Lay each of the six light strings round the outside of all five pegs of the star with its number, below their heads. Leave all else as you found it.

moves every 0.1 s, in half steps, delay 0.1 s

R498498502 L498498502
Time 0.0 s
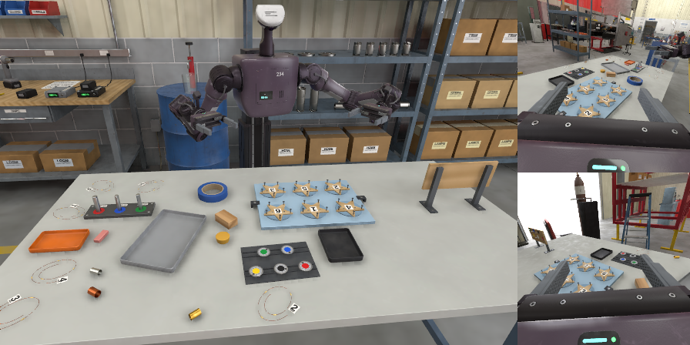C528 R471598517569507428428497430110e426639625 L605598549425507434434497575110e629611665

R498496502 L498496502
R498488502e500490498 L498488502e500488498
R498478502e502476500 L498476502e500476500
R500468502e502466500 L499466504e500466500
R499458504e498460498 L499458504e500460498
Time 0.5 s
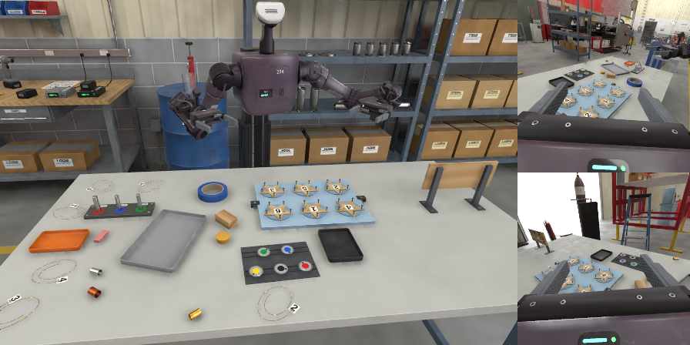C528 R471595517569507428428497430110e426636625 L604594549425507434434497575110e629608665

R498448502e495456493 L498450502e503456496
R498446502e493456491 L498446502e503454496
R498452502e497458495 L498452502e502456498
R498458502e498458498 L498456502e500458498
R498458502e500458500 L498458502e500458498
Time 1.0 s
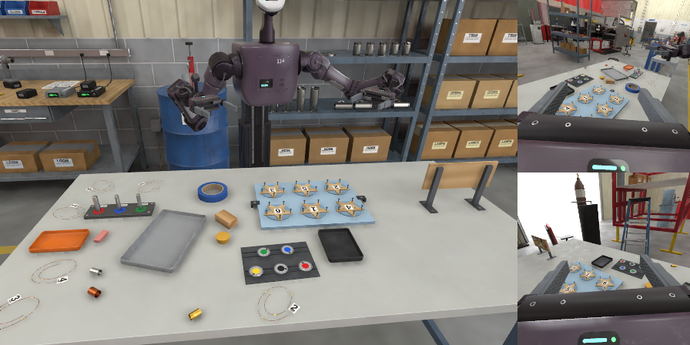C528 R471581517569507428428497430110e425625624 L604581549425507434434497575110e630597665

R500458502e500458500 L500456502e500458498
R500456502e500458498 L500456502e500458498
R498456502e500458498 L497456504e500458498
R498456502e500458498 L497456504e500456500
R497458504e500458500 L498456502e502456498
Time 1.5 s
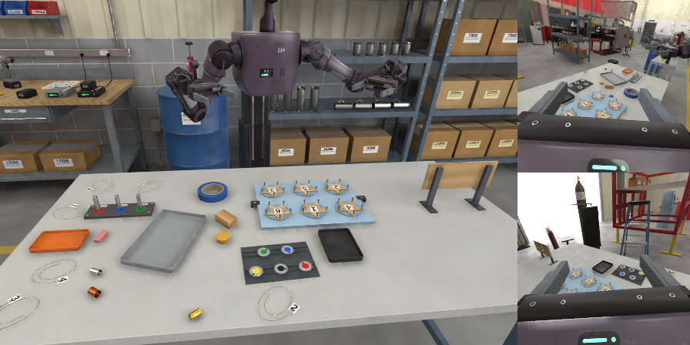C528 R471570517569507428428497430110e425613624 L605569549425507434434497575110e630585665

R497458504e500458500 L498456502e502458498
R498458502e500460498 L498458502e500458498
R498460502e500460500 L498460502e500458498
R500460502e500460500 L500460502e500458498
R500458502e500460498 L499458504e500458498
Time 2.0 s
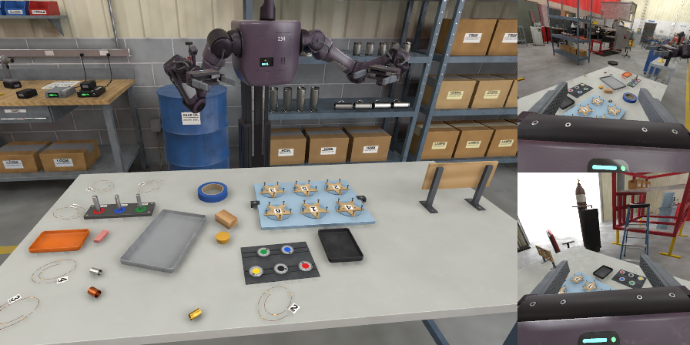C528 R471558517569507428428497430110e425601624 L604558549425507434434497575110e630574665

R498458502e500458498 L497456504e500458498
R498460502e500458500 L497458504e500458498
R497466504e503460505 L498466502e500460500
R497474504e505468505 L498476502e500466500
R498486502e504482503 L498486502e500480500
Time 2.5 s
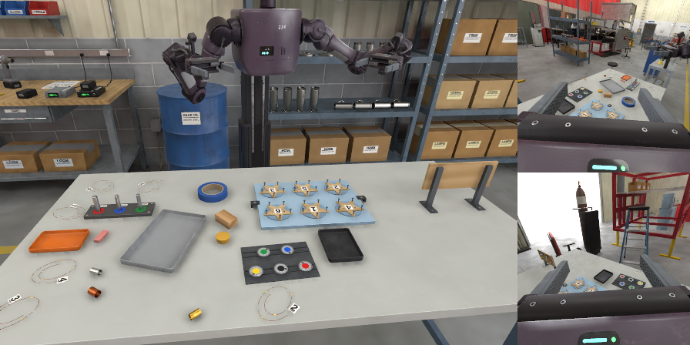C528 R471548518569507428428497430110e425590625 L605548549425507434434497575110e630562665

Le500494498
hold
hold
hold
hold
B502500499
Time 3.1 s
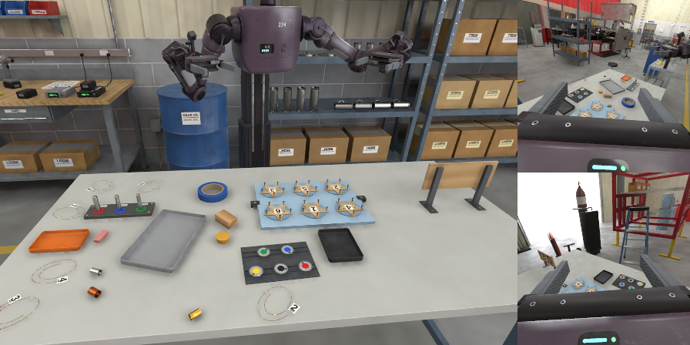C528 R471547517569507428428497430110e426588625 L605547549425507434434497575110e629560665

B507499497
B515499494
B523498490
B530498487
B536497484
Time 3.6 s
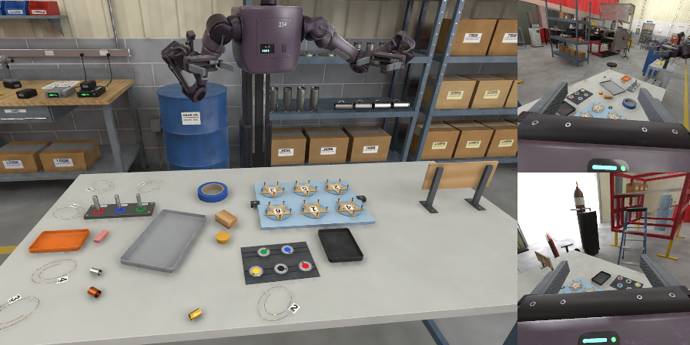C528 R470547513568507427427497432110e427588621 L604547542424507435435498576110e631560657

B542496482
B547495480
B550495478
B552495477
B554495477
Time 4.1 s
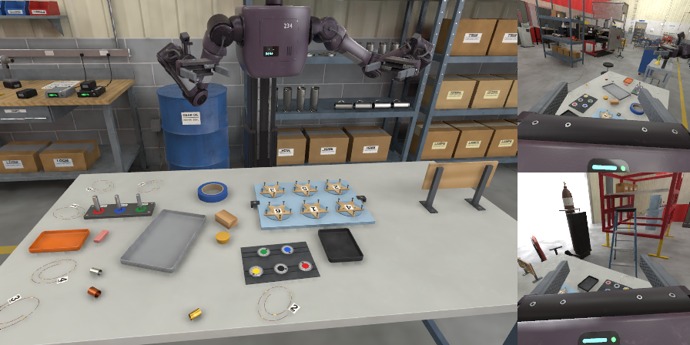C528 R467547492563507422422497437110e431588604 L602547512420507441441497580110e637560625

B554495477
B553495477
B550496478
B547496479
B543496481
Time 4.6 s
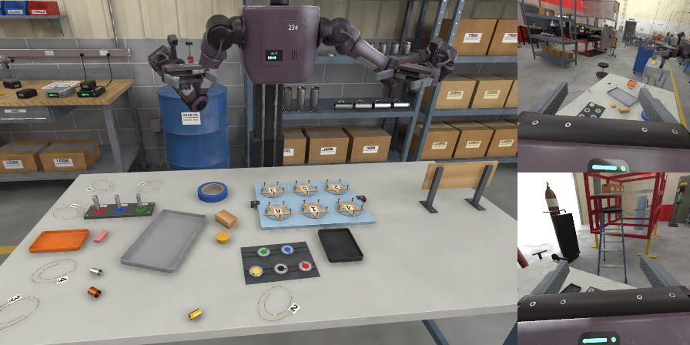C528 R460547468556507417417497444110e434588582 L597547475415507448448497585110e642560586

B538497484
B531497487
B524498489
B517499492
B510499496
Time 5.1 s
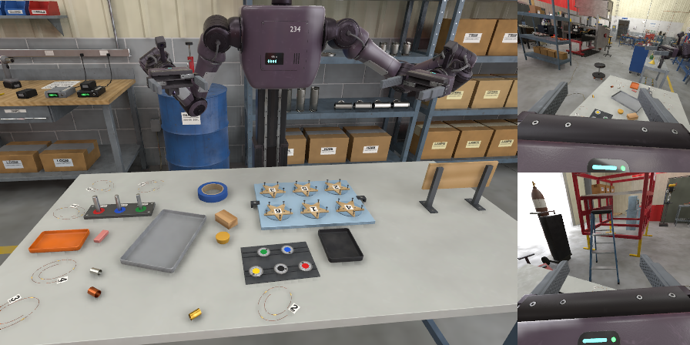C528 R454547453551508414414497449110e435588568 L591547452412507453453497588110e642560559

hold
hold
hold
hold
hold
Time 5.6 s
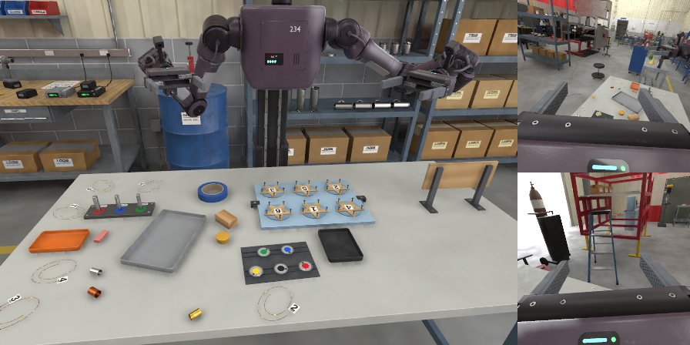C528 R453547451550507414414497450110e435588566 L590547449411507454454498589110e642560556

R489506492502504500460 L507506505500496498500
R478514486504510501460 L515514519503492494500
R461524478506518503460 L529526535505484493500
R445532467508526503500 L543536545506478489500
R435538461510530504500 L552546553508474487500
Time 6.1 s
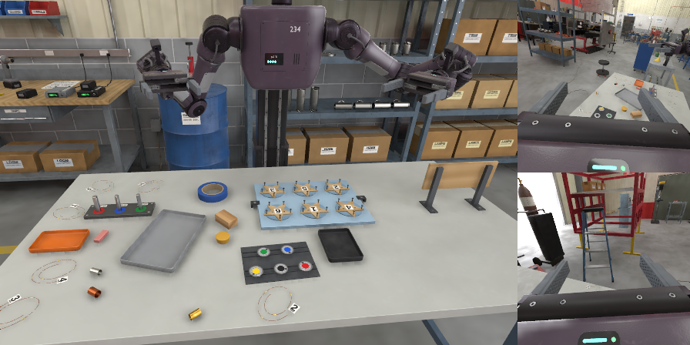C528 R448550446543510410410497456110e435588566 L594550452415511448448497585110e641561562

R428544458512534504460 L556550556508472485500
R423546459512534502460 L558552558510470485500
R421546463512534502460e511510482 L558552558512468486500e452526571
R418546471512534502460e513510480 L556552558514468488500
R417546476512536500470 L556552558514470488500
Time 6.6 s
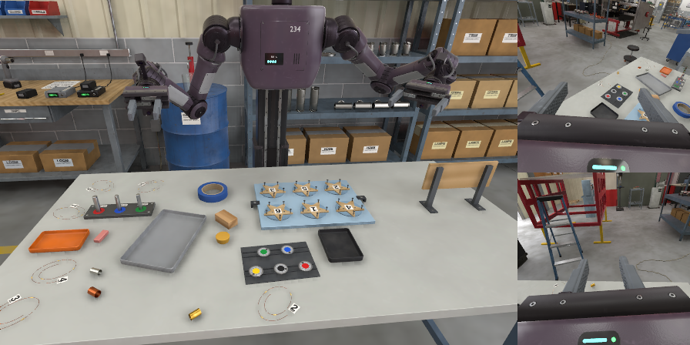C528 R429562435515521403401498484040e436589562 L609564467435527429426498567110e631568584

R417546487512536498500 L556552558514470490500
R415544498512534498500 L556550558514468490500
R417544511512534498500 L556550556513468492500
R421542524512534498500e517506505 L554550555513470492500
R429542539513534496500 L556550554515468492500
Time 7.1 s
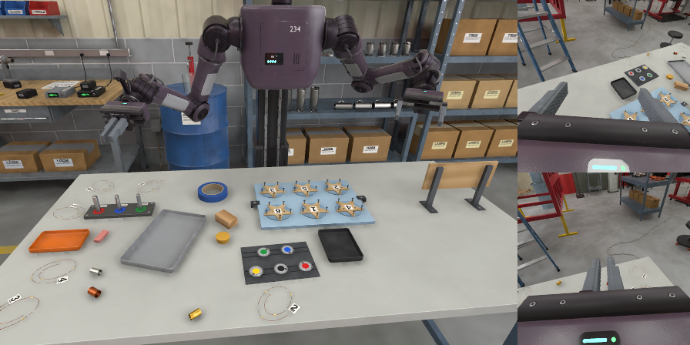C528 R407575432484532407401499516009e438591560 L625579482461541418409499542110e616570601

R435542550513534496500 L558550554515468494500
R445542562513534496500 L558550554515468496500
R456542570513534494500e535500536 L558550554517468497500
R466542575511534492500e538498539 L560550552517468497500
R473542577511534492500e534494542 L560550552514468498500
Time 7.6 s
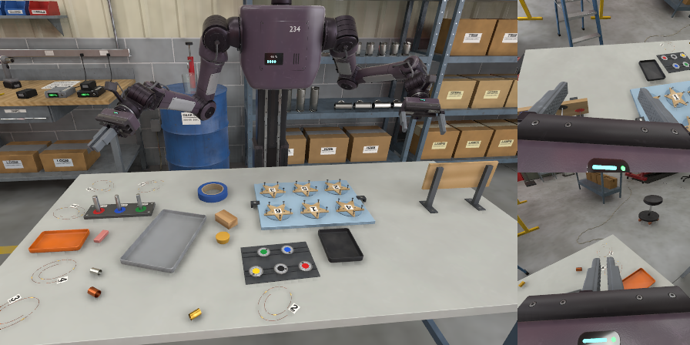C528 R390587446458544421411499546009e445591567 L641593497489555417401499513110e603569611

R479542580511532492500e529490545 L560552554514468500500
R483542578511532492500e510480552 L560552556516468501500
R487536569509528491500e489472555 L558552556516468501500
R490530559507524493500 L556550556516468501500
R493522541505518495500 L547542548514472502500
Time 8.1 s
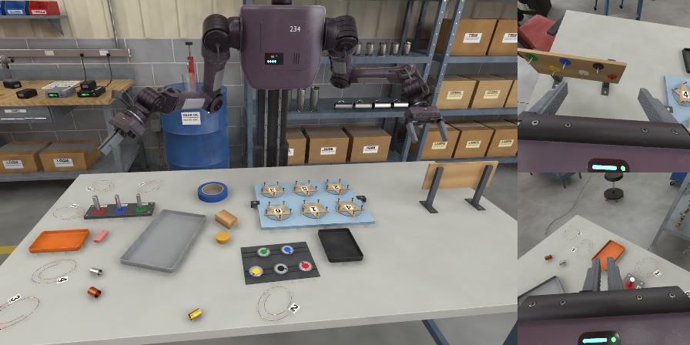C528 R385598467442556441429500570009e450587581 L658607512513566426402499482110e596569614

R498514524503510496500 L538534539510478502500
R498506510 L526524528508486501500
R499502504 L515516519506490501500
L507506509
R498500500 L502500502
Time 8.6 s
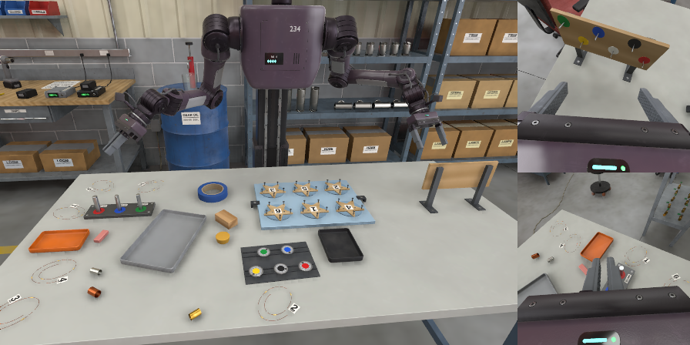C528 R384602473438559447435500576009e450585585 L667616522524573436407500464110e595569615

hold
hold
R500500500500502500500
hold
R497504506500504500500
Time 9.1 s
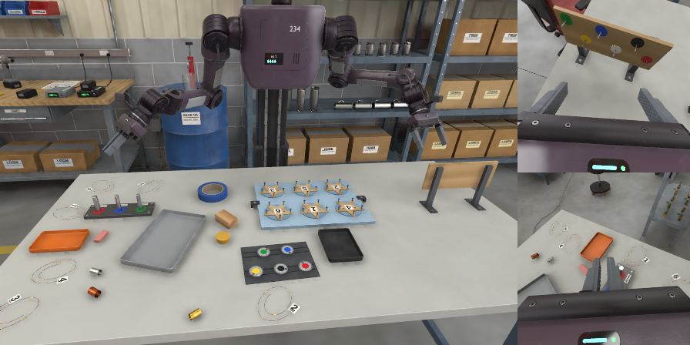C528 R384602473438559447435500576009e450585585 L668616522525573437407500464110e595569615

R491512517502508498500e475484514
R485524532503516496500e464476523
R478538547503526494500e469476519
R474548561503534494500e474482512
R473550565503536494500e477486504
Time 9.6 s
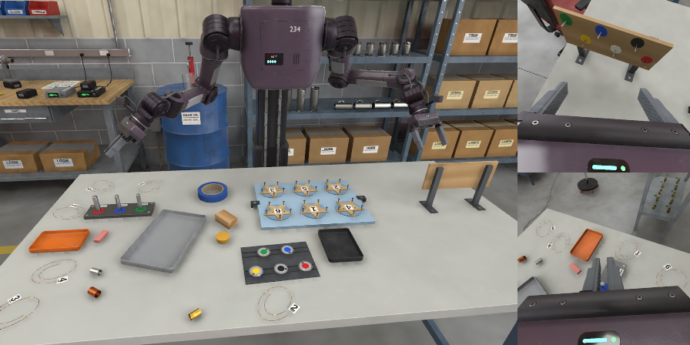C528 R381607479434561457445500584009e444580588 L668616522525573437407500464110e595569615

R473550567503538494500e480492499
R473550567503538492500
R473550567503536492500
R471550566503538494500
R473550567501538494500
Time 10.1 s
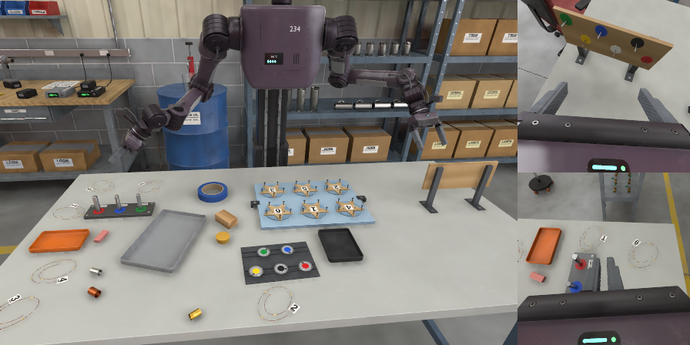C528 R374620495427566480474500597009e440579589 L668616522525573437407500464110e595569615

R473550565501538492500
R473552565501538492500
R474554563499536494500e516522478
R478554559499534494500e522522477
R482548552499530494500e516518476
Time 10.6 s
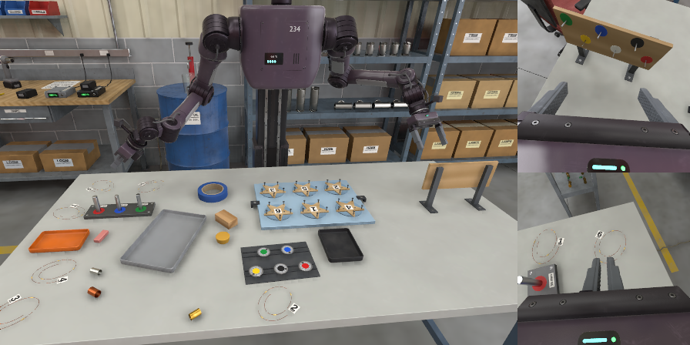C528 R367634513429571507509500600009e442582584 L667616522525573437407500464110e595569615

R487538541501524496500e509514479
R492528525500516498500e506512485
R496516514500510498500
R499506506
R500500502500500500500
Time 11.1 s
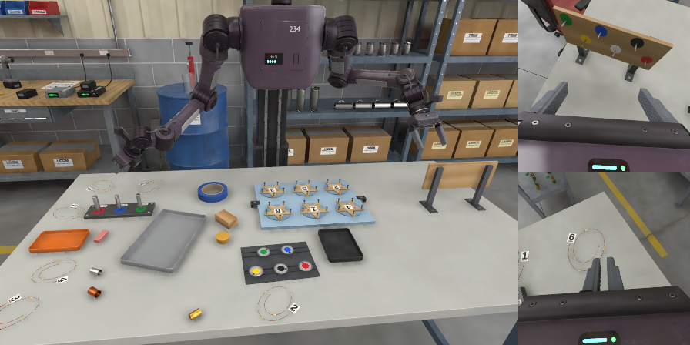C528 R363645524436574522533500595009e445586580 L667616522525573437407500464110e595569615

hold
hold
R489504504
R476512508500498500500
R461520514
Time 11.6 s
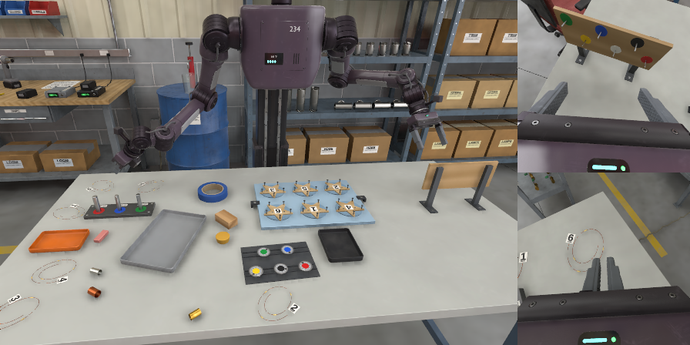C528 R362645525436573522533500595009e445586580 L668616522525573437407500464110e595569615

R451528516500496500500
R453536517
R463540514498496500500
R481532507
R493522503
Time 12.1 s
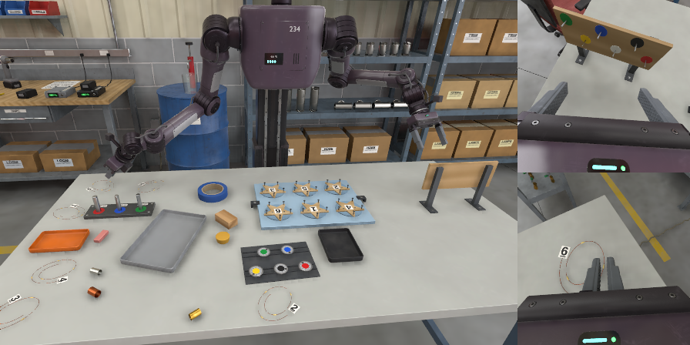C528 R351654529436574521530500595009e448589575 L667616522525573437407500464110e595569615

R498510500
hold
hold
hold
R500502500
R500504500
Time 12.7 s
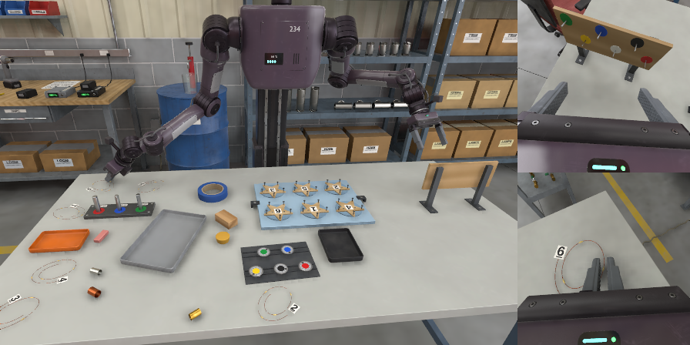C528 R350657529435574520529500596009e448590574 L667616522525573437407500464110e595569615

R500506500
R500506500
R500506500
R500508500
R500500500
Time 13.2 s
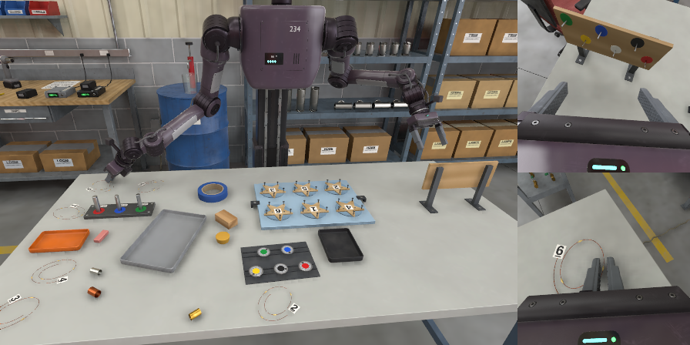C528 R350658529435573520530500596010e448590573 L668616522525573437407500464110e595569615

hold
hold
hold
hold
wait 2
R498502502502500500497
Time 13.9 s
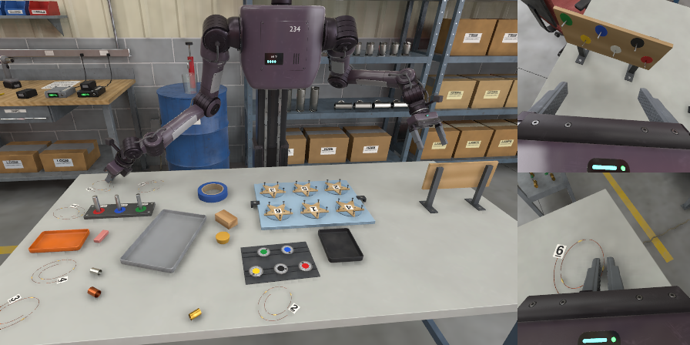C528 R350658529435574520529500596009e448590573 L667616522525573437407500464110e595569615

hold
hold
hold
hold
R500502500500500500497
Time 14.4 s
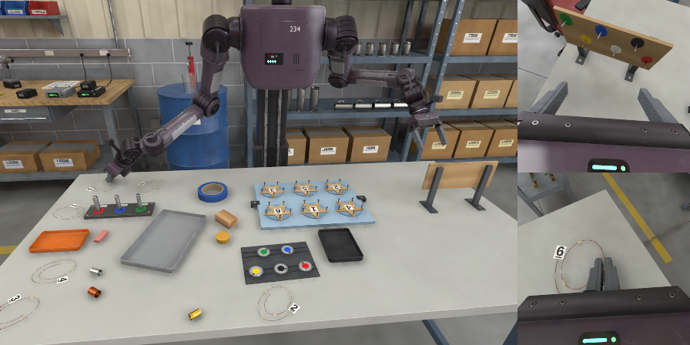C528 R350658529435573520529499596003e448590573 L668616522525573437407500464110e595569615

hold
R500502502500500500506
hold
hold
hold
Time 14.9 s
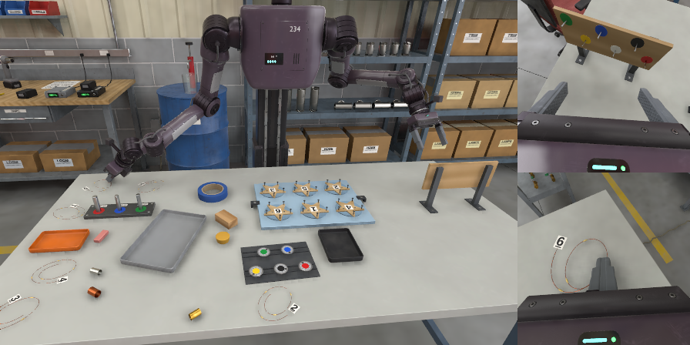C528 R350658529435573520529500596000e448590573 L668616522525573437407500464110e595569615

hold
R500502500
hold
hold
hold
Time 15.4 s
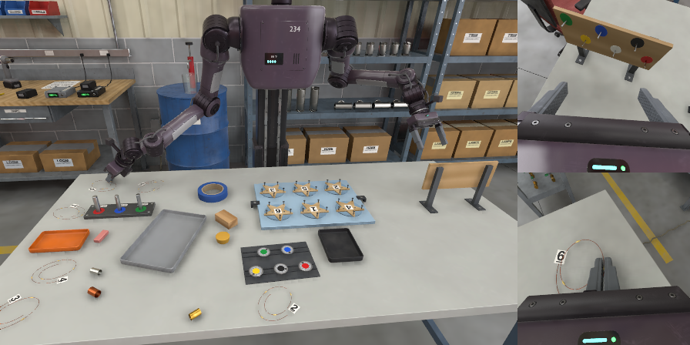C528 R350658529435573520529500596002e448590573 L667616522525573437407500464110e595569615

R500490500
R498476498
R496462489
R494456485
R496464485
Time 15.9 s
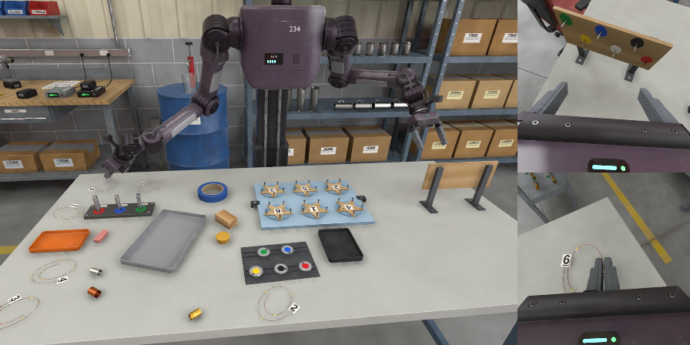C528 R349652528435573520529500596002e447589575 L667616522525573437407500464110e595569615

R496476489
R497488493
hold
hold
hold
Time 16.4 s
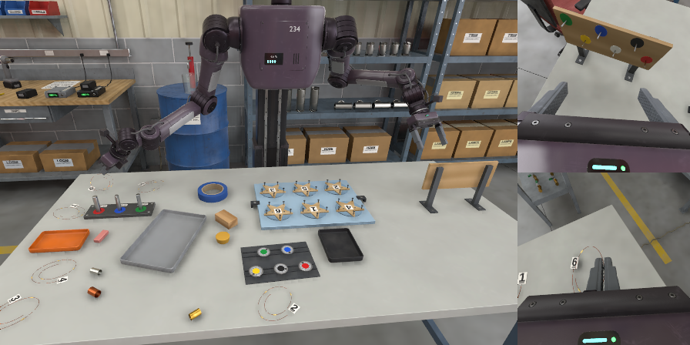C528 R349647526435573520529500596002e445588575 L667616522525573437407500464110e595569615

R500488500
R500472500
R500448498500498500500
R501428496500492500500e501490520
R504412486500484500500e511492522
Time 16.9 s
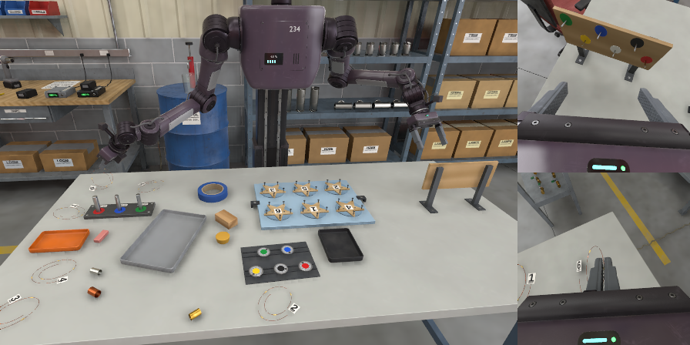C528 R349639525435573519528500596002e444587577 L667616522525573437407500464110e595569615

R510404475500474500500
R517404460500468500500
R523412447500466500500
R529428434500464500500
R534444425500464500500
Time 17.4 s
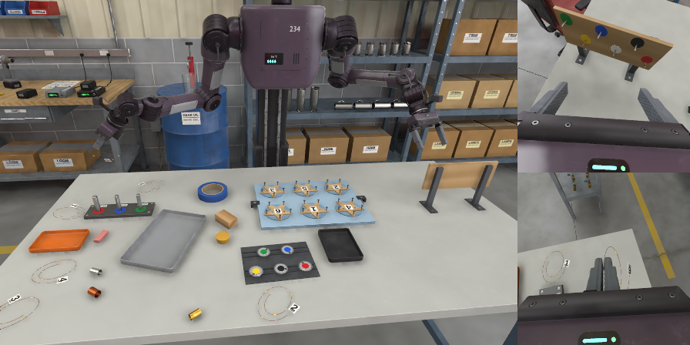C528 R353614515432573501501500600002e448586581 L668616522525573437407500464110e595569615

R541458420500464498500
R548470419500464498500e518514477
R551482421500464500500e522514479
R555490424500464500500e526516476
R561496425498462500500e529516472
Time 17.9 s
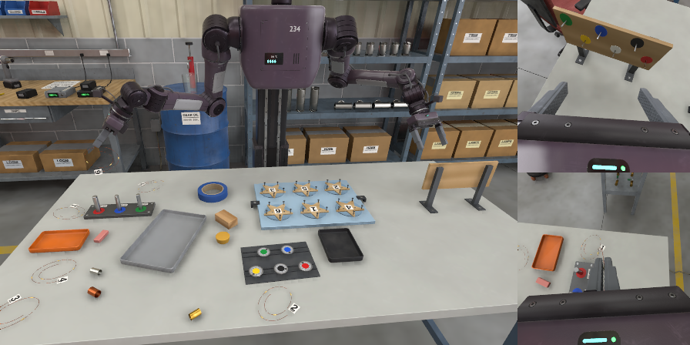C528 R366605493436574478467499594002e453590575 L667616522525573437407500464110e595569615

R562498427498462500500e531514473
R564502429500464498500e527512472
R568502432500464498500e529512470
R571500436498462500500e527510472
R575500439498462498500e527510472
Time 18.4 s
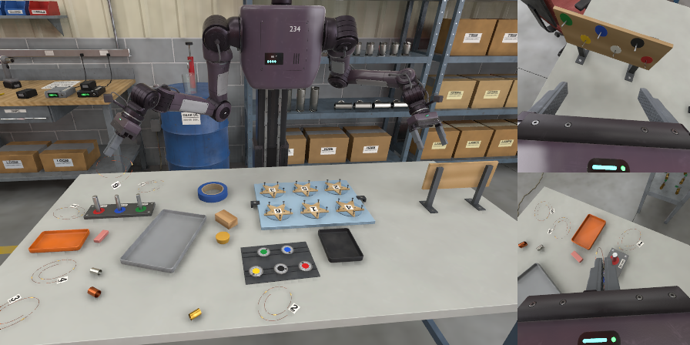C528 R384605474447574458436499577002e459594568 L668616522525573437407500464110e595569615

R574502445500464498500e529508468
R576502445500464498500e525508470
R579500450500462500500e527508468
R580500454500462500500e523508467
R584502457500462498500e520506467
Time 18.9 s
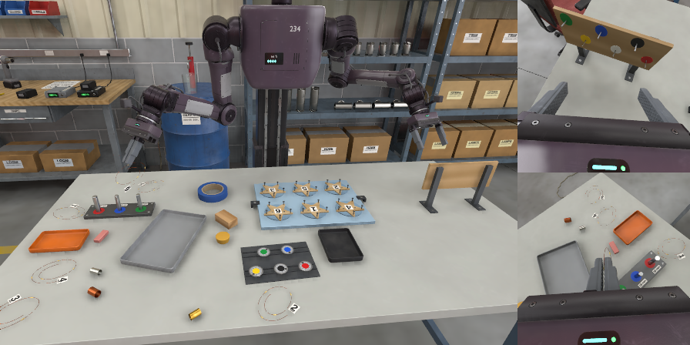C528 R406605459465574442414499550002e465595562 L668616522525573437407500464110e595569615

R585502461498464498500e520504467
R587500465498464498500e511504471
R588500470500464498500
R587502474500462498500
R589502476500462498500
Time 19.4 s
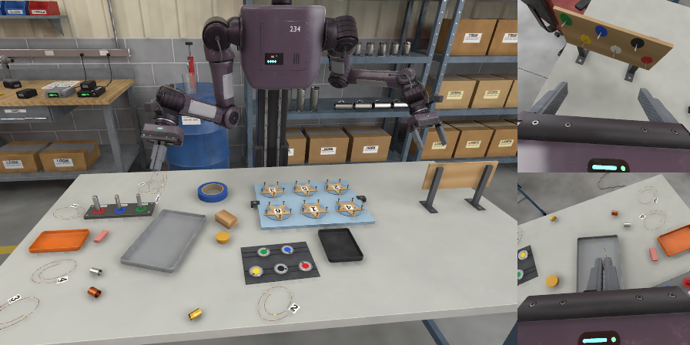C528 R430605449488574434402500518002e469597554 L668616522525573437407500464110e595569615

R588500480500464500500e487502482
R590502484500464500500e447502502
R588502492500462498500e424498508
R590502496500462498500e416494505
R591502499500462498500e413490502
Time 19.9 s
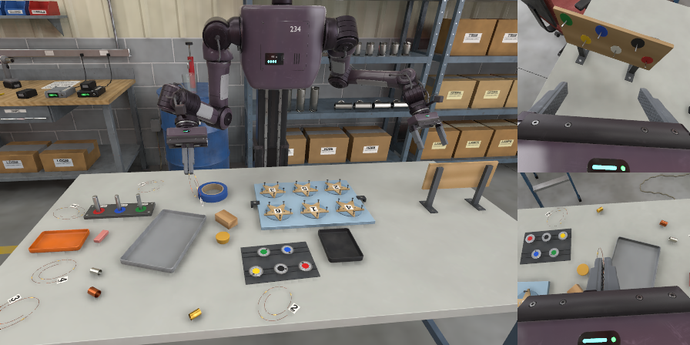C528 R455605445511574434402499482002e462597551 L668616522525573437407500464110e595569615

R591502502500464498500e412484496
R590502506500464498500e412478490
R591504511500462498500e416474482
R591506517500462498500e421470477
R588510520500462498500e433470473
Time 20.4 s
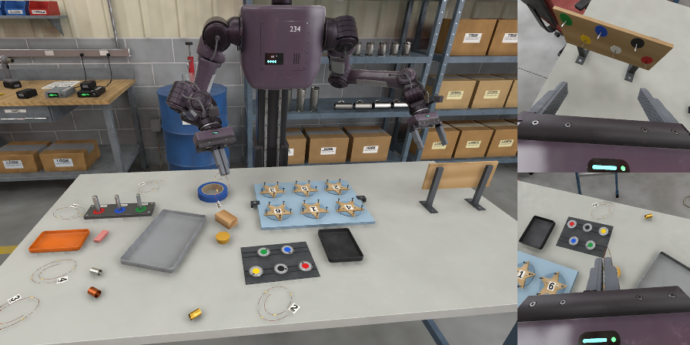C528 R481606446534574442414500450002e439592549 L668616522525573437407500464110e595569615

R585514524498464500500e466484474
R583520526498464500500e499500480
R577524527500466498500e512506486
R565526527500470498500e515506492
R551530524500476498500e512506498
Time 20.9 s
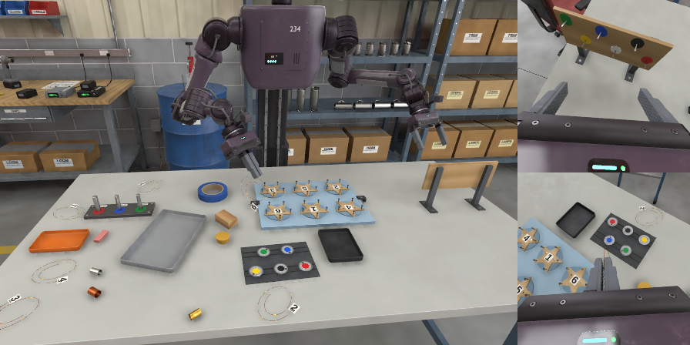C528 R504611452551574456435500424002e432589542 L668616522525573437407500464110e595569615

R537532522500480498500e510506502
R524530516500484500500
R516526511498488500500
R509520508498492498500
R503514507500494500500
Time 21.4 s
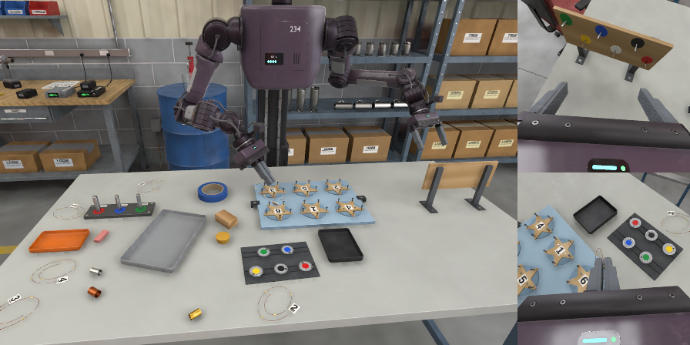C528 R512620457558574465448500415002e435591542 L668616522525573437407500464110e595569615

R501506504
hold
hold
R498498502
hold
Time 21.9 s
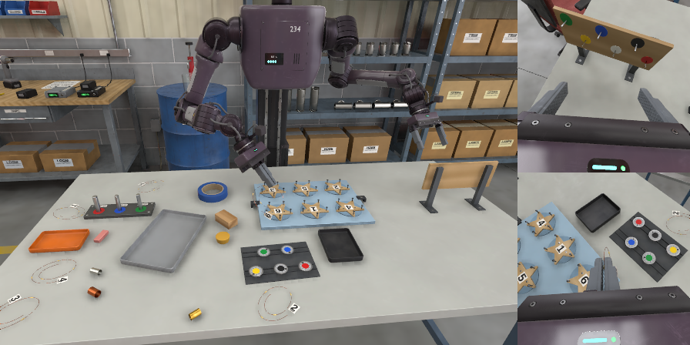C528 R513621457558574466449500414002e435591542 L668616522525573437407500464110e595569615

hold
R495498503
hold
hold
hold
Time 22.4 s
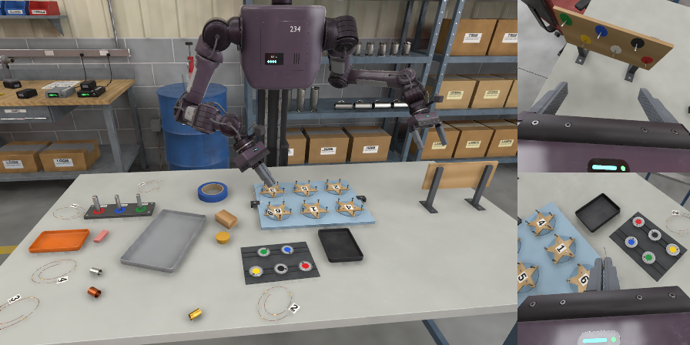C528 R513621457558574466449500414002e435590542 L668616522525573437407500464110e595569615

hold
hold
hold
hold
hold
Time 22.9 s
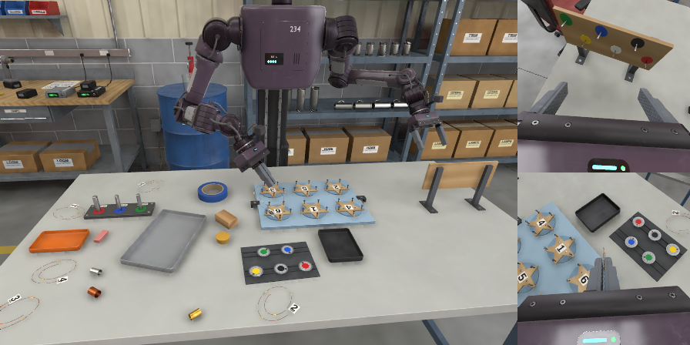C528 R513621457558574466449500414002e435590542 L668616522525573437407500464110e595569615

R495504505
R492512509500502500500
R493524507
R495536503
R499542504e509504522
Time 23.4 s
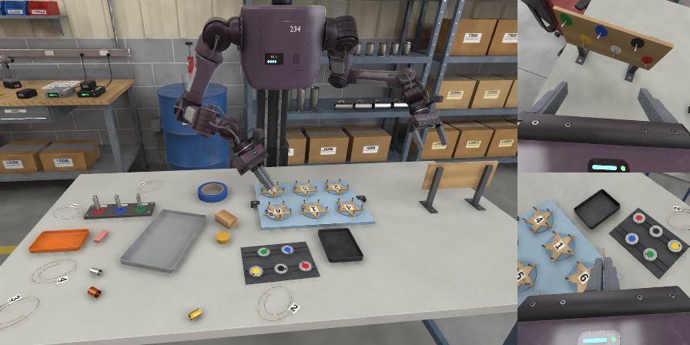C528 R512624458558574465449500414002e434590545 L668616522525573437407500464110e595569615

R501542508
R504538513
R506532515
R507530517
R509528520e494496513
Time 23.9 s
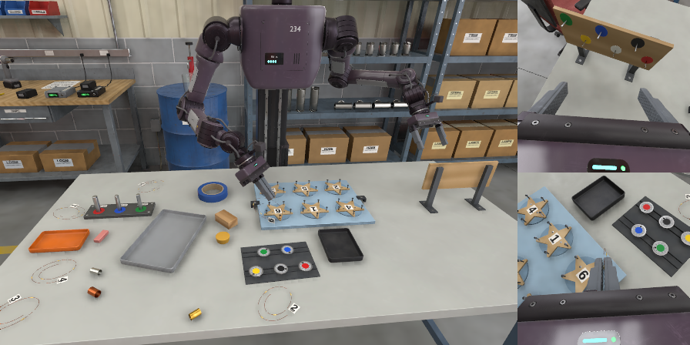C528 R513636460558574466449500414002e435591550 L668616522525573437407500464110e595569615

R509526522e481492507
R508526524e473488502
R512522524e474488500
R514520525e476488496
R516518525e480488497
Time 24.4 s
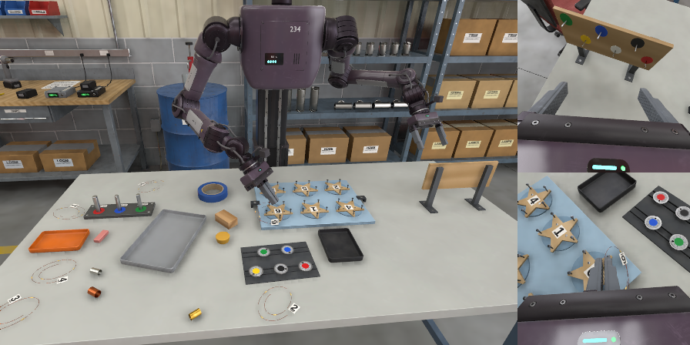C528 R517643466558574466449500414002e431589551 L668616522525573437407500464110e595569615

R518514527e489492502
R520510528e491494503
R522504528e488494496
R522500526498500498500e492496499
R524498526499500496500e492496501
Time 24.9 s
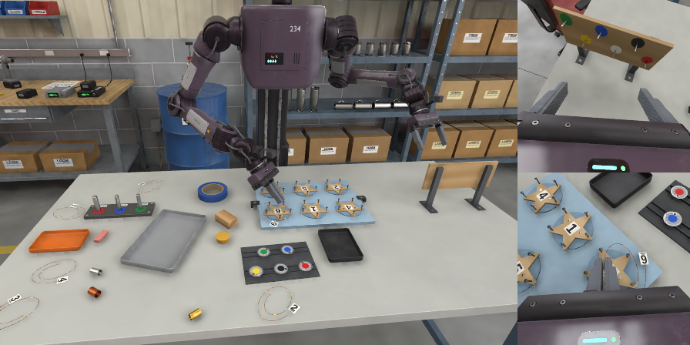C528 R522646473558574465449500414002e427586551 L668616522525573437407500464110e595569615

R526494526495500491500e486492498
R527494523490500486500e482488499
R521502520487500480500e483488503
R518508515486500475500e491494509
R514514512489500482500e498500502
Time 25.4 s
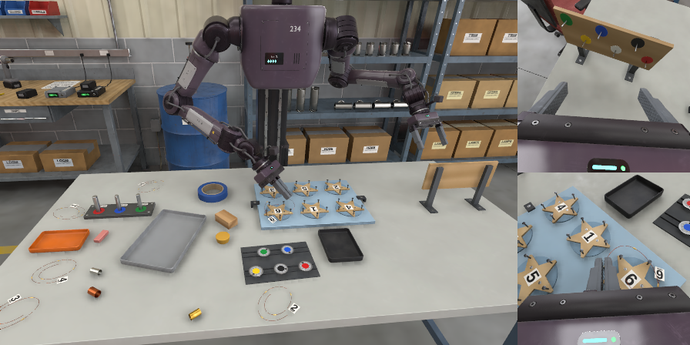C528 R529646479567563460449500414002e424584551 L668616522525573437407500464110e595569615

R515522510e502502488
R508524511505498509500
R501522516513494520500
R488514524513484522500
R475506526509474520500
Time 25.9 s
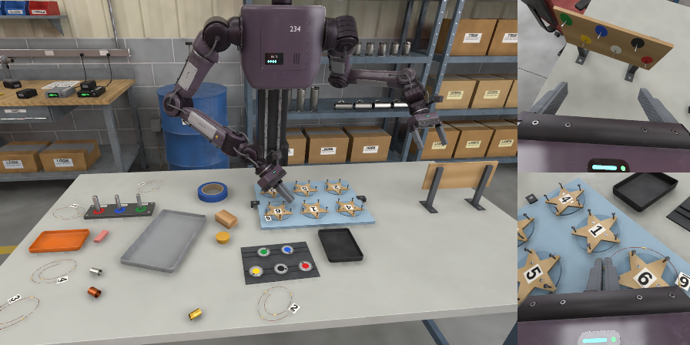C528 R532652483565567464452500412002e424585548 L668616522525573437407500464110e595569615

R468502523506468513500
R465500517505464507500
R466500511502462502500
R469500505502462500500
R474500496502466500500
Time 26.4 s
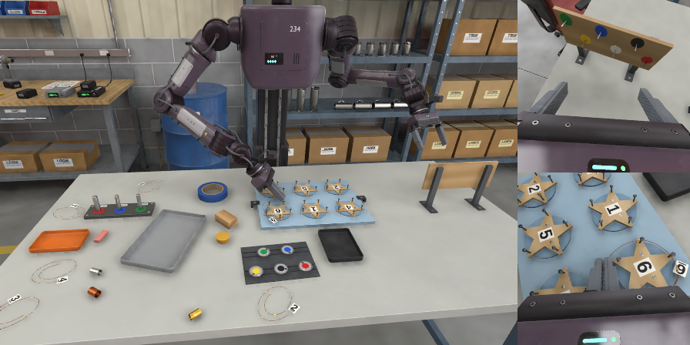C528 R524652487567573488482500402002e418580539 L668616522525573437407500464110e595569615

R478498484500470500500
R483498477500476500500
R488498474500482500500
R495498479500488500500
R498498486500492500500
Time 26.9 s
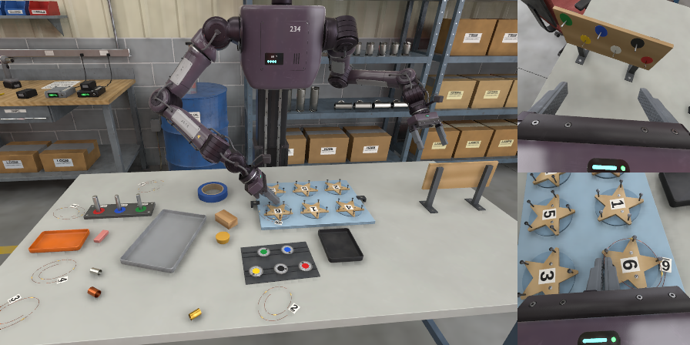C528 R519652482568574504505500400002e419578527 L668616522525573437407500464110e595569615

hold
hold
R498500502
hold
hold
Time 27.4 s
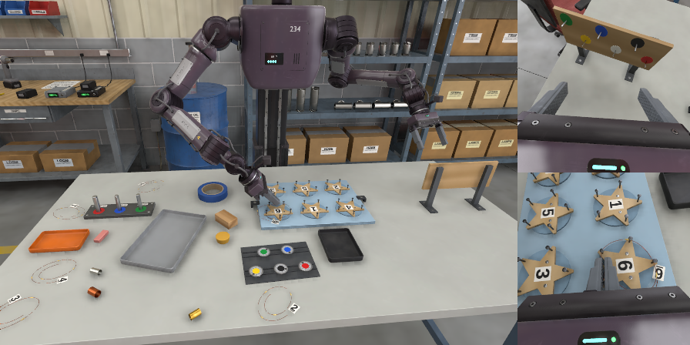C528 R519652480567574505507500400002e420578525 L668616522525573437407500464110e594569615

hold
R500500500
hold
hold
hold
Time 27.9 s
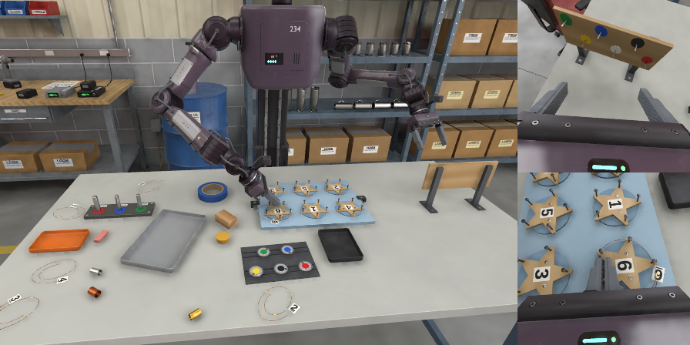C528 R519652480567574505507501400002e420578525 L668616522525573437407500464110e594569615

hold
hold
R500498502500500500516
hold
hold
hold
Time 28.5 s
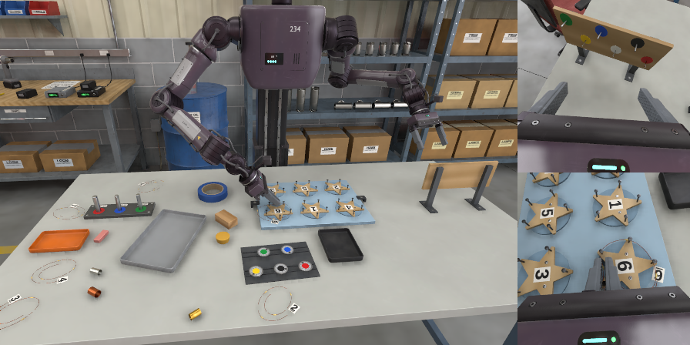C528 R519652480567574505507501400012e421578525 L668616522525573437407500464110e594569615

hold
hold
R498494502
R498482502
R490466500
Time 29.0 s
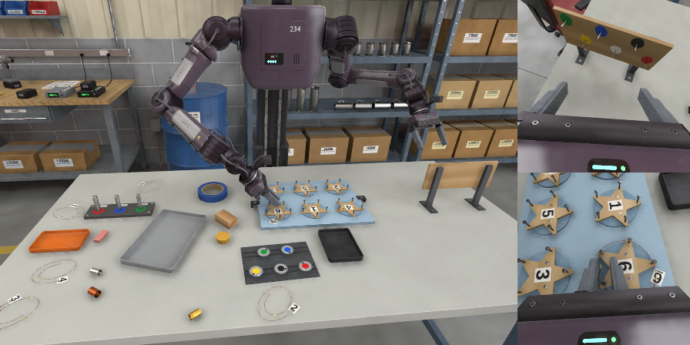C528 R519651480567574505507501400018e420578525 L668616522525573437407500464110e594569615

R478450500e477484506
R458450499
R434466497
R424478496
R432484497
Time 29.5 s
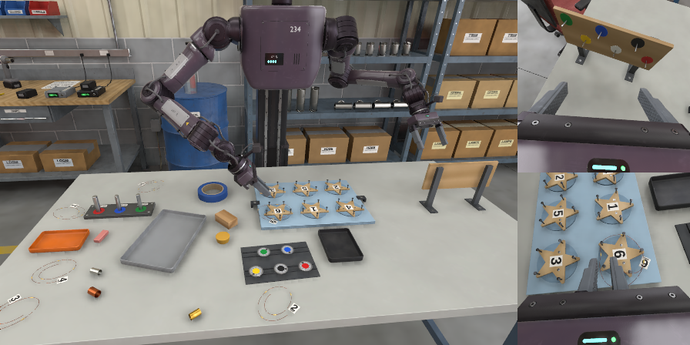C528 R511641479567574505507500400018e413572526 L668616522525573437407500464110e595569615

R449490500
R468492499
R482494501
hold
hold
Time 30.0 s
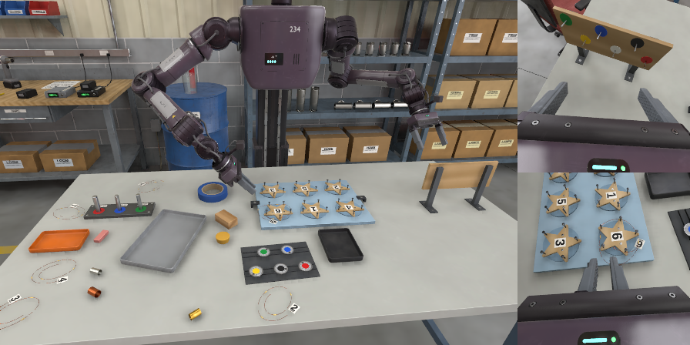C528 R498638478567574505507501400018e406564529 L668616522525573437407500464110e595569615

hold
hold
R488494500500508500492
R476490500500518500500
R461488502500526500500
R451488502500532500500
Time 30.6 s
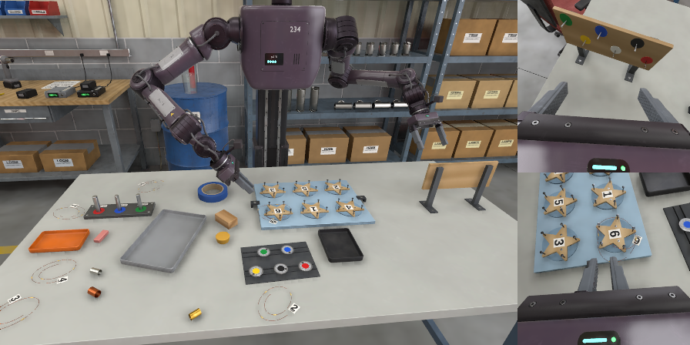C528 R496637478567574501501501400018e403561531 L668616522525573437407500464110e595569615

R447490504498536500500
R446492506498538500500
R446494506500536500500
R446494506500536500500
R448496508500536500500
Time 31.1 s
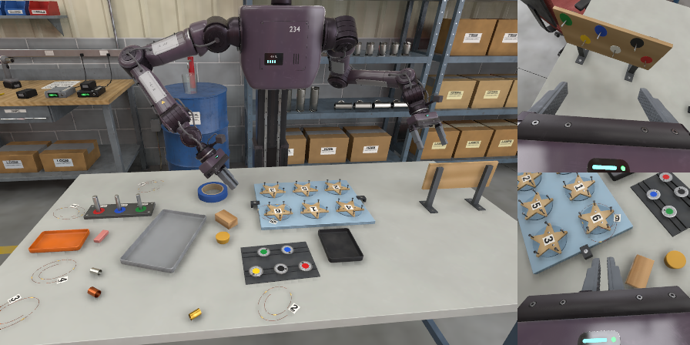C528 R481635479564574479468501405010e394543539 L667616522525573437407500464110e595569615

R450496510500536500500
R449496512498538502500
R449496512498538502500
R449498514500536500500
R451498514500536500500
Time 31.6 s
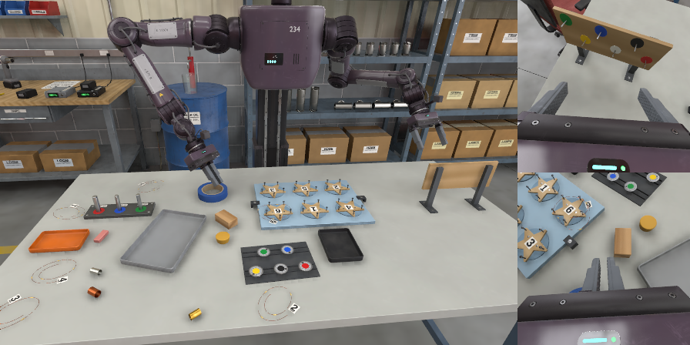C528 R469634481554575460440500420010e392522533 L667616522525573437407500464110e595569615

R451498516498538500500
R450500518498536500500
R450498518500536500500
R452498521500536502500
R454500521500536502500
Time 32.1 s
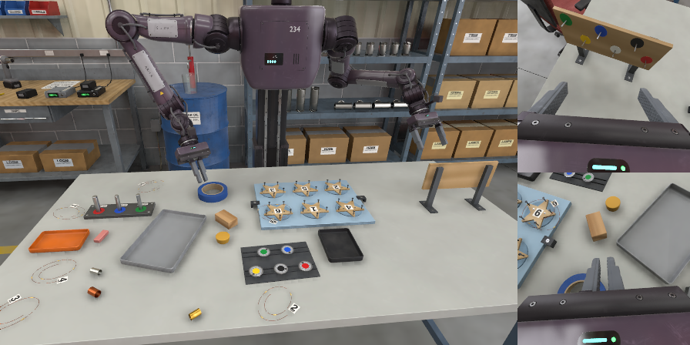C528 R453634486535575443415501448010e392516530 L667616522525573437407500464110e595569615

R454502523500538500500
R454500523500538500500
R455500525500536502500
R457502528498536502500
R457502528498536500500
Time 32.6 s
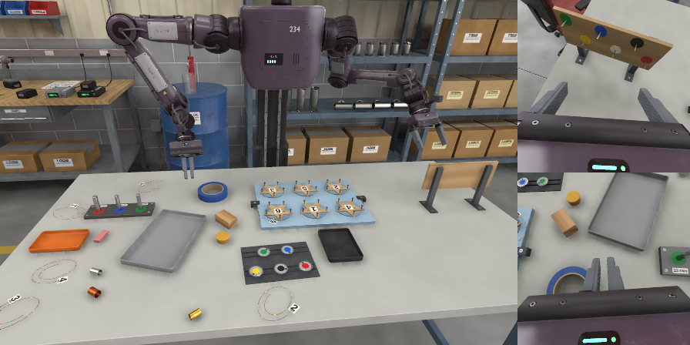C528 R441634492513575435402500481010e392518531 L667616522525573437407500464110e595569615

R457502528500536500500
R459502530500536500500
R460504532500538500500
R460506532500538502500
R460506532500536502500
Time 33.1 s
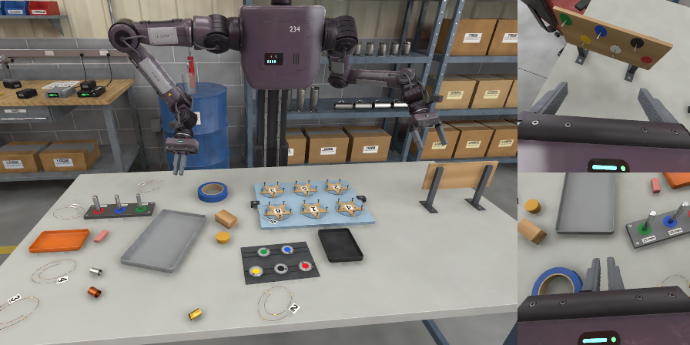C528 R429635499490575434401501516010e391524536 L667616522525573437407500464110e595569615

R462506534500536500500
R464508537500536500500
R466510537500536502500
R467512539500538502500
R469516540500538500500
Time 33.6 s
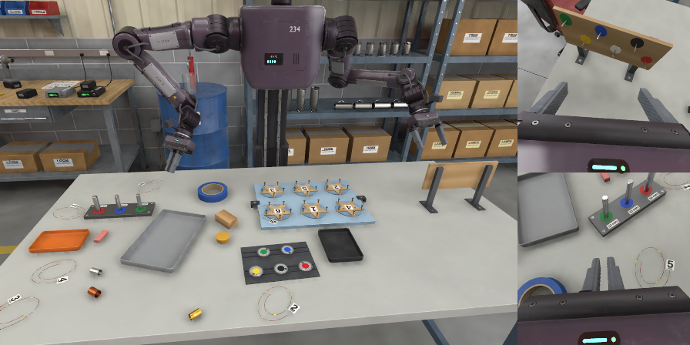C528 R418637509468575442412500548010e391530542 L667616522525573437407500464110e595569615

R472520538500536500500
R474522534500532502500
R482522525500526502500
R489518516500518500500
R496508510500510500500
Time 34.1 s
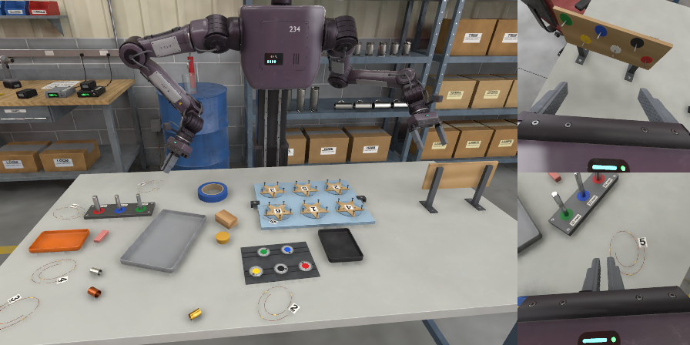C528 R411642518451574455432500573010e392538549 L667616522525573437407500464110e595569615

hold
R500500500
hold
R498500498
R491506492
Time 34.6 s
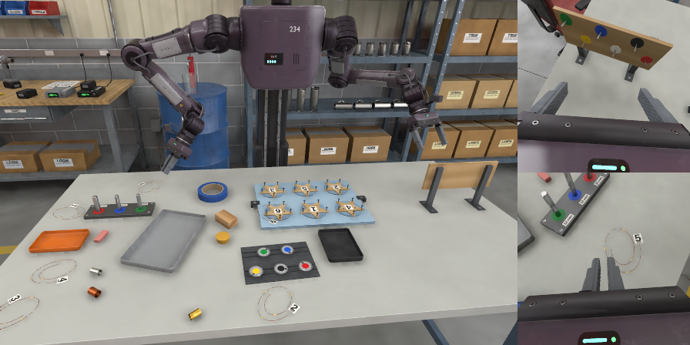C528 R411644520449574457435500576010e393540550 L667616522525573437407500464110e595569615

R482514485
R468524475
R457532467
R460538469
R469538479
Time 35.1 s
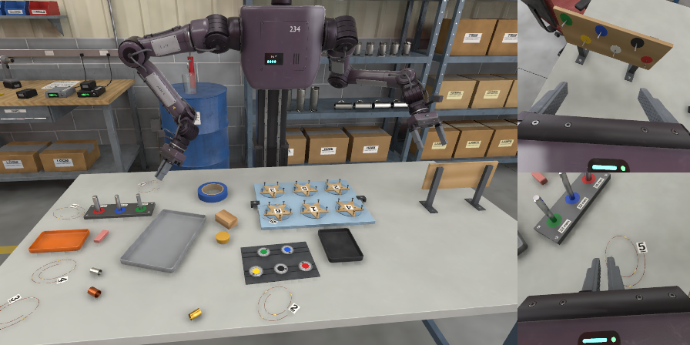C528 R405648515449574457435500576010e392537546 L667616522525573437407500464110e595569615

R484532487
R496524497
R502518502e503514517
R502512500
hold
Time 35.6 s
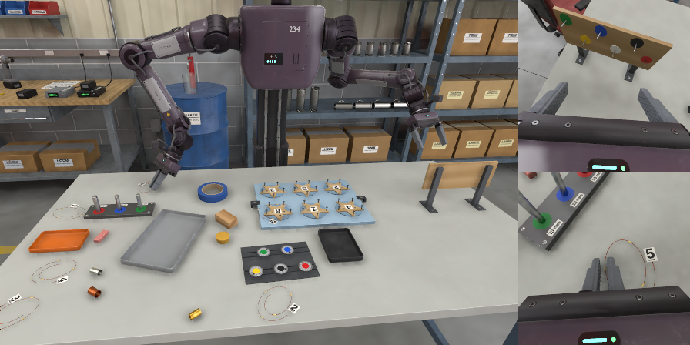C528 R400657511449574457435500576010e393540549 L667616522525573437407500464110e595569615

hold
hold
R500500500500500498496
hold
hold
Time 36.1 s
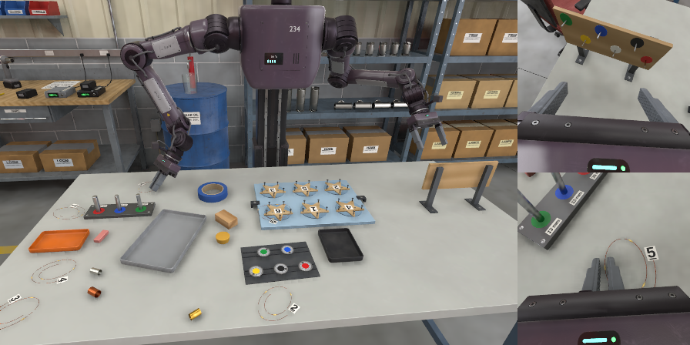C528 R400658511449575457435500576010e393540549 L667616522525573437407500464110e595569615

R500500500
hold
hold
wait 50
R500488500
R500476502
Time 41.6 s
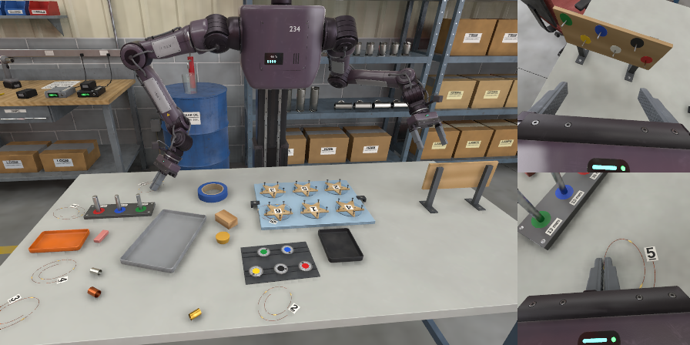C528 R400658511449575457435500576003e393540549 L667616522525573437407500464110e595569615

R495464507
R490456513
R490462511
R492476509
hold
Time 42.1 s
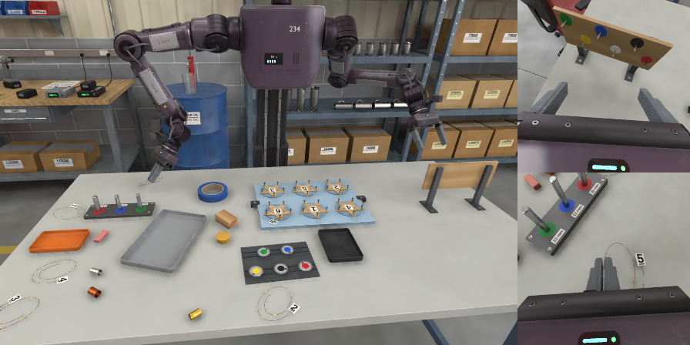C528 R398649513450575457435500576003e391531542 L667616522525573437407501464110e595569615

hold
R500498502
hold
hold
hold
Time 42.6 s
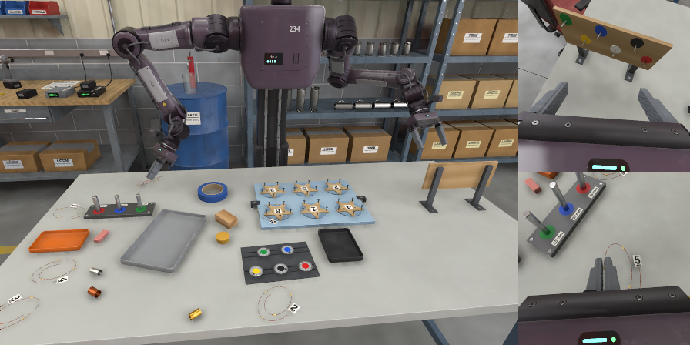C528 R398647513449575457435500576003e391529541 L667616522525573437407500464110e595569615

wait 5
R502488500
R502470500500498502500
R501446496500496502500e501456472 Le500500500
R504426486498494502500
R507404469495484503500
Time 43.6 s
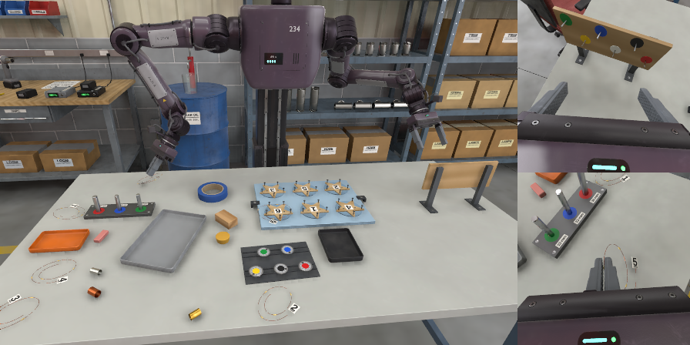C528 R398642513450574456434499575003e391524537 L667616522525573437407501464110e595569615

R516404454495474505500
R527418435495468505500
R535434419495464505500
R545452410495462503500
R553468409496462501500
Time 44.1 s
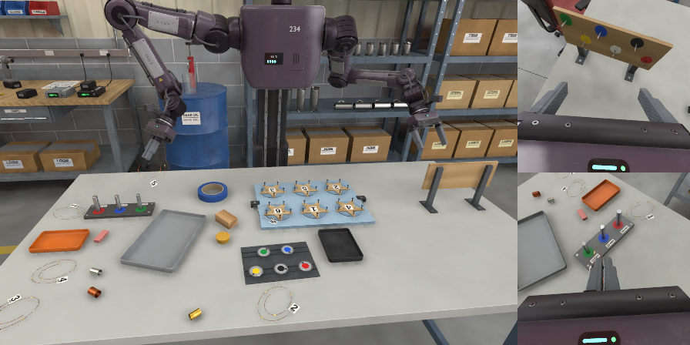C528 R403618498459570442418499557003e395504526 L667616522525573437407500464110e595569615

R563480413496462501500
R570488416496462501500
R576494421496462501500
R582498428496462499500
R589498435496462499500
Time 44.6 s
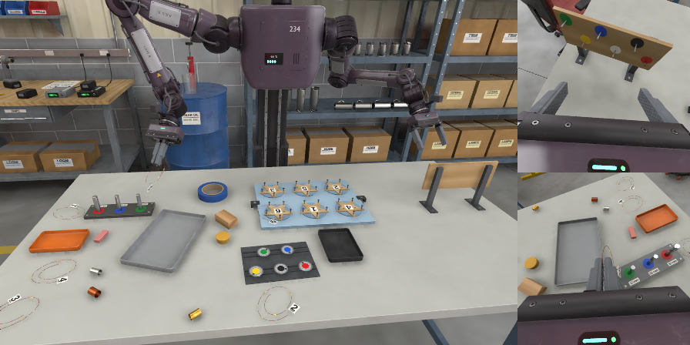C528 R421613474481567429403499525003e397499525 L667616522525573437407500464110e595569615

R594498442496462499500
R601500449498462500500
R604500458498462498500
R608498469498462498500
R611498477500462500500
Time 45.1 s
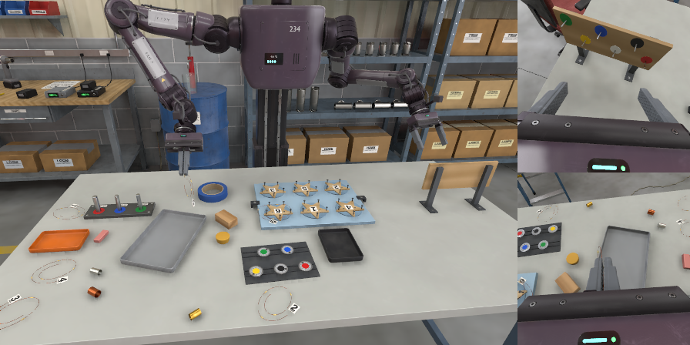C528 R445613460505566425400499492003e393510529 L667616522525573437407500464110e595569615

R613498488500460500500
R616500498500462498500
R616500509500462498500
R615500516500460498500
R615500527502460498500
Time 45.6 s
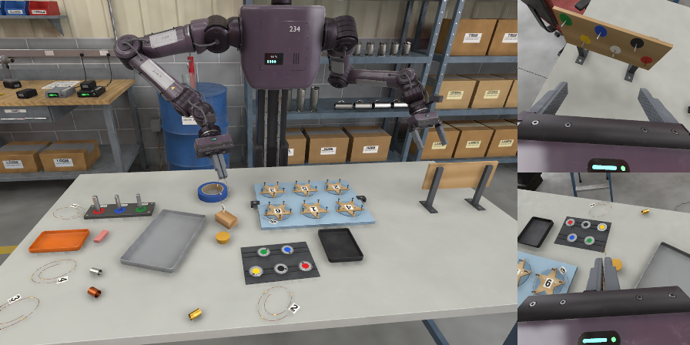C528 R479613456534565432411500455003e393539539 L667616522525573437407500464110e595569615

R614500537502462500500
R608498548502462500500
R605498555502462500500
R599500565502462500500
R592500572502462500500
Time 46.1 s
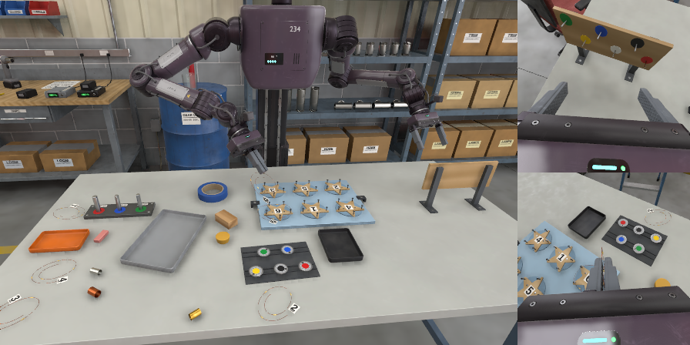C528 R509613466556566450433500426003e402562538 L668616522525573437407500464110e595569615

R585498578504462503500
R578498583504462503500
R571500590502462502500e538540488
R562502595501462504500e538536490
R553504596501462504500e536530488
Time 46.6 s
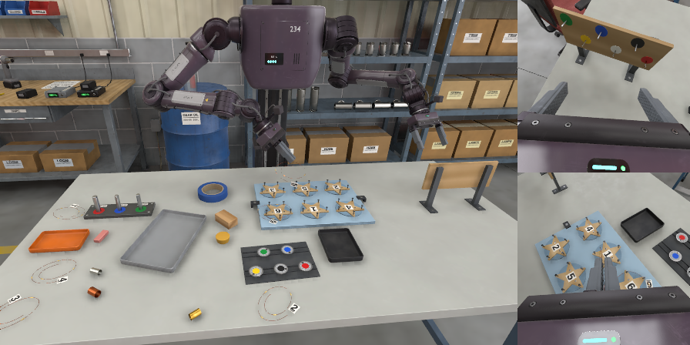C528 R532614488568568474464500407003e413574533 L668616522525573437407500464110e595569615

R544506592501466504500e534526489
R533508586503470505500e530524493
R526508579501472504500
R517512568501476504500
R511514558501480504500
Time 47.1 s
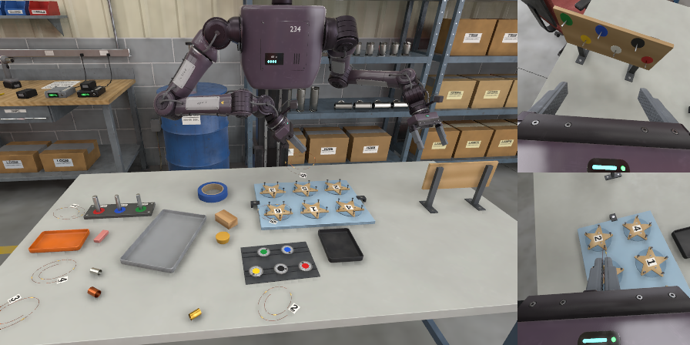C528 R544615512570572496494500400003e422581531 L668616522525573437407500464110e595569615

R507516546500484502500
R504516535500488502500
R502512525502492502500
R499508516502494502500
R499506508500496502500
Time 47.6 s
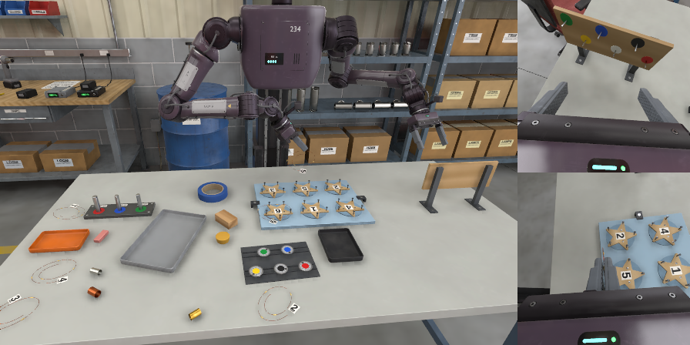C528 R547619523567574505507500400003e425584531 L668616522525573437407500464110e595569615

hold
hold
hold
hold
R496498501
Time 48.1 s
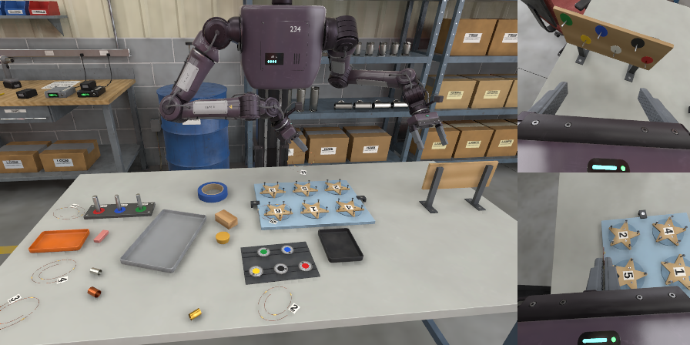C528 R547620524566575507510500400003e426584531 L668616522525573437407500464110e595569615

hold
R496498501
hold
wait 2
R498508502
R495516503
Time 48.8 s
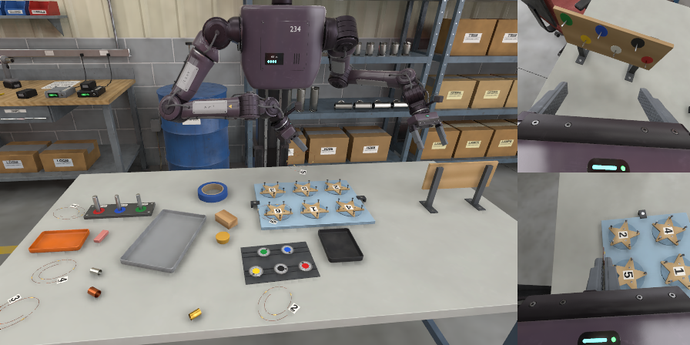C528 R546620524566574507510500400003e426584531 L668616522525573437407500464110e595569615

R495528503
R498536502
R498542500
R499540496
R500536490
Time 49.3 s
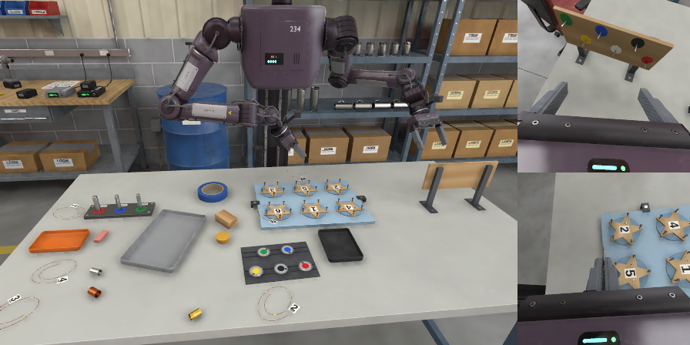C528 R546629524566575507510501400003e424584533 L668616522525573437407500464110e595569615

R500532486
R499530484e505504505
R497530481
R499528480
R500524476
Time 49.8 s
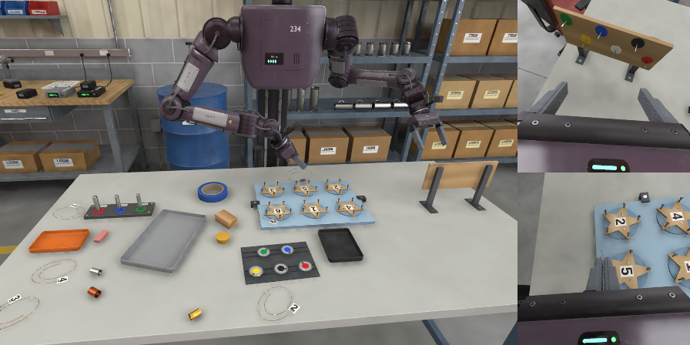C528 R547638520566574507510501400003e426584534 L668616522525573437407500464110e595569615

R500522474
R501520472
R502518472
R505514470
R507508469
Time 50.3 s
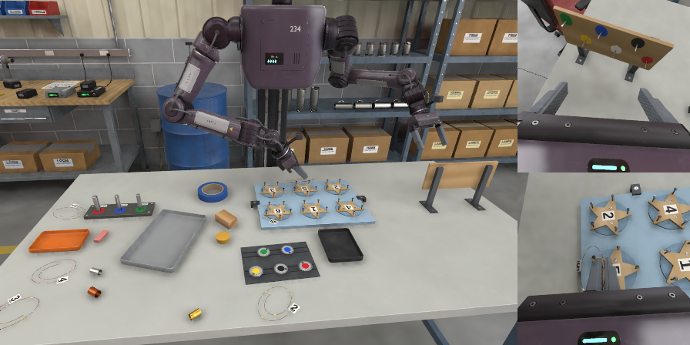C528 R548644512566575507510501400003e429586531 L668616522525573437407500464110e595569615

R507504469
R507502469500500498500
R509498467501500496500
R511496467499502492500
R513494470501500484500
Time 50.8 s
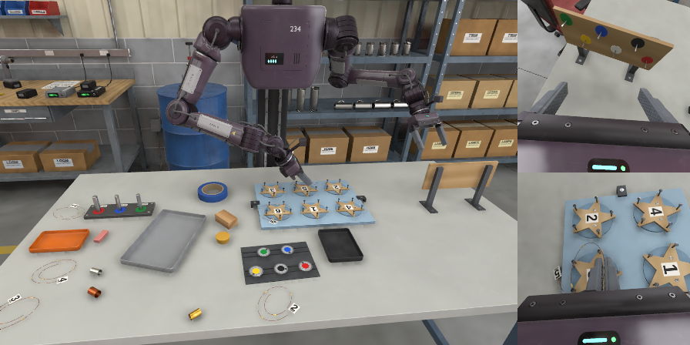C528 R550646503567574507510501400003e433587526 L668616522525573437407500464110e594569615

R512500476502500476500
R509506481502500472500
R508516485502500478500e508508511
R508522487e516510503
R502524488498504510500e513502482
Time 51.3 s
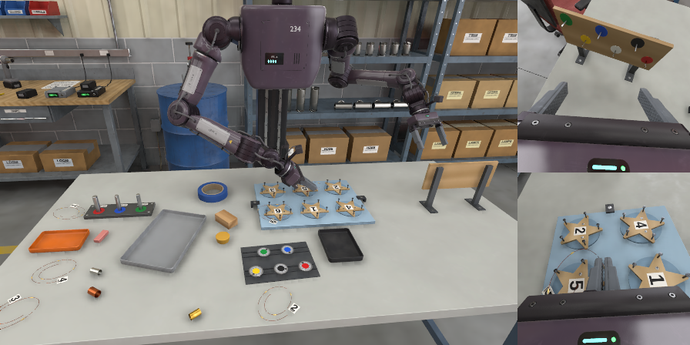C528 R554647496580559508510501400003e435587526 L668616522525573437407500464110e594569615

R492522485498506526500e507492469
R478514486498516526500e494492487
R465506490499526520500e479496515
R460502498502532514500
R463498502501536508500
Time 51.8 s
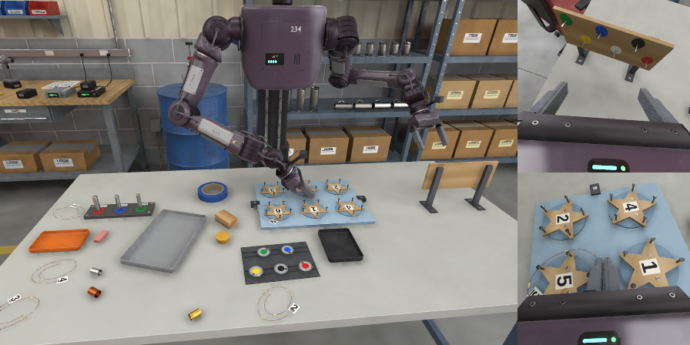C528 R551652492570571499498500400003e434587524 L668616521525573437407500464110e594569615

R466500507499538504500
R470500511500536502500
R479500519500534500500
R488498524498530500500
R495498530498524500500e498500528
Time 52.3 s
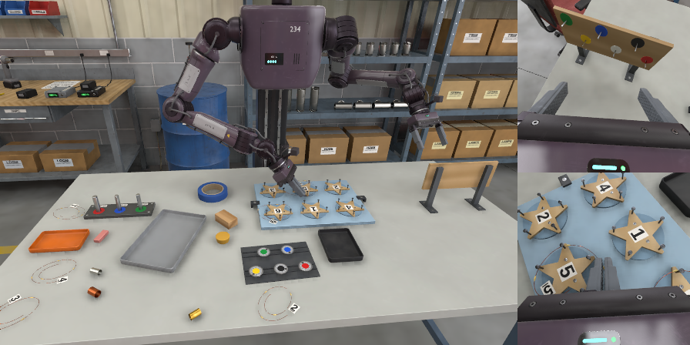C528 R543652494563574477465501406003e427586536 L668616522525573437407500464110e595569615

R501500531500518500500e501500508
R504500523500512500500e502502498
R504500515500506500500e505502495
R503498509e503502496
Re502500498
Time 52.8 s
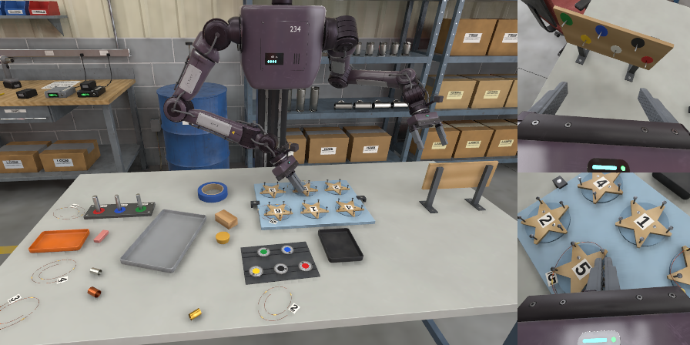C528 R543652501558575468451501413003e427586539 L668616522525573437407500464110e595569615

R498500502
hold
R498500502500502500516
hold
hold
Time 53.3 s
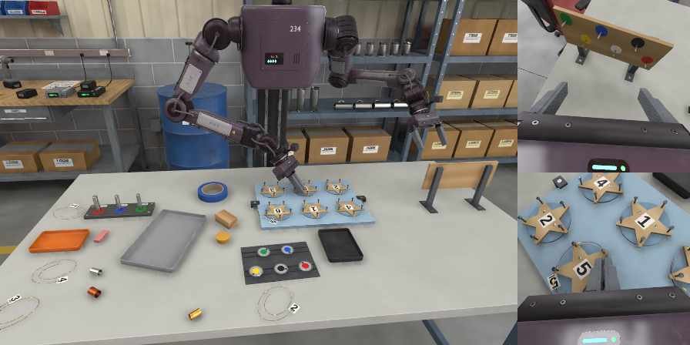C528 R544652501558575467450501413003e427586539 L668616522525573437407500464110e594569615

hold
hold
hold
R498496502
R498488500
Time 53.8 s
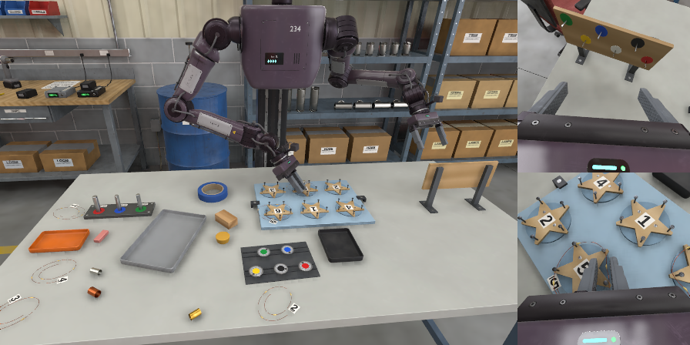C528 R544652501558575467450501413019e427586539 L668616522525573437407500464110e594569615

R496476501
R487458506
R473448516
R453456529
R435472538
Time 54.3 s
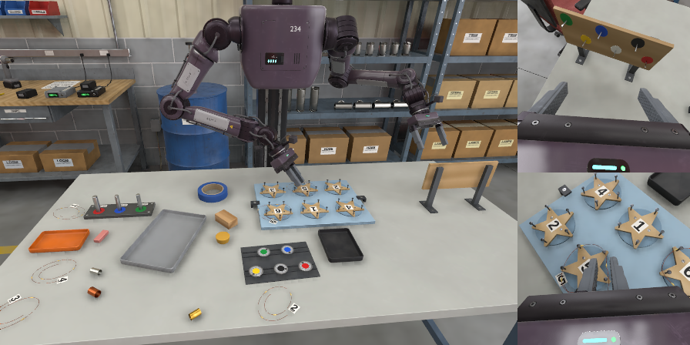C528 R541644502558575467450501413019e423583539 L668616522525573437407500464110e594569615

R435482538
R447486530498500500500
R464490521
R480494513
R489498506
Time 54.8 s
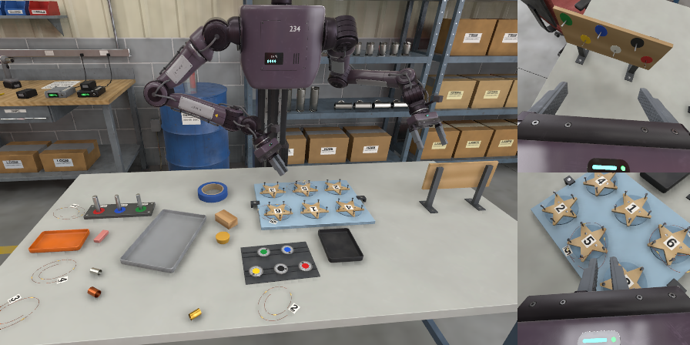C528 R526639511558574467450500413019e409572542 L667616522525573437407500464110e595569615

hold
hold
hold
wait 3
Re496510501 L498496502e504510503
R500498500e494518499 Le508518503
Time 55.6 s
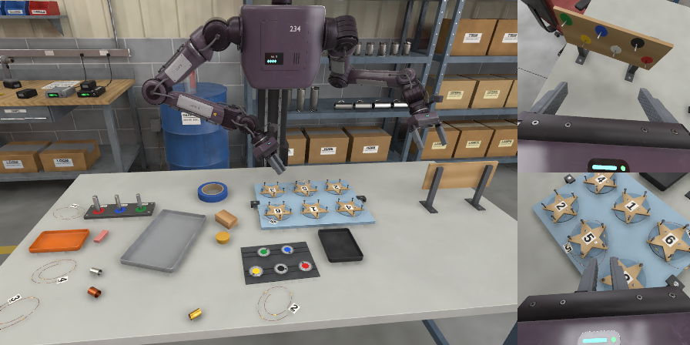C528 R525638512558575467450500413019e408571543 L668616522525573437407500464110e595569615

Re492520499 Le510520504
Re492522499 Le512522504
Re492526499 L500498500e512526504
R498498502e490528496 Le514526504
Re492528497 Le514526504
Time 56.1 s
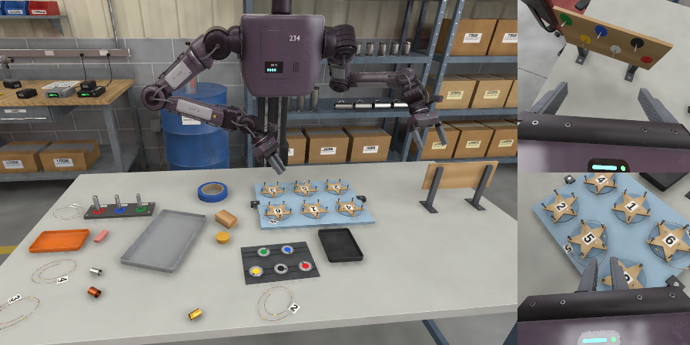C528 R525638511558574467450500413019e407577542 L668616522525573437407500464110e597575616

Re494528497 Le512526504
R498500500e494524497 Le512522504
R498502500e496520497 L498500502e510516504
Re498514498 Le506512501
L498500500
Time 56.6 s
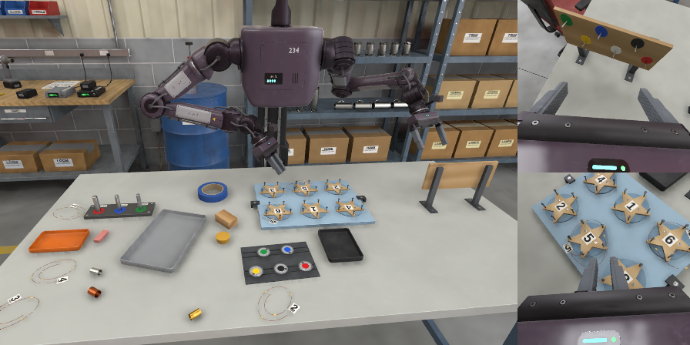C528 R525638511558575467450500413019e405583541 L668616522525573437407500464110e600581617

hold
hold
hold
R500494488497504495491
R502488472493510491500
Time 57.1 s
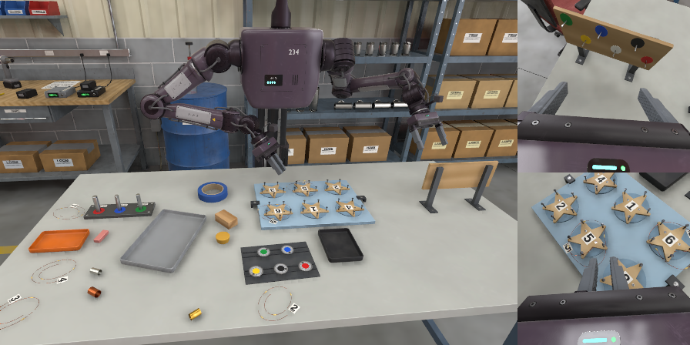C528 R525638511558574467450500413019e405584541 L668616522525573437407500464110e600581617

R504486450492520487500
R506486428490528484500
R504488414488532486500
R503488407488534488500
R499492403489536490500
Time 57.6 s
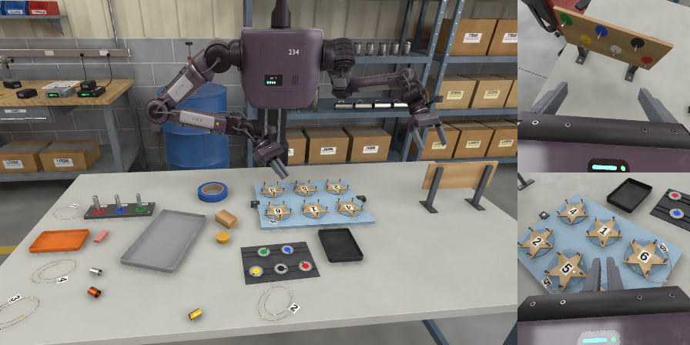C528 R527635493557563447432500427009e409589542 L668616522525573437407500464110e600582617

R496494398489536492500
R493496395489536494500
R489498393491536494500
R485498390494538497500e560538465
R481498390496538497500e555524434
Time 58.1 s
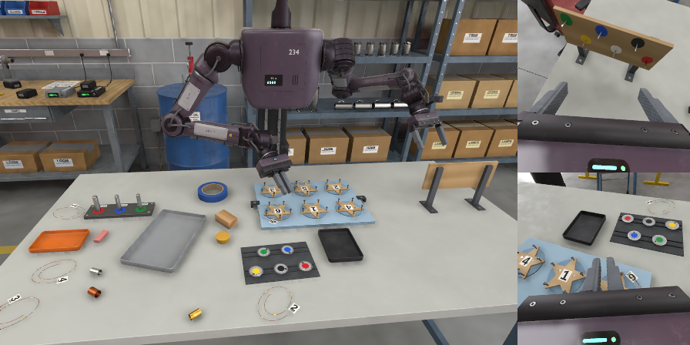C528 R526634464539554425411500454009e423601539 L668616522525573437407500464110e600582617

R479500391498536500500e545508412
R475500391500534500500e540494405
R471500390502534500500e544492418
R469504394504534501500e552498442
R470506398508534501500e561504459
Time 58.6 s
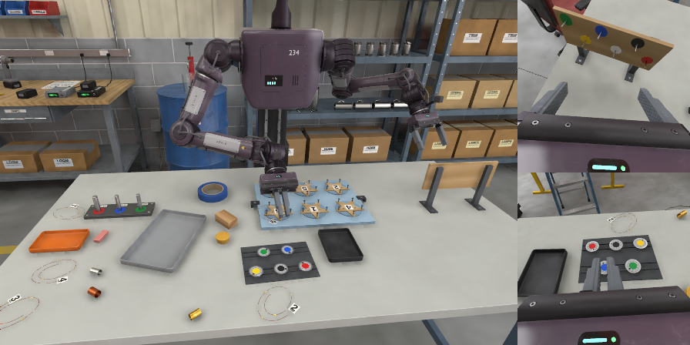C528 R521634436514554417401500483009e436603518 L668616522525573437407500464110e600582617

R470510400510532500500
R467516404512530500500
R468524412512528500500 L498498502
R473526427512524498500
R478528446512518498500
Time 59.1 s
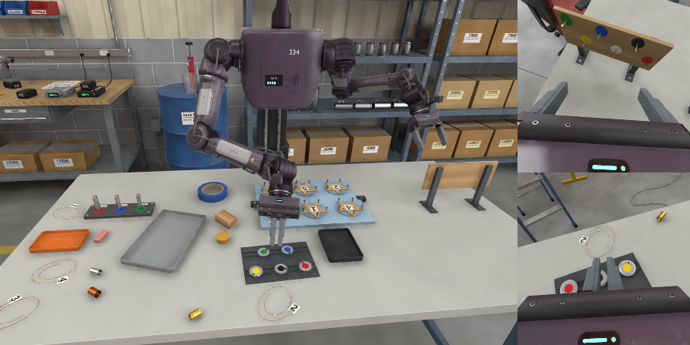C528 R513638408489561422401500514009e453603508 L668616522525573437407500464110e600582617

R485524467512512498500
R490518484511508498500
R495508495
hold
hold
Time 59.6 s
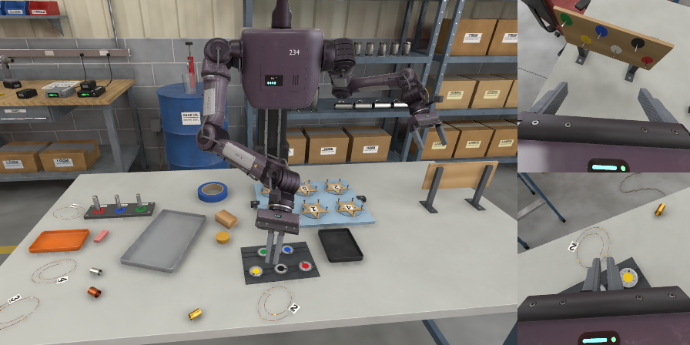C528 R510644399482569430403500525009e462602504 L668616522525573437407500464110e600581617

R495506493500506498500
R491514482500516498500
R485522469500524500500
R482530463500530500500
R483536469500528500500
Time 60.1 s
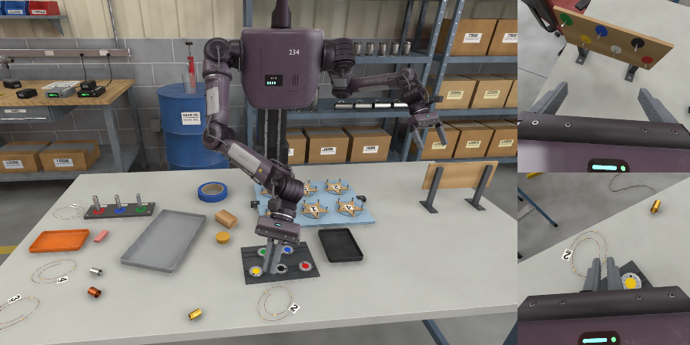C528 R508648394473569433407500538009e468600501 L668616522525573437407500464110e600581617

R487536480498522500500
R491530491498512500500
R496520499500504500500
R496514501
R498510502
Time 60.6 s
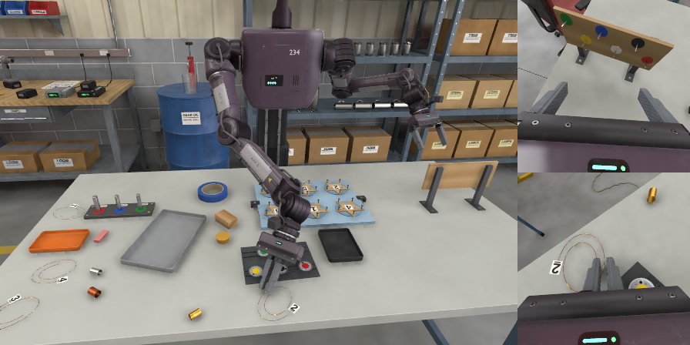C528 R506656389463569437414500550009e481593496 L668616522525573437407500464110e599581617

hold
hold
hold
R500502502500500500497
hold
hold
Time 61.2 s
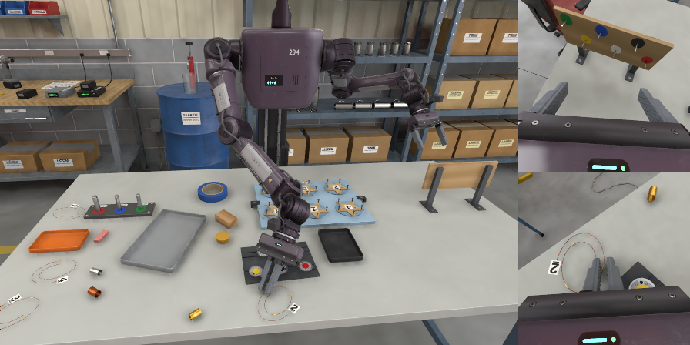C528 R506657389463568437414500551009e482593495 L668616522525573437407500464110e600581617

hold
R497502504
R497502504500498498497
hold
R498502502502500500506
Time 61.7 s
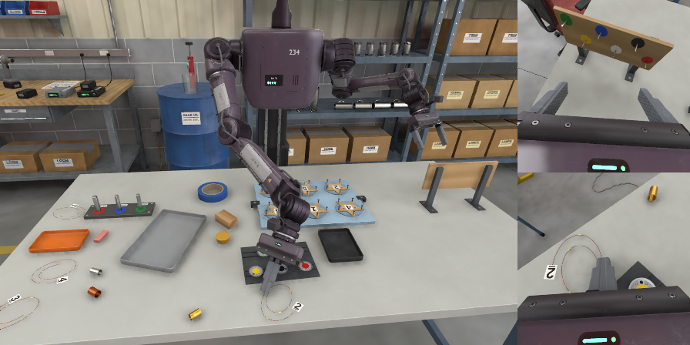C528 R506657389464569437413500550000e481593496 L668616522525573437407500464110e600582617

hold
hold
hold
hold
hold
hold
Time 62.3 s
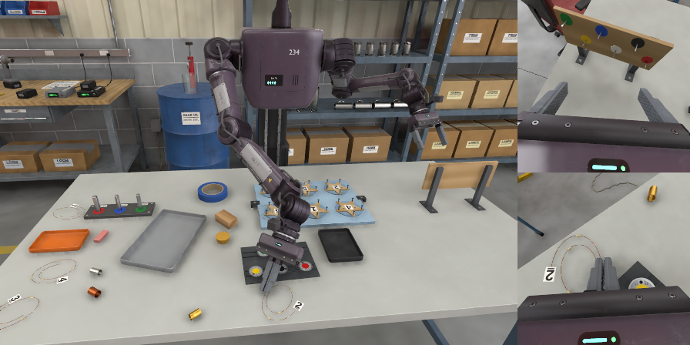C528 R506657389463569437414500550002e482593495 L668616522525573437407500464110e600582617

R500490502
R502476500e500502502
R507462497
R511454494
R509460493
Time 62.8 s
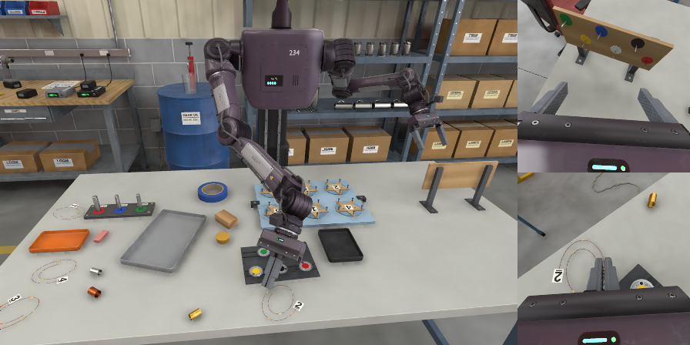C528 R507653389464569438413500550002e481593495 L668616522525573437407500464110e600582617

R507474497
R502488500
hold
R498498502
hold
R499498504498500500508
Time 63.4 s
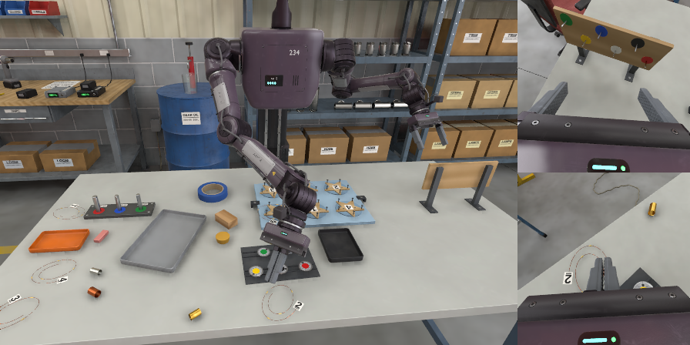C528 R509647387464569438413500550002e481592494 L668616522525573437407500464110e600582617

R502496511
R505494519500504500500
R509490532500506500500
R515488543500506500500
R515488545500506500500
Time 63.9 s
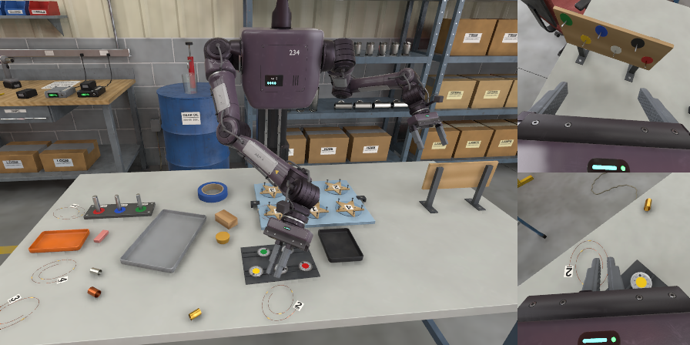C528 R511646393462569438415500552010e481593495 L668616522525573437407500464110e600582617

R514488541500506500500
R509492532500506500500
R505496519
R501496508
R499498504
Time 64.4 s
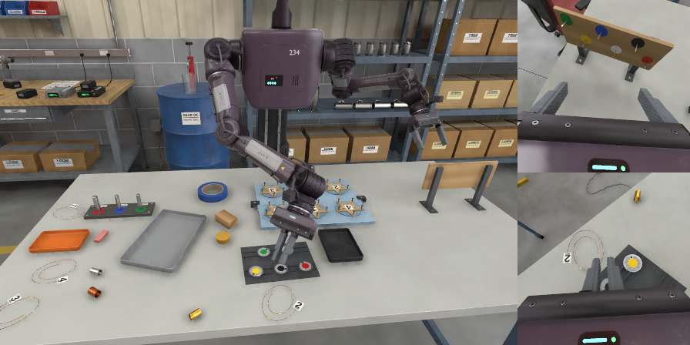C528 R514644400459569440417500556010e480594496 L668616522525573437407500464110e600582617

hold
hold
R493502495
R488506486
R479516476
R473522467
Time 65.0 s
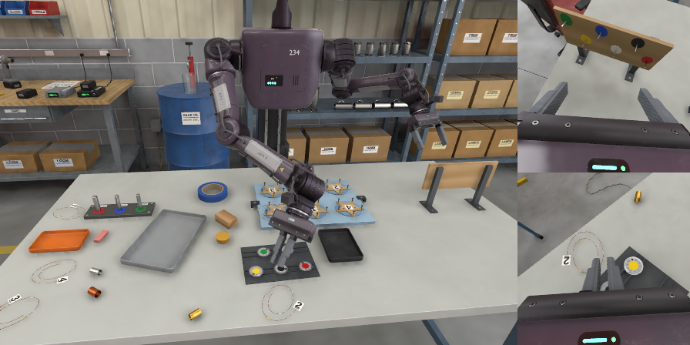C528 R513645398459569440417500556010e480594496 L668616522525573437407500464110e600582617

R470528463
R472530463500498500500
R480530474
R490528488
R494520497
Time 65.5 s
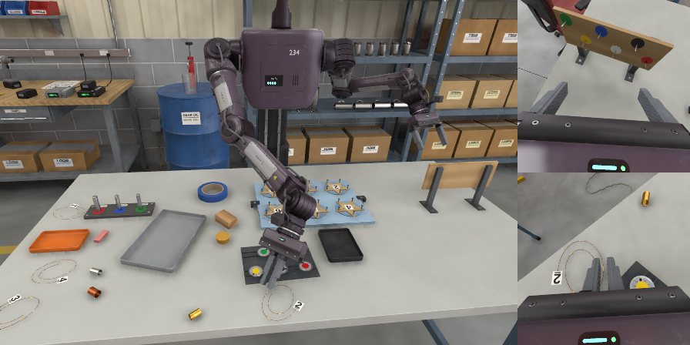C528 R506654389459569440417499556010e484591494 L668616522525573437407500464110e600582617

R498514502
R497510504
R495508503
hold
hold
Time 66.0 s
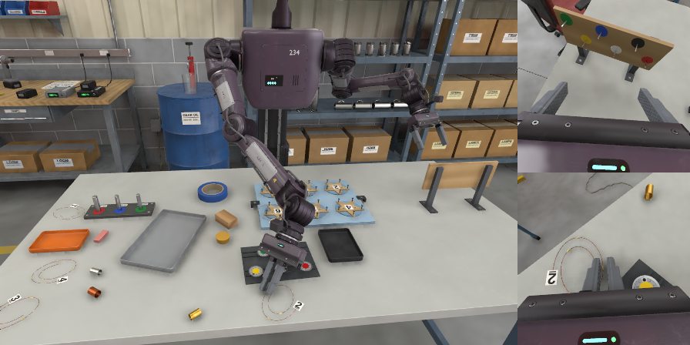C528 R506657389460569440417500555010e486590494 L668616522525573437407500464110e600582617

hold
R498502502500500498496
R496500501
hold
hold
R498500502
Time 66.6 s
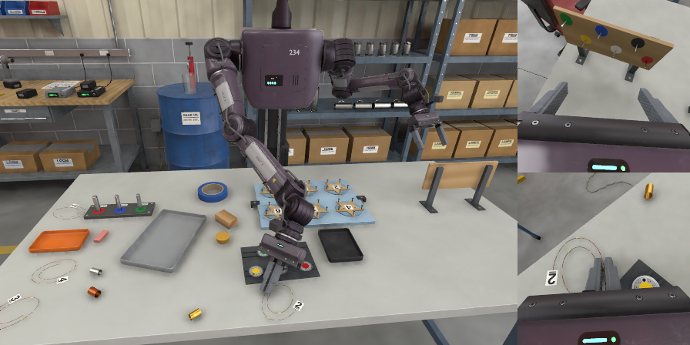C528 R506657389460569440417500555002e486590494 L668616522525573437407500464110e600582617

hold
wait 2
R498488502
R500474500
R505460497e503494496
R511454494
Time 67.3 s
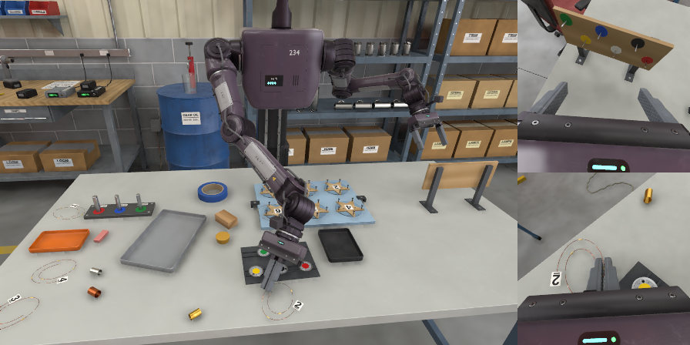C528 R506654388460569440417500555002e485591494 L668616522525573437407500464110e600582617

R513460494
R507474497
R502486498
hold
hold
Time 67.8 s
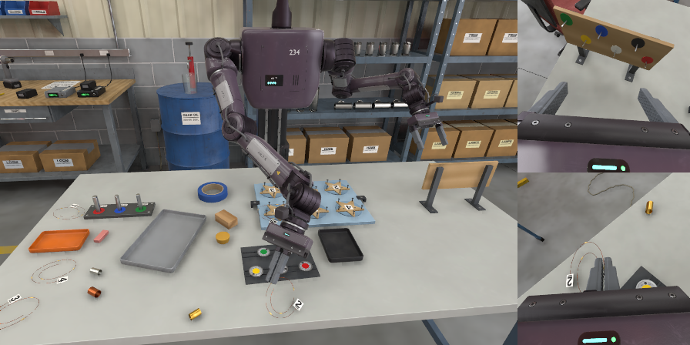C528 R509647387460569440417500555002e486589492 L668616522525573437407500464110e600581617

hold
hold
hold
R497498504
hold
hold
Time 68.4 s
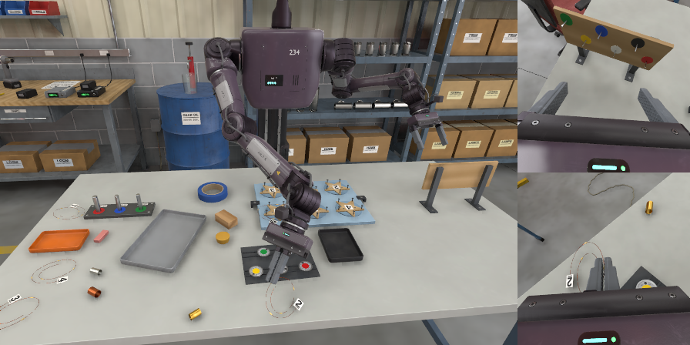C528 R509647387460569440417500555002e486589492 L668616522525573437407500464110e599581617

hold
hold
hold
hold
R497484504
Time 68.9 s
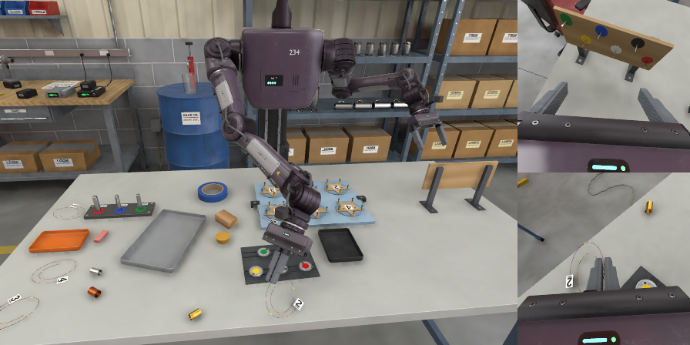C528 R509647387460569440417500555002e486589493 L668616522525573437407500464110e600581617

R497468504
R499446504500496500500
R503430507500488500500
R510426516500478500500
R515430523500470500500
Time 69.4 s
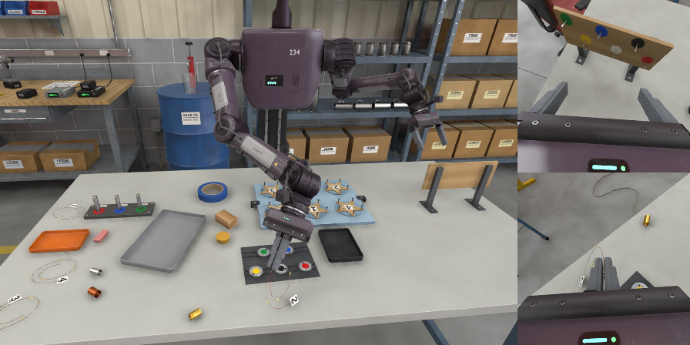C528 R510634388464569437413500550002e479590492 L668616522525573437407500464110e600581617

R522436530500464500500
R528444537500462500500
R533452544500462500500e456522523
R537460548500462500500e457522526
R536468550500462500500e467524531
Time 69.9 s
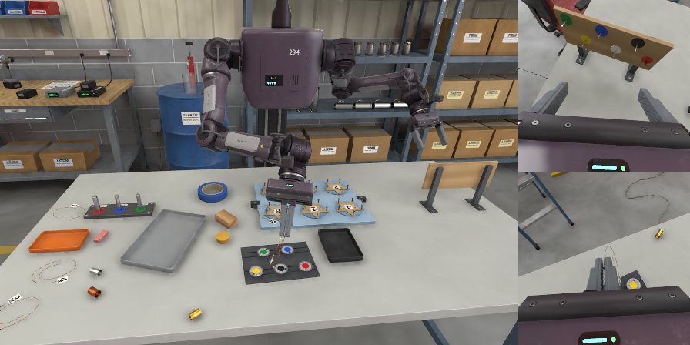C528 R518619398488569429401500517002e464597497 L668616522525573437407500464110e600581617

R538476553500462500500e482528538
R539482557500462498500e491530543
R539486557502462498500e499530546
R537490557502462500500e508528548
R539494557500462500500e514528549
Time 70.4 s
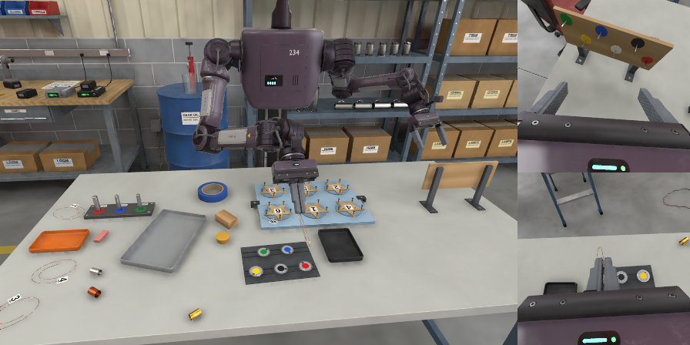C528 R529613413514570430402500481002e458604508 L668616522525573437407500464110e600582617

R539496559500462498500e517526547
R539496559500462498500e525522547
R537498559500464500500e535520546
R537500559500462500500e544516543
R537500559502462500500e551512539
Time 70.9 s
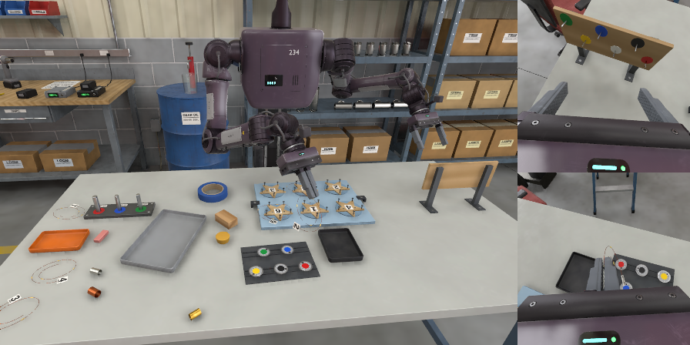C528 R540613429537570439415500448002e463611521 L668616522525573437407500464110e600582617

R537498557502462498500e556506531
R539500557500462498500e559502524
R539500559500462500500e555498513
R537500559502462500500e545492495
R537498557502462500500e528488476
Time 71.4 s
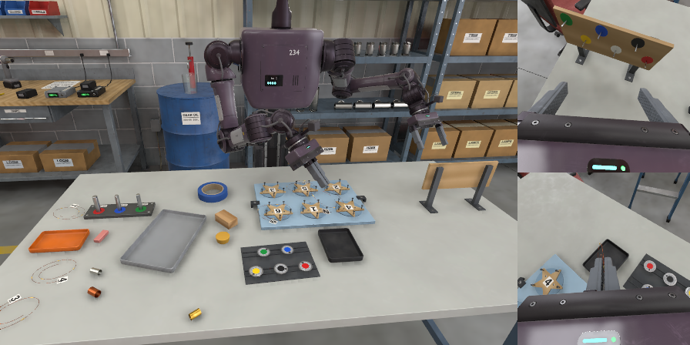C528 R550613443555569454436500423002e476613529 L668616522525573437407500464110e600582617

R537498557500460500500e506488461
R537498557500460500500e488488451
R537500557502462500500e460484437
R539498557502462500500e448478431
R537500557500462500500e459474439
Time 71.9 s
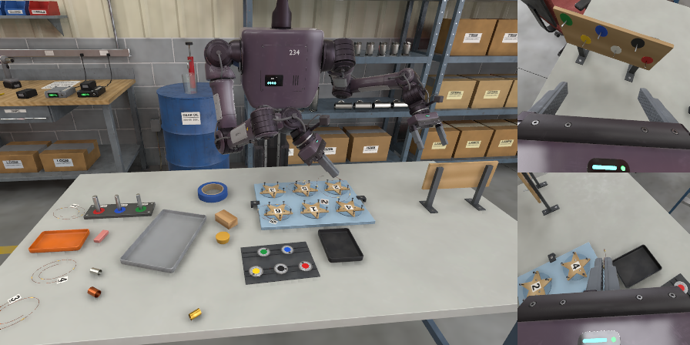C528 R562612460569570479471500404002e475610519 L668616522525573437407500464110e600582617

R535500556500460500500e476474448
R537500557500460498500e486472449
R538500555500462498500e490470450
R536502554500462500500e494466448
R535502556500462498500e502462450
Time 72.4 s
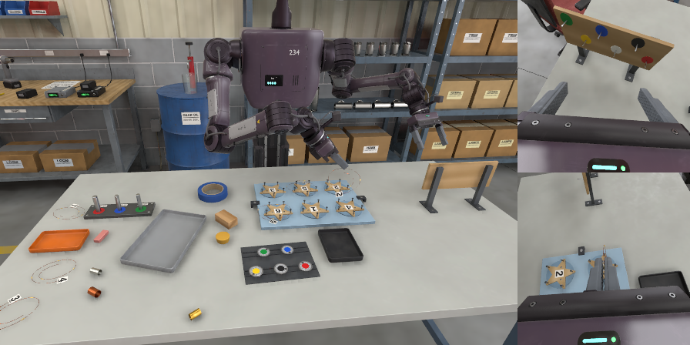C528 R571613474572569502503500400002e468603505 L668616522525573437407500464110e600582617

R534502556500462498500e508462453
R534504556500462498500e516458454
R534506556500462500500e523456457
R532508556500462500500e529454460
R530510553500464498500e532458467
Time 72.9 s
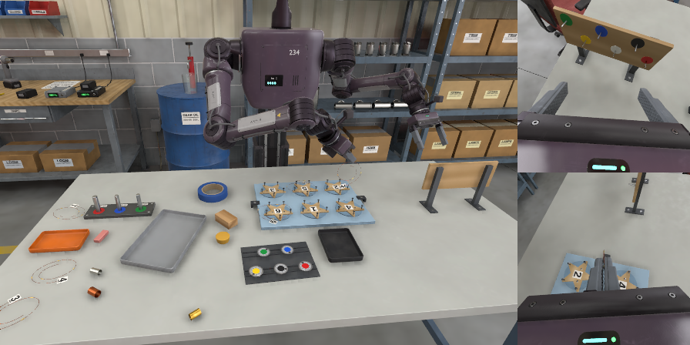C528 R581614489566569528539500408002e471592492 L668616522525573437407500464110e600582617

R525512549500468498500e534462475
R520512542500474498500e531468481
R513512532500480500500e525470482
R509512522500486500500e518476487
R504508513500490498500e513482492
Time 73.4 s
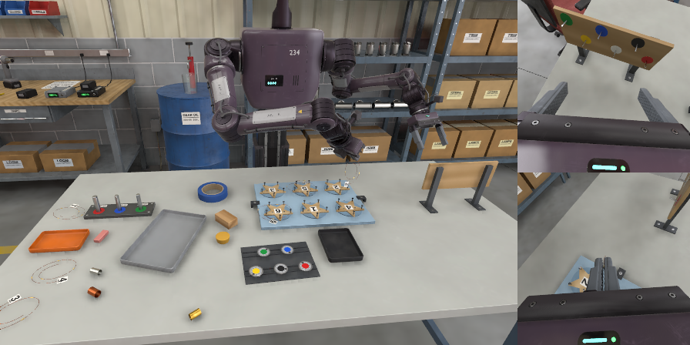C528 R589618501556569546564500423002e479582485 L668616522525573437407500464110e600582617

R499504506
R497500504500498500500
hold
hold
hold
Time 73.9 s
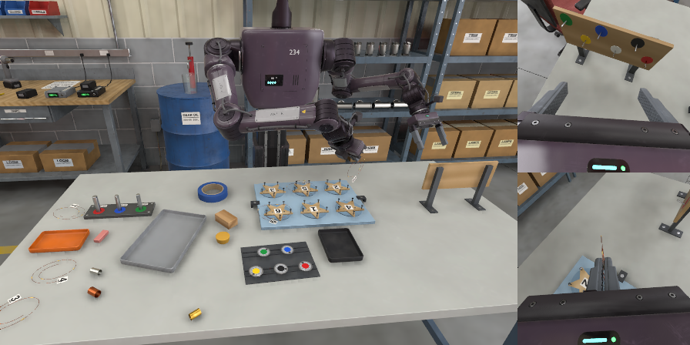C528 R589619502554569549567500425002e480580484 L668616522525573437407500464110e600581617

hold
hold
hold
hold
R498508500
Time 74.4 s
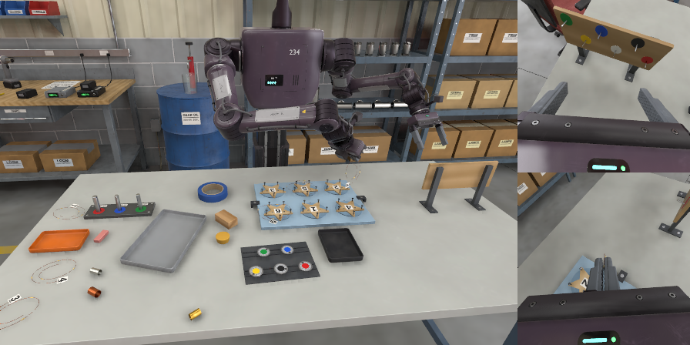C528 R589619502554569549567500425002e480580484 L668616522525573437407500464110e600581617

R498518500e499494496
R500528502e497492493
R498536500e498498498
R495540503
R493540507
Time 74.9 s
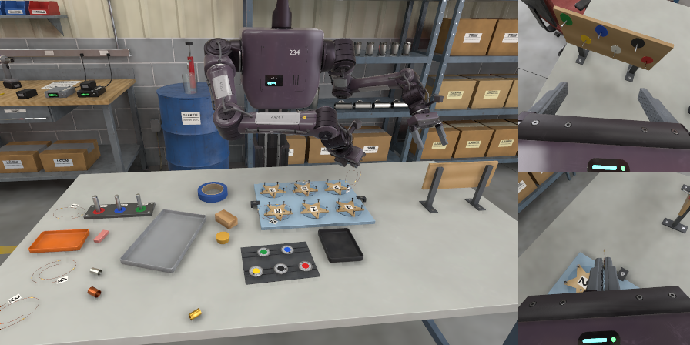C528 R589627502554569549567500425002e479580484 L668616522525573437407500464110e600582617

R490538511
R488532512
R485530516
R485528516
R485526518
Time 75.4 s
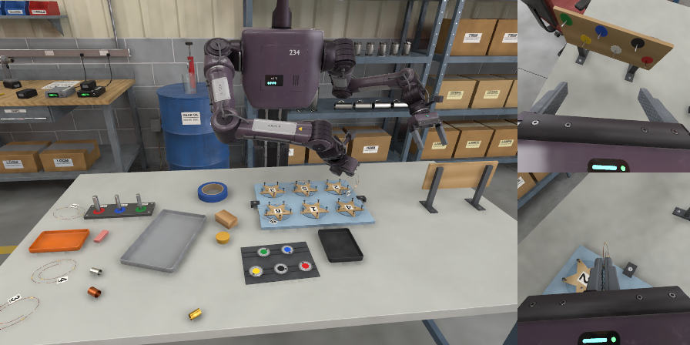C528 R587637505554569549567500425002e477584486 L668616522525573437407500464110e600582617

R481524519
R480522523
R480520523
R476518522
R474514524
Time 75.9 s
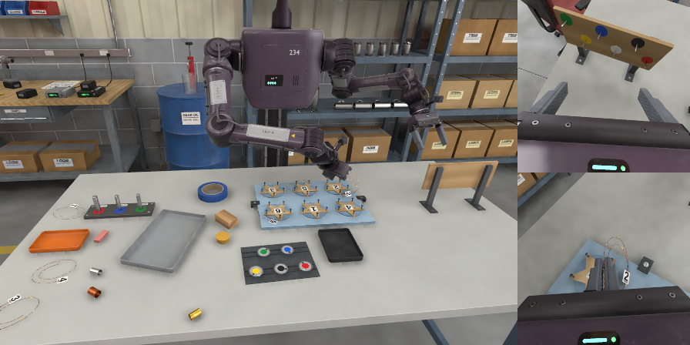C528 R583643509554569548567500425002e472588488 L668616522525573437407500464110e600582617

R472510522
R470506522
R468502521
R468498521498500502500
R468496521495500507500
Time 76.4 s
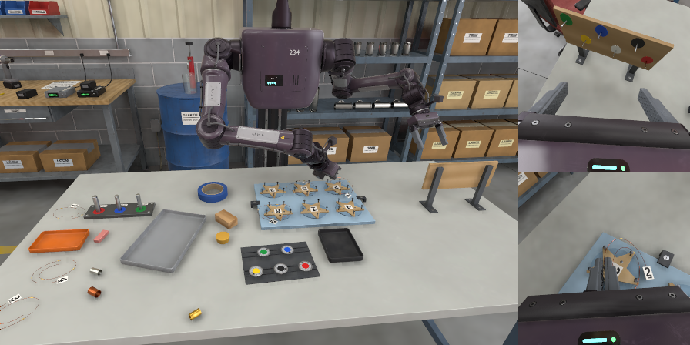C528 R575645515554569548567500425002e464591491 L668616522525573437407500464110e600582617

R469496519490500511500
R471502516485500516500e503496496
R474510512482500521500
R478516509485500518500
R481522507492500509500
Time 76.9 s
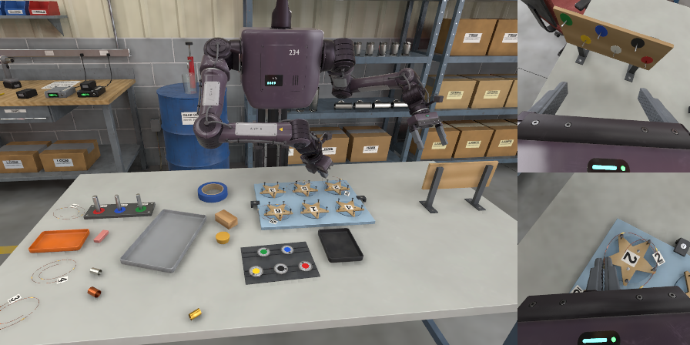C528 R567646519545580540566500425002e462590490 L668616522525573437407500464110e600582617

R485524508503500494500
R490520513513504484500
R501512520515512480500
R514504527515520482500
R524500528510528485500
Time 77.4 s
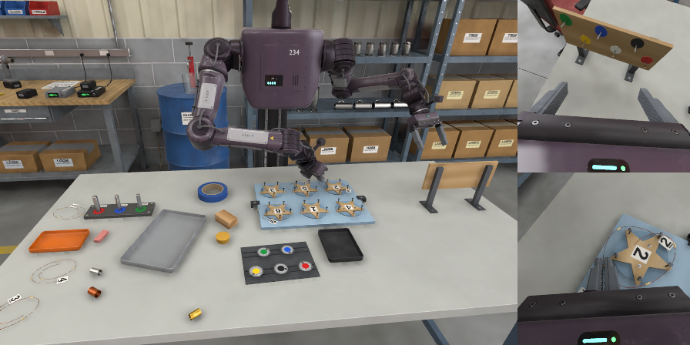C528 R565652523553574542561500421002e455593494 L667616522525573437407500464110e600582617

R527500523506534491500
R528500517503536494500
R527498508500538498500
R529498499500536500500
R529498486498534500500
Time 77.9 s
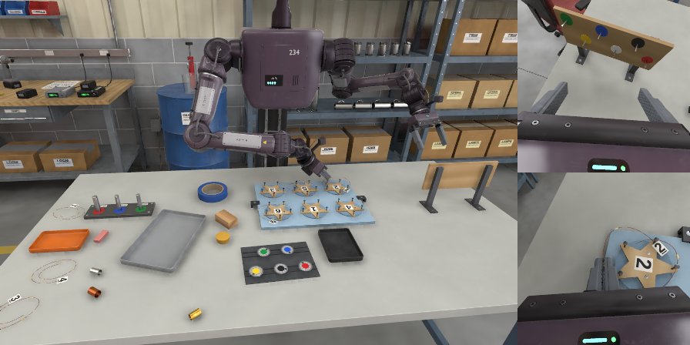C528 R573652527568569524533501406002e450601505 L668616522525573437407500464110e600582617

R522500475498528500500
R514500474500522498500e503512517
R508498477500516498500e502508512
R503498484500508500500e503502505
R499498492
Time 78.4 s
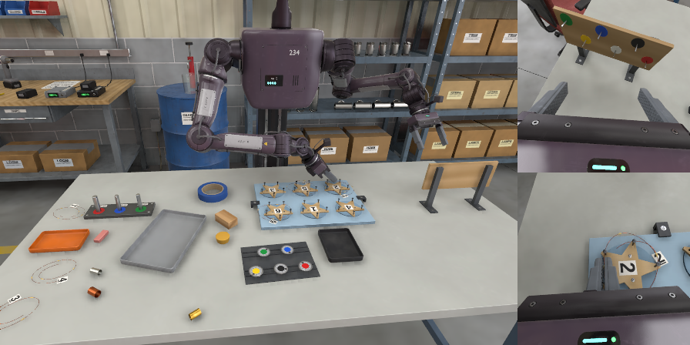C528 R578652521572569510513501401002e451604510 L668616522525573437407500464110e600582617

hold
hold
hold
R498498502498500500516
hold
hold
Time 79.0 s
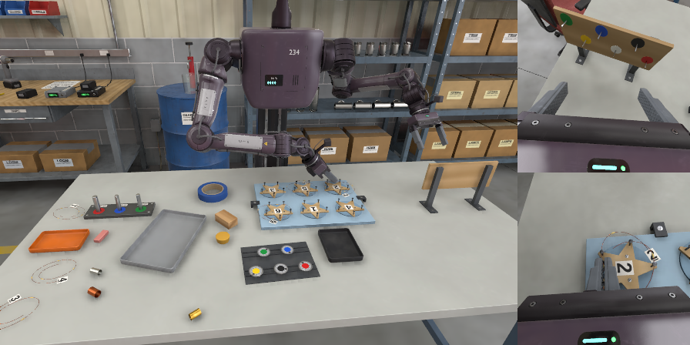C528 R579652520572569509512500401002e451604510 L668616522525573437407500464110e600582617

hold
hold
hold
R500492502
R498482502
R492466501
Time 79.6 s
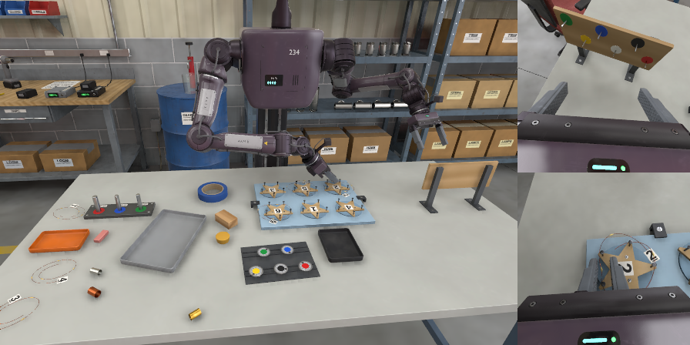C528 R579651520572569509512500401018e451604510 L668616522525573437407500464110e600582617

R478450498
R458450497
R432466495
R424478494
R432484495
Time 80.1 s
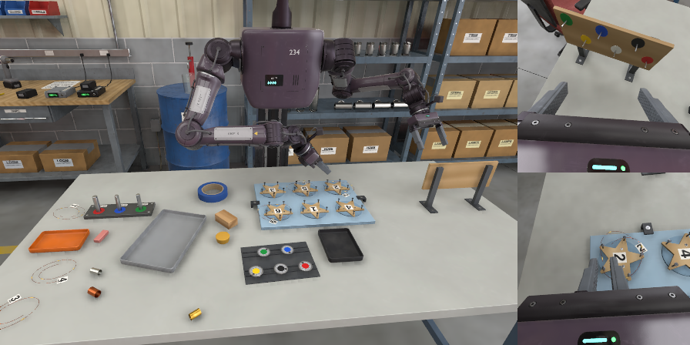C528 R568640519572569508512500401018e442601508 L668616522525573437407500464110e600582617

R450488496
R468492497
R482496499
hold
hold
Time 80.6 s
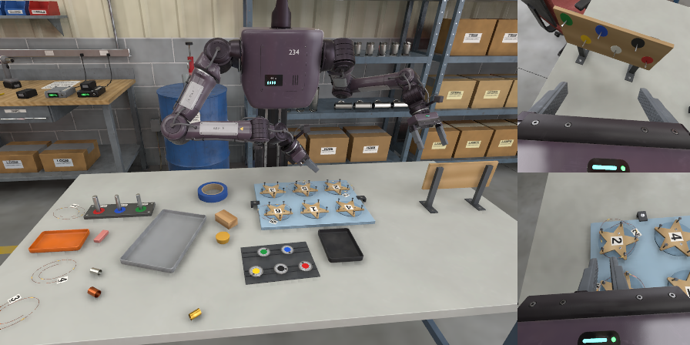C528 R558638518572569509512500401018e431596509 L668616522525573437407500464110e600582617

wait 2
R496500501
hold
R498500500
hold
R498500502
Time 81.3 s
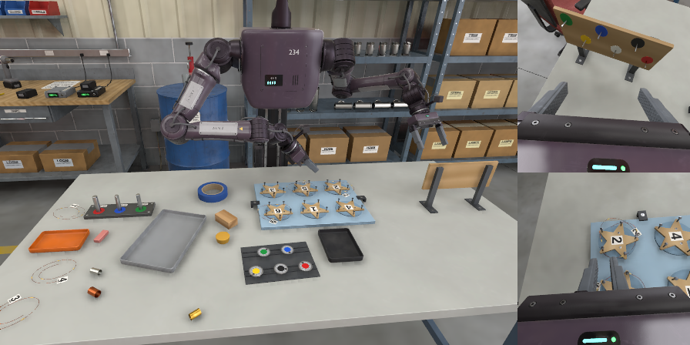C528 R557638518572569509512500401018e431595509 L668616522525573437407500464110e600582617

hold
R498498500500502500492
R494494489500506500500
R490490476500510500500
R479486452500520500500
R471484430500528500500e472488512
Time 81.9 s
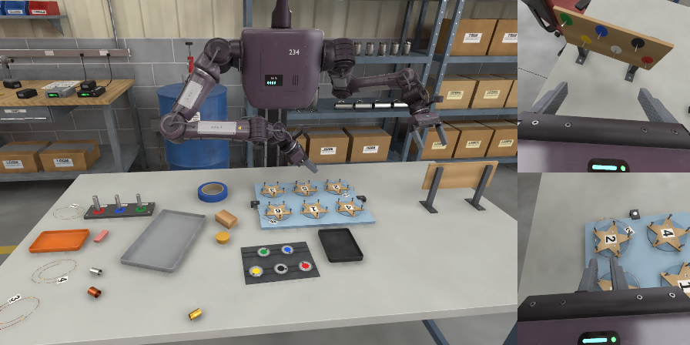C528 R556637513572569504506500400013e429595509 L668616522525573437407500464110e600582617

R460488419500534500500
R453490413500536500500
R449492415500538500500
R445494416500538500500
R438498417500538500500
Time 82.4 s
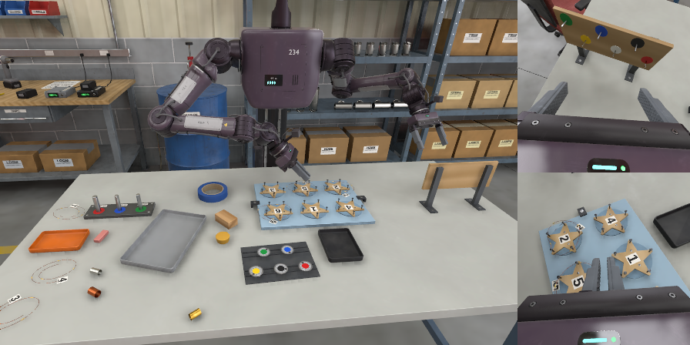C528 R546634492570569483476501403010e420590512 L668616522525573437407500464110e600582617

R434498418500538500500
R431498424500538500500
R429498428498538502500
R424500429498538502500
R420500432500538500500
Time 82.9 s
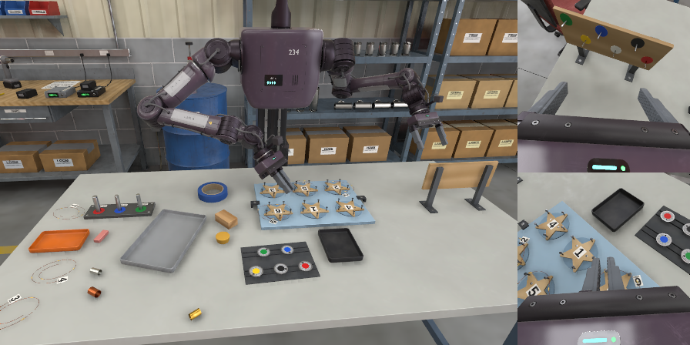C528 R526634468558570457440500420010e411583517 L668616522525573437407500464110e600582617

R417500436500538500500
R415500438500538500500
R414498442500538500500
R412498445500538500500
R407500449500538502500
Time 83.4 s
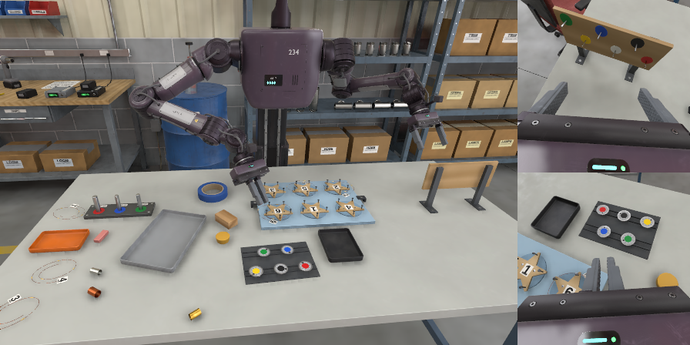C528 R506634452541570441418501443010e404575521 L668616522525573437407500464110e600582617

R405500450500538502500
R402498454500538500500
R400498456498538500500
R399500459498536500500
R399500463500536500500
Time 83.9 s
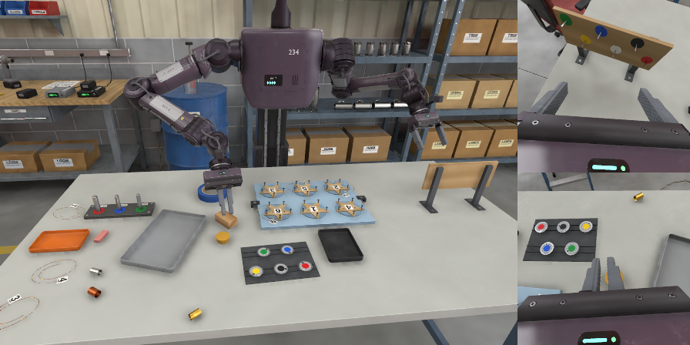C528 R477634437515570430402501479010e399568524 L668616522525573437407500464110e600581617

R394500467500538502500
R392498468500538502500
R391498472500538500500
R390500476500538500500
R386500478500538502500
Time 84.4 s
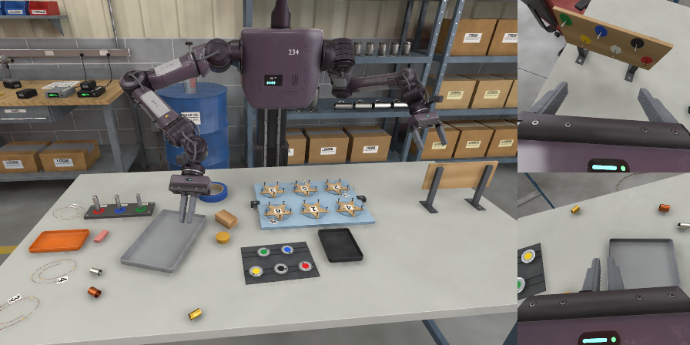C528 R451634428492570429401501511010e397563527 L667616522525573437407500464110e600581617

R385498482500538502500
R387498486500538500500
R386500490500536500500
R386502492500536502500
R385504496498536502500
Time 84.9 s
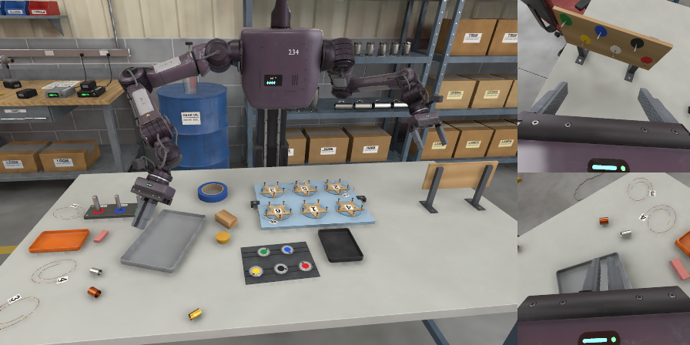C528 R416635422465570437412500548010e396560527 L667616522525573437407500464110e600581617

R387506498498536500500
R388510502500536500500
R394516505500534502500
R402520506500532502500
R420524507500526502500
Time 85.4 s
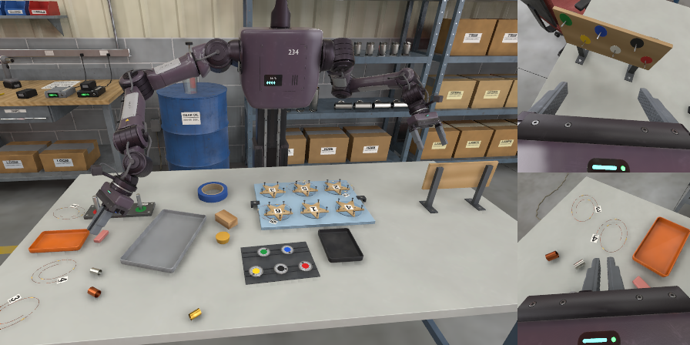C528 R386638422446569452433500574010e397562526 L667616522525573437407500464110e600581617

R440526507500520502500
R461524506500514500500
R479516505500508500500
R491506503
hold
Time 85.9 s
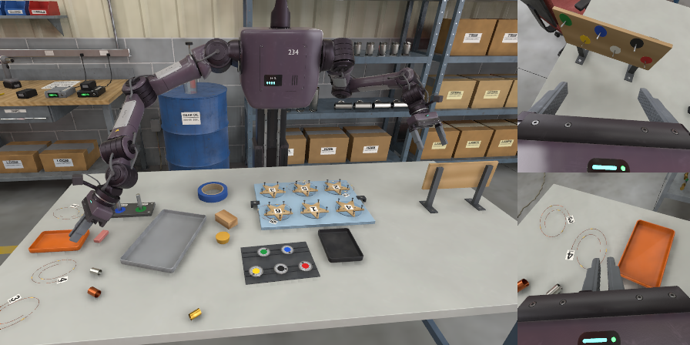C528 R373644422439569460445500583010e399567523 L667616522525573437407501464110e600581617

R502498502
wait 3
R502496502
R504496501
hold
hold
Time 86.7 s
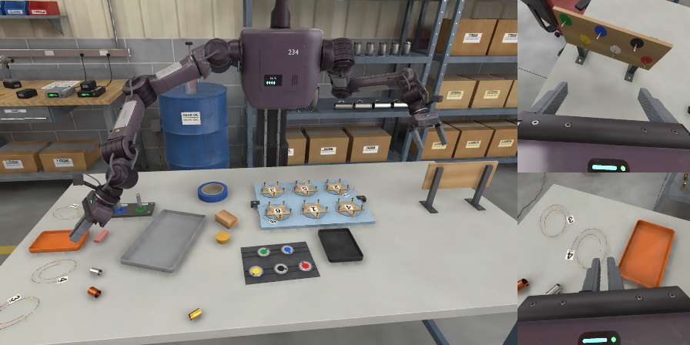C528 R373644422439569460445500583010e399567523 L667616522525573437407501464110e600581617

hold
R490504498
R477510492
R460520483498498500500
R451528480498494502500
R454534482
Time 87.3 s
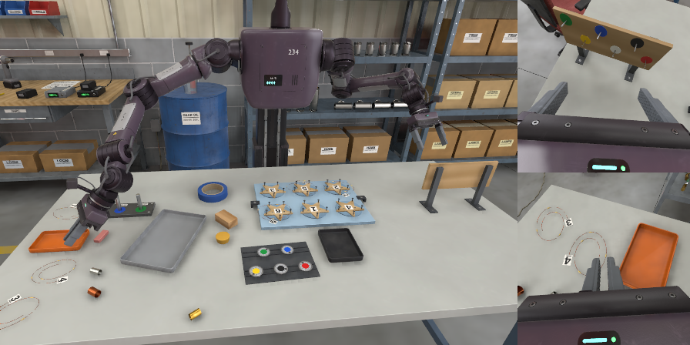C528 R368647420440569459444500583010e401569521 L667616522525573437407500464110e600581617

R466536486500496500500
R483530493
R494522499
R500516502
R499510504
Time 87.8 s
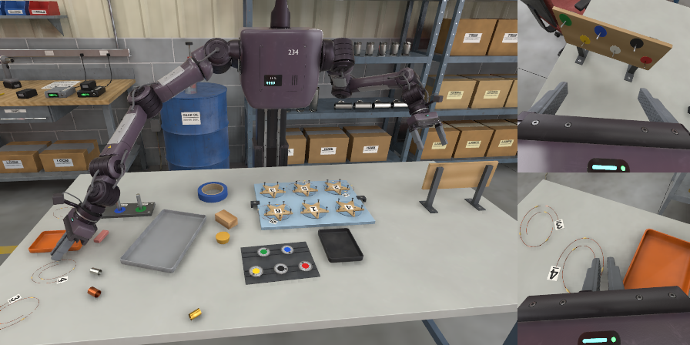C528 R360656416441569458442500581010e405574517 L667616522525573437407501464110e600581617

hold
R502500502
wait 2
R502500502500500500496
hold
R502498502
hold
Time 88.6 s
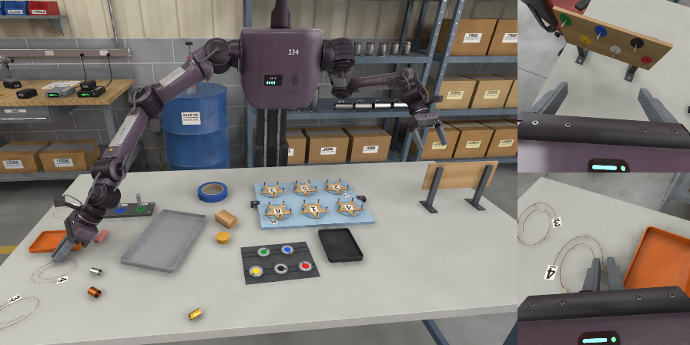C528 R360658417440568458442500581009e406575516 L667616522525573437407500464110e600581617

hold
hold
hold
hold
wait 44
R502486500
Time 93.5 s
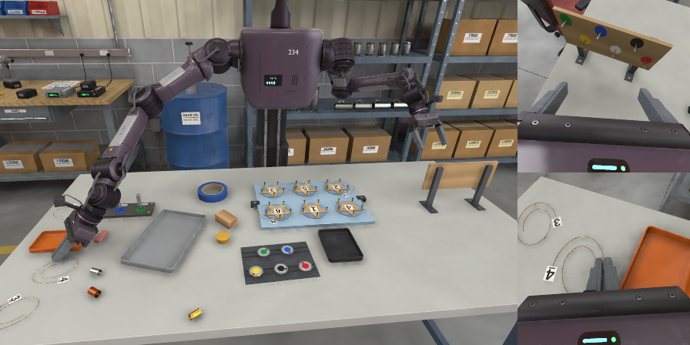C528 R360658417441568458442500581003e406574516 L667616522525573437407501464110e600581617

R502474498
R505460495
R508454489
R510460489
R507474493
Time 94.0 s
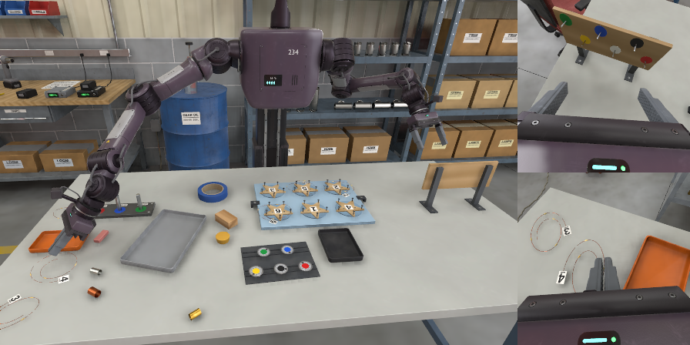C528 R362649414441568457442500581003e404572517 L667616522525573437407501464110e600581617

R505486497
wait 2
R500498502
R500496502
R502484502
R502470502
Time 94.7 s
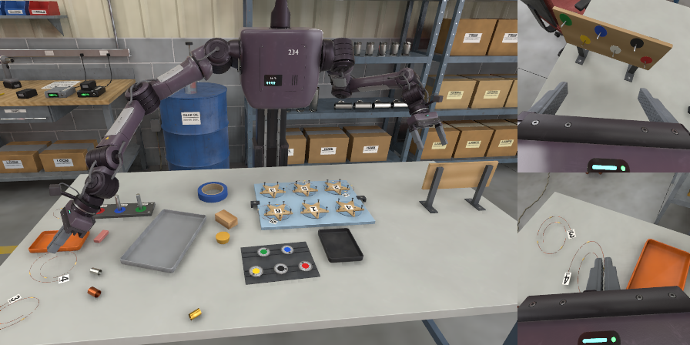C528 R362647414441568458442500581003e403571517 L667616522525573437407501464110e600581617

R504448503500496500500
R512426504500492500500
R528410504500482500500
R547406508500472500500
R567416511500466498500
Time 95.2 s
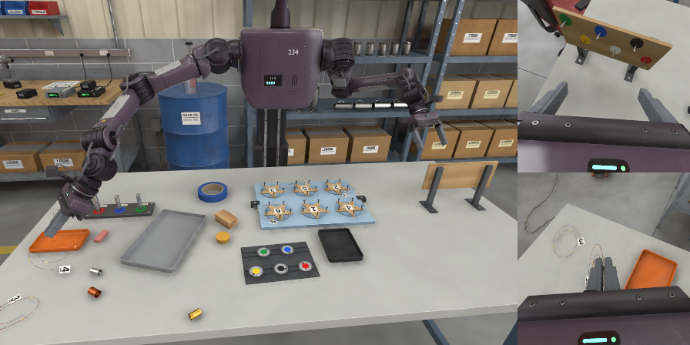C528 R365631414444568453436500577003e398562522 L667616522525573437407501464110e600581617

R585432512500464498500
R597452516502462498500
R603466517502462498500
R606478519502462498500
R606486521502462498500
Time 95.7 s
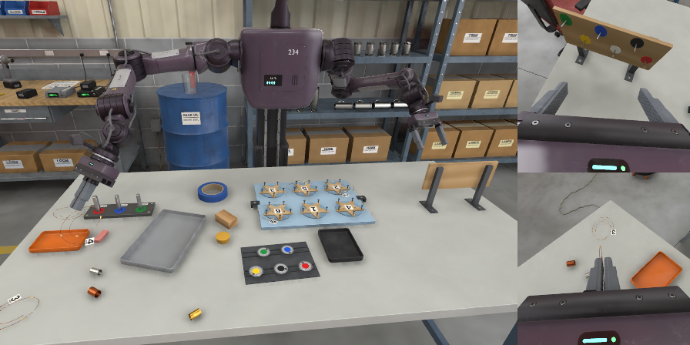C528 R388615417463569438414500551003e392545531 L667616522525573437407501464110e600582617

R606494523502462498500
R604498523502462498500
R602500522502462498500
R600500522500462498500
R597498524500462498500
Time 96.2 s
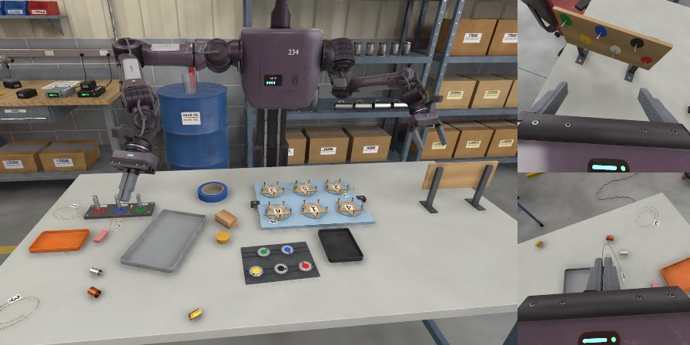C528 R417613423487571430402499518003e391537535 L667616522525573437407501464110e600582617

R597498526500462500500
R597498526502462500500
R595500525502462500500
R594500523500462498500
R595498523500462498500
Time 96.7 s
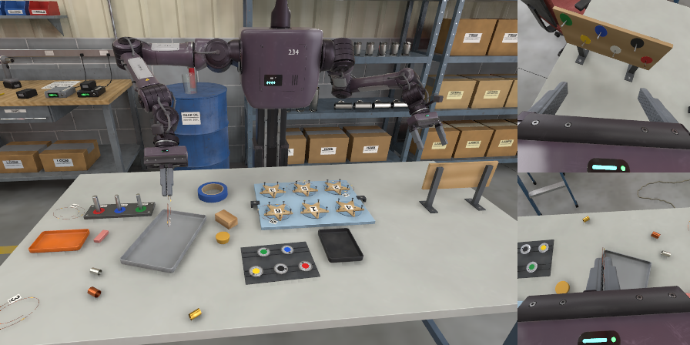C528 R443613430512571431402499482003e391538535 L667616522525573437407500464110e600581617

R593498525500462500500
R591498525500462500500
R589498525500464500500
R589498525500464500500
R590498523500462500500
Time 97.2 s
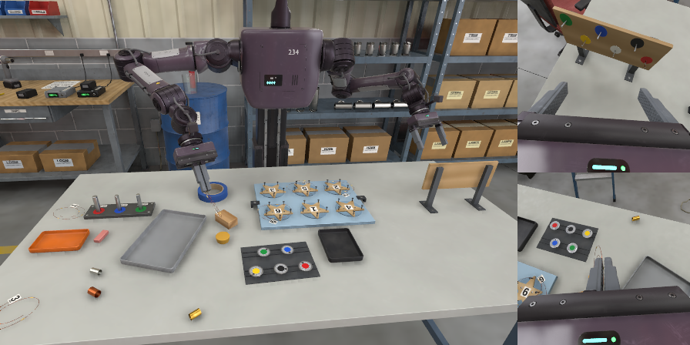C528 R469613436536572440414500449003e392548531 L667616522525573437407500464110e600582617

R590498523500462500500
R588500522502462500500e525554457
R588500522500462498500
R588498520500464498500
R590498523500464500500
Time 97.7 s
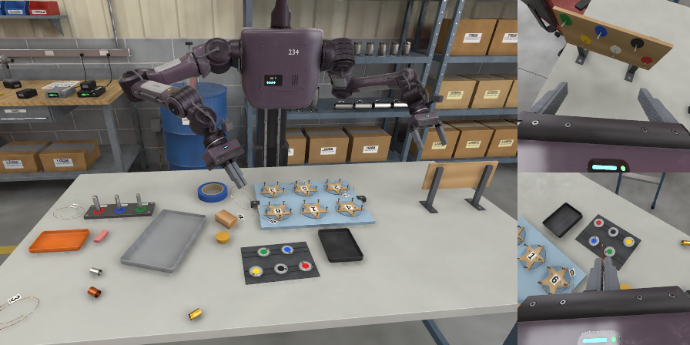C528 R493613442555572457438500422003e398563521 L667616522525573437407500464110e600581617

R590498521500462500500
R588500520500462500500
R588498520500462498500
R590498521500464498500
R590498521500464500500
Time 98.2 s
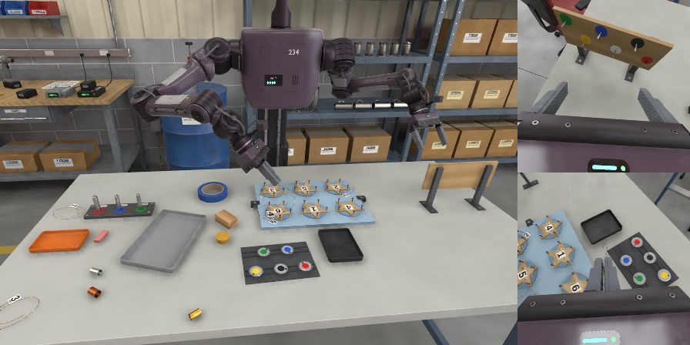C528 R518613447567571479470500405003e413574505 L668616522525573437407500464110e600581617

R590498521498462500500
R590498521498462498500
R592498523500464498500
R592498523500464498500
R592500523500464498500
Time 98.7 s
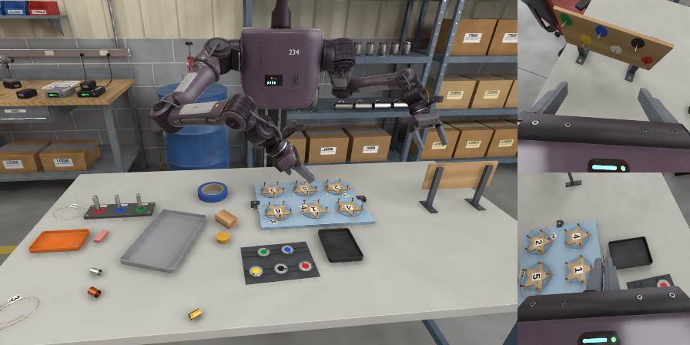C528 R541613452571571501501500400003e434577489 L668616522525573437407500464110e600581617

R591500525500464498500
R593500527500464498500e598464455
R589504526500464498500e601456462
R583504526500466498500e607458475
R577506527500470498500e602454484
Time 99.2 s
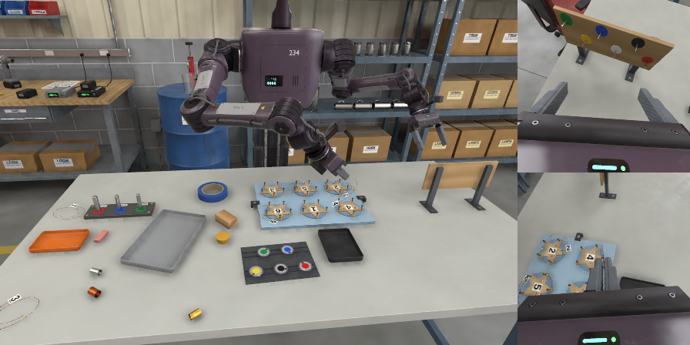C528 R570614459566569528539500408003e460570477 L668616522525573437407500464110e600582617

R567508525500474498500e597452491
R555510521500478498500e591454499
R546512518498482498500e582458505
R534512514498486500500e571466509
R525512510500488500500e560472516
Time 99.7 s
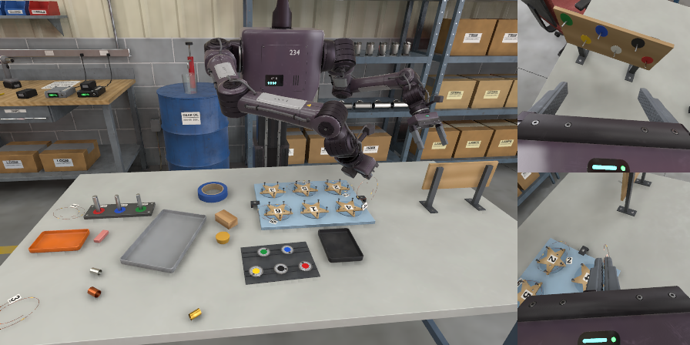C528 R588617465558568544560500420003e486558476 L668616522525573437407500464110e599581617

R515512508500492500500e546484514
R509508506500496498500e533490509
R503504505498498500500e519494505
Re510498502
R497498504500500500500
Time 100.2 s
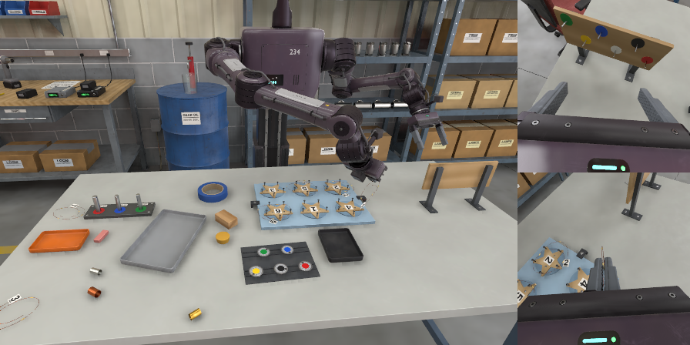C528 R593620467555568548566500425003e496554479 L668616522525573437407500464110e599581617

hold
hold
hold
hold
R495498503
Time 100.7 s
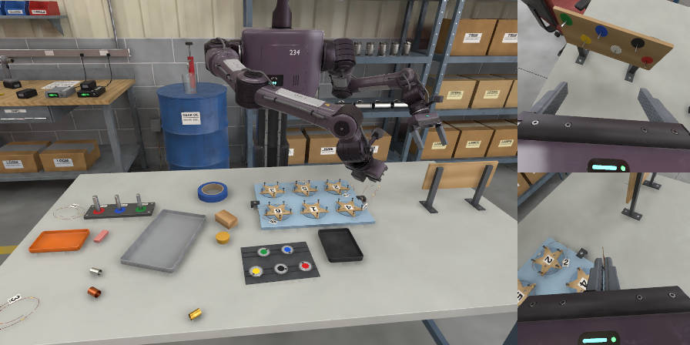C528 R593620467555568548566500425003e496554479 L668616522525573437407500464110e599582617

R493498505
hold
hold
hold
hold
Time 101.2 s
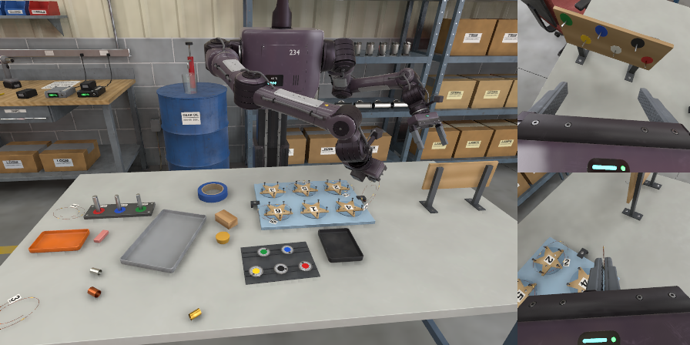C528 R593620467555568548566500425003e495554478 L668616522525573437407500464110e599582617

R495504503
R495512503
R495526503e506502503
R497536504e508502503
R495540505e505508505
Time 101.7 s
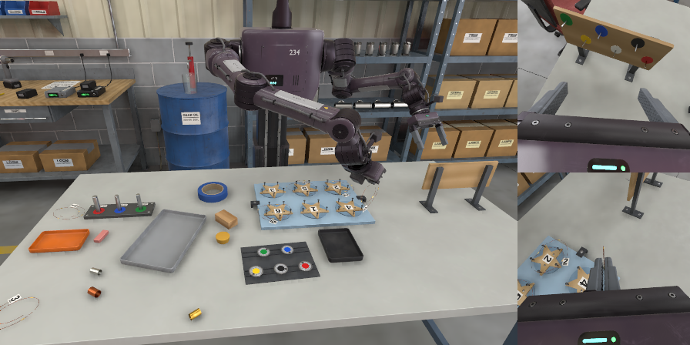C528 R593624467555568548566500425003e495555479 L668616522525573437407500464110e599581617

R493540507e503512505
R488536510e496512501
R486532514
R485530518
R485528518
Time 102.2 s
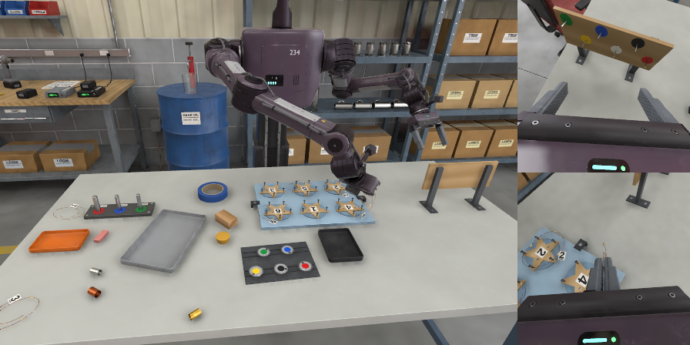C528 R591634469555568548566500425003e494558479 L668616522525573437407500464110e599582617

R483526518
R482524521
R480520521
R478520523
R476516522
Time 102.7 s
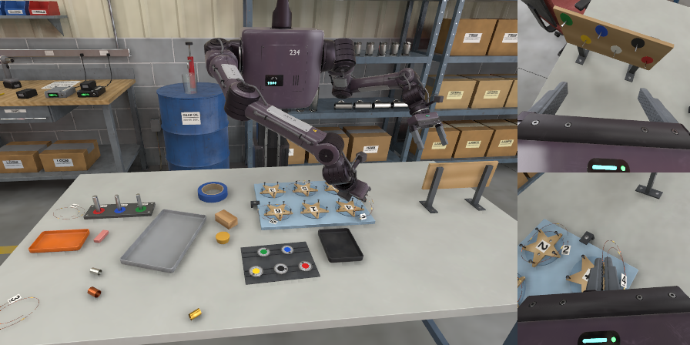C528 R587642474555568548566500425003e488563478 L668616522525573437407500464110e599582617

R474514524
R472510524
R472504524
R470500522
R468498521498500502500
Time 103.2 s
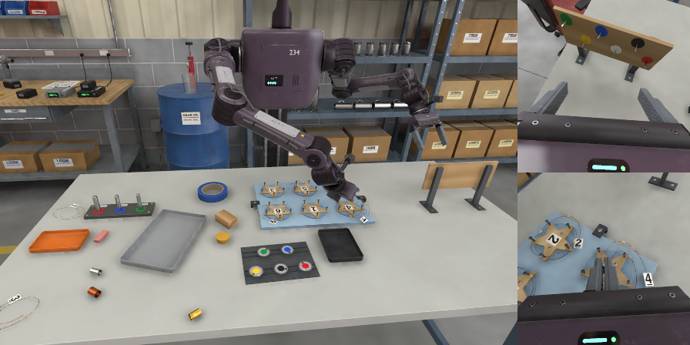C528 R580645480555568548566500425003e478566477 L668616522525573437407500464110e600582617

R466496521495500505500
R467496519490498511500
R471502516485498518500
R476508512482500521500
R478516511487500518500
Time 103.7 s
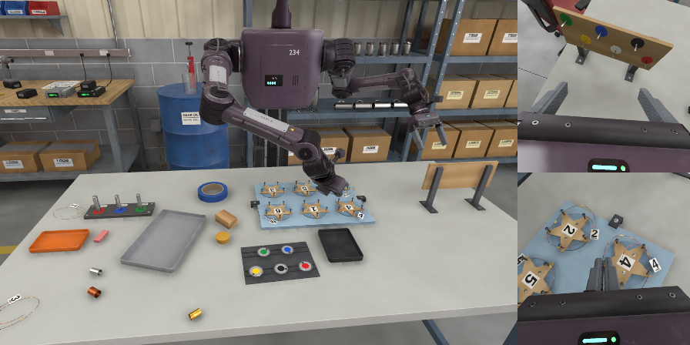C528 R572646484549576543566500425003e471564475 L668616522525573437407500464110e600582617

R481522507492500509500
R485522508503502494500
R490520513513504484500
R501514520515510480500
R514506527515520480500
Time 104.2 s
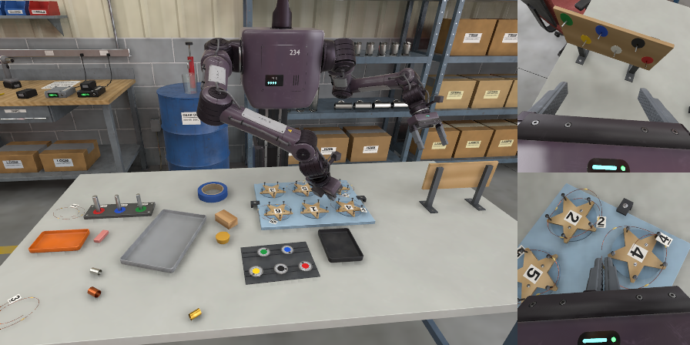C528 R568651487547578540565500424003e468566476 L668616522525573437407500464110e600582617

R522500526510528485500
R527498523506534491500
R530496517503538494500
R529498511500538498500e481544527
R527498498498536500500e492542527
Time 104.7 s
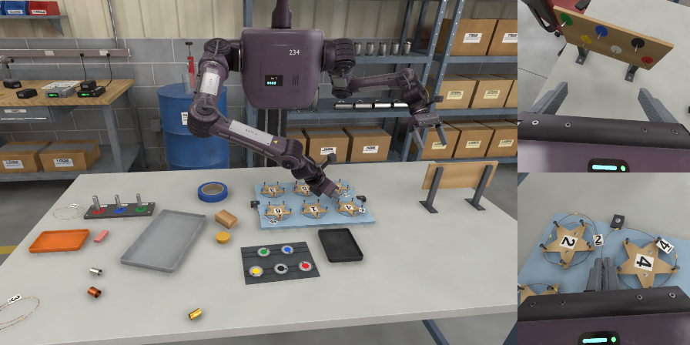C528 R574652493566568531542501409003e459577481 L668616522525573437407500464110e600582617

R525500486500534500500
R522498475500528500500
R517500472500522500500
R508498477498514500500
R503498484498508498500
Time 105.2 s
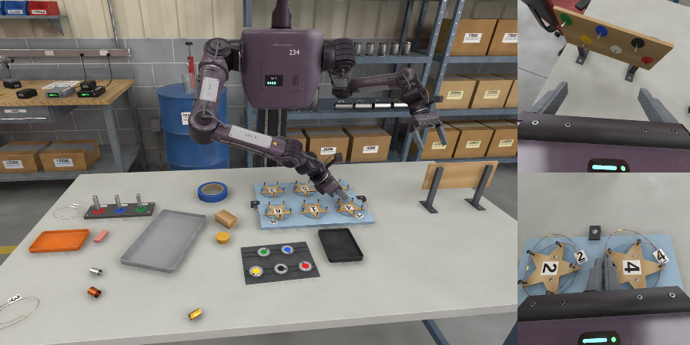C528 R581652488572569511515501401003e458584486 L668616522525573437407500464110e600582617

hold
R498498500
R498498502500500500500
hold
hold
hold
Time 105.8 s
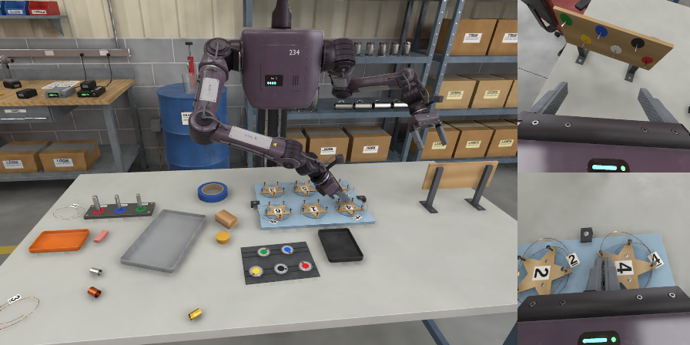C528 R582652486573568508511500401003e458585486 L668616522525573437407500464110e600582617

R500498502
R500498500
hold
hold
hold
hold
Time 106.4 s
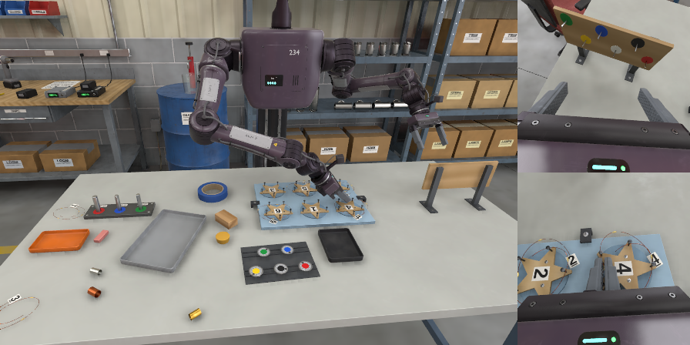C528 R582652486573568508511500401003e459585486 L668616522525573437407500464110e600582617

R498498502500500500515
hold
hold
hold
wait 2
R498494502
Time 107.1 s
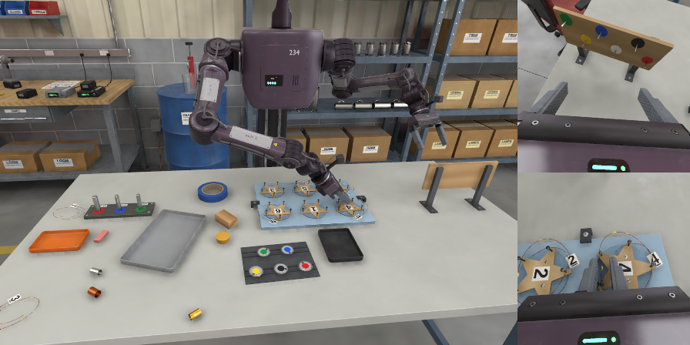C528 R582652486573568508511500401018e459585486 L668616522525573437407500464110e600582617

R498484502
R492468501
R480450501
R460448498
R434462493
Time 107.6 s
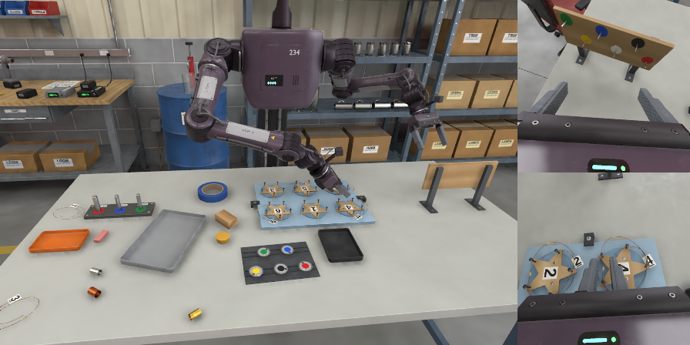C528 R579644485573568508511500401018e456582485 L668616522525573437407500464110e600582617

R424478494
R432484495
R448486498
R466490499
R480496499
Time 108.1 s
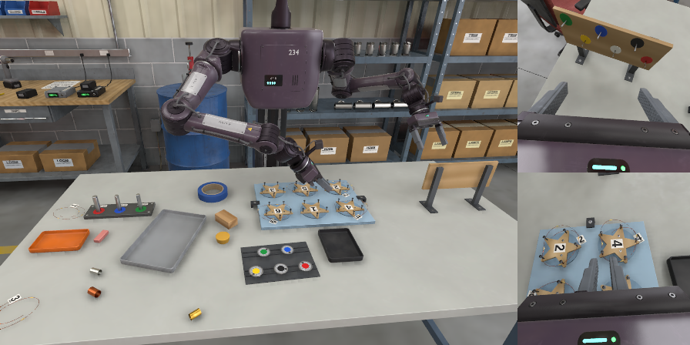C528 R562638483573568508511500401018e439577486 L667616522525573437407500464110e600582617

hold
hold
R497498504
hold
R492496499500502500492
R483492491500508500500
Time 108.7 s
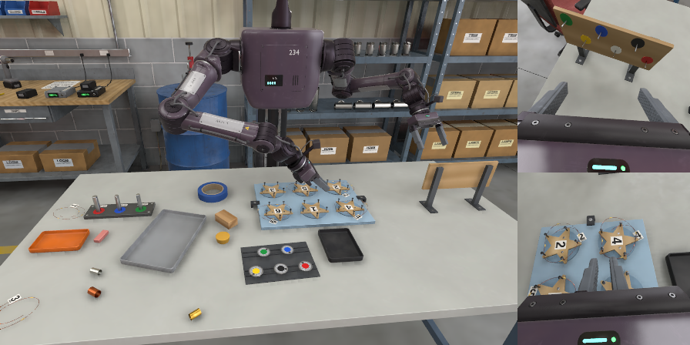C528 R561638483573568508511500401018e437576487 L668616522525573437407500464110e600582617

R468488483500516502500
R448486471500526502500
R433486465500532502500
R423488463500536502500
R421492463500538502500
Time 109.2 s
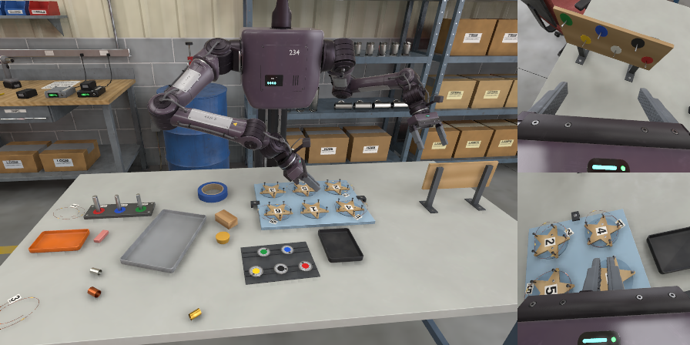C528 R550635477572569495492500400009e427573491 L668616522525573437407500464110e600582617

R421494465500538502500
R422494467500538502500
R420498469501538504500
R420498471501538504500
R419498475502536502500
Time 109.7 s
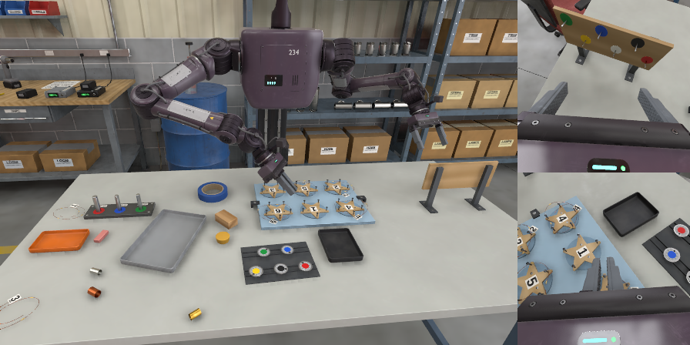C528 R529634467563571470457500410009e411568503 L668616522525573437407500464110e600582617

R419498477502536502500
R417500476502538502500
R418500479500538502500
R418500481500538502500
R418500483502538500500
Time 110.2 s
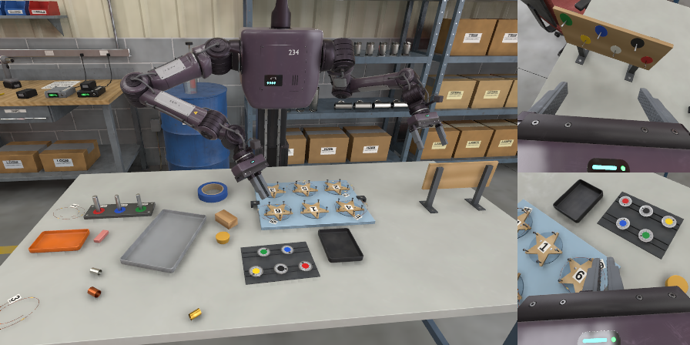C528 R506634460547573451428500430009e401562514 L668616522525573437407500464110e600582617

R417498485502538500500
R419498487502538502500
R419500487502538502500
R417500489502538500500
R416500491502538500500
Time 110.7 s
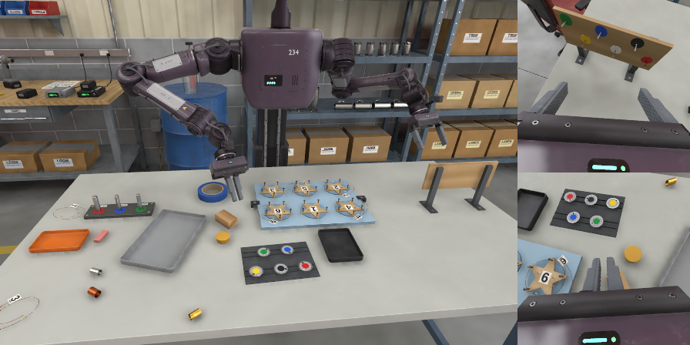C528 R484634455526575439408500460009e396555523 L668616522525573437407500464110e600582617

R418498493502538502500
R418498495500538502500
R416500495500538500500
R415500497502536500500
R415500497502536500500
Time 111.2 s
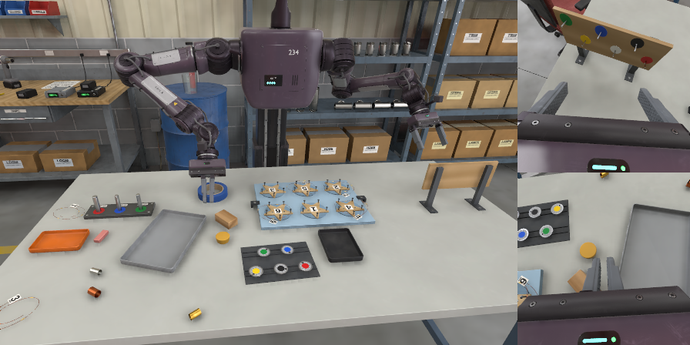C528 R461634452503576435400500496009e393548530 L668616522525573437407500464110e600582617

R415498497502538500500
R415498500502538500500
R415498500502538500500
R415500502502538500500
R412500504500538500500
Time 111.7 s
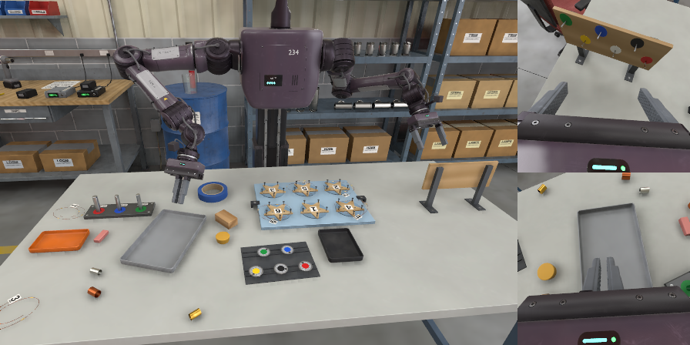C528 R438634451481577439405500531009e392544533 L667616522525573437407500464110e600582617

R412500504500538500500
R412500506502538500500
R412498508502538500500
R412498508500538500500
R411500510500538500500
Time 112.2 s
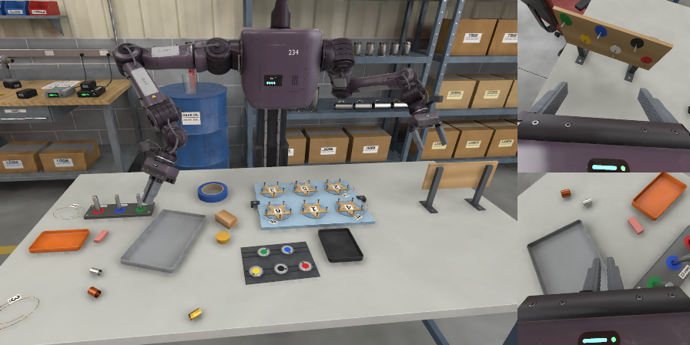C528 R413634452461577450422500562009e391542534 L667616522525573437407500464110e600582617

R411498512502538500500
R409498514502538498500
R408500516500538500500
R408502518500538500500
R410504520500538500500
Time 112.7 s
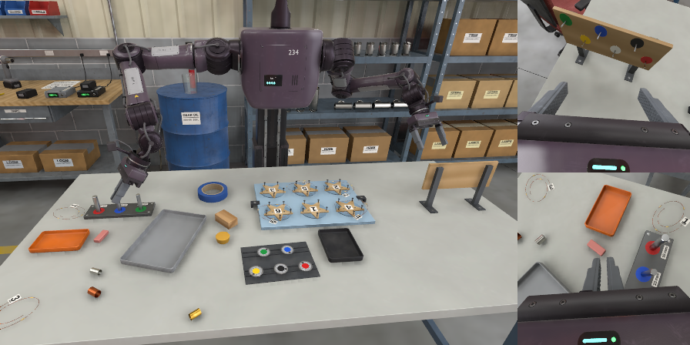C528 R388634454446578468449500586009e391542534 L667616522525573437407500464110e600582617

R409504522500538500500
R409508522500538500500
R409510522500538500500
R411516524500536500500
R419520523500534500500e506518475
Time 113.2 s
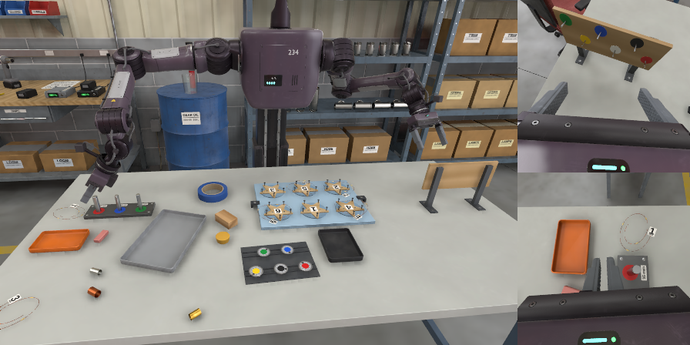C528 R363636459439578490483500599009e392545531 L667616522525573437407500464110e600582617

R436524522500528500500e509516471
R453522515500522500500
R470520511500514500500
R487514508500508500500
hold
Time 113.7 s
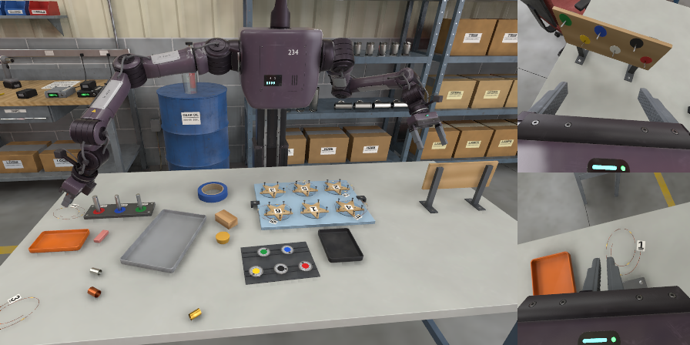C528 R346643464439579505508500600009e394550524 L667616522525573437407501464110e600582617

R500498502
R500496502
hold
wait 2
R504498501
hold
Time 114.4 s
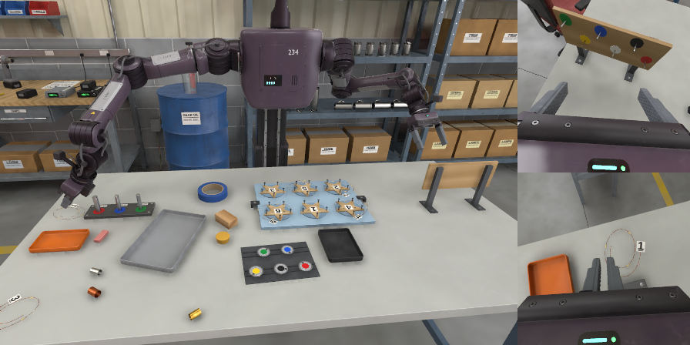C528 R346644464439579506509500600009e394550524 L667616522525573437407501464110e600582617

hold
hold
R491504505
R477510506500502500500
R458520509500504500500
R447530512498504500500
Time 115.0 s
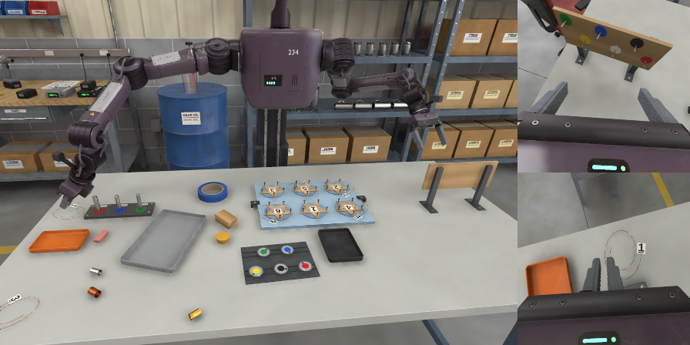C528 R343645464439579506510500600009e395551523 L667616522525573437407501464110e600582617

R451538512
R462538510500502502500
R479530507
R495522503
R502516502
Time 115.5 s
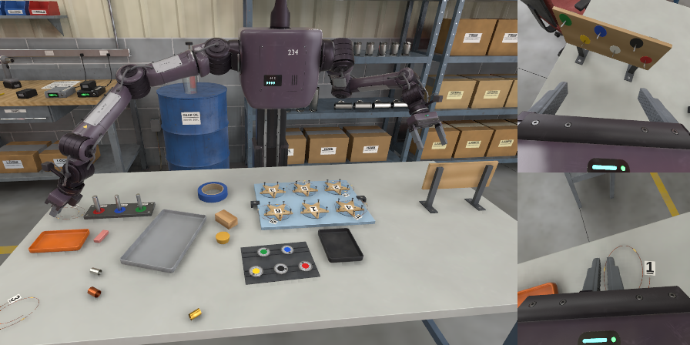C528 R332655466439579508513500599009e398557519 L667616522525573437407501464110e600582617

R502510502
R502504502
hold
hold
R502498500500500500497
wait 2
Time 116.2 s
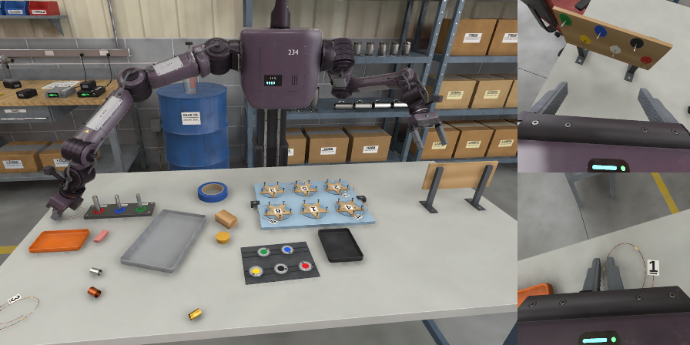C528 R332658466439578508512500599009e399559517 L667616522525573437407501464110e600582617

hold
hold
hold
R501486504
R501472506
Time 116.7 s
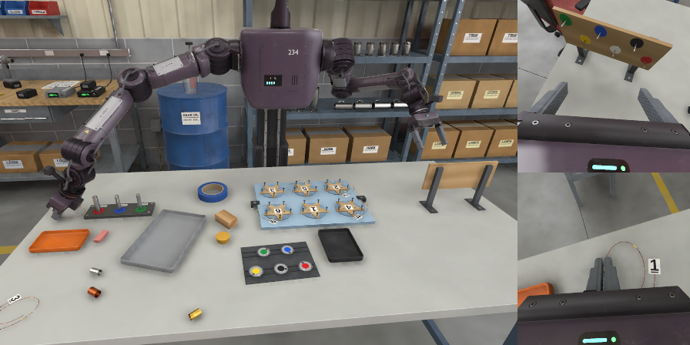C528 R332658466439579508512500599003e399559517 L667616522525573437407501464110e600582617

R502460512
R503454517
R503460517
R502474512
R503486509
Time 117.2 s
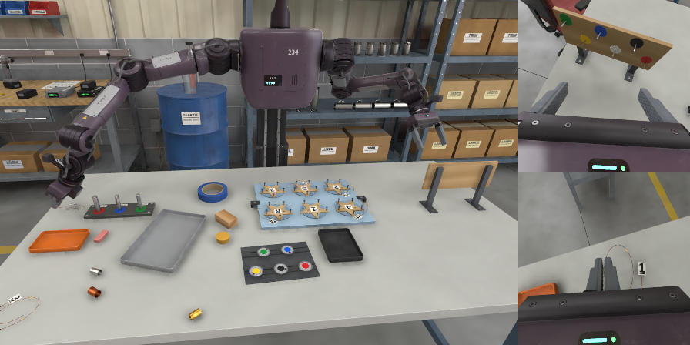C528 R332648469439578508512500599003e395552523 L667616522525573437407501464110e600582617

hold
hold
hold
R500484502
R502468502
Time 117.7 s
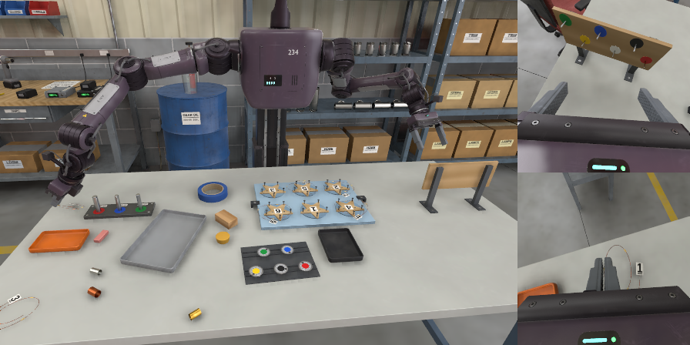C528 R333647470439579508512500599003e394551525 L667616522525573437407501464110e600582617

R506444499500496500500
R513424496500492500500
R526410488500482500500
R542408478500470498500
R560418469500464498500
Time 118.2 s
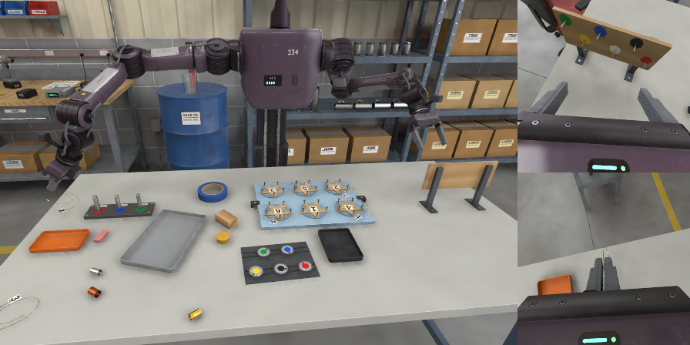C528 R337628467438579501502500600003e392543532 L667616522525573437407501464110e600582617

R575434463500464500500
R588452459500462500500
R592468460500462500500
R593478460500462498500
R595486463500462498500
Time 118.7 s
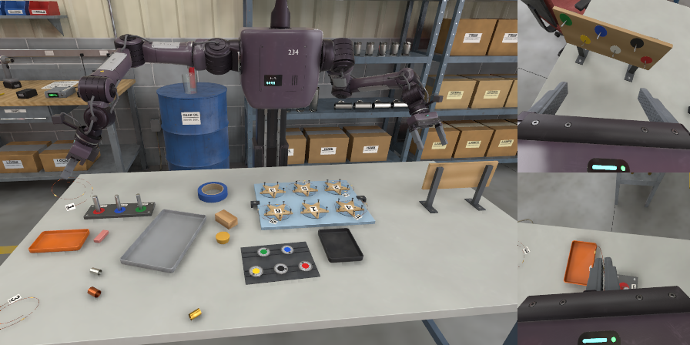C528 R359614457442579479466500594003e391536541 L667616522525573437407501464110e600582617

R597494465500464500500
R596498467500464500500
R598498471500462498500
R597498475500462498500
R597500477500462498500
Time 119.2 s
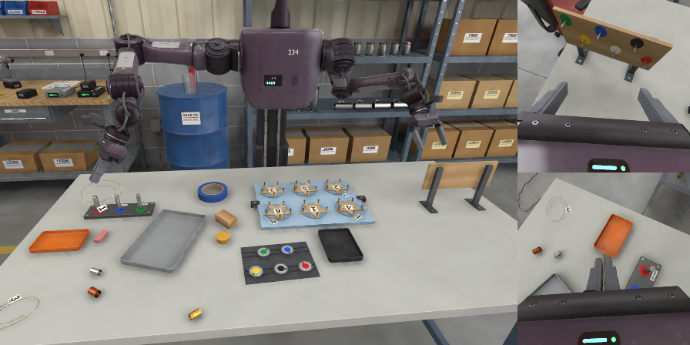C528 R383613448452579463438500579003e391535541 L667616522525573437407501464110e600582617

R597500479500462500500
R599498479500462500500
R598498483500462498500
R597500487500462498500
R597500489500462500500
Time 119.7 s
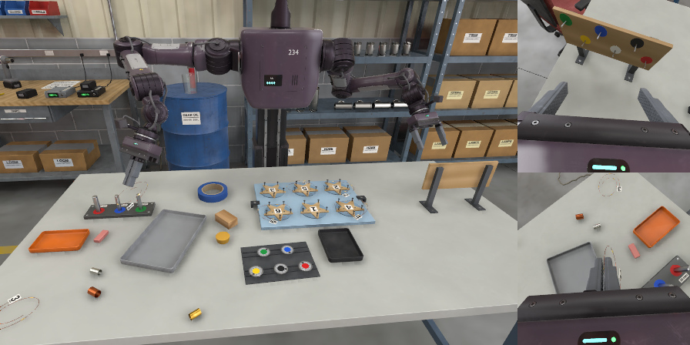C528 R412613442471580448413500549003e391537538 L667616522525573437407501464110e600582617

R596498493500462500500
R596498495500462498500
R595498499500462498500
R595498501498462500500
R595500503498462500500
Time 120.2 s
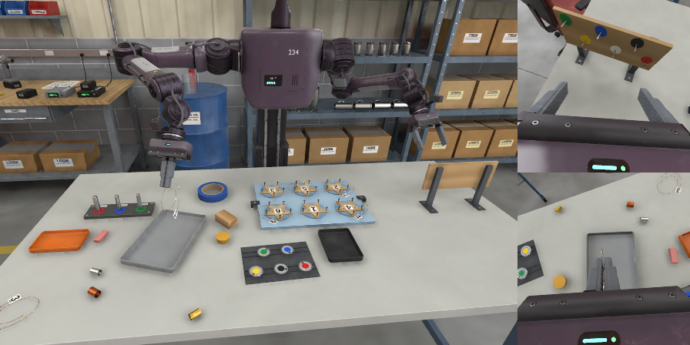C528 R439613440491580441401500514003e391541533 L667616522525573437407500464110e600582617

R594500505500462500500
R594498509500462500500e507516469
R593498511500462498500e509512469
R591496513500462498500
R590500519500462500500
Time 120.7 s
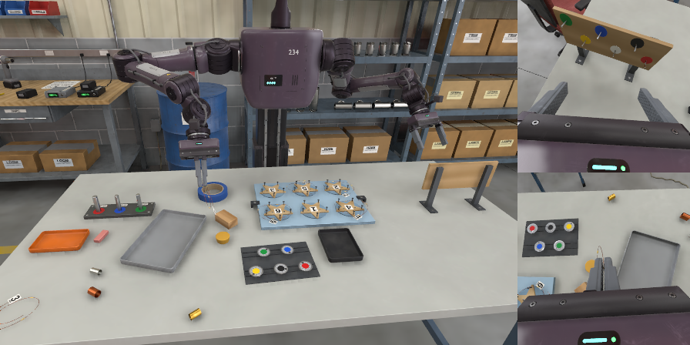C528 R465613442513580442402500478003e394546525 L667616522525573437407501464110e600582617

R592500521498462500500
R590498523500462500500
R587498526500462498500
R587498528500462498500
R586500532500462500500
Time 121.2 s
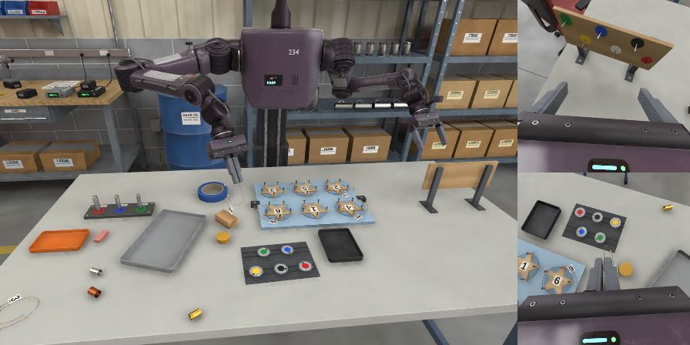C528 R490613448533580450417500445003e398552516 L668616522525573437407500464110e600581617

R586498534500462500500e528518454
R583498538498464498500
R580498541498462498500
R580500545500462500500
R578500547500462500500
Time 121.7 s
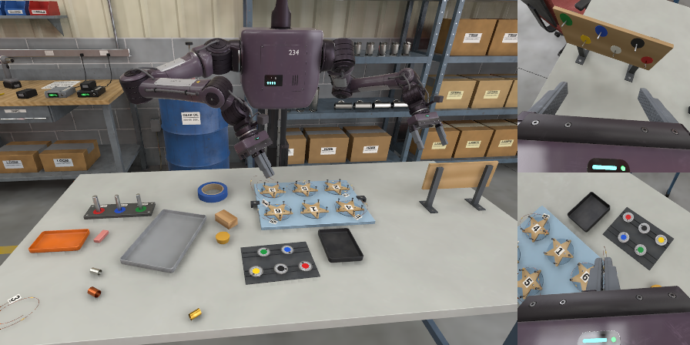C528 R511613457548579463439500421003e406558504 L668616522525573437407500464110e600582617

R577500551500462498500
R575502553500462498500
R570504556500462500500
R567504559500464500500
R561506559500466498500
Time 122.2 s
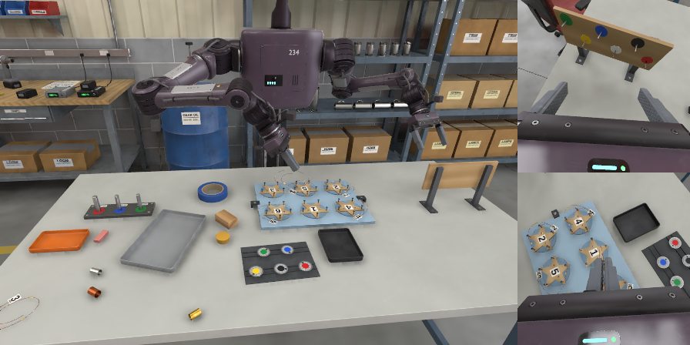C528 R534614472559579484474500403003e418564493 L668616522525573437407500464110e600582617

R556510558500466498500
R544510552500470498500e540510478
R535512544500476500500e533508481
R527514535500482500500e527508486
R518514527500486498500
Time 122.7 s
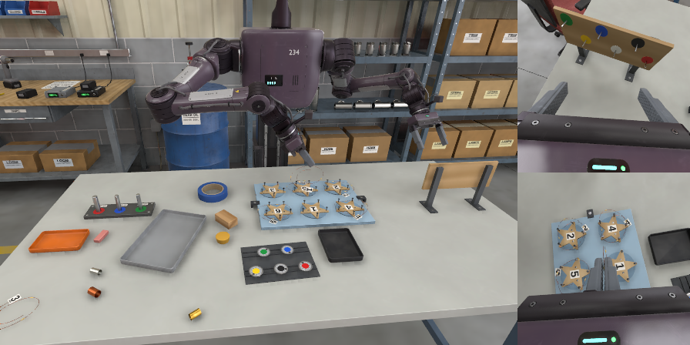C528 R548617486561579501502500400003e430567486 L668616522525573437407500464110e600582617

R511510518500490498500
R506510515500492500500
R503506509
hold
hold
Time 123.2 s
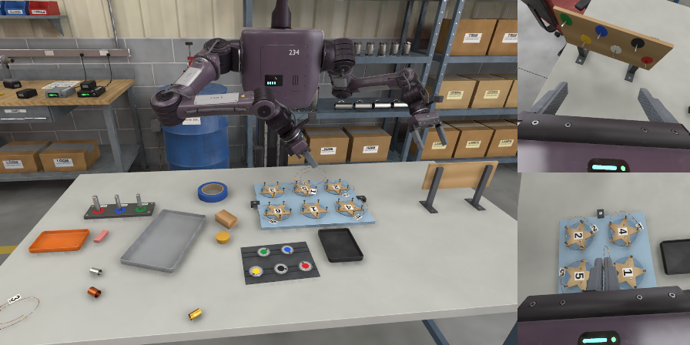C528 R550620490561579506509500400003e434569485 L668616522525573437407500464110e600582617

hold
hold
R496498501
R494498501
hold
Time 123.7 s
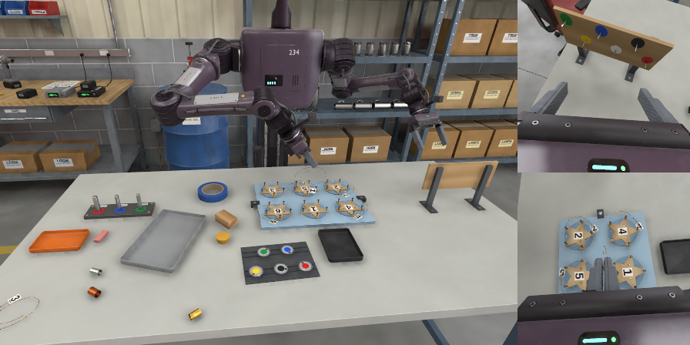C528 R550620489561579506509500400003e434569485 L668616522525573437407500464110e600582617

hold
R498500502
hold
hold
hold
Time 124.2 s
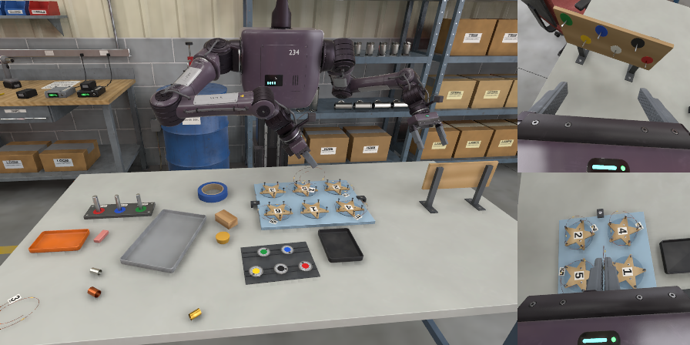C528 R550620489561579506509500400003e433569485 L668616522525573437407500464110e600582617

hold
hold
R497506504
R497516504
R495528503
R496538501
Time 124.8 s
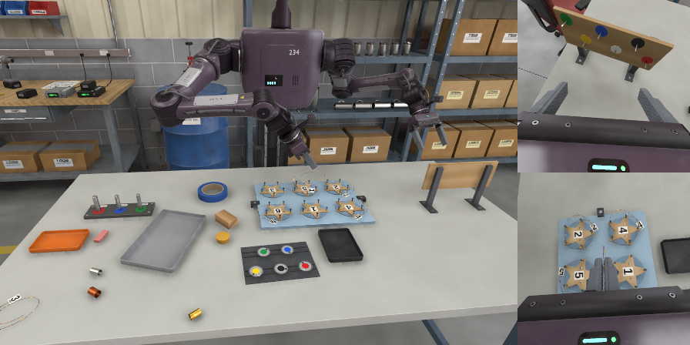C528 R550622490561579506509500400003e433570485 L668616522525573437407500464110e600582617

R498542500
R499540494
R500536490
R498532486
R498530486
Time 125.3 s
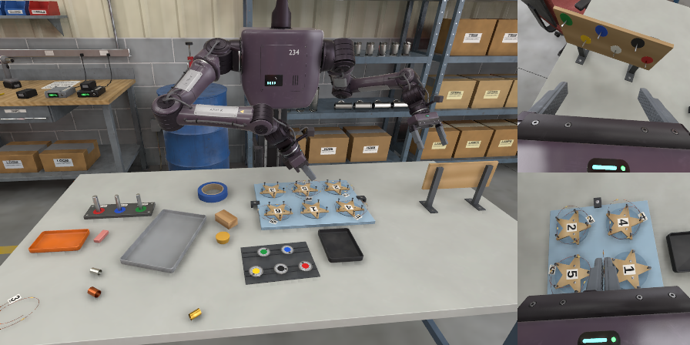C528 R550633488561579506509500400003e433574488 L668616522525573437407500464110e600582617

R499530484
R501526480
R502524478
R500522476
R500520474
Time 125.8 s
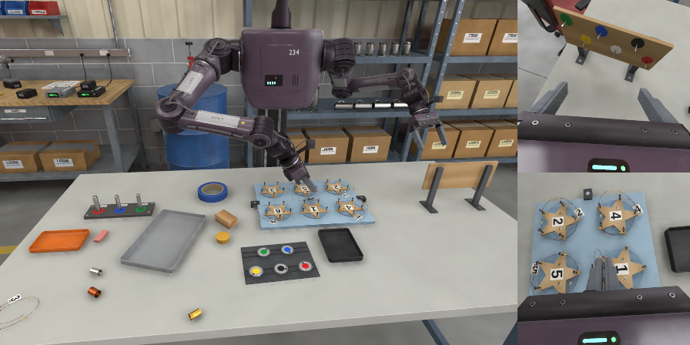C528 R550641482561579506509500400003e434576488 L668616522525573437407500464110e600582617

R502516472
R505514470
R507508469
R507504469
R509500467498500498500
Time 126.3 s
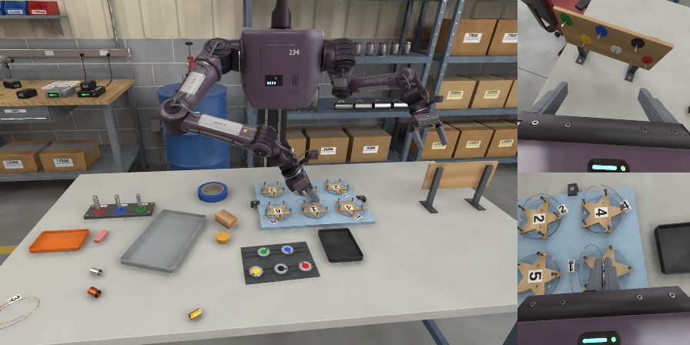C528 R552646474561579506509500400003e438577487 L668616522525573437407500464110e600582617

R509498467499500496500
R511494467500500490500
R513494470501500484500
R512500476502500476500
R509506481502500472500
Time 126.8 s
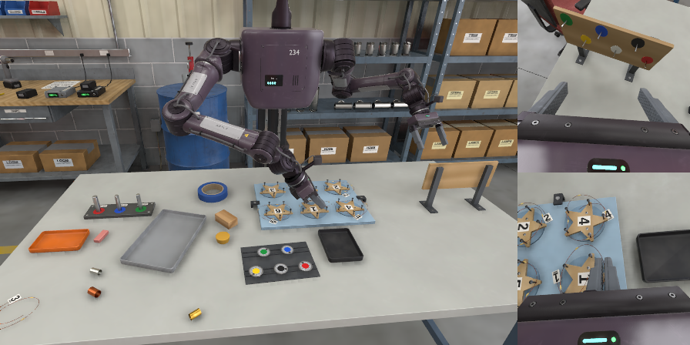C528 R556645465567574506509500400003e441577486 L668616522525573437407500464110e600582617

R508514485502500476500
R508520487501502484500
R502524486500504500500
R490522486499506516500
R478512486499516520500
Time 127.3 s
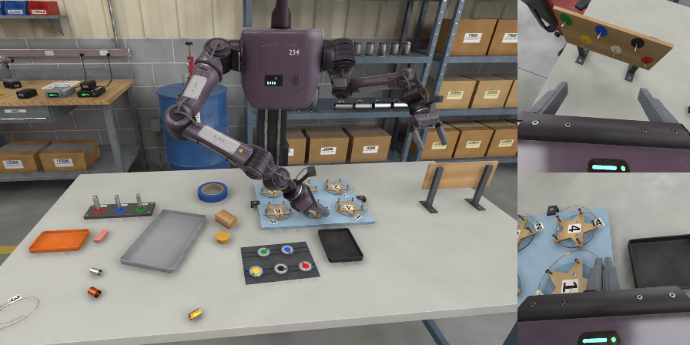C528 R558650460577563507508500400003e441582489 L668616522525573437407500464110e600582617

R467506491499526518500
R460502496500532514500
R462500500501536508500
R466498507499538504500
R472498512500536502500
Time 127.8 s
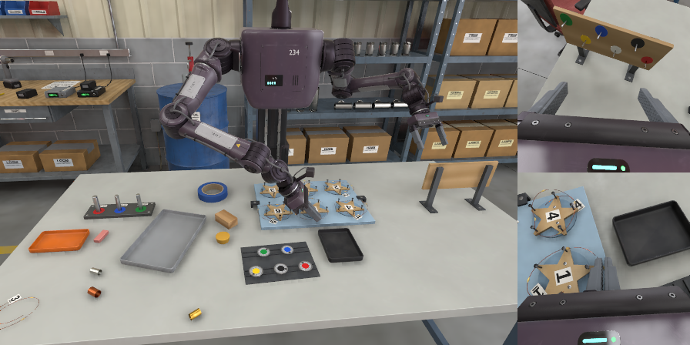C528 R551652457567574492488500401003e436582491 L668616522525573437407500464110e600582617

R479500519500532500500
R488500526500528500500
R495500532500524500500
R501498531500518500500
R504498523500512500500
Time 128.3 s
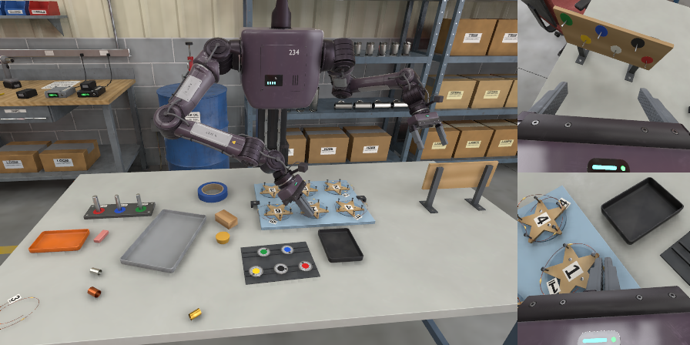C528 R546652463560575471456500410003e430585498 L668616522525573437407500464110e600582617

R505500517500508500500
hold
hold
hold
hold
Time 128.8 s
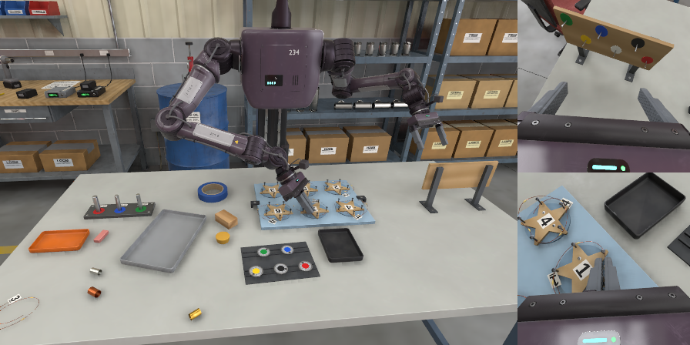C528 R547652466558575467450500413003e430587499 L668616522525573437407500464110e600582617

hold
hold
hold
hold
hold
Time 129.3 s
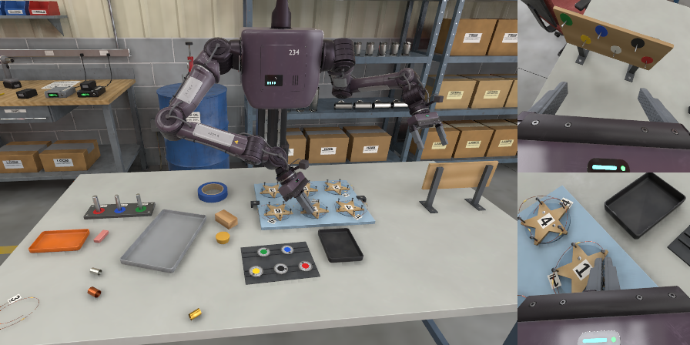C528 R547652466558575467450500413003e430587499 L668616522525573437407500464110e600582617

hold
hold
hold
hold
hold
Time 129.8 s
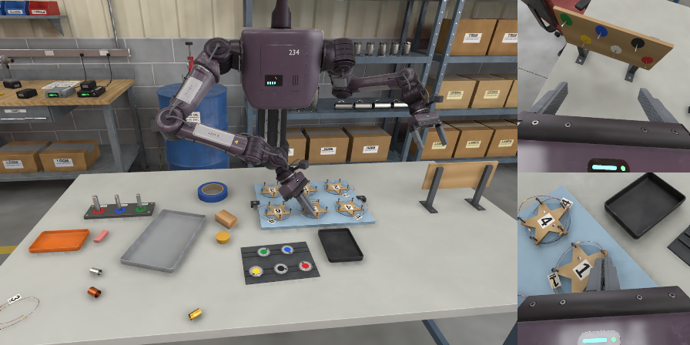C528 R547652466558575467450500413003e430587499 L668616522525573437407500464110e600582617

hold
hold
hold
hold
hold
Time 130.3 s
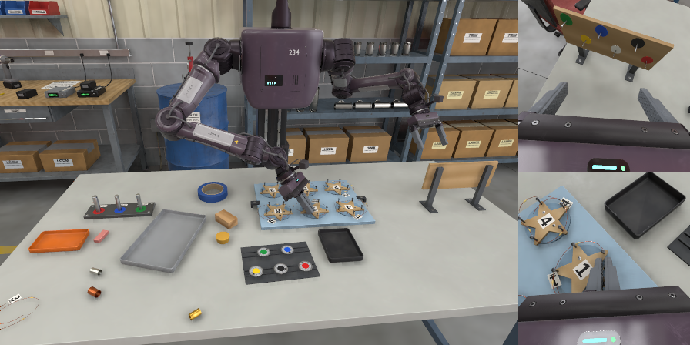C528 R547652466558575467450500413003e430587499 L668616522525573437407500464110e600582617

hold
R498498502500500500515
hold
hold
hold
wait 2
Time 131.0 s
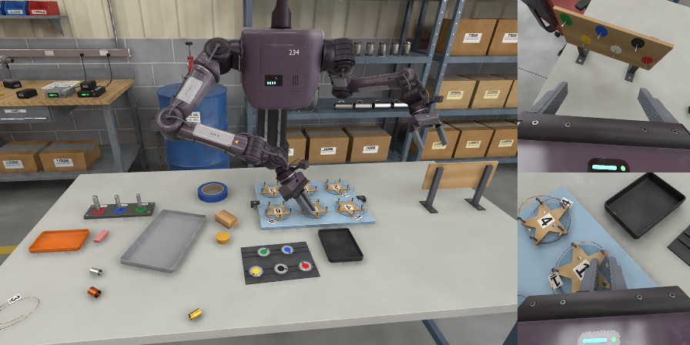C528 R547652466558575467450500413018e430587499 L668616522525573437407500464110e600582617

R500494502
R500482502
R493466505
R482452511
R464450521
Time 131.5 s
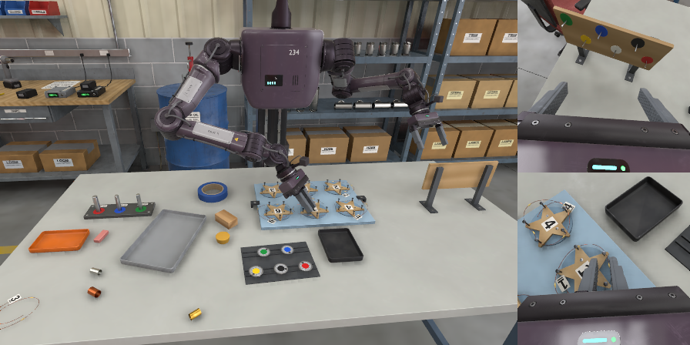C528 R547648467558575467450500413018e429586499 L668616522525573437407500464110e600582617

R442462533
R433478538
R439484537
R455488527
R471494520
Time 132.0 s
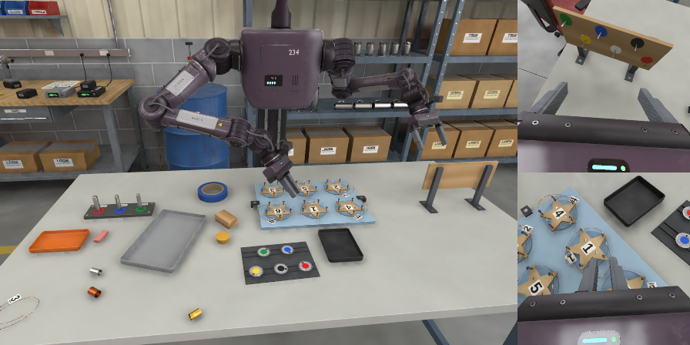C528 R533639474558575467450500413018e415578505 L667616522525573437407500464110e600582617

R484496512
hold
hold
R498500502
B499495502
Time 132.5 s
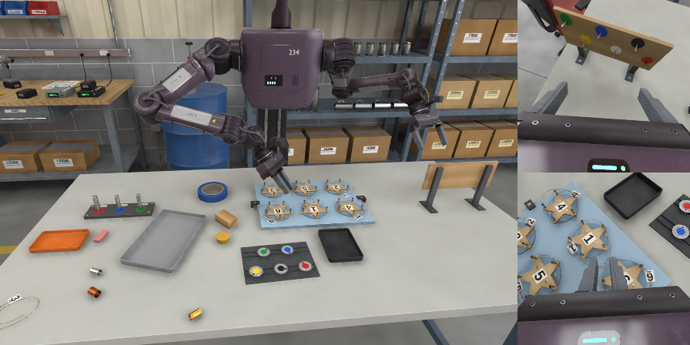C528 R529638477558575467450500413018e411576508 L668616522525573437407500464110e600582617

B497486507
R494498501 B495475512
R489498502498500498500 B493465516
B491456521
B489449525
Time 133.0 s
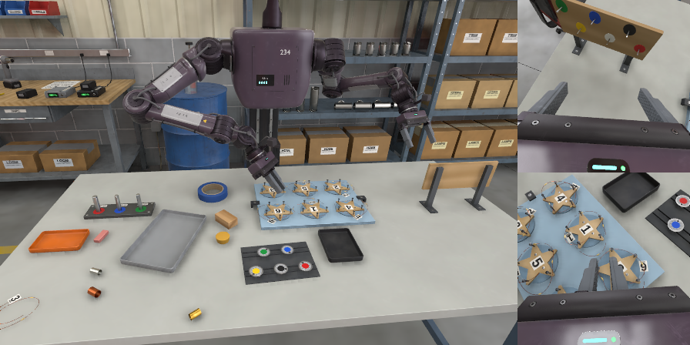C528 R520638479559575469454500411018e403575506 L657616529527573438408500460110e588582621

B489443527
B488439529
B488436531
B488435531
B488437530
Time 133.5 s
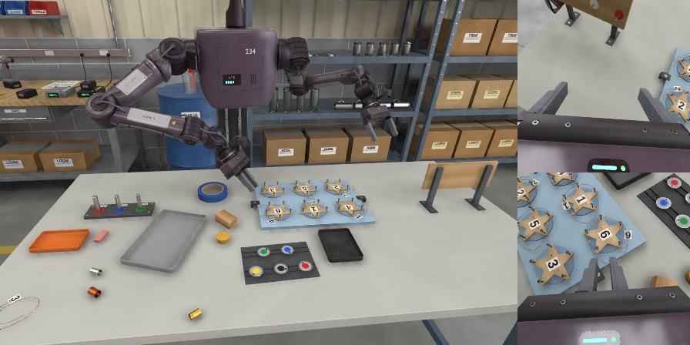C528 R496638481562574476464500407018e378576496 L627616546534573441413500450110e550582629

B488440529
B489444527
B490451524
B492459520
B493468515
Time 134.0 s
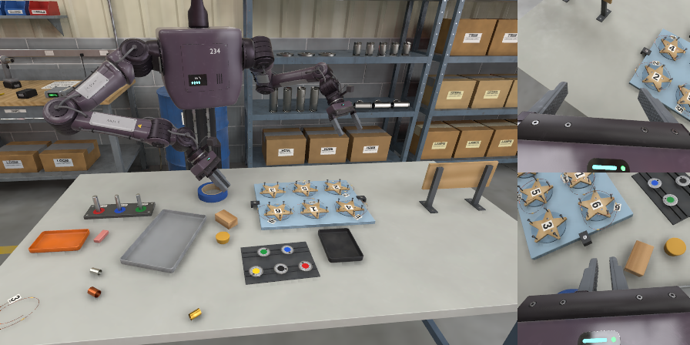C528 R474638481565574482474500404018e354576483 L597616559540573445419501442110e511582634

B495478510
B497488506
hold
hold
hold
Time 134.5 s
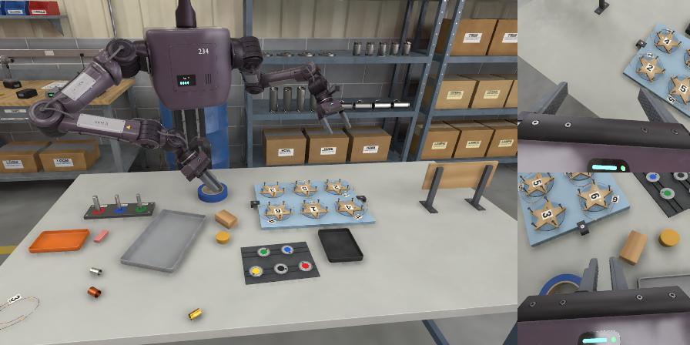C528 R468638481565574484476500403018e347576478 L589616562542573446421501439110e498582635

hold
hold
hold
hold
hold
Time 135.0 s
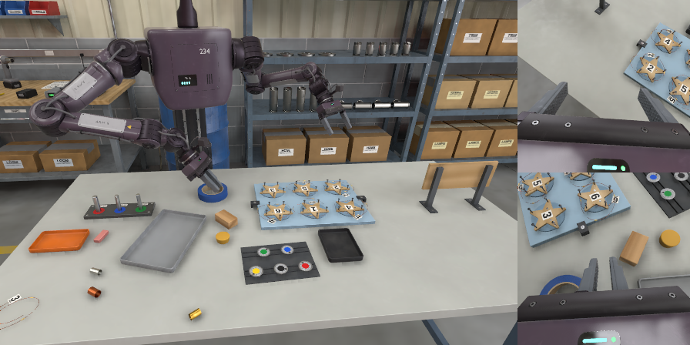C528 R468638481565574484476500403018e347576478 L590616562542573446421500439110e498582635

hold
R494494489500506500492
R486488473500514500500
R477486454500524500500
R469486438500532498500
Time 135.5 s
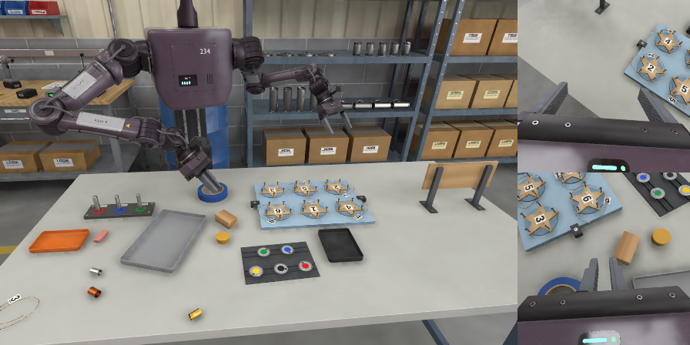C528 R467637476564574479469500405010e346575479 L590616562541573446421500439110e498582635

R463488429498536498500
R457490428498536500500
R455492428498538500500
R453494430500538500500
R451496429500538500500
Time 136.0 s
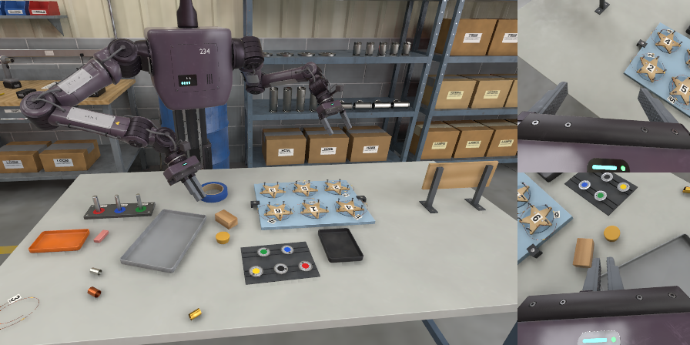C528 R458634459555574460442500419009e341571480 L590616562542573446421500439110e498582635

R448498431498538498500
R446498433498538500500
R444498434498538500500
R442498432498538500500
R440500434498538500500
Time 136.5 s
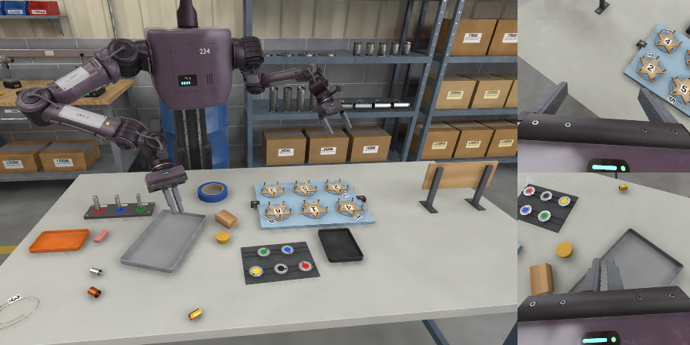C528 R442634437536573442415500448009e338568482 L590616562542573446420500439110e498582635

R439498436498538500500
R437498437498538500500
R437498437500538500500
R435500439500538500500
R433500439498538500500
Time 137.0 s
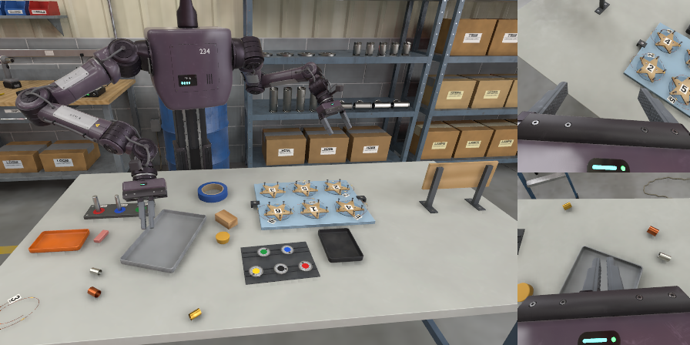C528 R426634419513572432402500482009e338568482 L590616562542573446421500439110e498582635

R431500440498538500500
R431498440498538500500
R429500440498538502500
R426502442498536502500
R426504444498538502500
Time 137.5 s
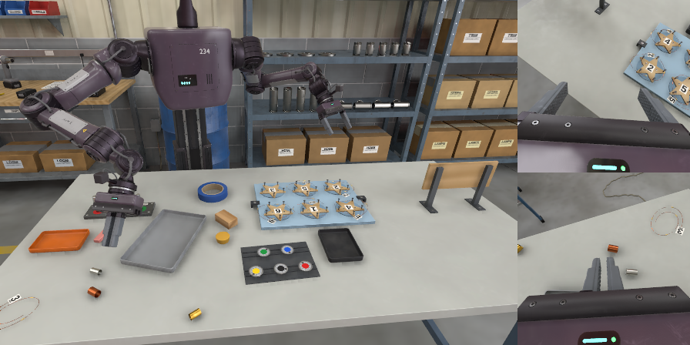C528 R407634402488571431402500517009e341571481 L590616562542573446421500439110e498582635

R426506445498538500500
R424510445498538500500
R424514445498538502500
R425518449498536502500
R436524459498530502500
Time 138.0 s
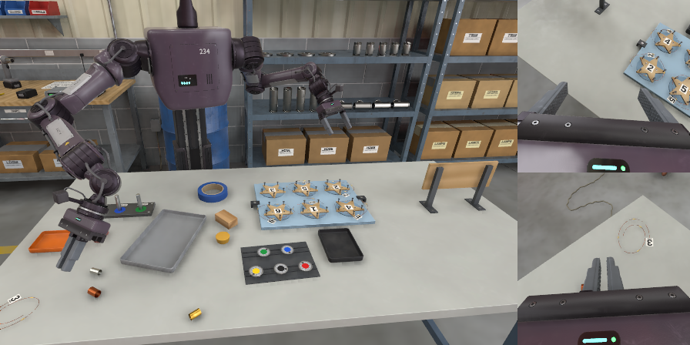C528 R386638386463570439414500551009e347575478 L590616562542573446421500439110e498582635

R450526470498524502500
R467522480498518502500
R482514489498512500500
R492506497
R498502502500500500500
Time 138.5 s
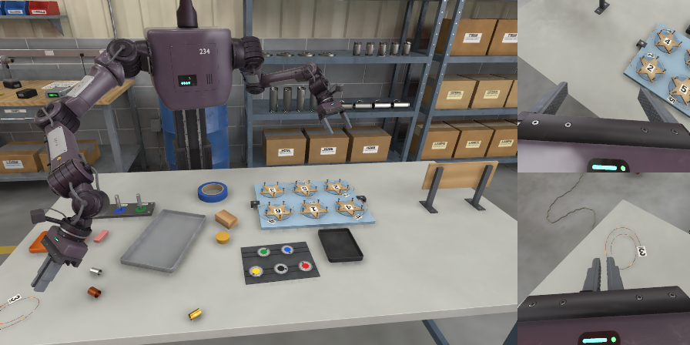C528 R376644379452569446425500566009e353577475 L590616562542573446421500439110e498582635

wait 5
R502498502
hold
hold
hold
R491506494500498500500
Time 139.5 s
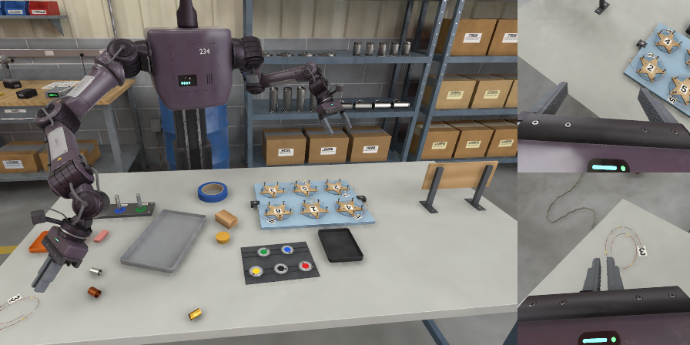C528 R376644379453569445425500566009e353577475 L590616562542573446421500439110e498582635

R482514485500496500500
R472522473500494500500
R465530464500490500500
R467538466500492500500
R476538476498494500500
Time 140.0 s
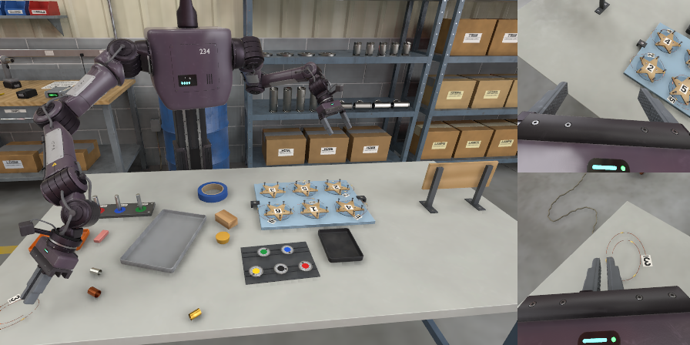C528 R372648374454569444422500563009e354576473 L590616562542573446421500439110e498582635

R487530490
R494520497
R500516502
R500512502
hold
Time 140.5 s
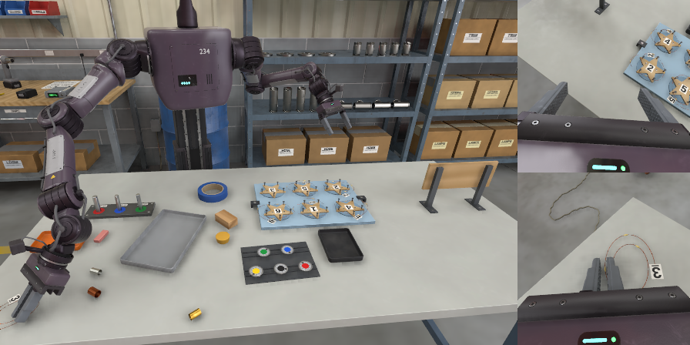C528 R367657369456569442420500560009e357577472 L590616562542573446421500439110e498582635

hold
hold
R500502502500498500497
hold
R500500502
R500500502
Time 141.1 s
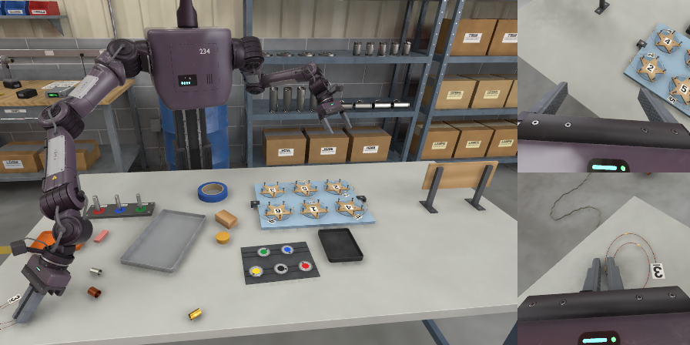C528 R367657369457569441420500560009e357577472 L590616562542573446421500439110e498582635

hold
hold
R500488502
R497476504
R491460507
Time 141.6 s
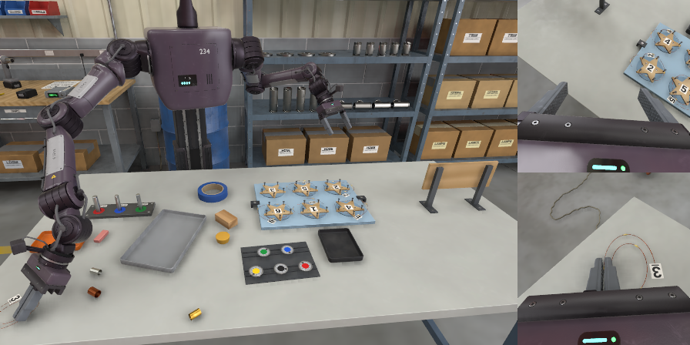C528 R367656369457569442420500559002e357577472 L590616562542573446421500439110e498582635

R486454512
R486462512
R489474508
hold
R500496502
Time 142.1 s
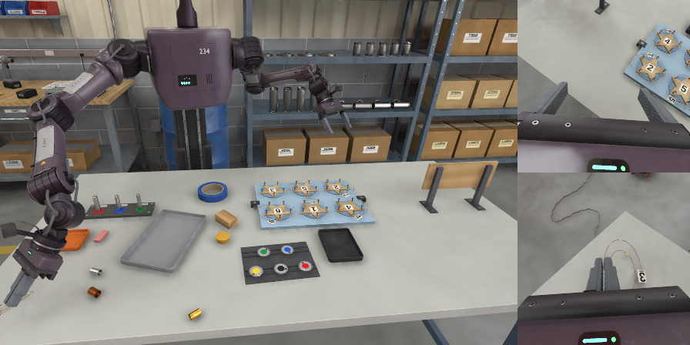C528 R364647371457569441420500559002e350573474 L589616562542573446421500439110e498582635

hold
hold
hold
hold
R498498502
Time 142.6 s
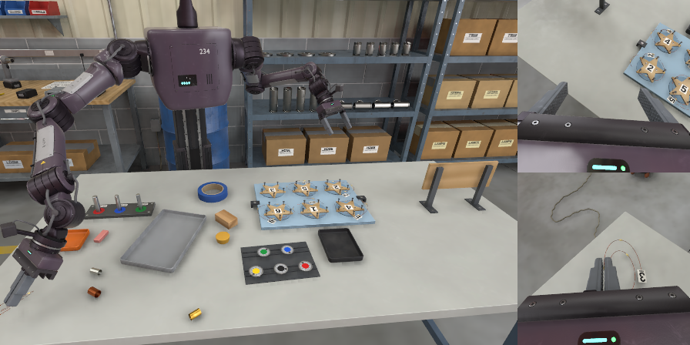C528 R365647371457569442420500559002e350573474 L590616562542573446421500439110e498582635

hold
hold
hold
R500484502
R499468504
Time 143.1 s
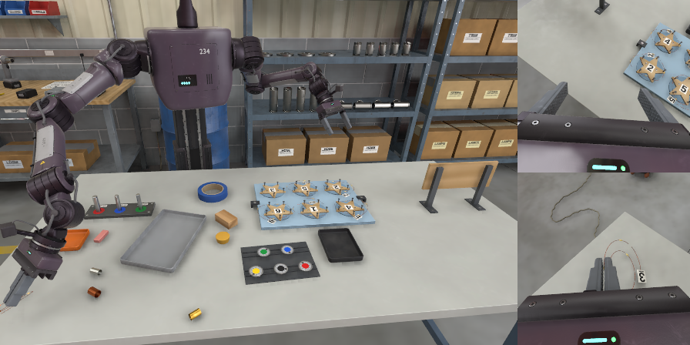C528 R364647371457569442420500559002e350573474 L590616562542573446421500439110e498582635

R501446504
R509430506502496500500
R524414512500486500500
R542408519500480498500
R558418530502476498500
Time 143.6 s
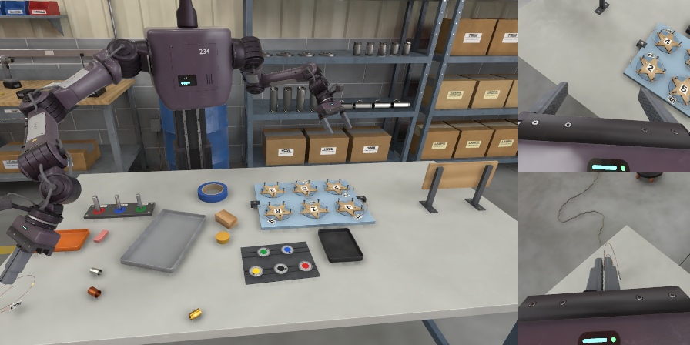C528 R368629373461569439416500554002e345569476 L590616562542573446421501439110e498582635

R575432536502472500500e490482500
R586450542500472500500
R594464547502472500500
R597478552502470500500
R596486556502468498500
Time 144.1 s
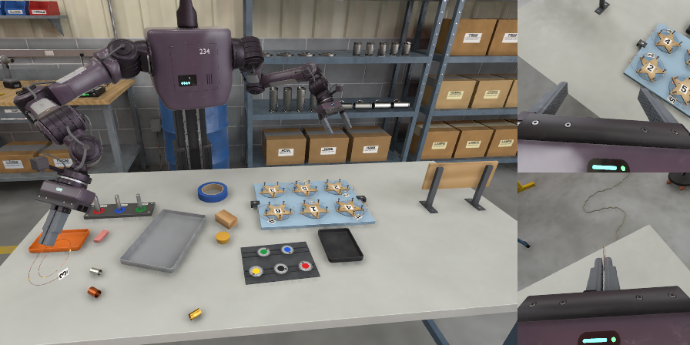C528 R390614384478569431405500530002e341565477 L590616562542573446421500439110e498582635

R596494560502470498500
R596498560500470500500
R593500562500468500500
R593500564502468498500
R590500567502468498500
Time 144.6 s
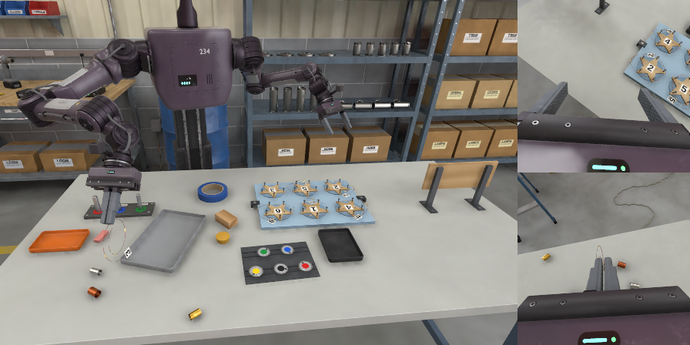C528 R416613401500570429400500501002e344568476 L590616562542573446421500439110e498582635

R588500567500468500500
R588498569500466500500
R588498571500466500500
R585498575502466500500
R585498576502466500500
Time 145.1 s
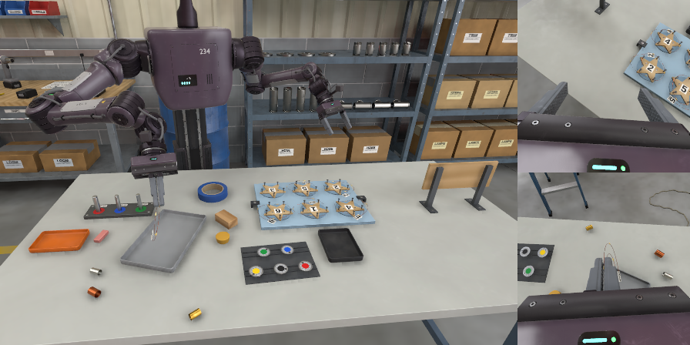C528 R441613420521571432405500470002e349572474 L590616562542573446421500439110e498582635

R583498576500466498500
R581500578500466498500
R578500579500466500500
R578498579500466500500
R578498583500464498500
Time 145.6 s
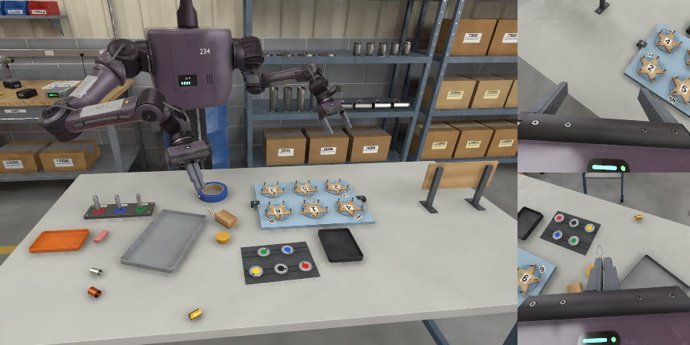C528 R464613441542571443419500441002e358577472 L590616562542573446421500439110e498582635

R575498585500464498500
R571498586500464500500
R571498588500464500500
R569498588500466498500
R567498590500466498500
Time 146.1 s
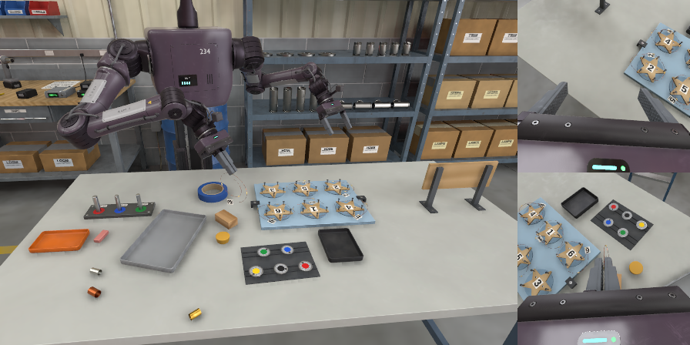C528 R483613462557571458441500419002e371582470 L590616562542573446421500439110e498582635

R562498593500466498500
R560498595500464498500
R557500596500464498500
R553502598500466498500
R548504593500468498500
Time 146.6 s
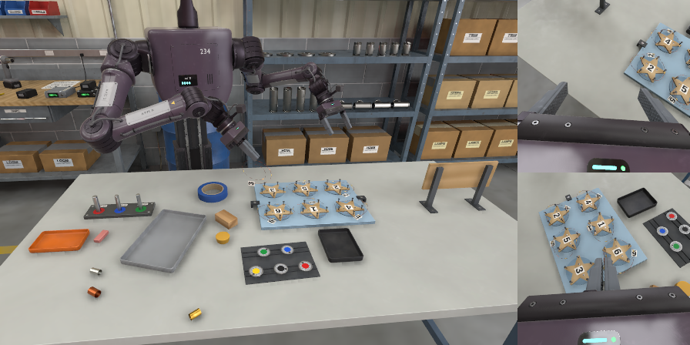C528 R502613490569570481474500403002e386585469 L590616562542573446421500439110e498582635

R541504588500470498500
R534506578500474498500
R527508571500478498500
R521512560500482498500
R516512553500484498500
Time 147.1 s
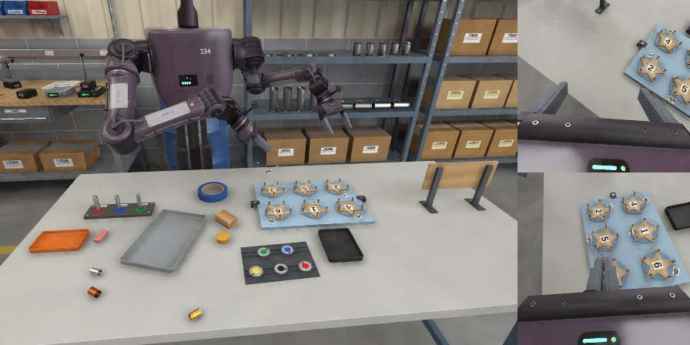C528 R513616512572569499498500400002e398587471 L590616562541573446421500439110e498582635

R512514540500486500500
R507512532500488500500
R505512521
R502508514500496498500
R499504508
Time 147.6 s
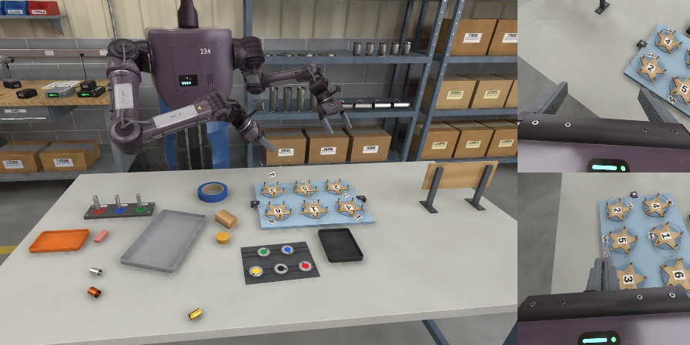C528 R516619521572569506508500400002e403588473 L590616562541573446421500439110e498582635

R496500501500498500500
hold
R498498500
hold
hold
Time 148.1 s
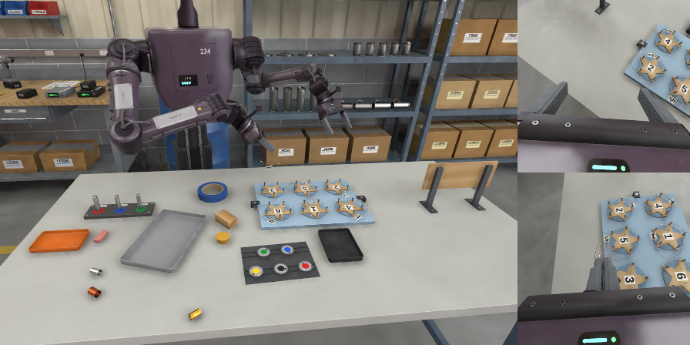C528 R516620522572569507510500400002e403588473 L590616562541573446421500439110e498582635

hold
hold
hold
R498500502
R496506501
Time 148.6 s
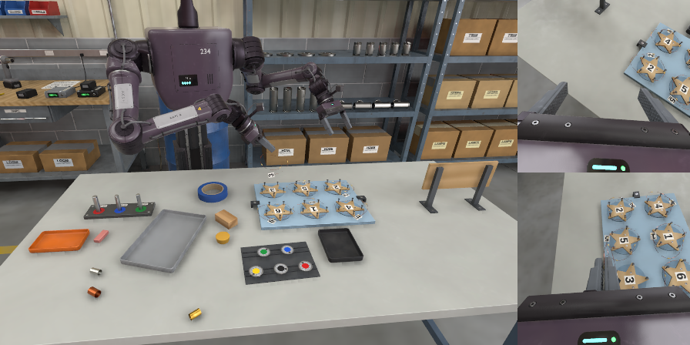C528 R516620522572569507510500400002e403588473 L590616562541573446421500439110e498582635

R496516499
R498526500
R498536500
R496542497
R497542495
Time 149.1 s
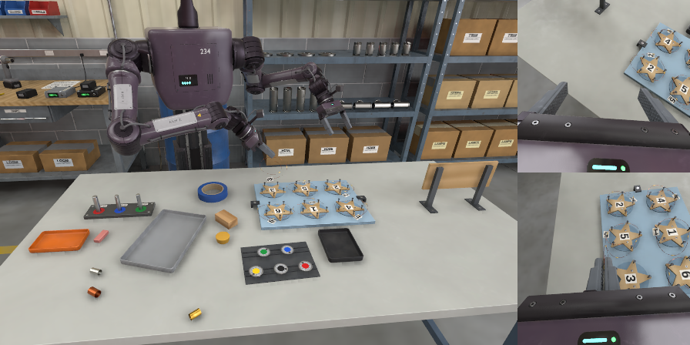C528 R516627521572569507510500400002e401589473 L590616562541573446421500439110e498582635

R498538489
R498532486
R499528484
R499528482
R499528480
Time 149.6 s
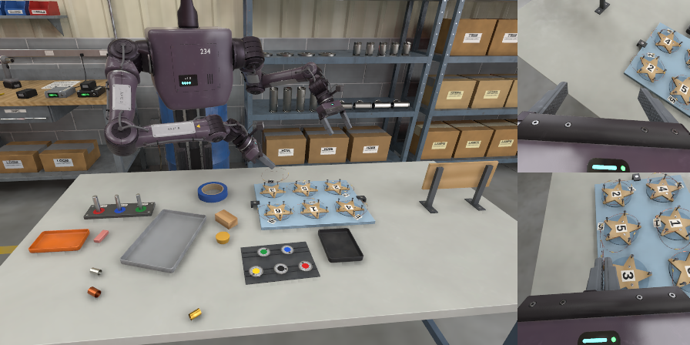C528 R516637518572569507510500400002e398589473 L590616562541573446421500439110e498582635

R500524478
R498520473
R498520473
R499518471
R497514469
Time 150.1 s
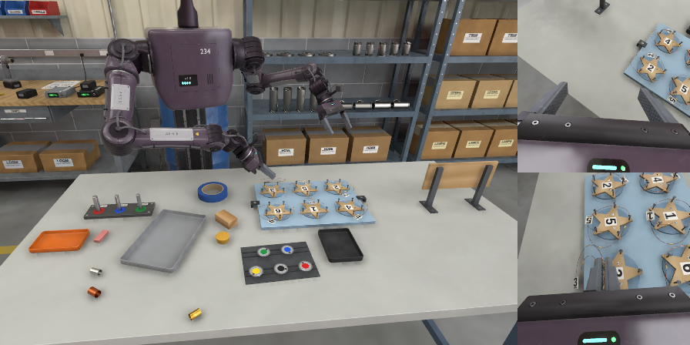C528 R517644511572569507510500400002e396589473 L590616562541573446421500439110e498582635

R495508469
R493506466
R494500465
R493496466500500502500
R489496466499500508500
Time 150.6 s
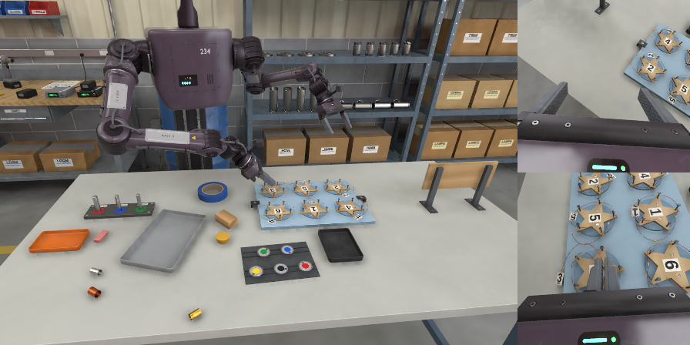C528 R516646502572569507510500400002e394587471 L590616562541573446421500439110e498582635

R489498468498500514500
R490502472498500522500
R489508478498500528500
R489516482498500524500e536494502
R488522486498500512500e515502505
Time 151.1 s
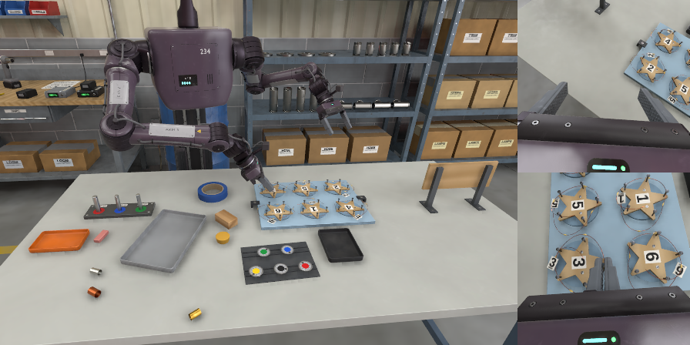C528 R514646494560580506510500400002e399582468 L590616562542573446421500439110e498582635

R492524487501500494500
R500518488501496480500
R512514490502488476500
R527504494502480476500
R534500501503472482500
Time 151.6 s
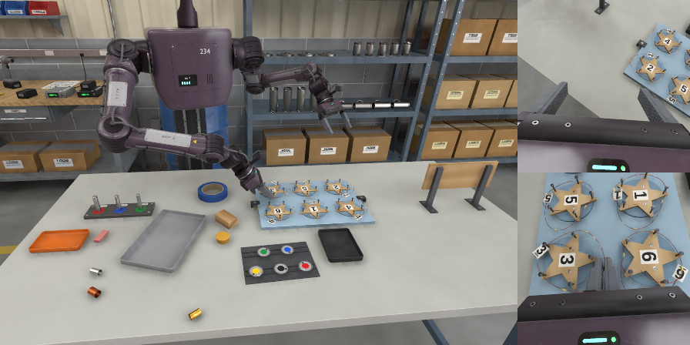C528 R514652490564576509514500401002e396584469 L590616562542573446420500439110e498582635

R533498507504466488500
R529496511501464494500
R521498518500464498500
R514496525500464498500
R505498531500466500500
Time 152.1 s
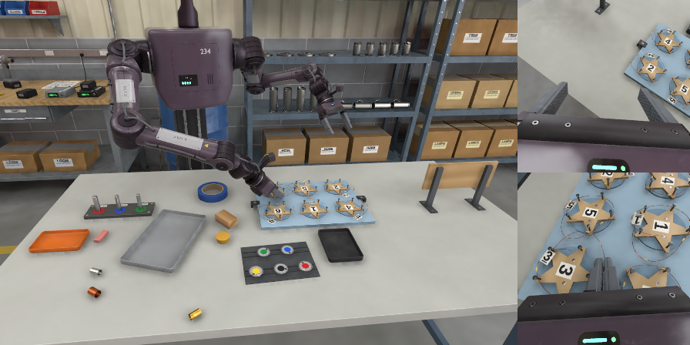C528 R523652492565569531544500410002e406581469 L590616562541573446421500439110e498582635

R496498536500472500500
R490498535500478500500
R486498526500486500500
R487498516500492500500
hold
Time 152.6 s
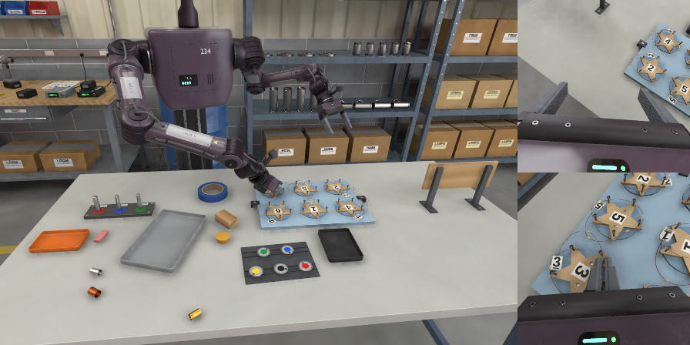C528 R523652501555569546564500423002e413578469 L590616562541573446421500439110e498582635

hold
hold
R498498502
R498498502500500500516
hold
hold
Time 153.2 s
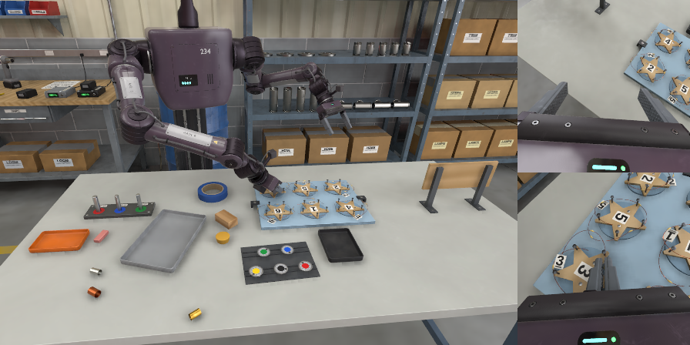C528 R522652501555569547565500424003e413577469 L590616562541573446421500439110e498582635

hold
hold
R498492502
R496480501500500500540
R492462497
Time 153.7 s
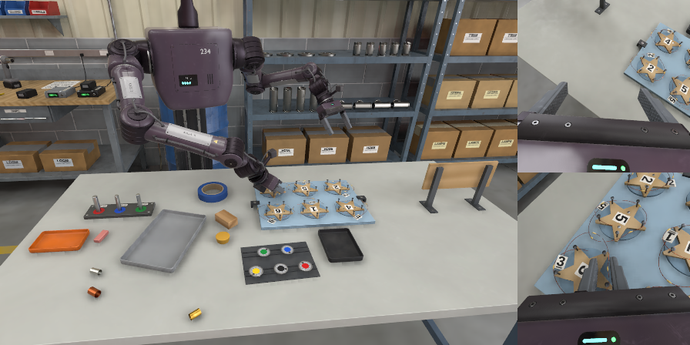C528 R522651501555569547565500424025e413577469 L590616562541573446421500439110e498582635

R487446492
R473438479
R453442464
R443446454
R439448452
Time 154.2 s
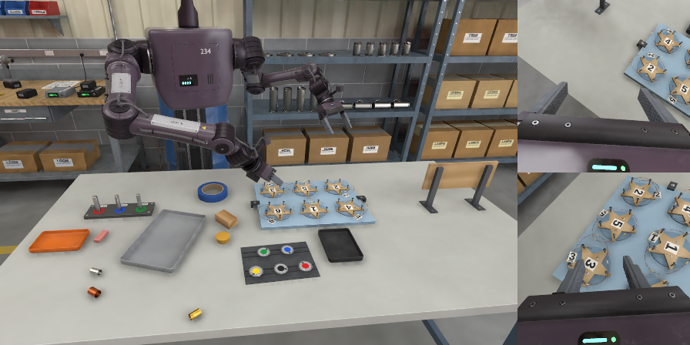C528 R515637495555569547565500424058e405571463 L590616562541573446420500439110e498582635

R441448452
R442452456
R448458461
R459464467
R469474477
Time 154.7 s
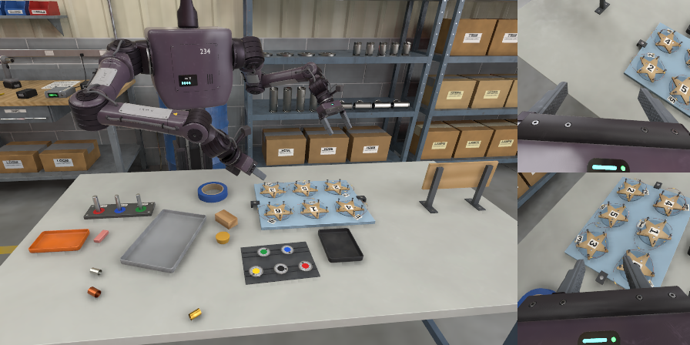C528 R500624482555569547565500424058e389563458 L590616562541573446421500439110e498582635

R478482484
R487490494
R494494499
hold
hold
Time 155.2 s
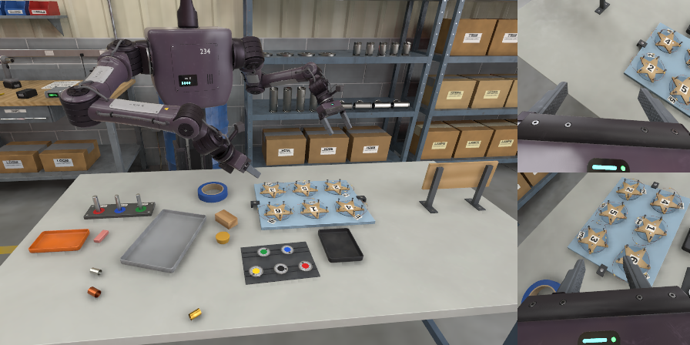C528 R496621479555569547565500424058e385560457 L590616562541573446421500439110e498582635

hold
hold
hold
hold
hold
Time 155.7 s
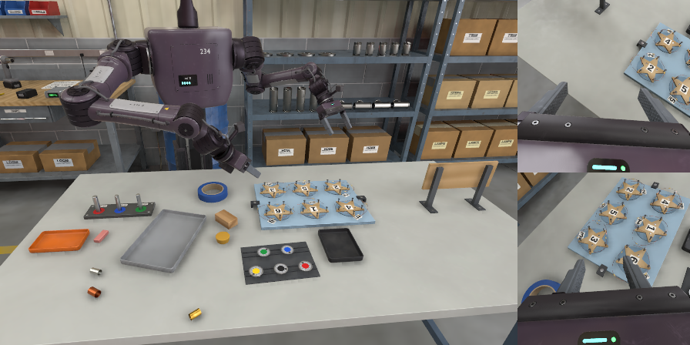C528 R497621479555569547565500424058e385560457 L590616562541573446421500439110e498582635

hold
hold
hold
hold
hold
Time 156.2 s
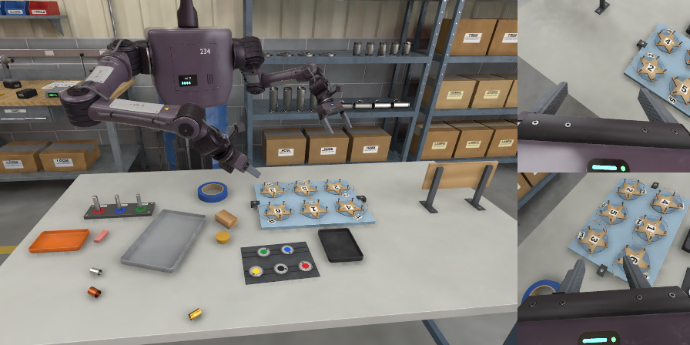C528 R497621479555569547565500424058e385560457 L590616562541573446421500439110e498582635

done
